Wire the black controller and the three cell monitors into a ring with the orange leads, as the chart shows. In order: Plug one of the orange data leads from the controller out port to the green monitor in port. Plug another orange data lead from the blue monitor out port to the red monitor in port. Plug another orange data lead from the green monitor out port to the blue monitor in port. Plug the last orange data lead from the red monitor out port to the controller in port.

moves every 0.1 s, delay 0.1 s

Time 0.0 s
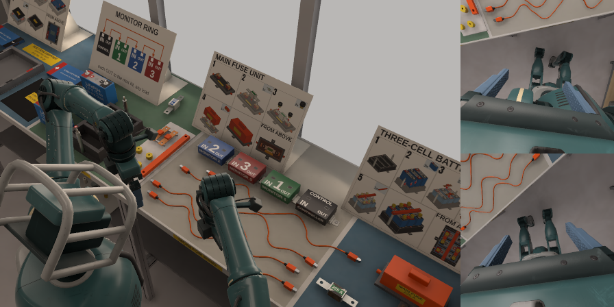C546 R494742404501600500548499412110e511700332 L436734444500600501547500412110e386700496

hold
B503500505
B510500516
B520501533
B530502548
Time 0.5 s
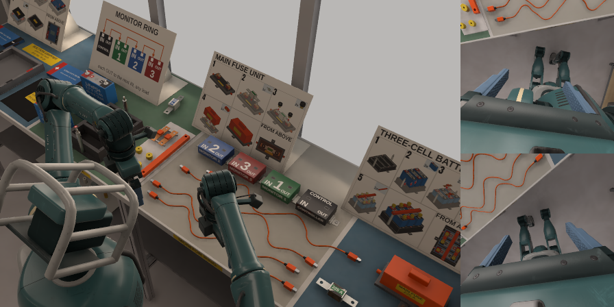C546 R495741407501600500550500414110e513700334 L436734446500600501550501413110e385700496

B537503560
B542503568
B544503571
B543503571
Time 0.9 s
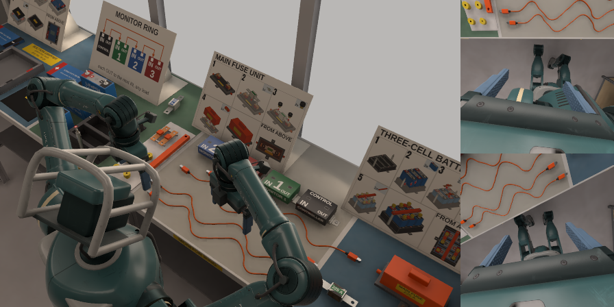C546 R502742431501600500565499424110e531700360 L437734459500600501565500424110e378700499

B539503565
B533503555
B526502542
B516501527
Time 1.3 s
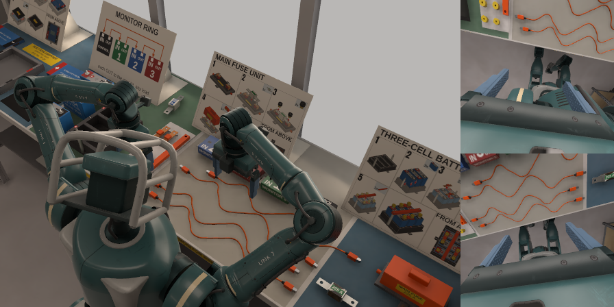C546 R504742456501600500578499437110e546700393 L435734472500600501577500437110e369700500

hold
hold
hold
hold
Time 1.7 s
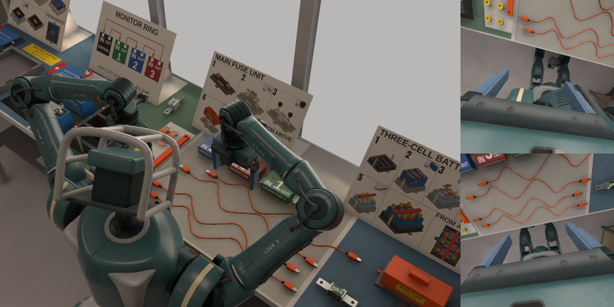C546 R503741460501600500579499439110e548700402 L434734473500600501579500439110e367700500

hold
hold
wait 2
R498501501500501501500
R495502502501501504500
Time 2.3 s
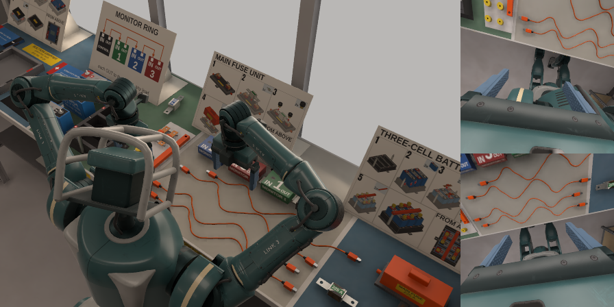C546 R504742460501600500579500439110e548700401 L434734473500600501579500439110e367700500

R492503503502502506500
R489503504502504508500e502502498
R485503506502505511500e502501498
R482503508502506514500e503503498
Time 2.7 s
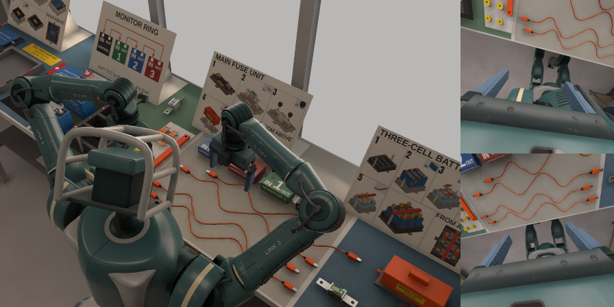C546 R500743462491600502576508436110e549701401 L434734473500600501579500439110e367700500

R479502509503508516500e505505498
R477500510503509518500e505506497
R475497512503511521500e506507497
R475495514502513523500e506508496
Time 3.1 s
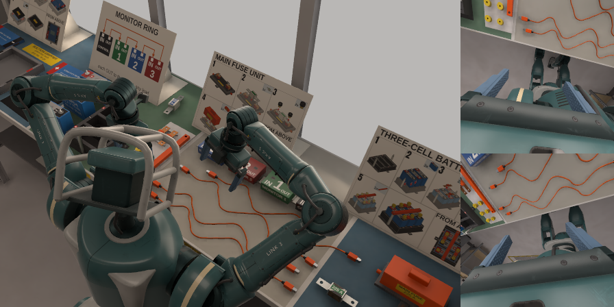C546 R490743465468594508564528428110e551702400 L434734473500600501579500439110e367700500

R475491517502515525500e507508496
R476487519501517527500e507509496
R478483521500519529500e508510495
R483480524499521530500e508511495
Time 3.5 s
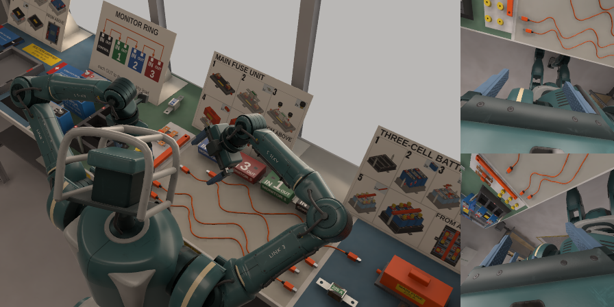C546 R480739472439576520531547417110e554705399 L434734473500600501579500439110e367700500

R490476528498523532500e508511494
R498474531497524533500e508511494
R507473534496526535500e508512493
R517473536494529535500
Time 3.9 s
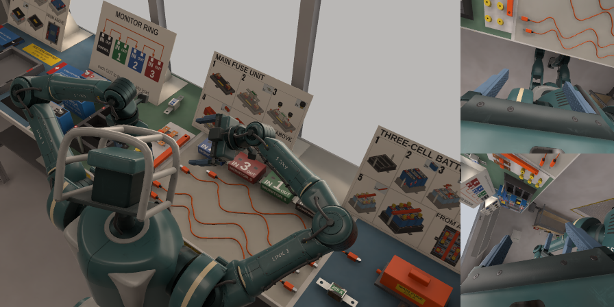C546 R476729484421544542480545413110e557710397 L434734473500600501579500439110e367700500

R528476537493530536500
R538481536492531536500
R549489535491532536500
R560497533490534537500
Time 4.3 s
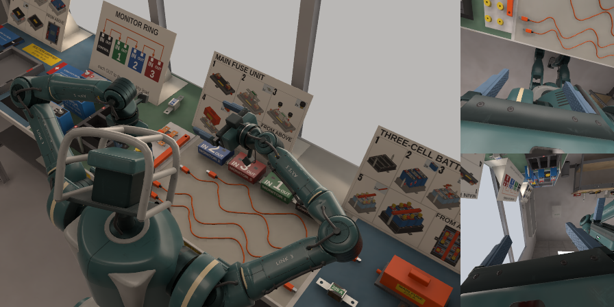C546 R488720500432512572428510431110e560715394 L434734473500600501579500439110e367700500

R568507527489535536500
R574517520489536535500e506511491
R577527512488536534500e506513492
R578539503487536532500e506514492
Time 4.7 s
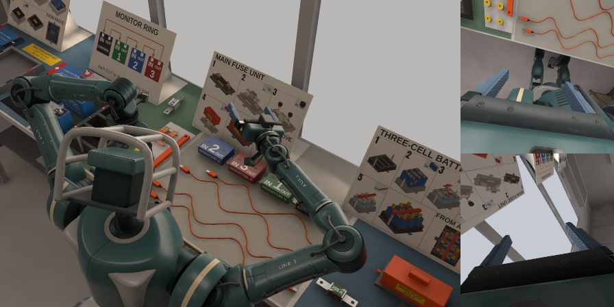C546 R517724511473502596412458477110e563720390 L434734473500600501579500439110e367700500

R581545495487538529500e505512492
R582548486487540526500
R583548479486540521500
R583548472484540516500e501505500
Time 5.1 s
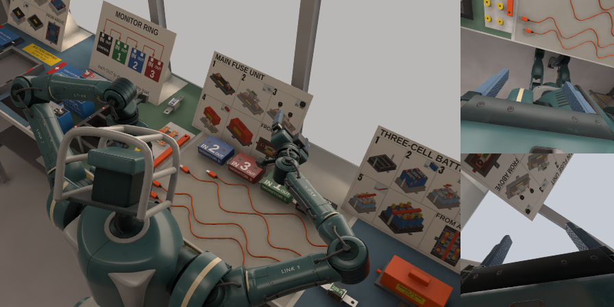C546 R551743508525520595439427532110e565725387 L434734473500600501579500439110e367700500

R576547464482539513500e501506503
R566547455480537513500e501506503
R553544449480534512500
R541541445479531512500
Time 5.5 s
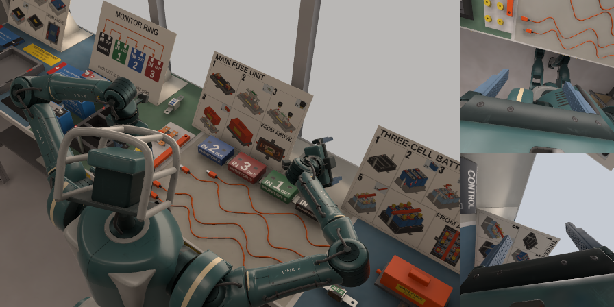C546 R581763493562550560483434573110e566727387 L434734473500600501579500439110e367700500

R530536445479528511500
R520531445479526511500
R512526449481523511500
R506521452482520510500
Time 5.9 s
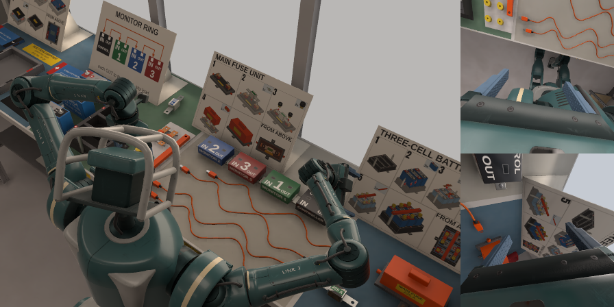C546 R593777470568572515525459588110e566729387 L434734473500600501579500439110e367700500

R501516458483517509500
R498512463485514509500
R496508469487512508500
R495505473489510507500
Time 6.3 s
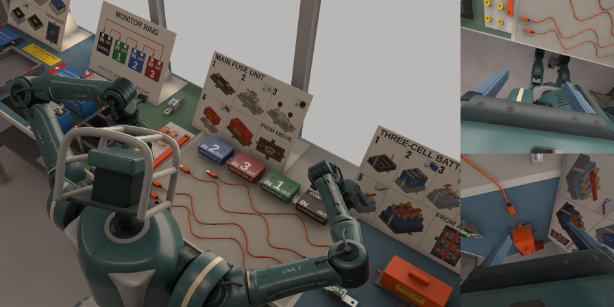C546 R594784452558580482549484586110e566730388 L434734473500600501579500439110e367700500

R495503479491508506500
R496502484493506505500
R497502490495504503500
R499501495497502501500
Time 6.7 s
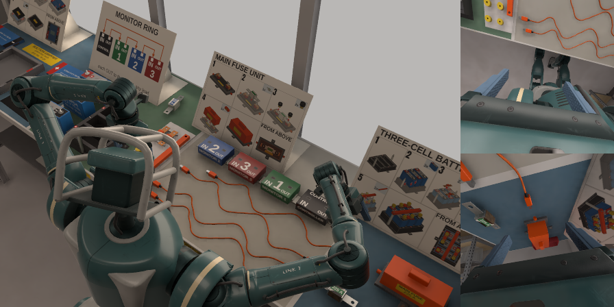C546 R593785444549581466559498581110e566731388 L434734473500600501579500439110e367700500

hold
hold
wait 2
L502501498498499500500
L505502495495498499500
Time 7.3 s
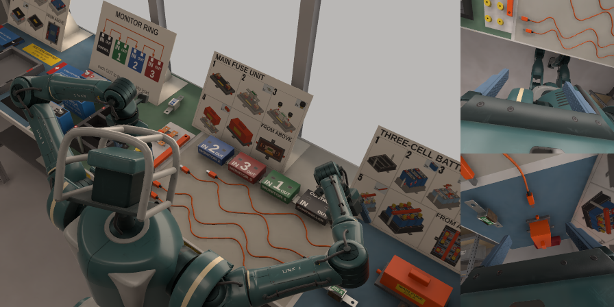C546 R592785443548580464560500580110e566731388 L434734473500600500579500439110e367700500

L508503491493496499500
L511504488490495499500
L515505484487493498500
L518505482484491498500e506501504
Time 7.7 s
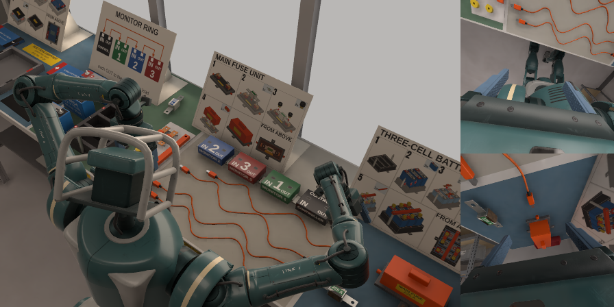C546 R592785443548580464560500580110e566731388 L438736469502599489583492444110e369700501

L521503479481488499500e507501505
L524501477478486499500e509502506
L529499476476483500500e511504508
L532497477473481501500e512504508
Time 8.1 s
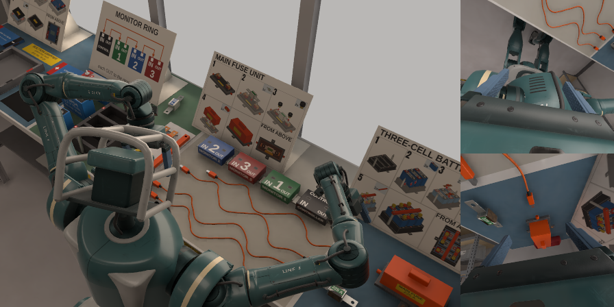C546 R592785443548580464560500580110e566731388 L448737460509592462591477465110e372700503

L536494478471478503500
L541492481469474505500
L546490486467471508500
L551490494466469510500e516509510
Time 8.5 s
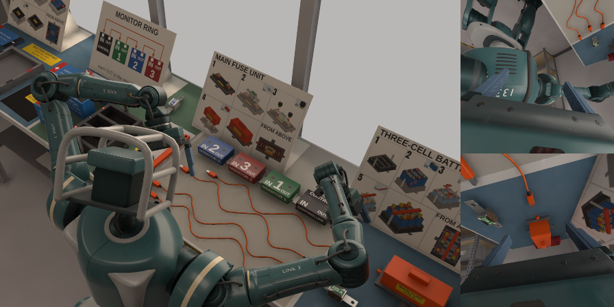C546 R592785443548580464560500580110e566731388 L464734452523570432597476508110e378702507

L555492503465466513500e516509509
L559497513463463516500e516512511
L561504525462461519500e517514512
L561514536462460521500e518515511
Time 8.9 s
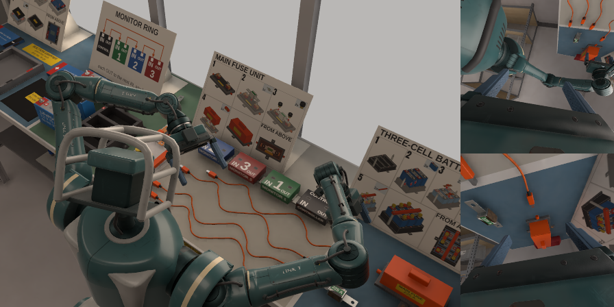C546 R592785443548580464560500580110e566731388 L487732455550538422580513558110e385706512

L559526546463458524500
L555539555464456526500
L549542559468456523500
L545534559478458517500
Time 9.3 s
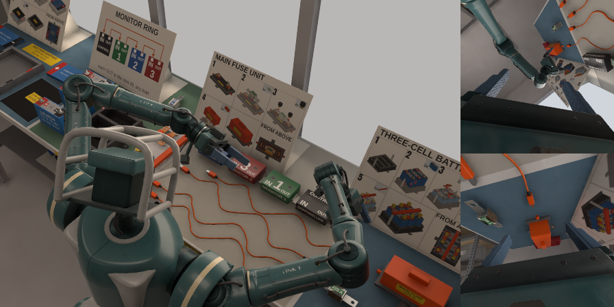C546 R592785443548580464560500580110e566731388 L511744475581524447525568569110e393713516

L542520558488461512500
L536512555494464510500e526494497
L527512553497465512500e526495496
L517517548498467515500e525496495
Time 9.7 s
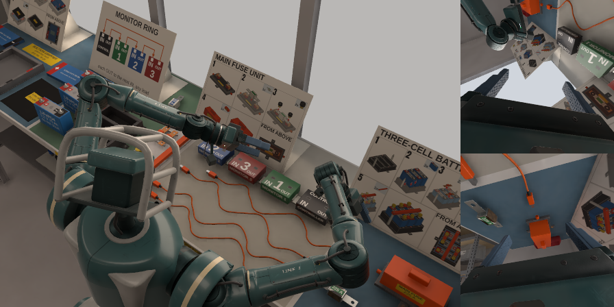C546 R592785443548580464560500580110e566731388 L527752499594533491477580555110e403714517

L508520541498469517500e526496494
L499523534497471519500e526496493
L491525527497472520500e525497493
L483528523496473521500e524498492
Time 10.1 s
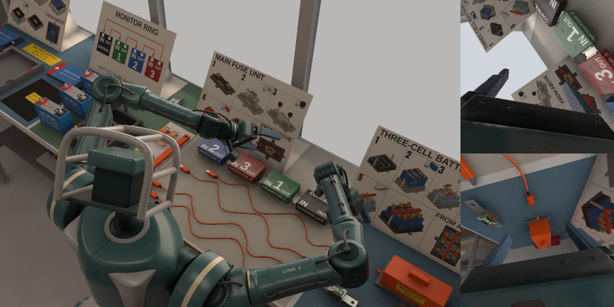C546 R592785443548580464560500580110e566731388 L529761515578557527437571532110e414712515

L475532523493471522500e523500493
L467534523492468521500e521503494
L463532521493467520500
L460528517494467519500
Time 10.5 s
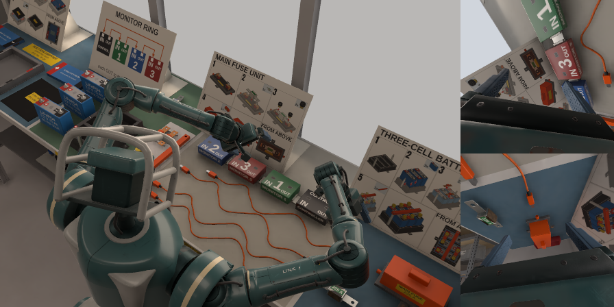C546 R592785443548580464560500580110e566731388 L518775524541579546413549492110e423712513

L460522511495469518500
L460517505496472518500
L463512501497475517500
L468508498498478515500
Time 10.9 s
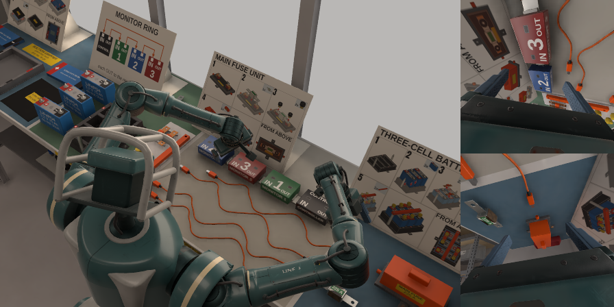C546 R592785443548580464560500580110e566731388 L501784528498588547416524452110e430714511

L471505496499480514500
L474502495500483513500
L478500495500485512500
L482499496500488510500
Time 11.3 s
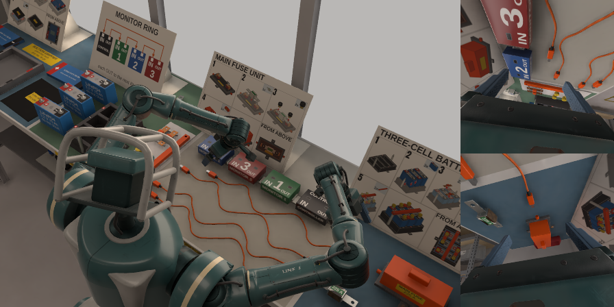C546 R592785443548580464560500580110e566731388 L490786526468586541430508429110e435716509

L485499497501490508500e504506500
L488499498501493506500
L492499499501496504500
L496499499500498503500
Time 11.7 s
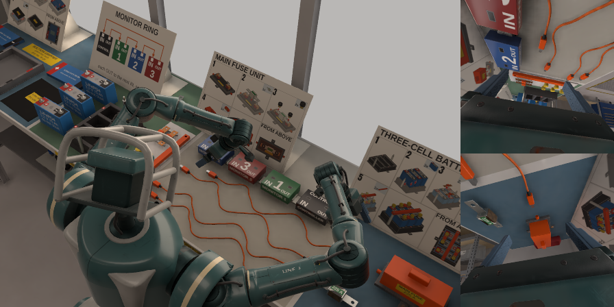C546 R592785443548580464560500580110e566731388 L484785525454581536439501421110e437718509

hold
L500500500500499500500
hold
hold
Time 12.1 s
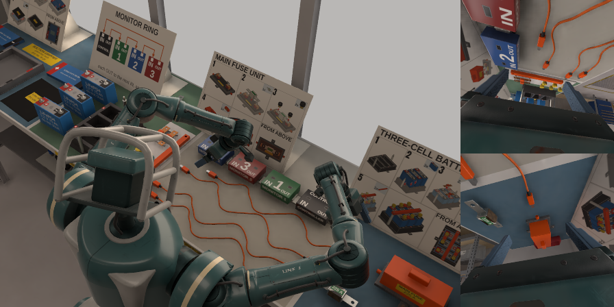C546 R592785443548580464560500580110e566731388 L483785525452580535440500420110e438719508

R500508499498500498460 L501508500502501503460
R500517498496500495460 L503517499505501506460
R501526497493500492460 L506525499507501508460
R501529496492501491460 L507527499508501509460
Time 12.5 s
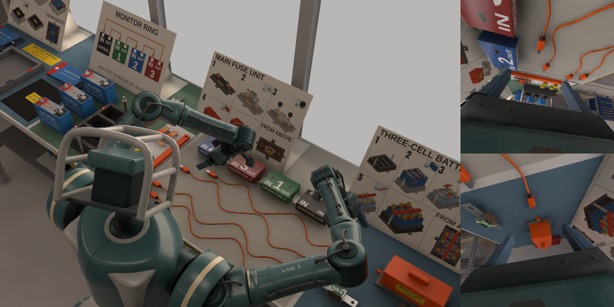C546 R592790443552576462560500580092e566732389 L484790525448576539440500420097e441721507

R500524497494501492460 L505523499506501508460
R500516498496500495460 L503515499504501505460
R500508498498500497466 L501506500502501502462
R500503499499500499500
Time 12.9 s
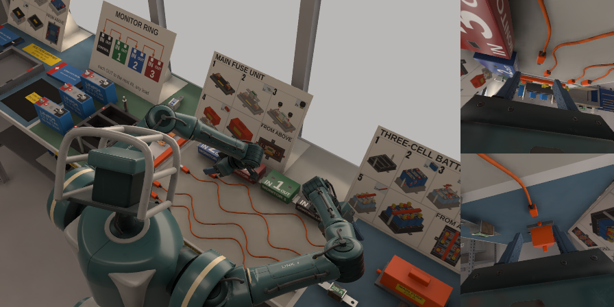C546 R593799442559567456560500580056e566737395 L486798524441567545439500421061e450729504

L500500500
L500500500500500500500
R500501500500500500487 L500501500500500500485
R500507500 L500508500
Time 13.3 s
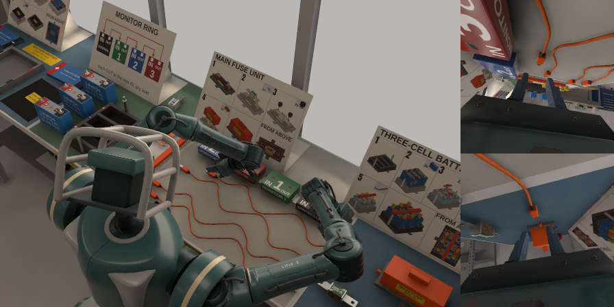C546 R593799441559567455560500580031e566737395 L486798524441567545439500421032e450730503

R500515501 L500515500
R500521501 L500522501
R500523501 L500524501e506514498
R500518500 L500519500e504510498
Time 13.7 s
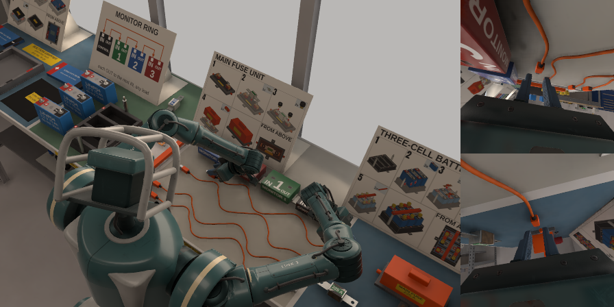C546 R593805442559567455560500580022e566740396 L486805525441567545439500421023e451733503

R500513500 L500513499e504507498
hold
R500502500
L500500500
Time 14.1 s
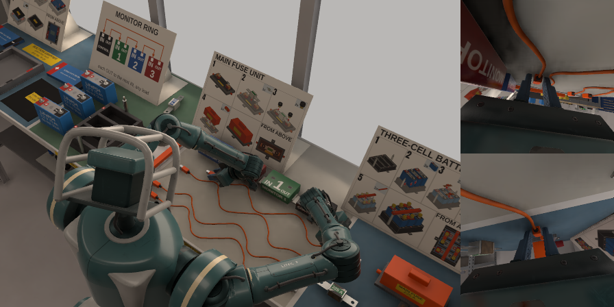C546 R593810442559567455560500580022e566743398 L486810524441567545439500421023e453737503

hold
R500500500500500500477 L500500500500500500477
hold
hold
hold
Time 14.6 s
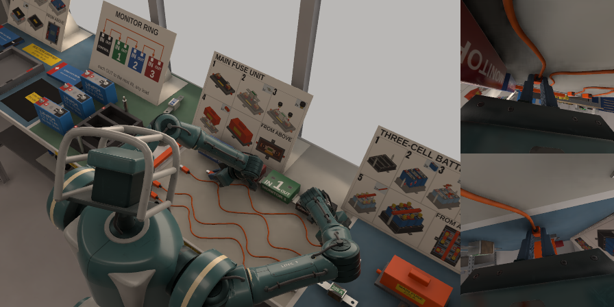C546 R593810442559567455560500580014e566743398 L486810524441567545439500421014e453737503

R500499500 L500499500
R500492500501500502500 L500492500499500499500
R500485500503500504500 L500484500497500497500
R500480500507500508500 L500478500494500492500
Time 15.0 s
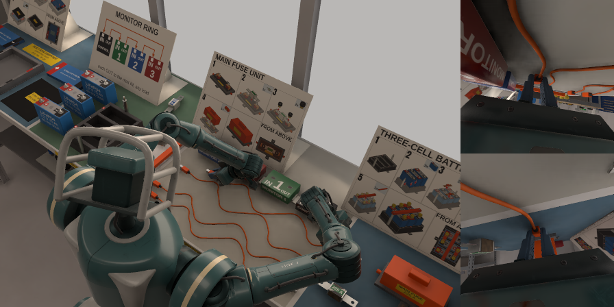C546 R593808442558568456560501580014e566742397 L486808524442568545439500421014e452736503

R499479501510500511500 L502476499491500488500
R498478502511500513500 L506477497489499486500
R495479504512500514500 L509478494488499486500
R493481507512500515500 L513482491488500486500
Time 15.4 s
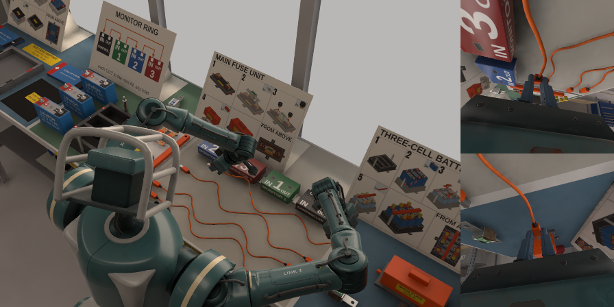C546 R592799442546582466560500580014e567738388 L487798524455582535439501421014e443727508

R491483509512500515500e500493486 L517485488488500485500e484490507
R489486511512500515500e500494489 L519490487488500485500e488495506
R487488512512500515500 L520492486488500485500e489498506
R486491513512500515500 L521495486488500486500
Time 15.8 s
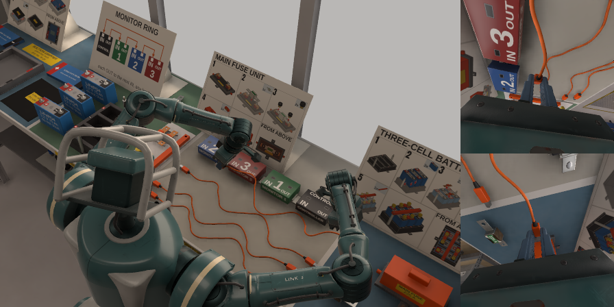C546 R588793446526595481560500580014e568735382 L495792519475595520439500421014e436723511

R485493514512500515500 L521495486488500486500
R485495513511500515500 L521496485488500485500
R484495514512500515500 L521496485488500485500
R484495514512500514500 L521496485488500485500
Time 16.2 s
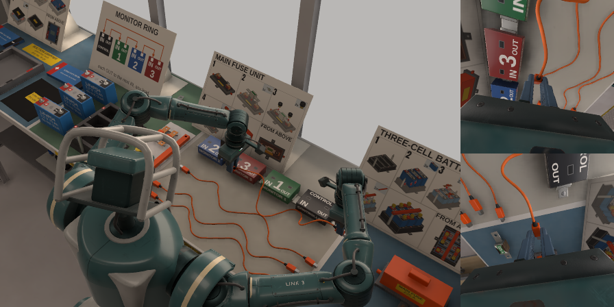C546 R581790451504600497560500580014e568736379 L504790513496600504439500421014e432725514

R484495514512500515500 L521496486488499485500
R485495515512500515500 L521496485488500485500e492510506
R485495515512500515500 L522495485488500485500e493509505
R487496516512500514500 L522496486488500485500
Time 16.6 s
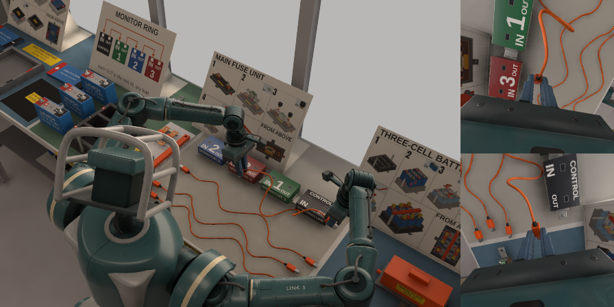C546 R574788458482597514560500580014e568739377 L513788507517598487439500421014e428730517

R489497517512501514500 L523497488488500485500
R492498519512501515500 L524499492488500485500
R496500521512500515500 L526500497488500485500
R501503522512500515500e501510510 L525502503488500485500
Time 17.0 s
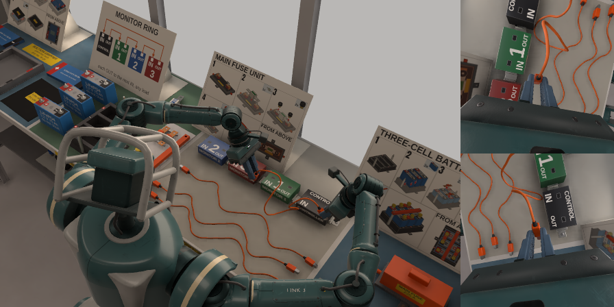C546 R570787465461587529561500579014e568743376 L523787502538588471439500421014e427736519

R506504522511500514500 L524505509488500486500
R511507522508500509500 L522508516492499490500
R514508523505500505500 L520509520496499495500
R513507519 L516507517499500498500
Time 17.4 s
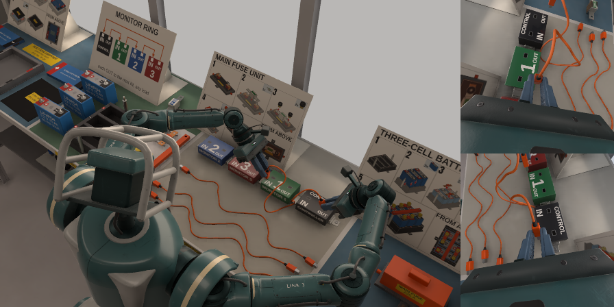C546 R572789475447575540560500580014e568748383 L532789508552575460439500421014e428747519

R510505512 L510505512
hold
R501501501 L501500502
R500500500
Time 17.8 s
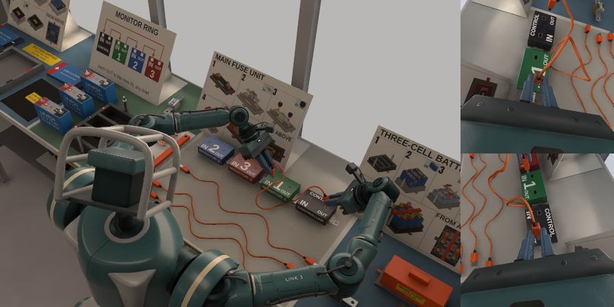C546 R576791479446574541561500580014e567749392 L536791512553575459439500421014e434750516

hold
hold
hold
hold
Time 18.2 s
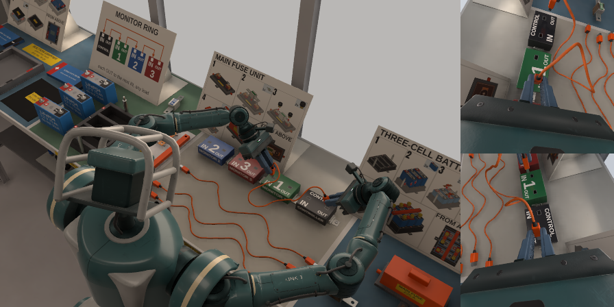C546 R576791479447574541561500580014e567749392 L536790512553575460439500421014e434750516

hold
hold
hold
hold
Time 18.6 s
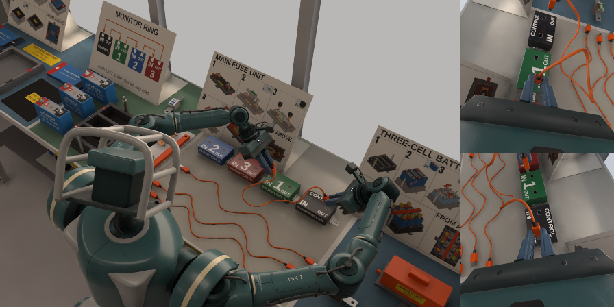C546 R576791479447574541561500580014e567749392 L536790512553575460439500421014e434750516

hold
hold
hold
hold
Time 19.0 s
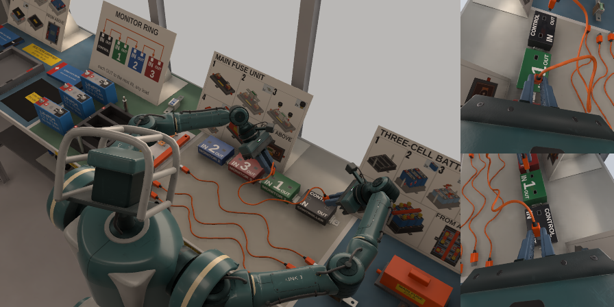C546 R576791479447574541561500580014e567749392 L536790512553575460439500421014e434750516

hold
hold
hold
hold
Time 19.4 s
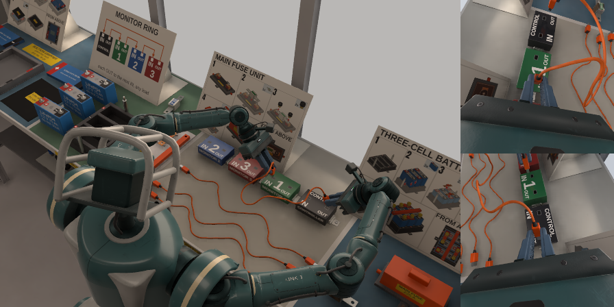C546 R576791479447574541561500580014e567749392 L536790512553575460439500421014e434750516

hold
hold
hold
hold
R501503502502500503500 L501501501
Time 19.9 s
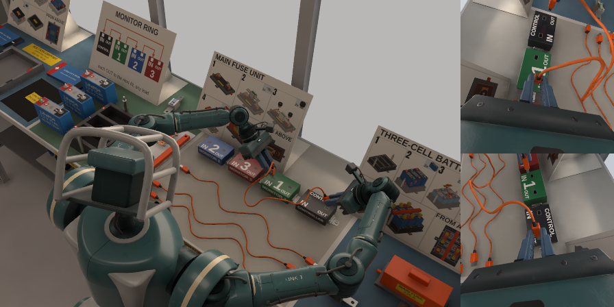C546 R576791479447574541561500580014e567749392 L536790512553575460439500421014e434750516

R502505503505500506500 L502502502
R502507503506500508500 L503502502
R502507503506500508500 L503502502
R502506503506500508500 L503501502
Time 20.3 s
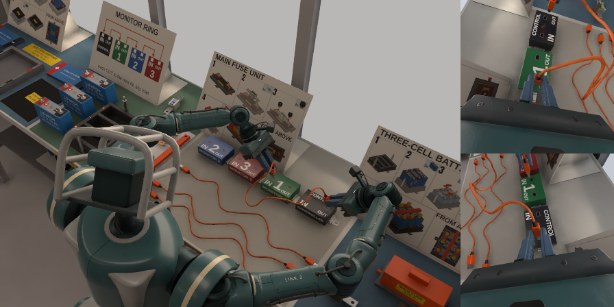C546 R576792480441568544560500580014e566752393 L537791513553575460439500421014e435750515

R502506503506500507500 L502502502
R502507502504500504500 L501504501
R501508501 L500507501499500500500
R499507501 L500507500e500502499
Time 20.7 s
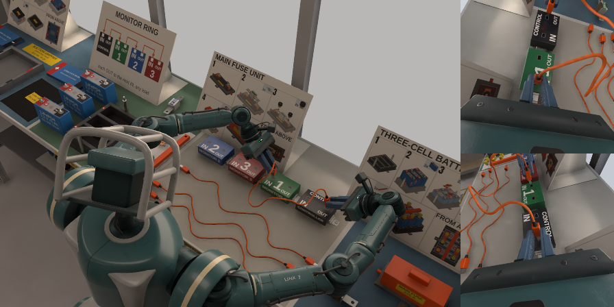C546 R577795481435558549560500580014e565757396 L537792514553575460439500421014e436751515

R500507500 L500507500e502499500
R500507499e500501502 L500507500e501501501
R500508499 L500507500
R500509500 L500506499
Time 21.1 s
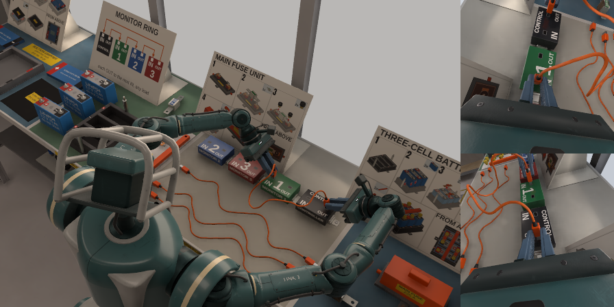C546 R577797481435557549560500580014e565758397 L538795514553574459439500421014e436752515

hold
L500505500500501501500
hold
hold
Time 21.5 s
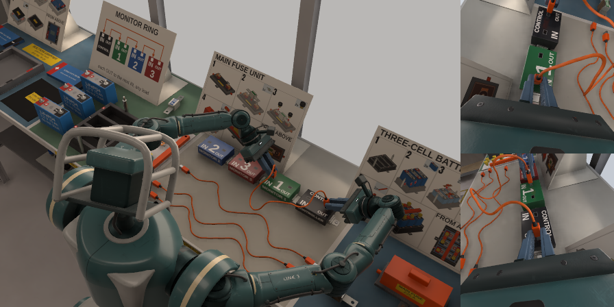C546 R577797481435557550560499580014e565758397 L538795514554574459439500421014e437752514

hold
R501503499
R501498499
R501493499
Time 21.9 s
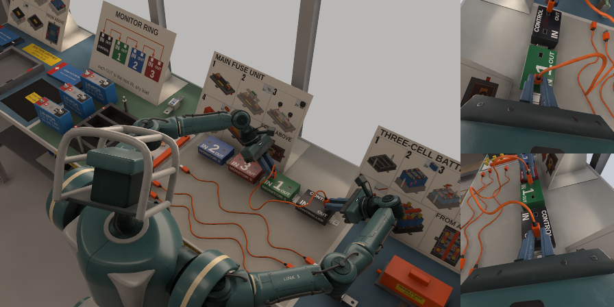C546 R577797481435557550560500580014e565758397 L538796514553574459439500421014e437753514

R500489500
R500491500
R500496500
R500499500
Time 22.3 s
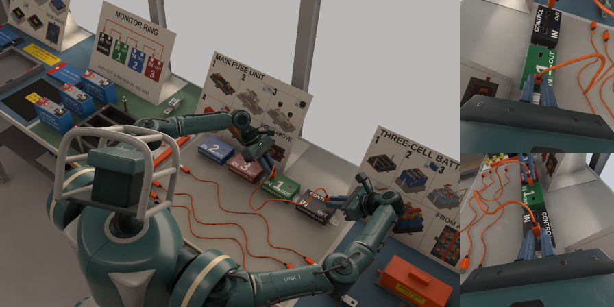C546 R577794481435558549560500580014e565756396 L538796514553574459439500421014e437753514

hold
hold
R500503501500499501500
R500506501500499502500
R500506501
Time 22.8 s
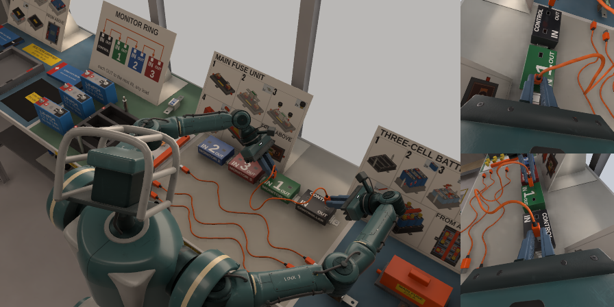C546 R577794481435558549560500580014e565756397 L538796514553574459439500421014e437753514

R500505500
R500506500
R500507500
R500508500
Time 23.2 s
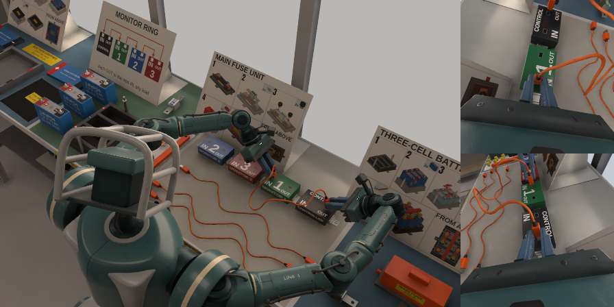C546 R577796481434557548560501580014e565757398 L538796514553574459439500421014e437753514

R500508500
hold
R500509500
hold
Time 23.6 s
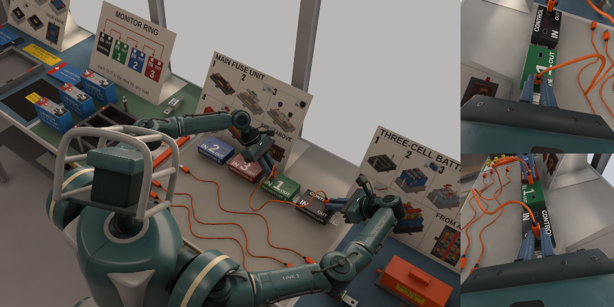C546 R577797481433556549560501580014e564758398 L538796514553574459439500421014e437753514

hold
R500503500
R500497500
R500492500
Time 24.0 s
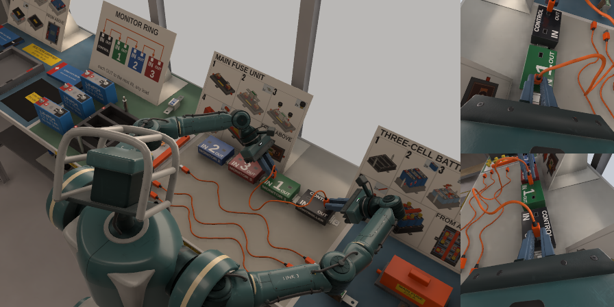C546 R577797481433556549560501580014e564758398 L538796514553574459439500421014e437753514

R500489500
R500492500
R501496500
R501498500
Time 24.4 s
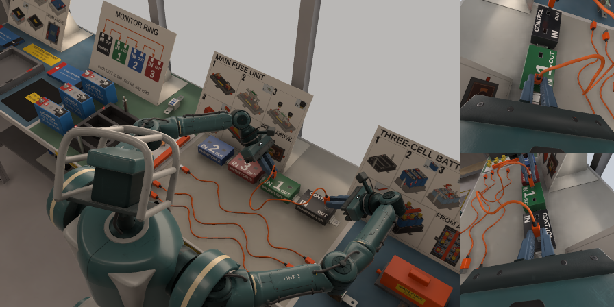C546 R577794481434557548560501580014e565757397 L538796514553574459439500421014e437753514

hold
hold
hold
R500504500
R500507500
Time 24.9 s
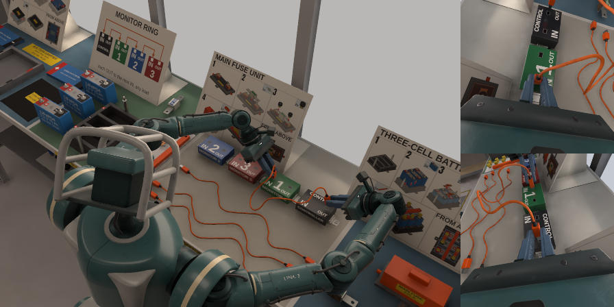C546 R577793481434557548560501580014e565757397 L538796514553574459439500421014e437753514

R500508500
R500506500
R500506500
R500507500
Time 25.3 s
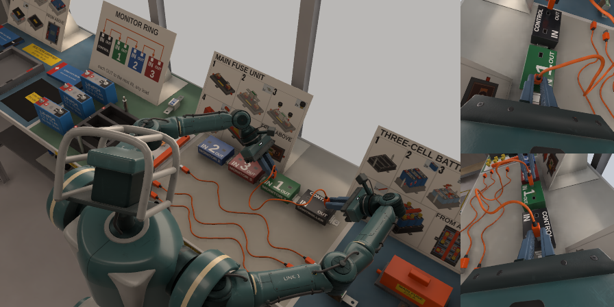C546 R577796481434557548560501580014e565758398 L538796514553574459439500421014e437753514

R500508500
R500508500e499500500
R500509500
hold
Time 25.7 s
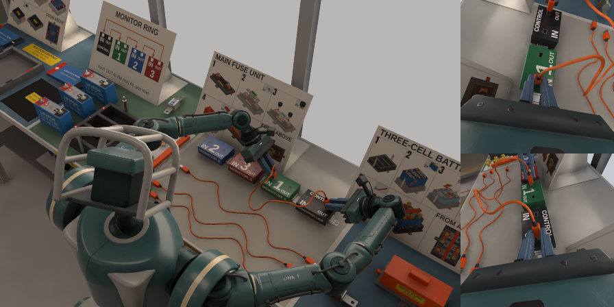C546 R577797481433556549560501580014e564758398 L538796514553574459439500421014e437753514

hold
R500503500
R500498501
R500493501
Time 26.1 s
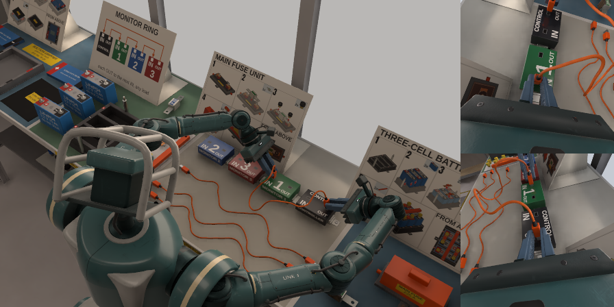C546 R577797481433556549560501580014e565758398 L538796514553574459439500421014e437753514

R499489500
R500491500
hold
R500499500
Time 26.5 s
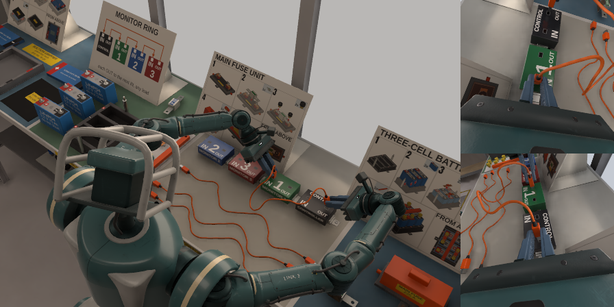C546 R577794481434557548560501580014e565756397 L538796514553574459439500421014e437753514

R500500500
hold
hold
hold
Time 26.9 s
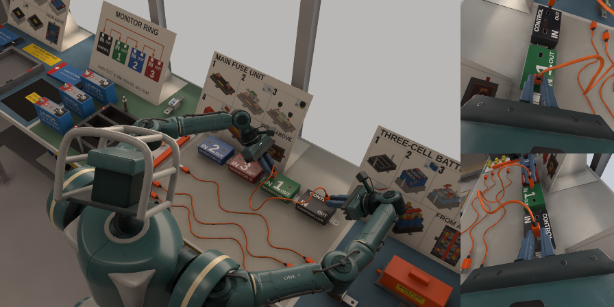C546 R577794481434557548560501580014e565756397 L538796514553574459439500421014e437753514

hold
R500503500
R499506501500501499500
R499507501
R500506500
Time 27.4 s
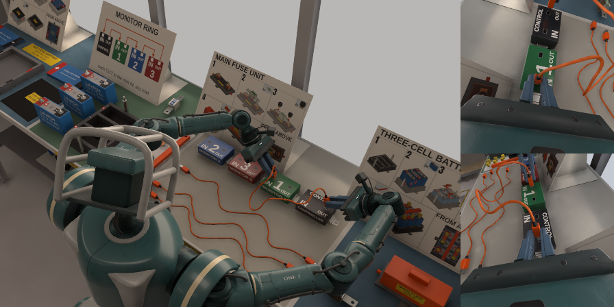C546 R576795482435558549560501580014e565757397 L538796514553574459439500421014e437753514

R501506500
R500507500
R500508500
R500508500
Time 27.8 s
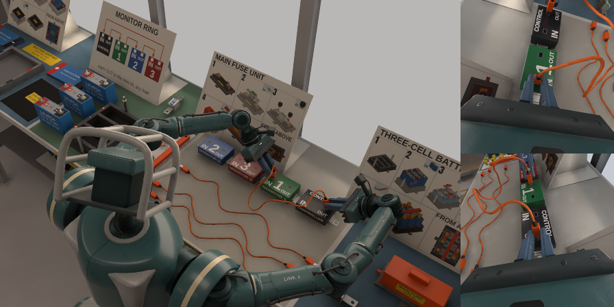C546 R576797482435557549560500580014e565758397 L538796514553574459439500421014e437753514

hold
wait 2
R501501499
R501495499
R501490499
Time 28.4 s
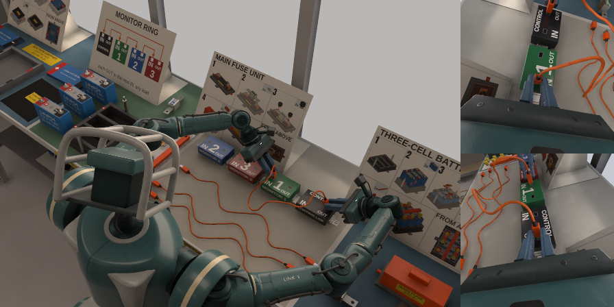C546 R576798482434557549560500580014e565759397 L538796514553574459439500421014e437753514

R501487499
R500492500
R500496501
hold
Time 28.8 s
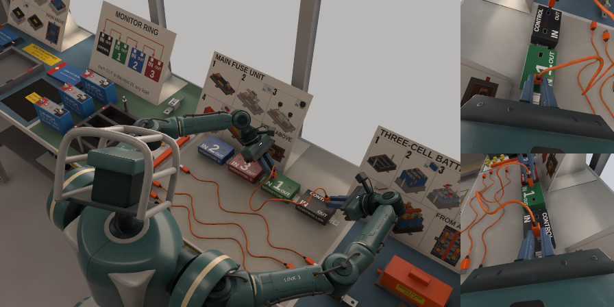C546 R577794481435558549560501580014e565757396 L538796514553574459439500421014e437753514

hold
hold
hold
hold
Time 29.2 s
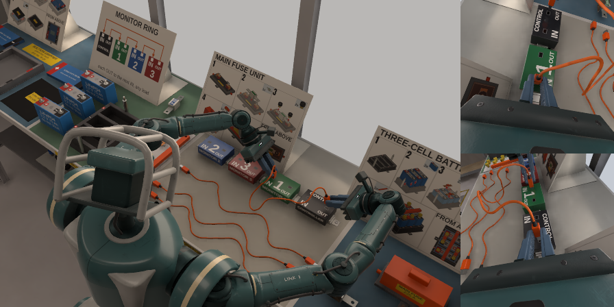C546 R577794481435558549560501580014e565757396 L538796514553574459439500421014e437753514

hold
R501503499500499501500
R502506499500499502500
R501507499
R501506500
R500506500
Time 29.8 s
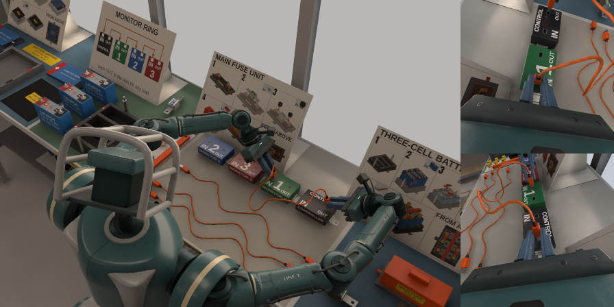C546 R577795481433557548560502580014e565758398 L538796514553574459439500421014e437753514

R500507500
R500508500
R501509500e500498503
Re500499502
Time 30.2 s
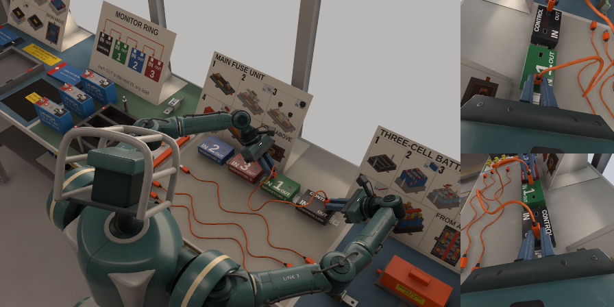C546 R577797481433556549560501580014e564759398 L538796514553574459439500421014e437753514

R500510500
hold
hold
hold
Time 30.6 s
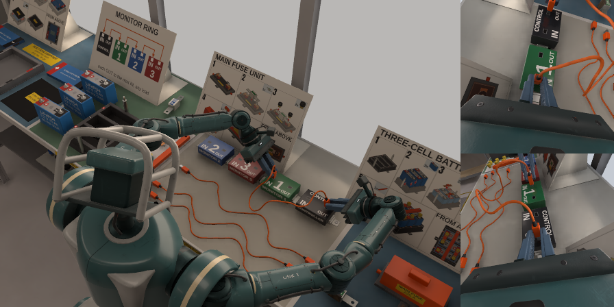C546 R577797481433555549560501580014e564758399 L538796514553574459439501421014e437753514

R500504501
R499498501
R499493501
R500489501
R501491500
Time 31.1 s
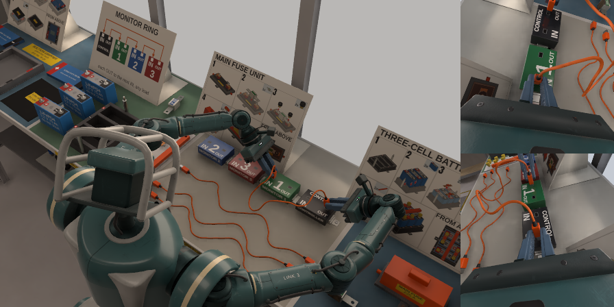C546 R577796481433557548560502580014e565757398 L538796514553574459439500421014e437753514

R500496500
R500499500
hold
hold
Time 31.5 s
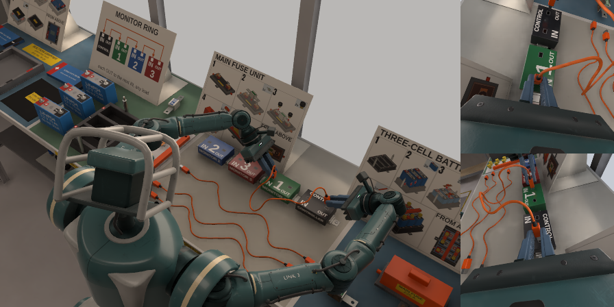C546 R577794481433557548560502580014e565756398 L538796514553574459439500421014e437753514

hold
R501500495497500497500
R503500489495500494500
R505500482492500490500
R506500478490500487500
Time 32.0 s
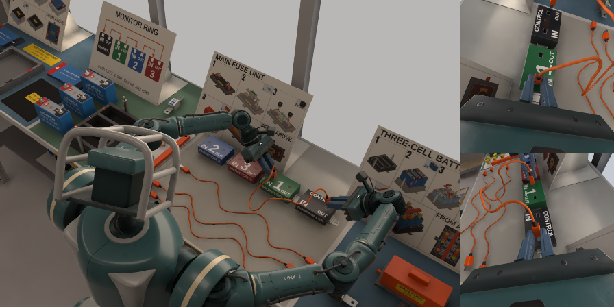C546 R577794479436561546560502580014e566755395 L538796514553574459439500421014e437753514

R506499476488500485500
R507499475488500485500
R507499475488500485500e503481481
R507500475488500485500
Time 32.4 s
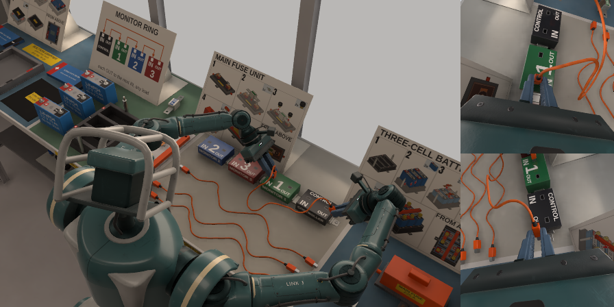C546 R580793469451579536560501580014e568749386 L538796514553574459439500421014e437753514

R506499476487499485500
R506500475487499485500
R506499475488500485500
R506500475488500485500
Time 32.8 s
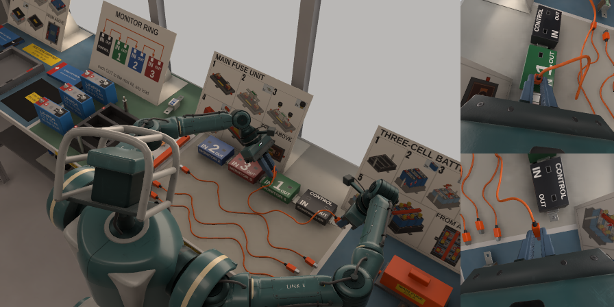C546 R583793459471593520560501580014e568743379 L538796514553574459439500421014e437753514

R506501476487500485500
R506503476487500484500
R505506477488500484500
R505511479488500485500
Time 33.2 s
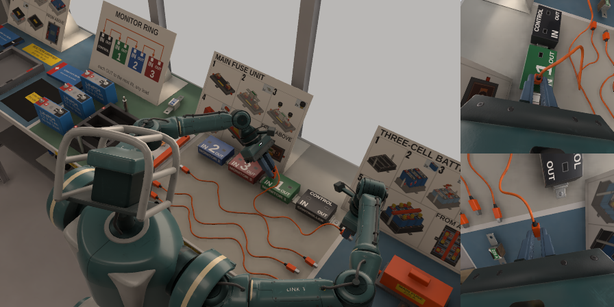C546 R586793448494600504561501580014e568739374 L538796514553574459439500421014e437753514

R504518484487500485500e500497504
R502522490488500485500
R500524496491500489500
R500525499494500493500
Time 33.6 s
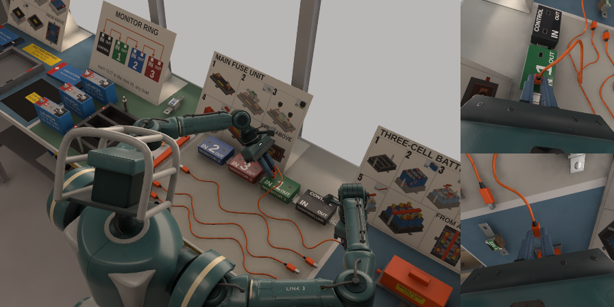C546 R588800442517598487561500580014e568739374 L538796514553574459439500421014e437753514

R500522500
R500515500
R500507500
hold
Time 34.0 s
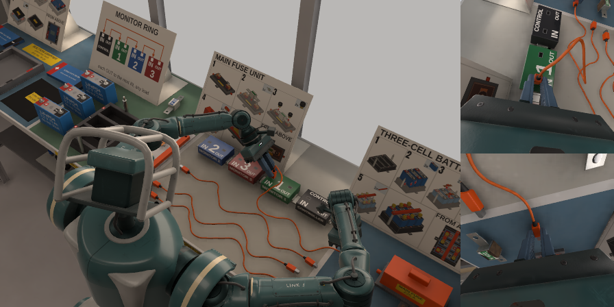C546 R588808441523596482560500580014e568741377 L538796514553574459439500421014e437753514

hold
hold
R500500500500500500522
hold
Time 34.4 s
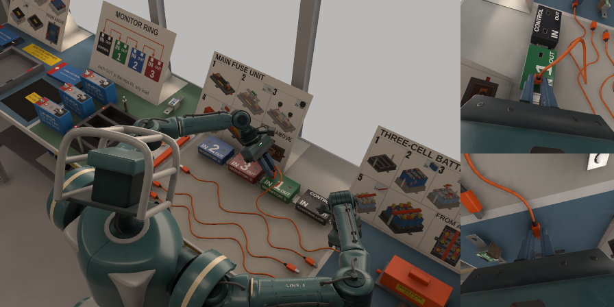C546 R588809441523596482560500580014e568742377 L538796514553574459439500421014e437753514

hold
hold
hold
hold
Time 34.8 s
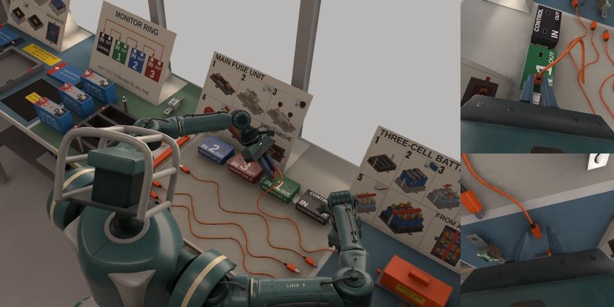C546 R588809441523596482560500580036e568742377 L538796514553574459439500421014e437753514

hold
R500497500498500498500
R500494500496500495500
R500492501494500492500
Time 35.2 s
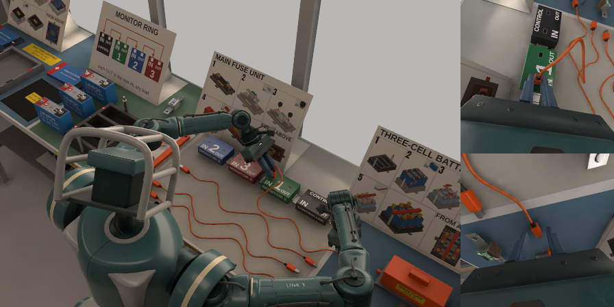C546 R588808441525595481560500580036e568741378 L538796514553574459439500421014e437753514

R500491501491500489500
R500490501489500487500
R500490500488500486500
R500490500489500486500e497492522
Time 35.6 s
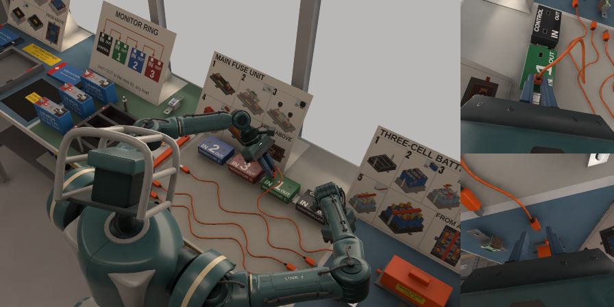C546 R588804441540586469560500580036e568740384 L538796514553574459439500421014e437753514

R499491500489500487500
R499492500490500488500
R500494500492501491500
R500495500495501494500
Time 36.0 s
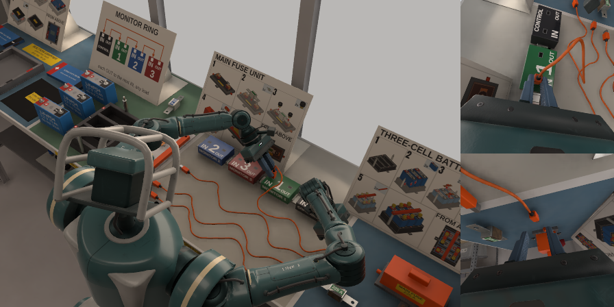C546 R588800441555572458560500580036e566737392 L538796514553574459439500421014e437753514

R500497500496500496500
hold
hold
hold
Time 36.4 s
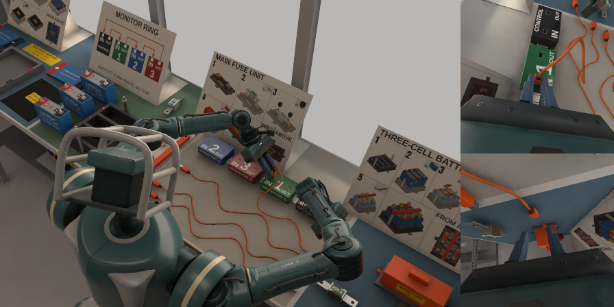C546 R588799441559567455561500580036e566737396 L538796514553574459439500421014e437753514

R501501500500499500487
R501506499500497500500
R501512498500493500500
R502519498500490500500
R502522499500490500500
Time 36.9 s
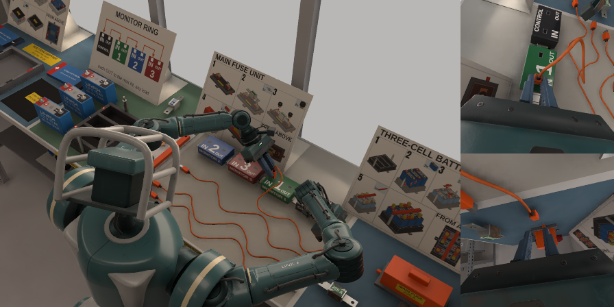C546 R588801441561567458557500582023e566738395 L538796514553574459439500421014e437753514

R501520500500493500500
R500514500
R500508500
R500503500
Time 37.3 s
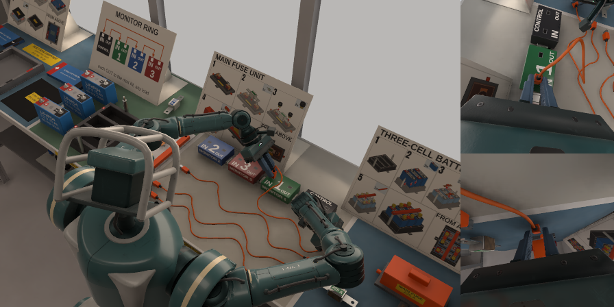C546 R589809441565567464548500588023e567741393 L538796514553574459439500421014e437753514

hold
hold
R500500500500500500477
hold
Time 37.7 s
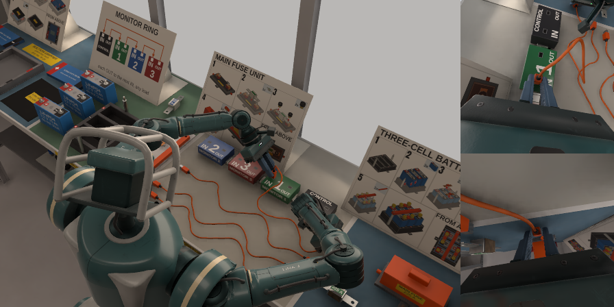C546 R589810441565567464548500588021e567741393 L538796514553574459439500421014e437753514

hold
hold
R500496500501500501500
R500488500502500502500
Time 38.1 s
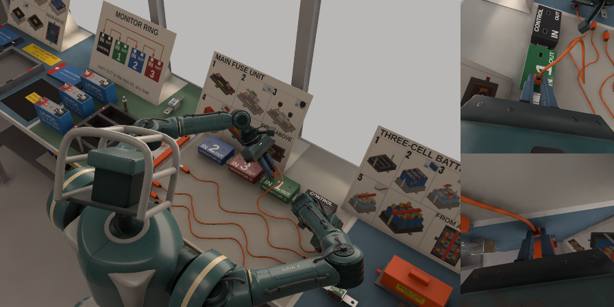C546 R589810440565567464548500588014e567741393 L538796514553574459439500421014e437753514

R500482501504501506500
R500480502507501510500
R498479503510501514500
R496479504511501516500e501490478
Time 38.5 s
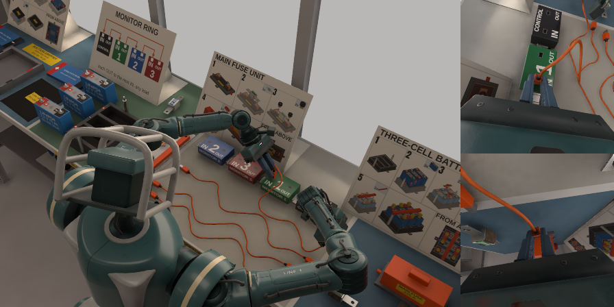C546 R588802441557576469549499587014e567738388 L538796514553574459439500421014e437753514

R494481508511502516500e500491483
R491483511511502516500e500494488
R489486513510502516500e500498492
R487489514511502515500e500499494
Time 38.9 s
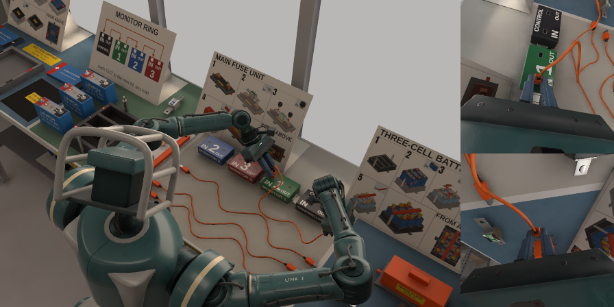C546 R585795444536591481552498586014e568735381 L538796514553574459439500421014e437753514

R486492515511502515500e500501496
R486494517511501515500e500501496
R486495517511501516500
R485496517511501516500
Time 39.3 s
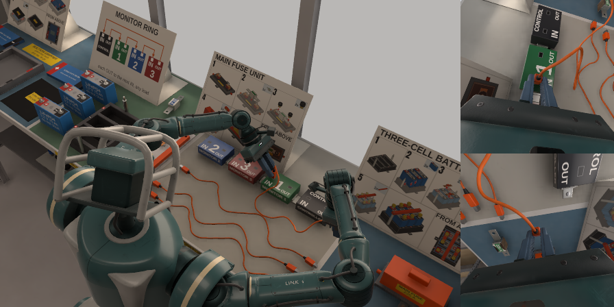C546 R579791451514599494554497584014e568735379 L538796514553574459439500421014e437753514

R485496517511502516500
R485497517511502516500
R486496518511502516500
R489497518511501515500
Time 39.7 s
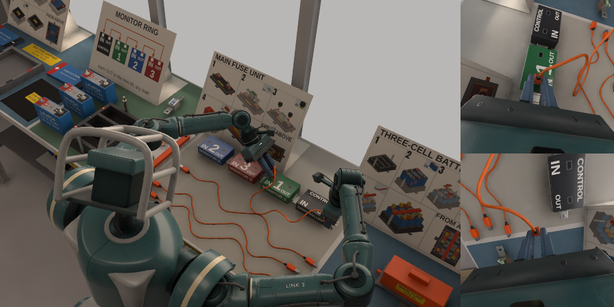C546 R572790458490599509557498582014e568737378 L538796514553574459439500421014e437753514

R491498520511501515500
R495500522511502516500
R499502523511502516500
R503505522511502516500
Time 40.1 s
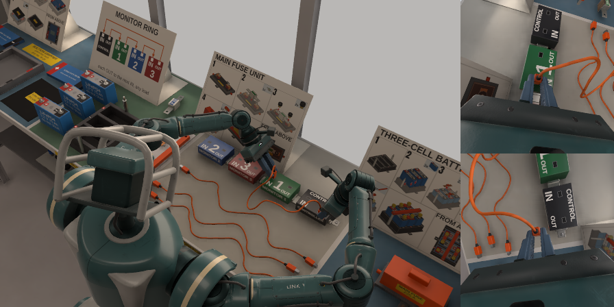C546 R569789466468592524559499580014e568741379 L538796514553574459439500421014e437753514

R508506523509501512500e500510515
R514508523506501507500e499505524
R515508522503501503500
R512507516
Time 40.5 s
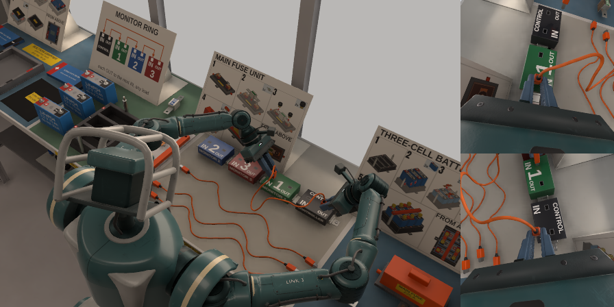C546 R573792476454582534560500580014e568746387 L538796514553574459439500421014e437753514

R507504509500500500500
hold
hold
R500500500
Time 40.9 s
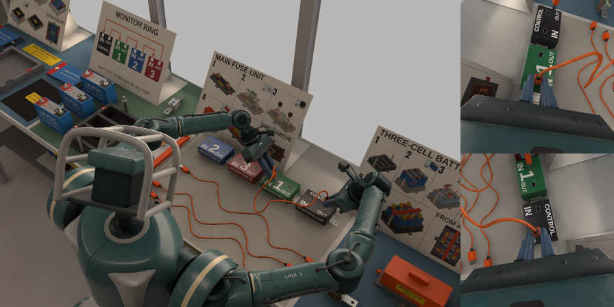C546 R575793479454582535561500580014e567747393 L538796514553574459439500421014e437753514

hold
R502501501
R504502503
R504503504
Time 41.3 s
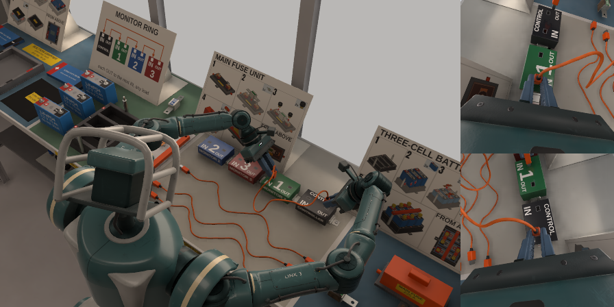C546 R576794480454582535561500580014e567747393 L538796514553574459439500421014e437753514

R504503504
R504504503
R503506502
R501508501
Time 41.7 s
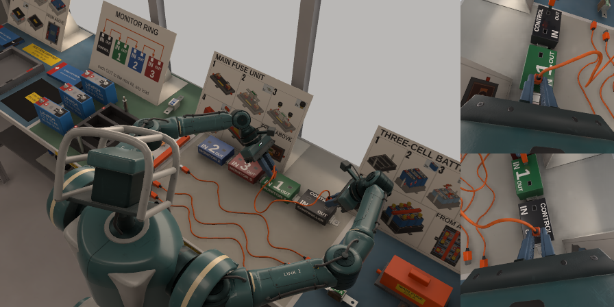C546 R577795481454582534561500580014e566748396 L538796514553574459439500421014e437753514

R500508500
R500507500
R500507500
R500507500
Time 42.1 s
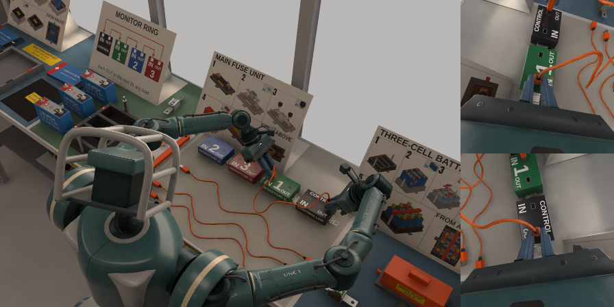C546 R577798481454582535561500580014e566749396 L538796514553574459439500421014e437753514

R501506500500500500500
hold
hold
R500506500 L499505500
R500510500 L499509500
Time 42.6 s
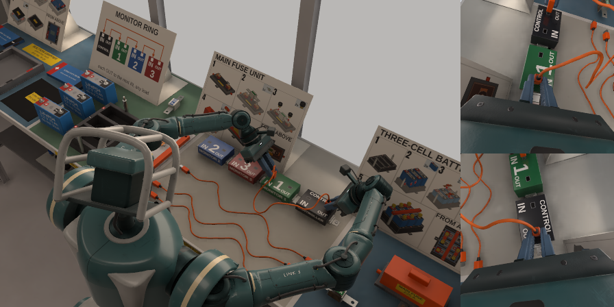C546 R577799481454581535560500580014e566750396 L538796514553574459439500421014e437753514

R501512500 L499512499
R501514500 L500514499
R501515500 L500515499
hold
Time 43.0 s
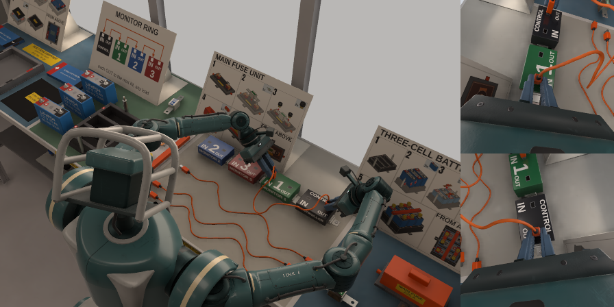C546 R577800481454581536560499580014e566751396 L538797514554573459439501421014e436754514

R500508500 L500508500
R500505500 L500505500
R500502500 L500502500
R500499500 L500499500
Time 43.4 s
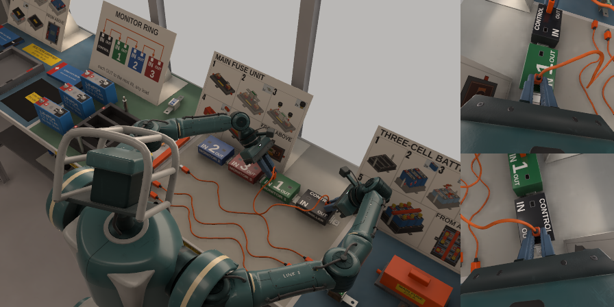C546 R577801481454581536561500580014e566751396 L538797514554573459439501421014e437754514

hold
hold
L499498500
R501499500500500500522 L499498500500500500522
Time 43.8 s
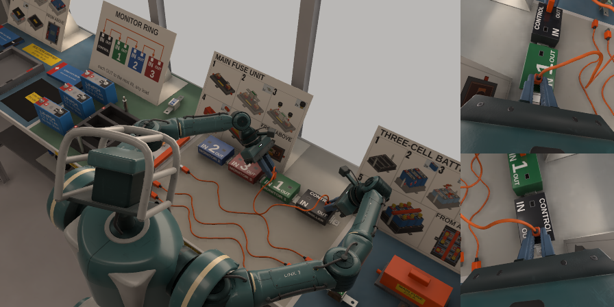C546 R577801481454582535561500580014e566751396 L538797514553574459439500421014e437754514

hold
R500499500 L500499500
hold
hold
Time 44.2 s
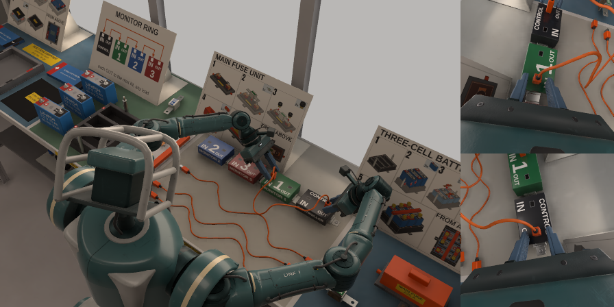C546 R577800481454582535561500580036e566751397 L538797514553574459439500421036e437753514

hold
R501499499 L499499500
R504493496 L494493503
R505485491 L487486505
R498480479e506488475 L476481495e471487515
R490479469 L468481481501500502500e462483517
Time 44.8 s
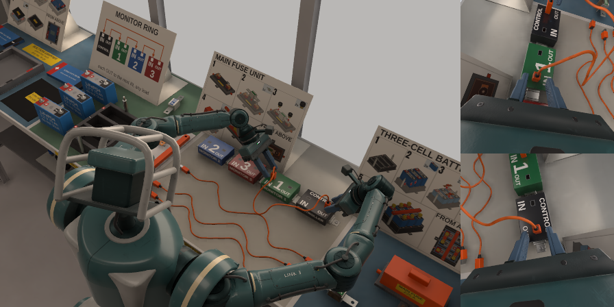C546 R578797480454582535561500580036e566749395 L535794515553574459439500421036e434752516

R485486469496500495500 L467486473506500507500e471477513
R484492476491500490500 L471491475510501512500e485473505
R486497483488500488500 L472496483512501514500e493471501
R490498486488501487500 L471497493513501515500e496473499
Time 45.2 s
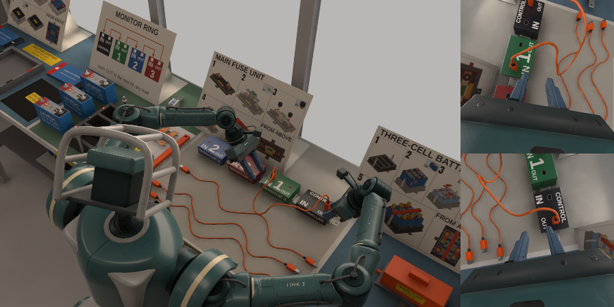C546 R573791468461587530561500579036e568743381 L522788505546582465438501421036e422743521

R491498487487501487500 L470497502513501515500e498476498
R491497487487500486500 L471497509513501515500e501475496
R491498486487500487500 L471500514513501516500e500480496
R492498486488501487500 L472499515513501516500e503482495
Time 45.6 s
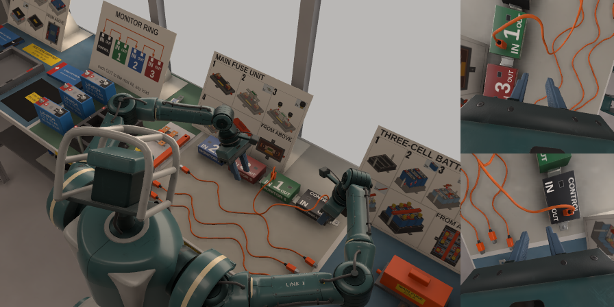C546 R570790462480597514562501579036e568738380 L510787505526595481438502422036e420732520

R492498486488501486500 L473499515513501515500
R492498486487501486500 L473499515513501515500
R493498485487501486500 L472499516513501515500
R494498485487500486500 L472499516513501515500
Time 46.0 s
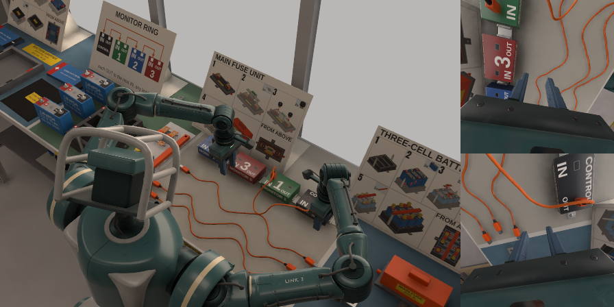C546 R567789455501600497563502577036e567734382 L498787511504600499436502423036e421725518

R494499485487500487500 L473499515513501515500e504486494
R494498485488501487500 L473499514513501515500
R494498485488501486500 L473498515513501515500
R494499485487501486500e495487516 L473498515513501515500
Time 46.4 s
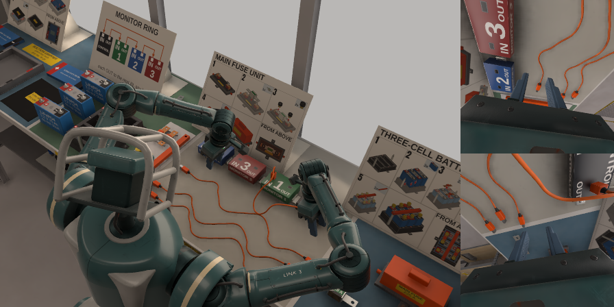C546 R564788449521596480564502576036e566731386 L486787517483597517435502424036e422720516

R494500486487501486500e493482518 L473499515513500515500
R494501485487501486500e492481519 L473499516513500515500
R494503485488501486500e491484521 L473500515513501515500
R495506486488501487500e491490523 L473501515513501515500
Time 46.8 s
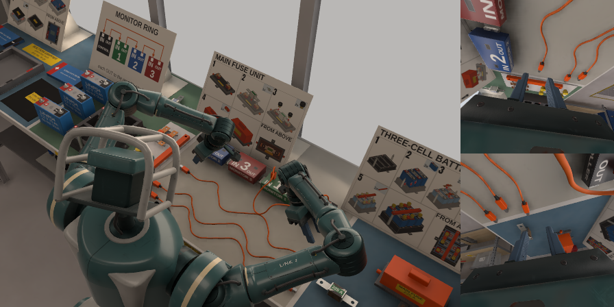C546 R562788443540584464566501575036e564724393 L475786523462586534434501425036e424717514

R496509489487501487500e490494528 L474505514513501515500
R496512492488501487500e488496532 L478511513513501515500
R497516495490501488500e490502529 L484519508511501513500
R499518496492501491500e492510526 L490524505510501511500
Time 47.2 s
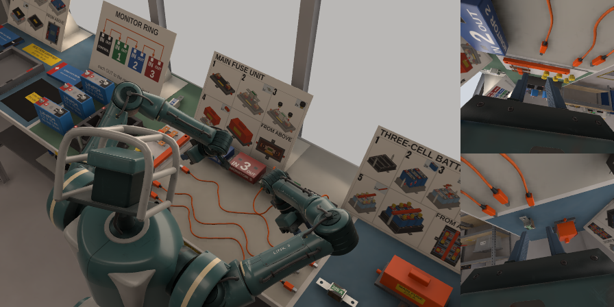C546 R561791438555567450567501574036e559721404 L464789529446568549433501426036e428717513

R500518498495500495500 L496523502506500506500
R500515500 L499518500502500503500
R499508500 L500510500
R500503500500500500500
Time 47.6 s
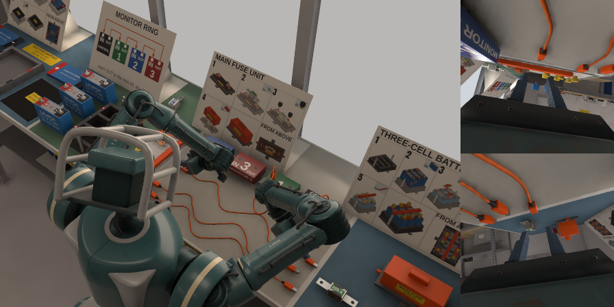C546 R560798437561558445567500574036e557725412 L461798530439557555433500426036e434724513

hold
R500500500
R500501500500500500487 L500501500500500499487
R500507500 L500507500
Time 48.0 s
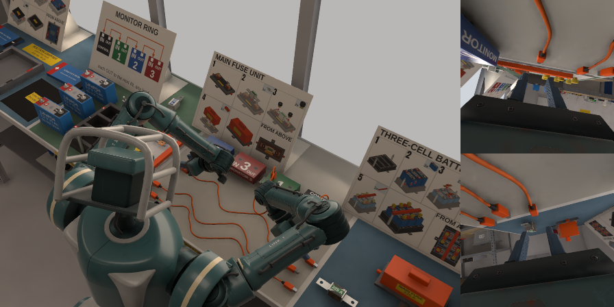C546 R560799437561557445567500574036e557725412 L461799530439557555433500426036e434725513

R501515500 L500514500500501500500
R501521501 L501521500
R501522500 L501523500
R500519500 L500519500
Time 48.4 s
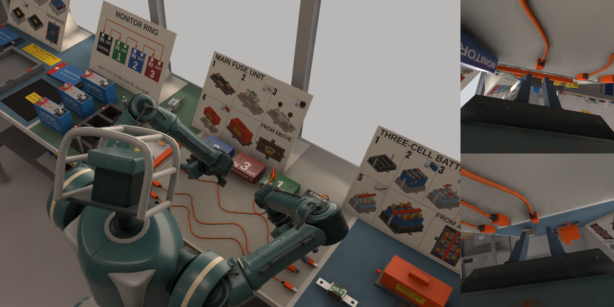C546 R561804437561557445567500574036e557729414 L461804530440557556432500427023e436728513

R500513500 L500512500e504506499
R500507500 L500506500e504501498
hold
R500500500
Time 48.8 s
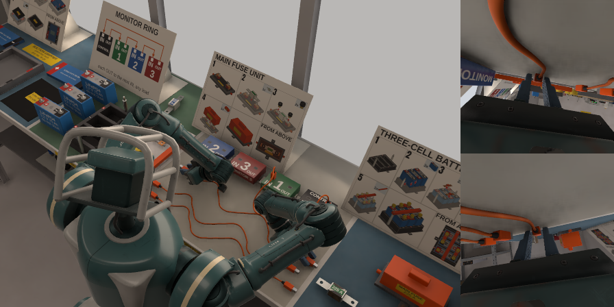C546 R561810437561557445567500574023e557733415 L461810531440557556432500427023e438731513

hold
hold
R500500500500501500477 L500500500500500500477
hold
R500500500500500500500
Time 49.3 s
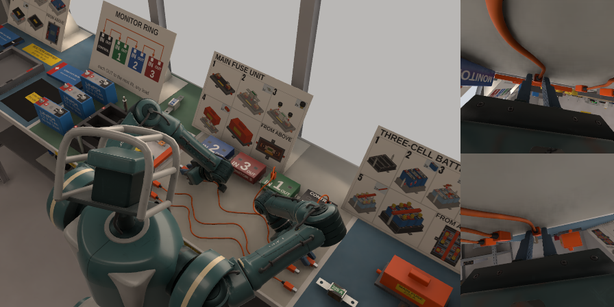C546 R561810437560558445568500574015e557733415 L461810531440557556432500427017e438731513

hold
R500498500 L500498500
R500489500501500501500 L500492500499500498500
R499479501503500504500 L500486500497500496500
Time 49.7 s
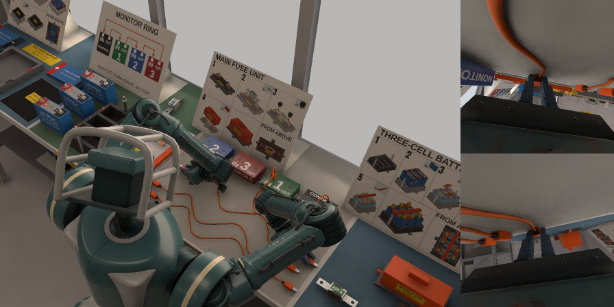C546 R561809437560558445567500574014e557732415 L461809531440557556432500427014e437731513

R495468506507500508500e503475481 L500483500493500492500
R491463513510499511500 L500484500490499489500
R482468524512499513500 L501484501488499487500
R475480532512499514500 L503484500487499486500
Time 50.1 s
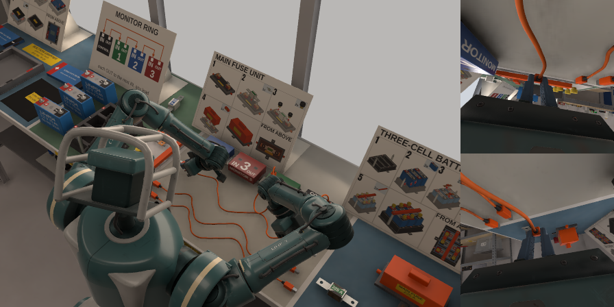C546 R558796441553570452567500574014e559724408 L461802530448570549432501426014e429725515

R471490538512499515500 L506484500487499486500
R471495539513499515500 L507486500487499486500
R470497540513499515500e495501511 L509486500487499486500
R470498540513499514500e495501511 L510488500488499486500
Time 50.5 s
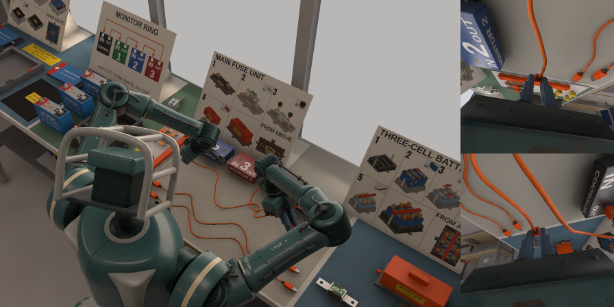C546 R546792456536587467566502575014e558722409 L464796531465587534433502425014e415721518

R469497541513499514500e495503512 L512489500488498486500
R470497539513500514500 L513491500487498486500
R471497539513500514500 L514492500487499486500
R470497540513499515500 L514493500487499486500e484505503
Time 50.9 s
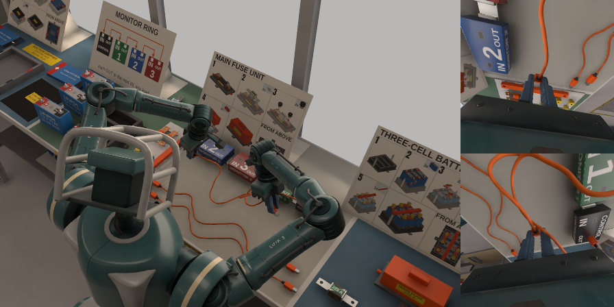C546 R532791472517597483565502576014e555723414 L469791531483597516435502424014e406722520

R470497540513499515500 L515494500488499486500e487504502
R470497540513499514500 L516495500488499486500
R470497540513500514500 L516496501487499486500
R470497540513499514500e495512511 L516497503487499485500
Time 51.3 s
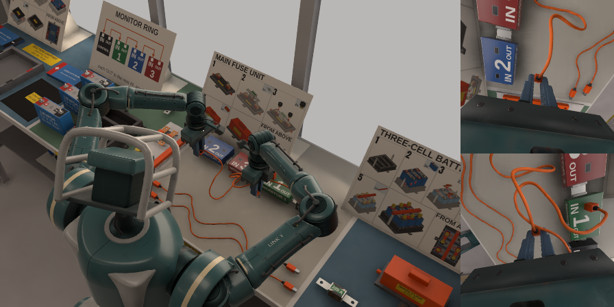C546 R519790489495600501563502578014e553728419 L476788531504600499436502423014e400724521

R470497540513499514500e494513512 L516498505488499486500
R470497540513499514500e493515513 L516499506488499486500
R472497541514500515500e493519514 L516500507487499486500
R476499542514500515500e492520514 L515502508487499486500
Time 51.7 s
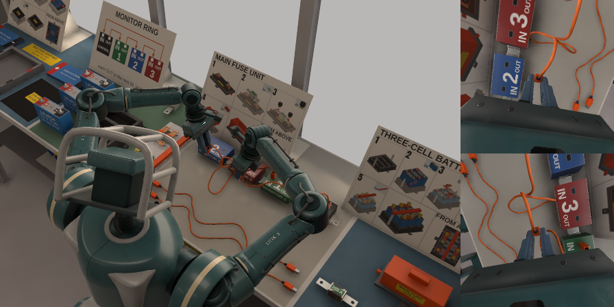C546 R506789506474595518562501579014e550734426 L482787533525595481438501422014e397731523

R488503545513499514500 L514502509488499486500
R500508546512499513500 L514504512489499486500
R511511539508500509500 L516506517492499491500
R516511529504501504500 L517508519496499495500
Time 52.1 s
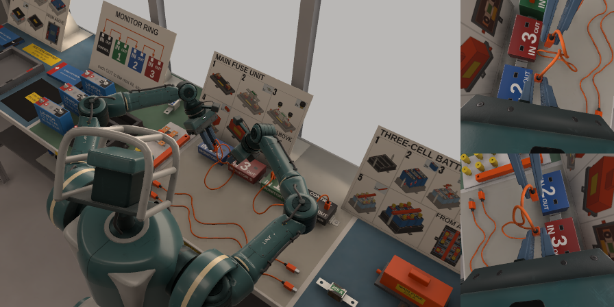C546 R501790524455583533560501580014e545744432 L488788538543584467439500421014e396738524

R515508519502500501500 L514507515
R511505511501500500500 L509504510
R505502505 L505502505
hold
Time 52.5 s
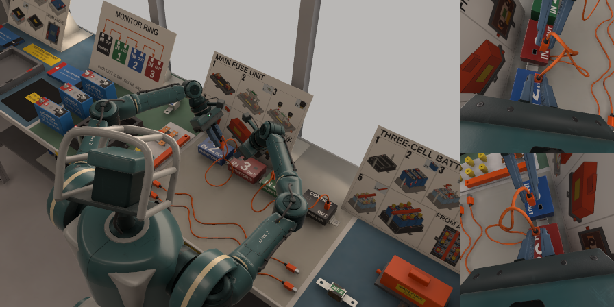C546 R506793532454581535561500580014e539749437 L493791544545582465439500421014e404743524

R500500500
hold
hold
hold
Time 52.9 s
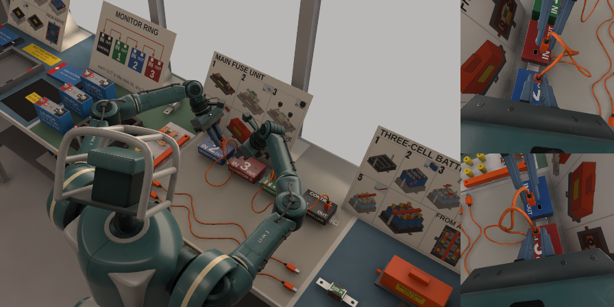C546 R506793532454581535561500580014e539749438 L494791544545582466439500421014e405743524

R500500500
hold
hold
R503502502 L502501503
R505503504 L504502506
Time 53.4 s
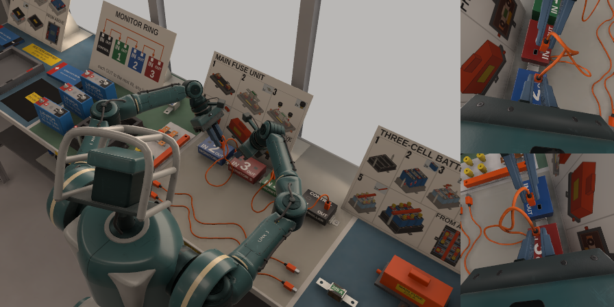C546 R506793532454581535561500580014e539749438 L494791544545582466439500421014e405743524

R506504506500500501500 L505503506499501500500
R505505505 L505504506
R503506503 L504506504
R502507502 L501507501
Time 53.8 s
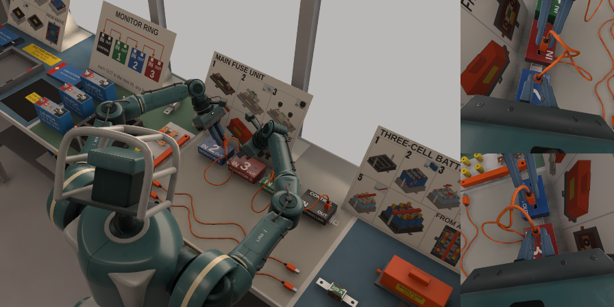C546 R508795534453581535560501580014e537750439 L495792547545582464438500421014e409744523

R501507501 L500507500
R500507500 L500506500
R500507500 L500507500
R500508500 L500507500
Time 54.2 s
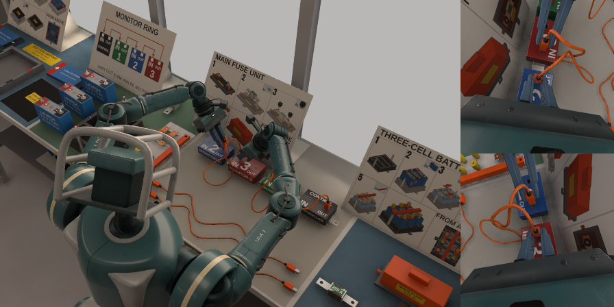C546 R509797534453581535561501580014e536752440 L496795547545582465439500421014e409745523

L500506500
R500505500 L500505500
hold
hold
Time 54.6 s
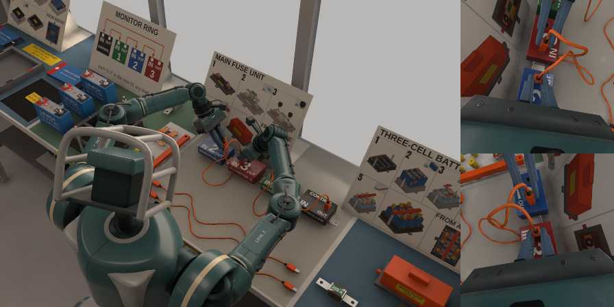C546 R509799534453581535561500580014e536753440 L496796547545582465439500421014e409746523

hold
R500506500 L500506500e500498500
R500510500e499501501 L500510500
R500513500 L500512500
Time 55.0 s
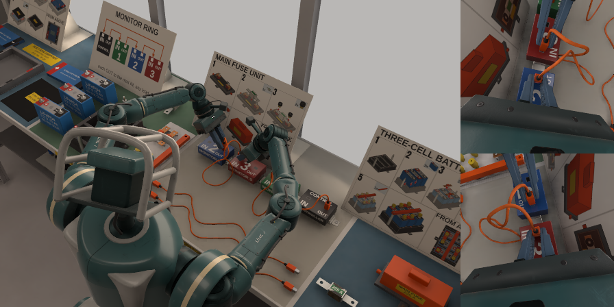C546 R509799534453581536561500580014e536753440 L496796547546582465439500421014e409746523

R500515500 L500514500
R500515500 L500515500
R500513500
R500509500 L500508500
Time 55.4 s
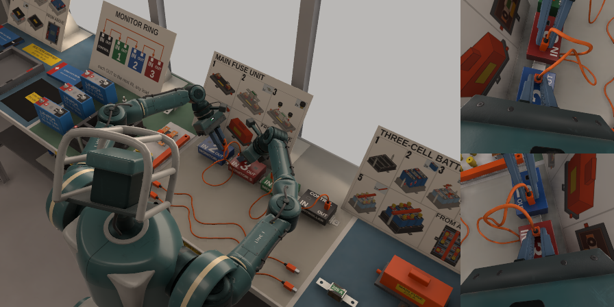C546 R509801534453580536561500579014e536753440 L496798547546581465439501421014e410746523

R500505500 L500505500
R500502500 L500501500
R500499500 L500499500
L500498500
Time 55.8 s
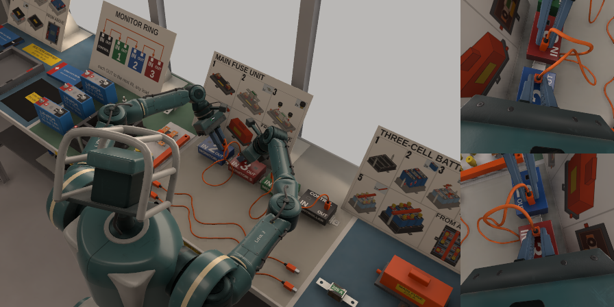C546 R509801534453581535561500579014e536753440 L496798547546582465439500421014e410746523

hold
hold
hold
R500499500501500500522 L500498500500500500522
hold
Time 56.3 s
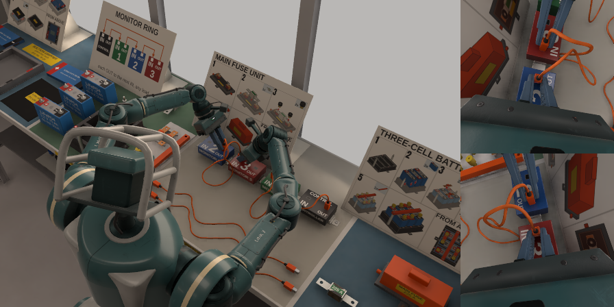C546 R509801534453581535561501580014e536753440 L496798547545582465439500421014e410746523

hold
hold
hold
hold
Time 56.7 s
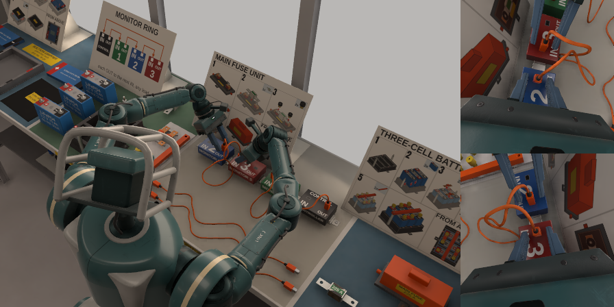C546 R509800534453581536561500580036e536752440 L496797547545582465439500421036e410746523

R501499499 L499500500
R504492496 L496493503
R506485490 L490485504
R499480479 L480480495
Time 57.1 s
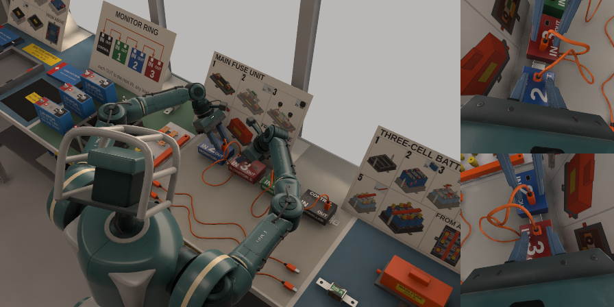C546 R510798533453581536561500580036e537752439 L495795548545582465439500421036e409745523

R488479467499499499500e530484473 L472480483501500501500
R479483460495499495500 L471485476504500505500
R477490458491499490500 L475491475508500510500e474479498
R486495458489500487500 L480495478510500514500
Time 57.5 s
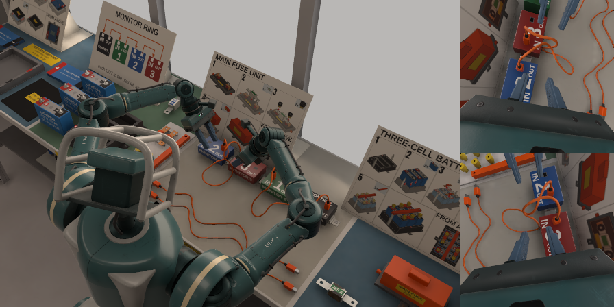C546 R505791519457585532560500580036e548746430 L484788540541585468439500421036e396741524

R499497457488500486500 L481496482511500515500
R511498458488500486500 L481498485511500515500
R517498460488499485500 L480498486511500515500
R520498461487499485500e503477489 L480498487512500515500
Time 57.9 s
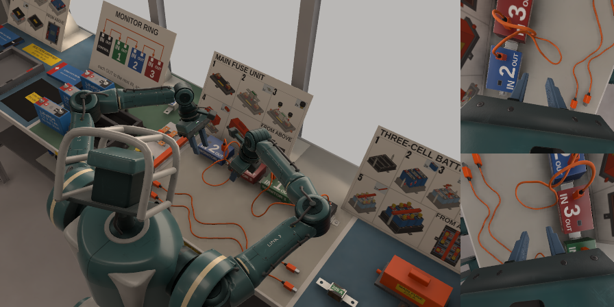C546 R506789502476595519561500580036e551736424 L476787533522596483439500420036e392732522

R522499460487500485500 L479498489512501515500
R522499460487500485500 L478498490511501515500e504483496
R521499461487499485500 L478499490511500515500e505483496
R521498461488499485500 L478499490512500515500
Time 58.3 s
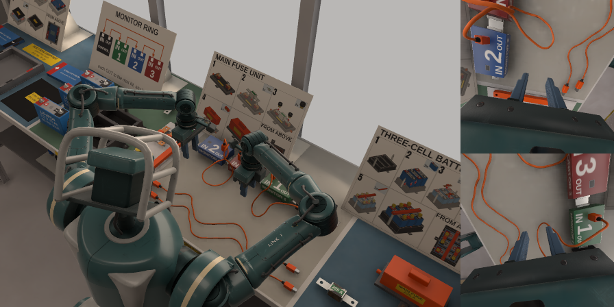C546 R515789485498600502560500580036e553727419 L467787528500600499439499421036e392726521

R521499461488500484500 L477499491512500515500
R522499461487500485500 L477499490511500515500
R522499461487500485500e499487493 L478499490511500514500
R521498461488500485500e499486492 L478499490511500515500
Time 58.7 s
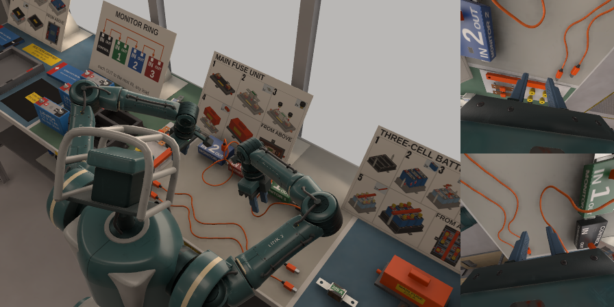C546 R525788469520597485560500580036e554722416 L457787523479597515440499420036e395720520

R521498460488500485500e500490492 L478498491512500515500
R521499461488500485500e500492493 L478499491512500515500
R521499462487500485500e499491494 L478499490512500515500
R521498462488500485500e495484495 L478501490511500515500
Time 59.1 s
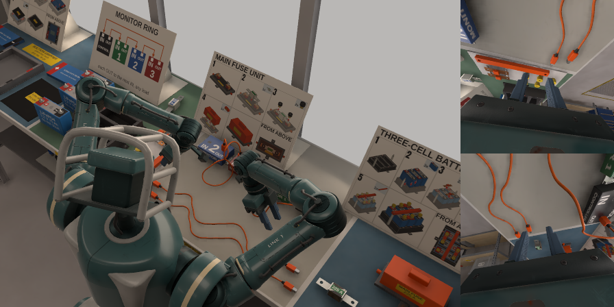C546 R534787453541586470559500580036e554717412 L448786519459586531440500420036e400716518

R521499461488500485500e494484496 L479504490511499515500
R520503462488500485500e496492499 L482509492511499514500
R519510465488500485500e499502504 L485514493511500514500e531505497
R514519475490500488500 L490519495510500512500e533509497
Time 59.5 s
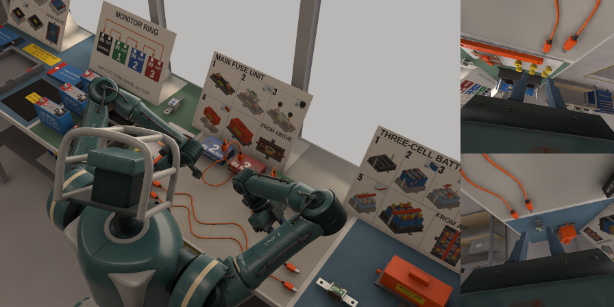C546 R543788437558569457559500580036e553712410 L440789515442569543441500419036e409716517

R508527486492500491500 L495521497508500510500
R503525494495500494500 L498520499
R500518498 L499516500501500502500
R499509500 L499509500
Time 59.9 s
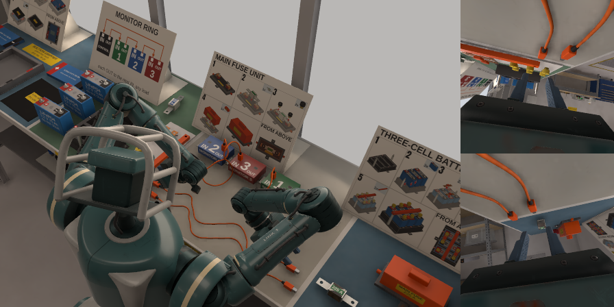C546 R546797432566557452559500581036e552718416 L438797514434557548441500419036e421721517

hold
hold
hold
R500507500500500500487 L500507500500501500487
R501515500 L500515500
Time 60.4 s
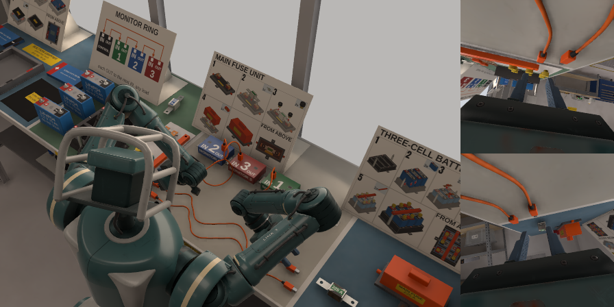C546 R546799432566558452559500581035e552720417 L437799514434557549441500419036e422722517

R501521500 L500521501
R500523500 L500522501500501500500
R500519500 L500519500
R500513501 L500513500
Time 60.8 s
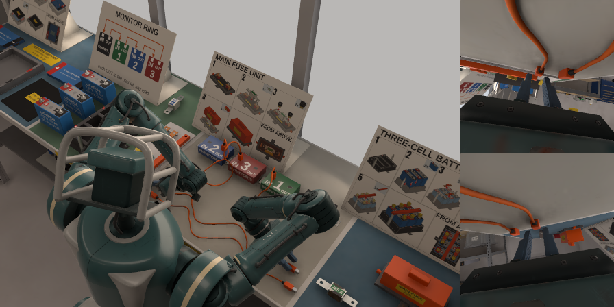C546 R546807432566557451559500581023e552725420 L437807514434557550440500420023e425727518

R500506501 L500506500
hold
hold
hold
R500500500500500500477 L500500500500500500477
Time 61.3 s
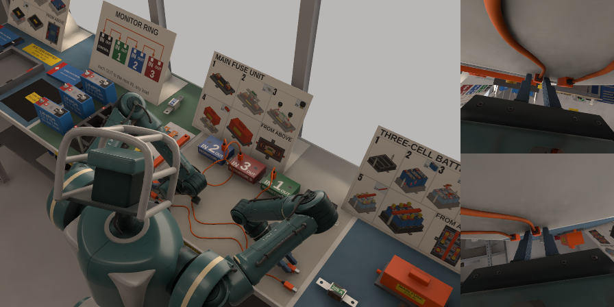C546 R546810432566557452559500581023e552728421 L437810514435557550440500420023e426730518

hold
hold
hold
R500496500501500501500 L500496500499500499500
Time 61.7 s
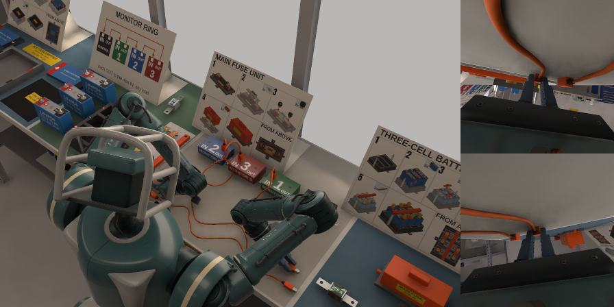C546 R546810432566557452559500581014e552728421 L437810514435557550440500420014e426730518

R500487500502500503500 L500488500498500498500
R500479500504500506500 L501481500495500494500
R500474502508500510500e508475470 L501477501492500490500
R499473507510500513500 L503477503490499487500
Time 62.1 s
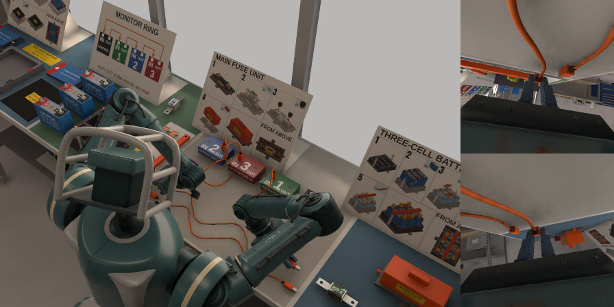C546 R546804432562564454559500581014e554724417 L438804514438563547439500420014e421726518

R498474513511500514500 L506477506489499486500
R498478519512501514500 L510480508488500486500e460486500
R498484524512501514500 L513483511488500486500
R497490528512500515500 L516487513489500486500
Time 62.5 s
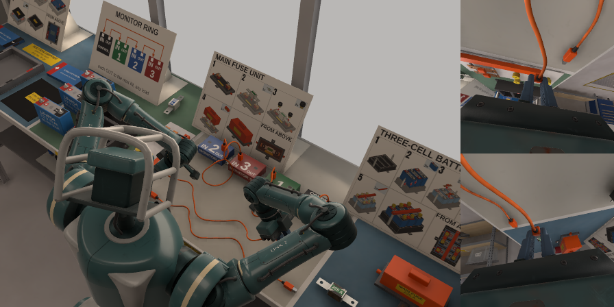C546 R545794438547581466560500580014e558716403 L441795517453581535439500420014e404719519

R496494530512500515500 L518491515488500485500
R496496530512500515500 L518494515488500485500
R496496530512500515500 L519495516489500485500
R496496530512500515500 L520495516489500486500
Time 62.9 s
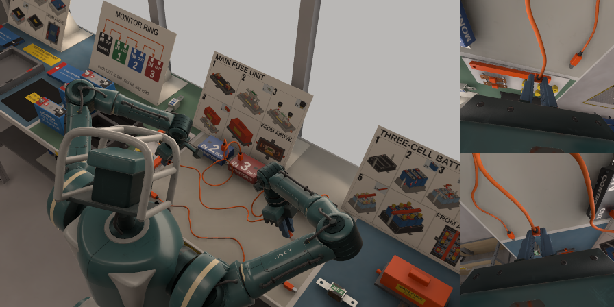C546 R543791450527594480560500580014e560717397 L448791523473594520439500420014e392720519

R496497530512500514500e504507496 L520496516488500486500
R496497530512500515500e503506497 L520496516488500485500
R496496530512500515500e504510497 L519496515489500485500
R496496530512500515500 L519496515489499485500
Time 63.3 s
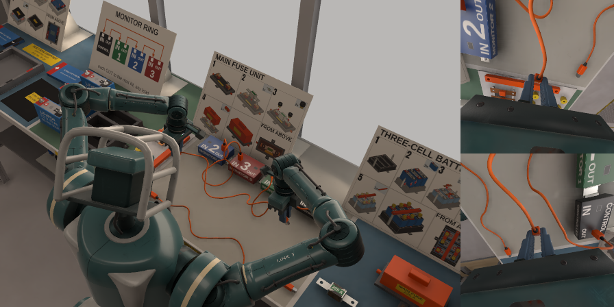C546 R541790463505600496560500580014e562721395 L457789530494600504439499421014e387724520

R496497530512500514500 L520496515488499485500
R497497530512501514500 L520497516488500485500
R498497530512501514500 L520498516489500485500e502511503
R500499530512500515500 L520500517488500485500e504511503
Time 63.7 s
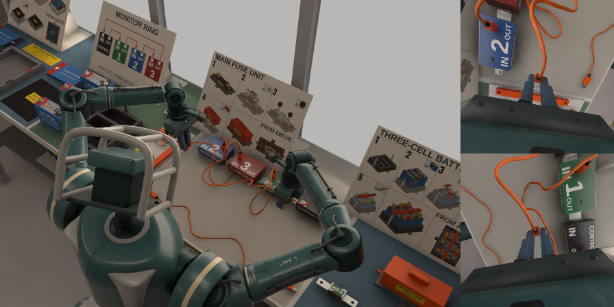C546 R539789476483598512560500580014e564727395 L465787537516598487439499421014e385729521

R503501530512500515500 L519501517488500485500
R507503530513501515500 L519503518488500485500
R510505529513501515500 L518504519489500485500
R514507527510500512500 L518506520491500488500
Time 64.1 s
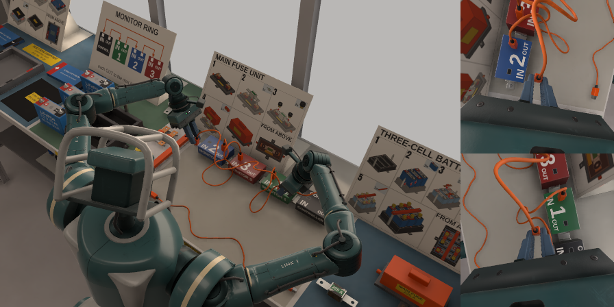C546 R540789488463588528561500579014e565735397 L473788545536589471439499421014e388735522

R517508527506500507500e495513519 L519508522495499492500
R516508523503500503500 L517508520498499497500e527508502
R512506516 L512506515499500499500e524503501
R507503508 L507503509
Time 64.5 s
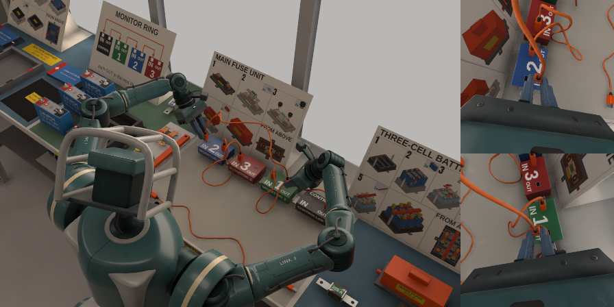C546 R547793499454582534560501580014e563742404 L480790554545582466439500421014e397741524

hold
hold
R500500500
hold
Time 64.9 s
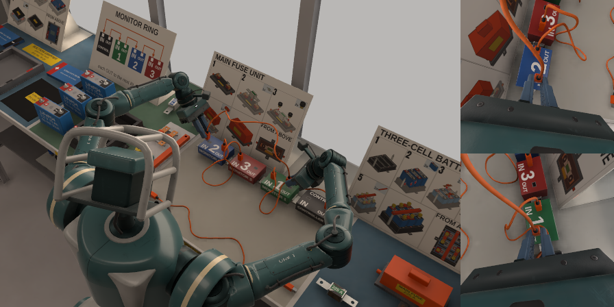C546 R548793500454582535560500580014e562742407 L481791555545582465439500421014e401741524

hold
hold
R502501502 L502501502
R504503504 L504502504
R505504505 L505503505
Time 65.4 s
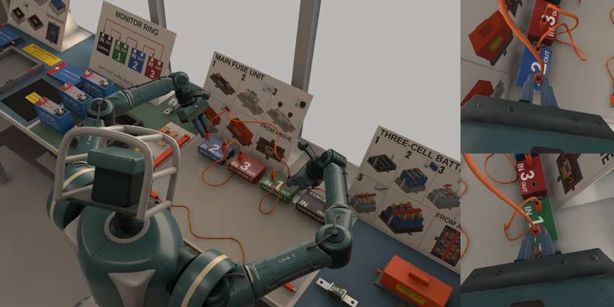C546 R548793500454582535560500580014e562742407 L481791556545582465439500421014e401741524

R504504504 L504504505
R502505502 L502505503
R501507501 L501507501
R501507500 L500507500
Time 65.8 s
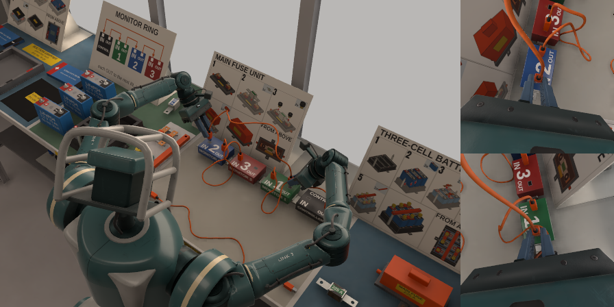C546 R549795502454582535560500580014e561744409 L483793557545582465439500421014e405743524

R500507500 L499507500
R500507500 L499507500
R500507500 L500508500
R500506500
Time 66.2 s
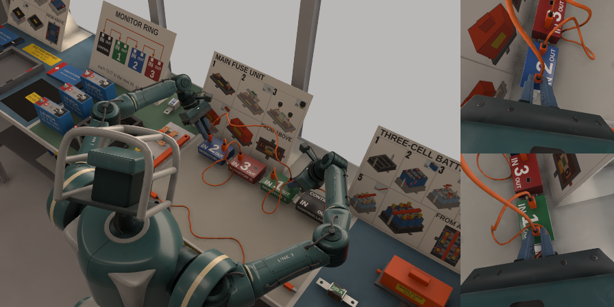C546 R550798502454582535561500580014e561745409 L483795557545582465439500421014e405744524

hold
L500504500
hold
R500505500 L500505500
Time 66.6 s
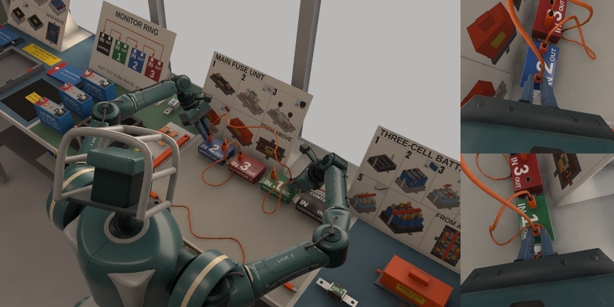C546 R550798502454581535560500580014e561746409 L483796557545582465439500421014e405744524

R500508500 L500507500
R500511500 L500509500
R500512500 L500512500
R500514500 L500514500
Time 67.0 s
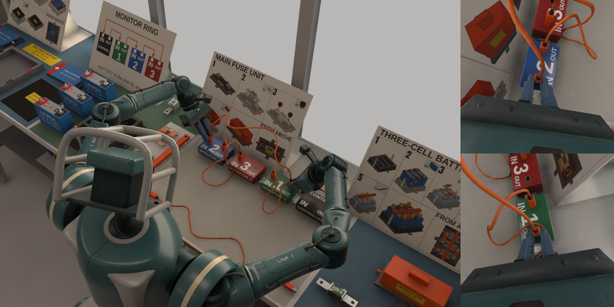C546 R550799502454581536561499580014e561746410 L482797557546582465439501421014e405745524

R500515500 L500515500
hold
R500508500 L500508500
R500505500 L500505500
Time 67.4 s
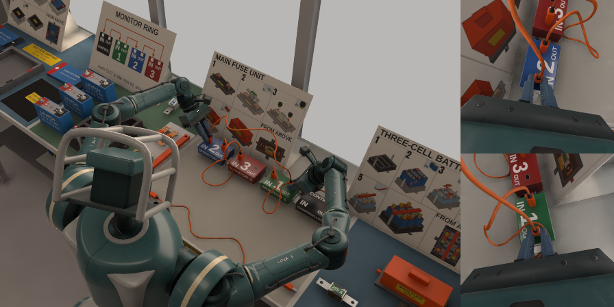C546 R550801502453581536561499580014e561747410 L482798558546582465439501421014e405746524

R500501500 L500501500
R500499500 L500499500
R500498500 L500498500
hold
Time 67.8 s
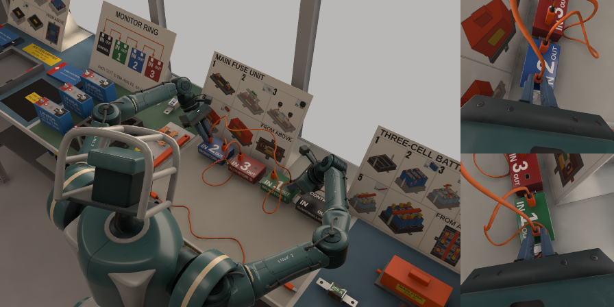C546 R550801502454582535560500580014e561747410 L483798557545582465439500421014e405746524

hold
R500498500501500500522 L500498500500500499522
hold
R500500499500500500500 L499500500500500500500
L500501500
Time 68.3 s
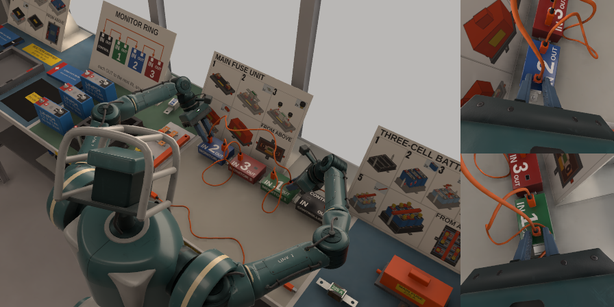C546 R550800502454581535560500580028e561747409 L483797558546582465439501421027e404745524

hold
R500500500
R502496498 L498496501
R506489494 L494489504
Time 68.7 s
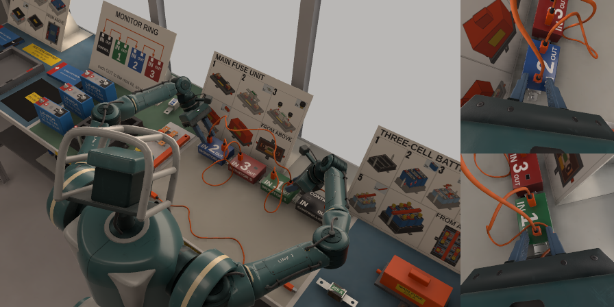C546 R550800502454582535560500580036e561747409 L482797557545582465439500421036e404745524

R503482485 L485482500e485487501
R494479473e510485469 L475479489
R484482465498500497500 L470482478502500503500
R479488465493500492500 L472488474506500508500e461483496
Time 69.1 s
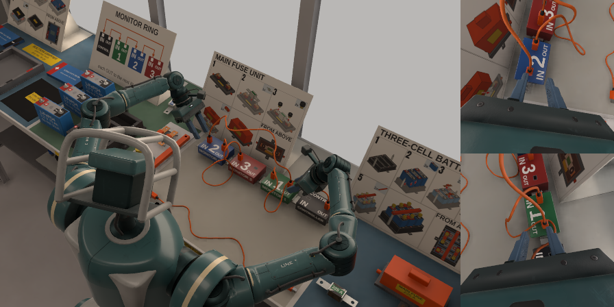C546 R549793494454582535561500579036e564743402 L475790555545582466439500421036e397741524

R479493468490500488500 L478493474510500512500e472478495
R483496470488499487500e500480490 L482497477511501514500
R489498469488499486500e499485493 L483498479511501515500
R493497469488500486500e498483493 L484497480511500515500
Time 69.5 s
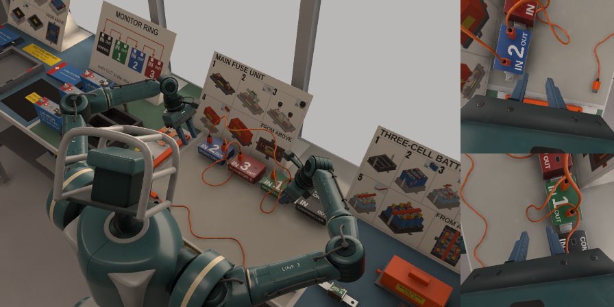C546 R542790480470592523560500580036e566734393 L466788544530593478439501421036e384734522

R496498468488500486500e497482494 L483497479512500515500
R498498468488500486500e496482497 L484498479511500514500
R500499468487500485500 L484499479511500514500
R500499467487500485500 L484499478511500515500
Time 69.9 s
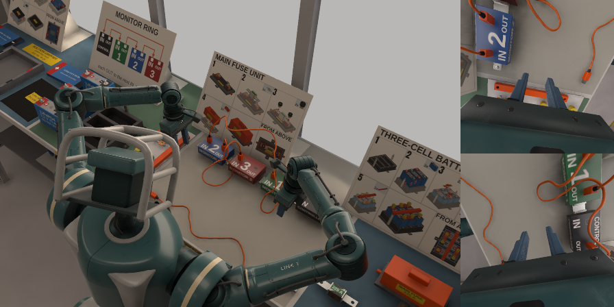C546 R541789467491599508561500579036e565726390 L459787535509599494439500421036e382728520

R501499467487500486500 L484499478512501515500
R501498468488500486500 L485498479512501515500
R500499468488500486500 L485499479511500515500
R500499468488500486500 L485499478511500514500
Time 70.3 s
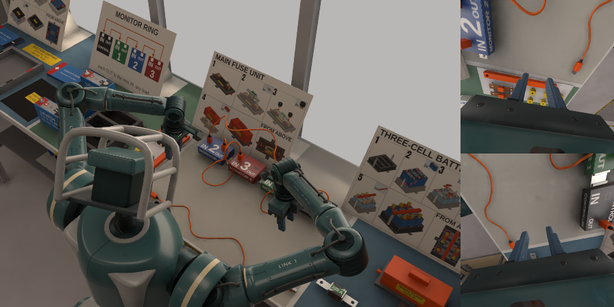C546 R542788453513599491561500579036e563721389 L453787526487599511439500421036e385722519

R501499468488500486500 L484499478511500514500e520483496
R501498467488500485500e494487506 L484499478511500515500e524484496
R500499467488500486500e493488508 L485498479511500515500
R500499468487500486500 L485499478511500515500
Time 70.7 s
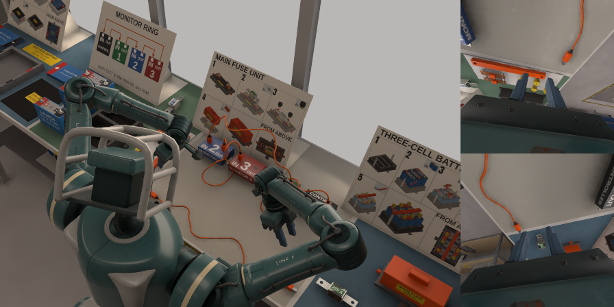C546 R543787439533591475561499579036e561716391 L446786516467591526439500421036e393716518

R500499468487500486500 L485500478512500515500
R501499468488500486500 L485501478512500514500
R501503468488501486500 L486505480511500514500
R500509470488501485500 L487511482511500515500
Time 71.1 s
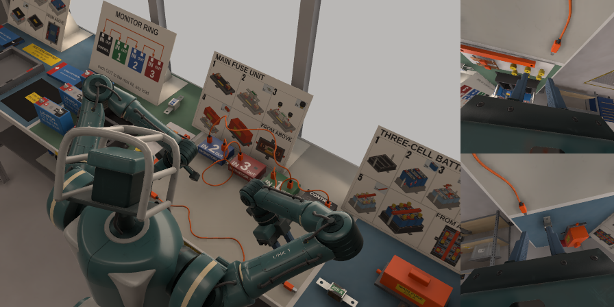C546 R543787426551577461561500580036e559713394 L440787507449576540439501421036e406713516

R500516476488500486500 L490518486510500514500
R500522486491500489500 L494522491508501511500e541516493
R500523493494500493500 L498522496506500507500e530515495
R500520497 L499518499503500503500
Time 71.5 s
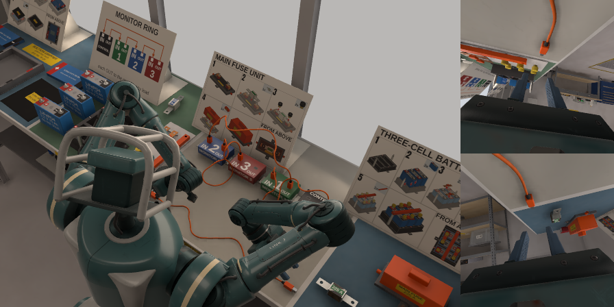C546 R543794417564559451561500579036e557716405 L436794502436559550439500421036e424717514

R500513499 L500512499
R499506501500500500500 L500506499
L500502500
R500500500
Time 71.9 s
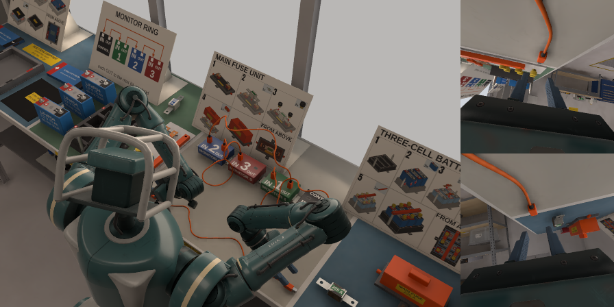C546 R543799417565557450561500580036e557721410 L436799502435557550439500421036e429721514

hold
R500504500500500500487 L500504500500500500487
R500511500 L500511500
R500518500500501500500e499509509 L500517500
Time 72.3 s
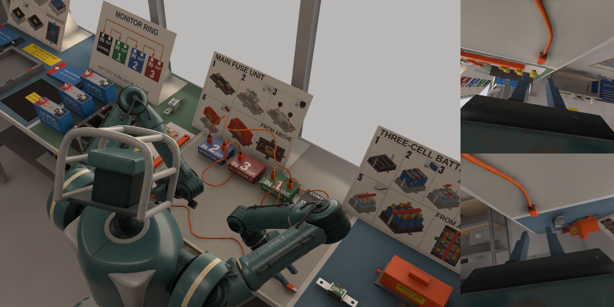C546 R543800417565557450561500580030e557721410 L436800502435557550439500421030e429721514

R500522500 L500521500500501500500
R500521500 L499521500
R500516500 L500516499
R500510500 L500510500
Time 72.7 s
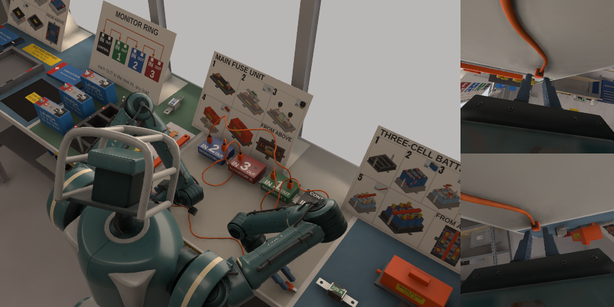C546 R543808417565557450561500579023e556726414 L436808502435557551438500421023e432727515

R500504500 L500504500
hold
hold
R500500500500500500477 L500500500500500500477
hold
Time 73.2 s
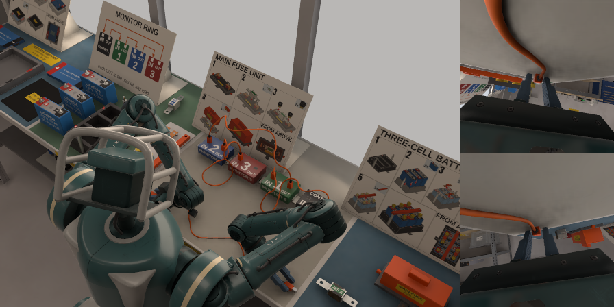C546 R543810417565558450561500579023e556728415 L436810502436557551438500421023e433729515

hold
hold
hold
hold
R500495500501500501500 L500495500499500499500
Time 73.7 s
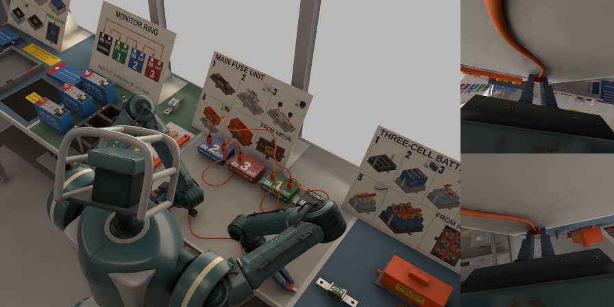C546 R543810417565557450561500579014e556728415 L436810502436557551438500421014e433729515

R500487500502500502500 L500486500498500498500
R500478501504500506500 L502477500496500495500
R501473503508500510500 L505470500492500491500
R502472508511500513500 L512469501490500487500
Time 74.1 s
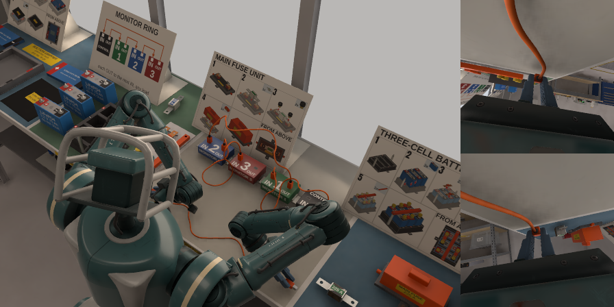C546 R543805417562562452561500579014e558724410 L436805502438561549438500421014e428724515

R503474515512500514500 L522473502488499486500
R504479522511499514500 L530481503488499486500e476487501
R506486527511500514500 L535489504488500486500e484494501
R506491530512500515500 L537494504488500485500e489500502
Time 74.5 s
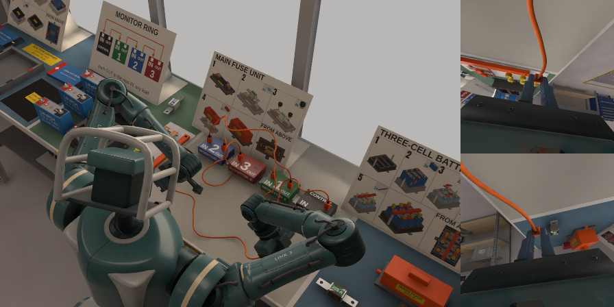C546 R544794423548580463561500579014e561717392 L445794503452579538438500421014e414716517

R506494532513500515500 L538496503488500485500
R506496533513500514500 L539497503488499485500
R505497532512500514500 L538497503489500485500
R505497532512500515500e503506491 L538497504489500485500
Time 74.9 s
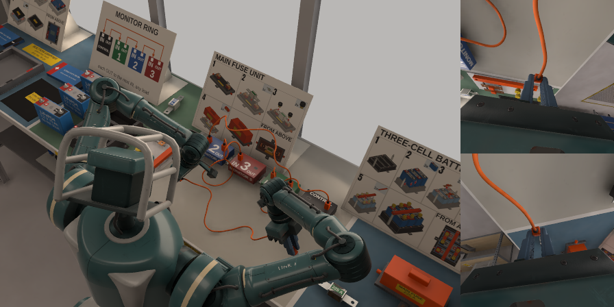C546 R546792436529593477561500579014e563718384 L461791504470593523439500421014e411717518

R505496532513500515500 L538497503488500485500
R506496532513500514500 L538496503488500485500
R506497532512500514500 L539496503488500485500
R506497532512500514500 L539497503488499485500
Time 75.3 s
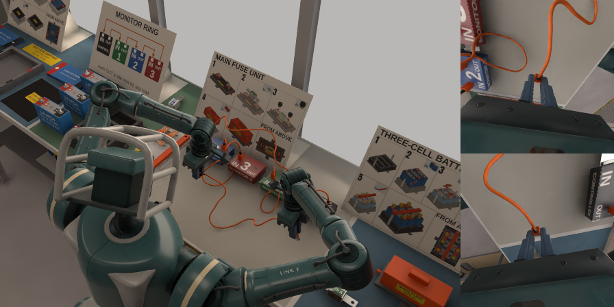C546 R548790449508600494561500579014e565722382 L477789506491599507438500421014e410721520

R505497531513500514500 L538497502488499485500e503512503
R506497532513500515500 L538496502488500485500e503513503
R507497532513500515500 L539496502488500485500e505516503
R508499532512500515500 L538498505488500485500e508517502
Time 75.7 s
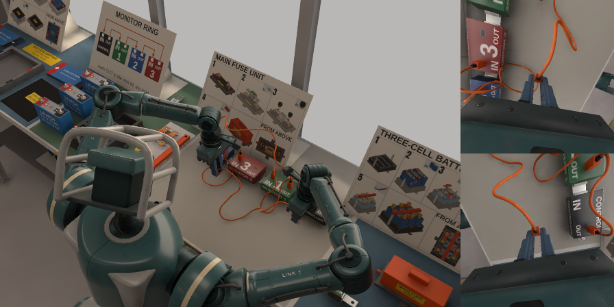C546 R550789463486598510561500579014e566727382 L493787507513599490439500421014e411727521

R510501530512500514500 L537500508489500485500
R512502530513500514500 L537502513488499485500
R514504529513500514500e502519512 L534505517488499485500
R516507528510500512500e500517519 L530508521490500488500
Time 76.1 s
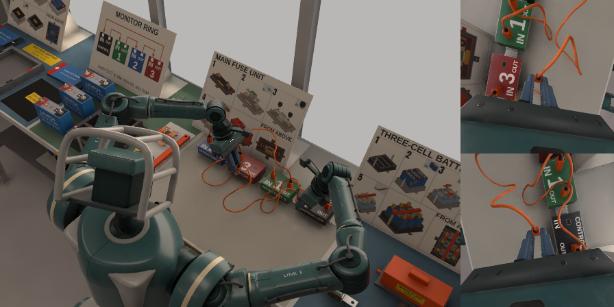C546 R554789476465590526561500580014e567734386 L509787511534590474439500421014e415735522

R518509527506500507500e497513524 L525509523494500492500
R517509522503500503500e496511524 L519509521
R512506515e496505517 L513506515
R507503508 L507503508
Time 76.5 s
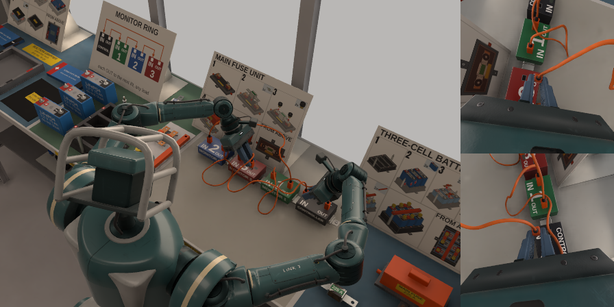C546 R560793487454582534560501580014e566740396 L520790521545582465439499421014e422744521

hold
R501500501 L500500501
hold
hold
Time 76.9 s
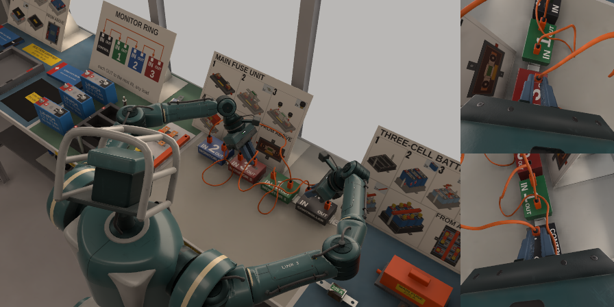C546 R562794489454582535560500580014e565741398 L521791523545583465439500421014e425744520

hold
hold
hold
hold
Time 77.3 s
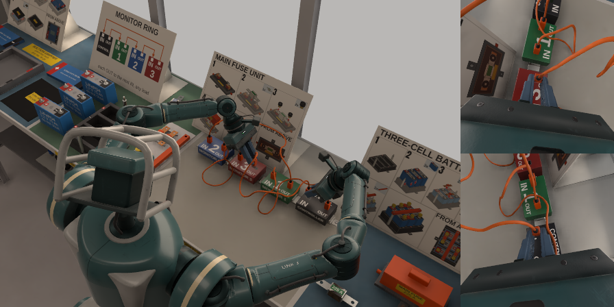C546 R562793489454582535560500580014e565741399 L521791523545583465439500421014e425744520

hold
hold
hold
hold
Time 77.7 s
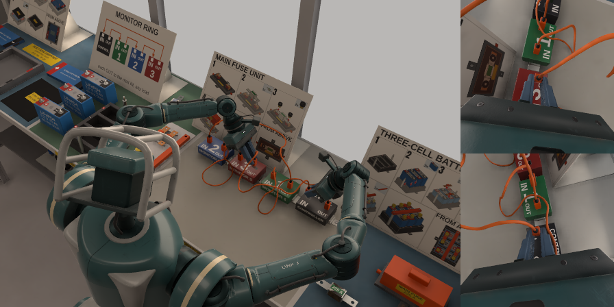C546 R562793489454582535560500580014e565741399 L521791523545583465439500421014e425744520

hold
hold
hold
R502502502 L502501502500500499500
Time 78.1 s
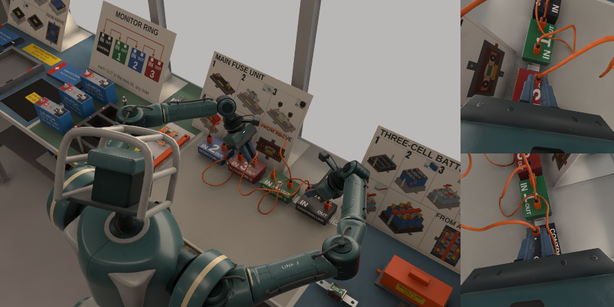C546 R562793489454582535560500580014e565741399 L521791523545583465439500421014e425744520

R504503504 L504503504
R504504505 L505503505
R504504504 L505503505
R503505502 L503505503
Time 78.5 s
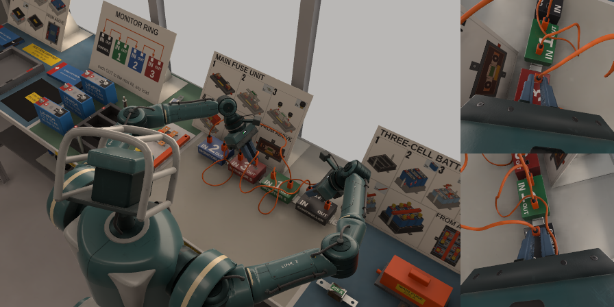C546 R563794491454582535560500580014e565742401 L523792524545582465439500421014e426745519

R501507501 L501507501
R500508500 L500507501
R500507500 L500506500
R500507500 L500507500
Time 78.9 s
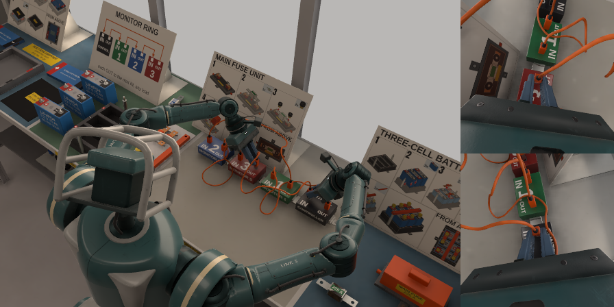C546 R564797491454582535560500580014e564743402 L523794525545582465439500421014e428747519

R500507500 L500508500
R500506500 L500507500500501500500
hold
hold
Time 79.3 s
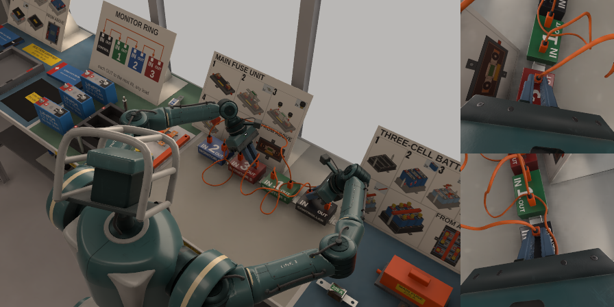C546 R564799491454581535560500580014e564744402 L523796525546582465439501421014e428748519

hold
R500508500 L500506500
R500512500 L500510500
R500513500 L500513500
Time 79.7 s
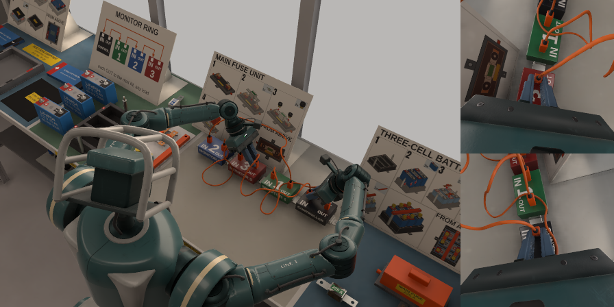C546 R564799491454581535560500580014e564745402 L523797525546582465438501421014e428748519

R500515500 L500515500
R500515500 L500515500
hold
R500508500 L500508500
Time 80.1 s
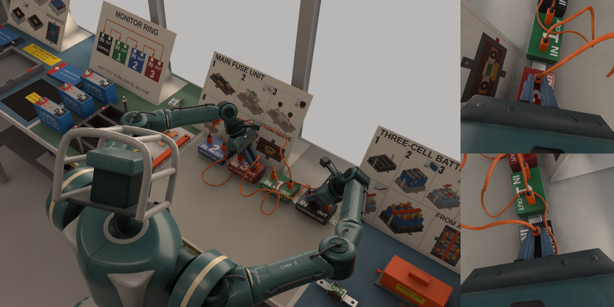C546 R564801491453581536560499580014e564746402 L523798525547581465439501421014e427750519

R500505500 L500505500
R500502500 L500502500
R500499500 L500499500
hold
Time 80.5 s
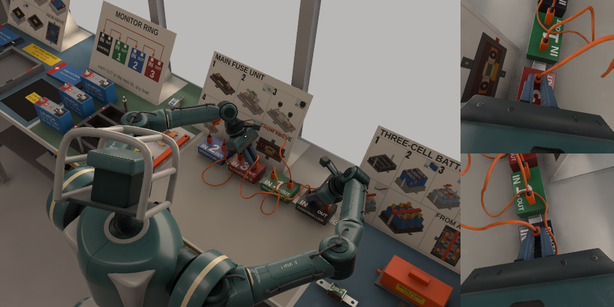C546 R564801491454581535560500580014e564746402 L523798525546582465438501421014e427750519

hold
hold
L500499500
hold
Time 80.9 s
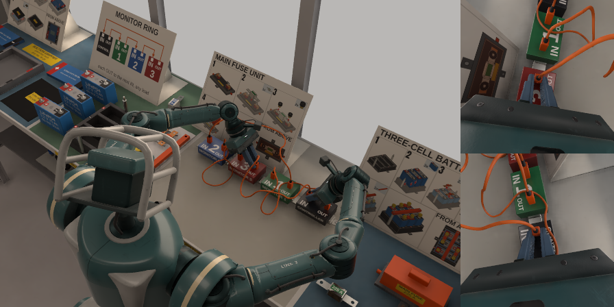C546 R564801491454582535560500580014e564746402 L523798525545582465438501421014e428749519

R500499500500500500528 L500499500500500500528
hold
hold
hold
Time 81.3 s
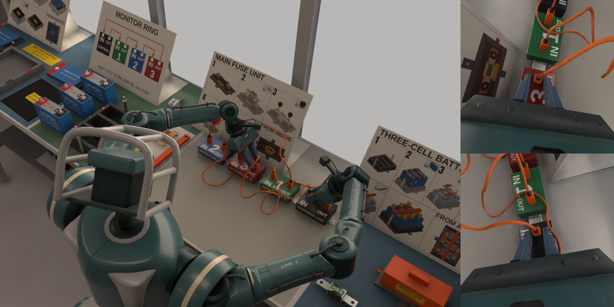C546 R564800491454582535560500580027e564745402 L523798525545582465438501421031e428749519

hold
hold
R502497499 L499497501
R505491496 L495491503
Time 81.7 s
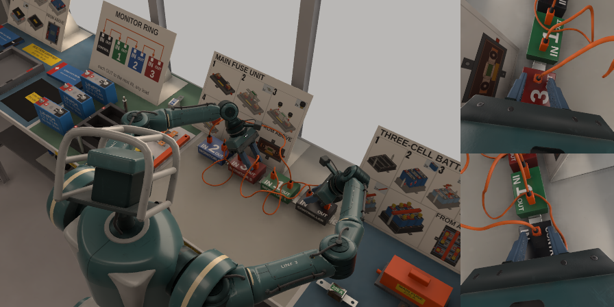C546 R564800491454582535560500580041e564745402 L523798525545582465438501421042e428749519

R504485488 L488484502e486488506
R498480477e506485473 L479480494
R489480468499500499500 L472480482501500501500
R479484464497500496500 L469485472503500504500
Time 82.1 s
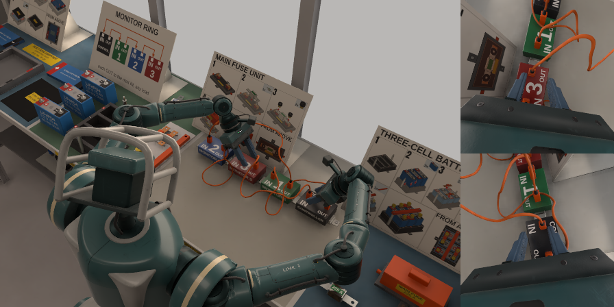C546 R564794485454582535561500580042e566742396 L517791524545582466438501421042e422745521

R474488462493500493500 L469487468506500508500
R474485462491500490500 L468484468508500511500e482472501
R478478463490500488500 L468477472510500512500e489465497
R483472464489499488500e496478480 L469472477510500513500
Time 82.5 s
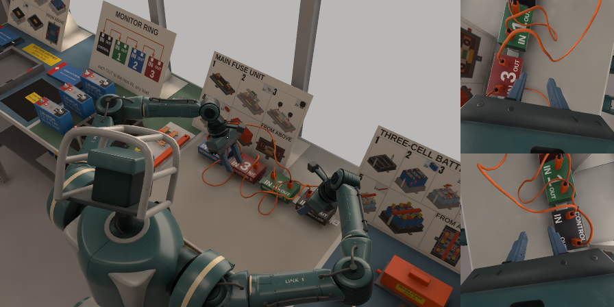C546 R555787469465590527561500579042e568735380 L504784510535590473439501421042e410736523

R487470465489499488500e495479485 L470469481510500513500
R489469468490500488500e494478487 L471468484509500513500
R491473471491500490500 L474471485508500511500
R493479479493500493500 L481478489506500508500
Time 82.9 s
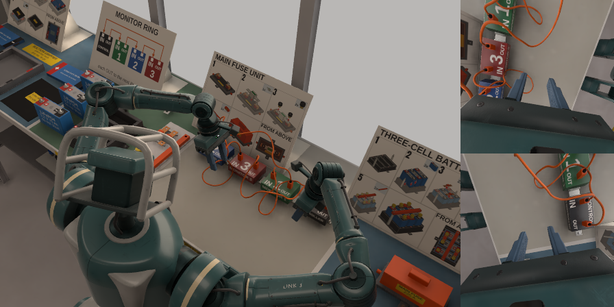C546 R550774454482597515561499579042e566726372 L491772502518597487439501421042e407722520

R496487487495500496500 L489487493504501505500
R498494495 L496494497501501503500
L499498499
R500500500
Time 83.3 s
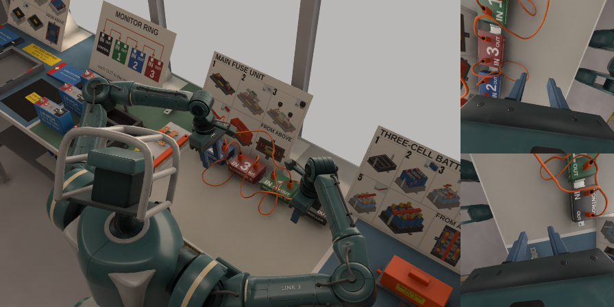C546 R548770450488599510561500579042e565723370 L487767499512599491438500421042e407717518

hold
hold
hold
hold
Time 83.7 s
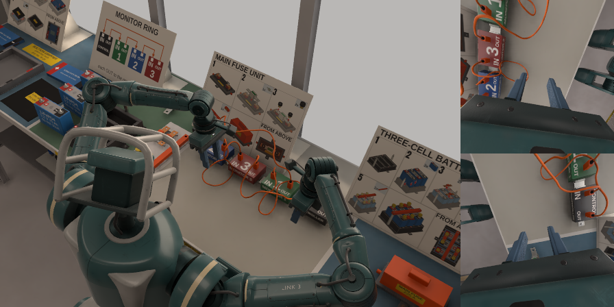C546 R549770449487599510561500579042e565723370 L487767499512599491438500421042e407717518

hold
hold
hold
hold
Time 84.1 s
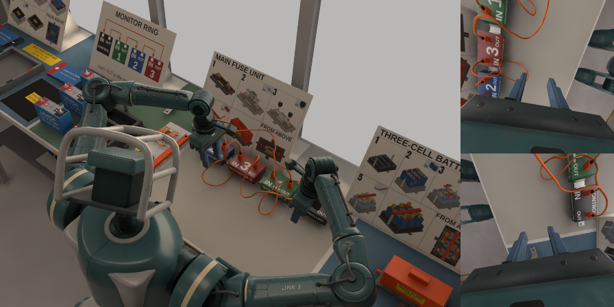C546 R549770449487599510561500579042e565723370 L487767499512599491438500421042e407717518

hold
hold
hold
hold
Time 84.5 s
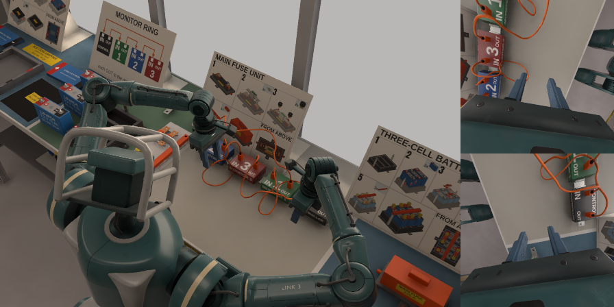C546 R549770450487599510561500579042e565723370 L487767499512599491438500421042e407717518

done
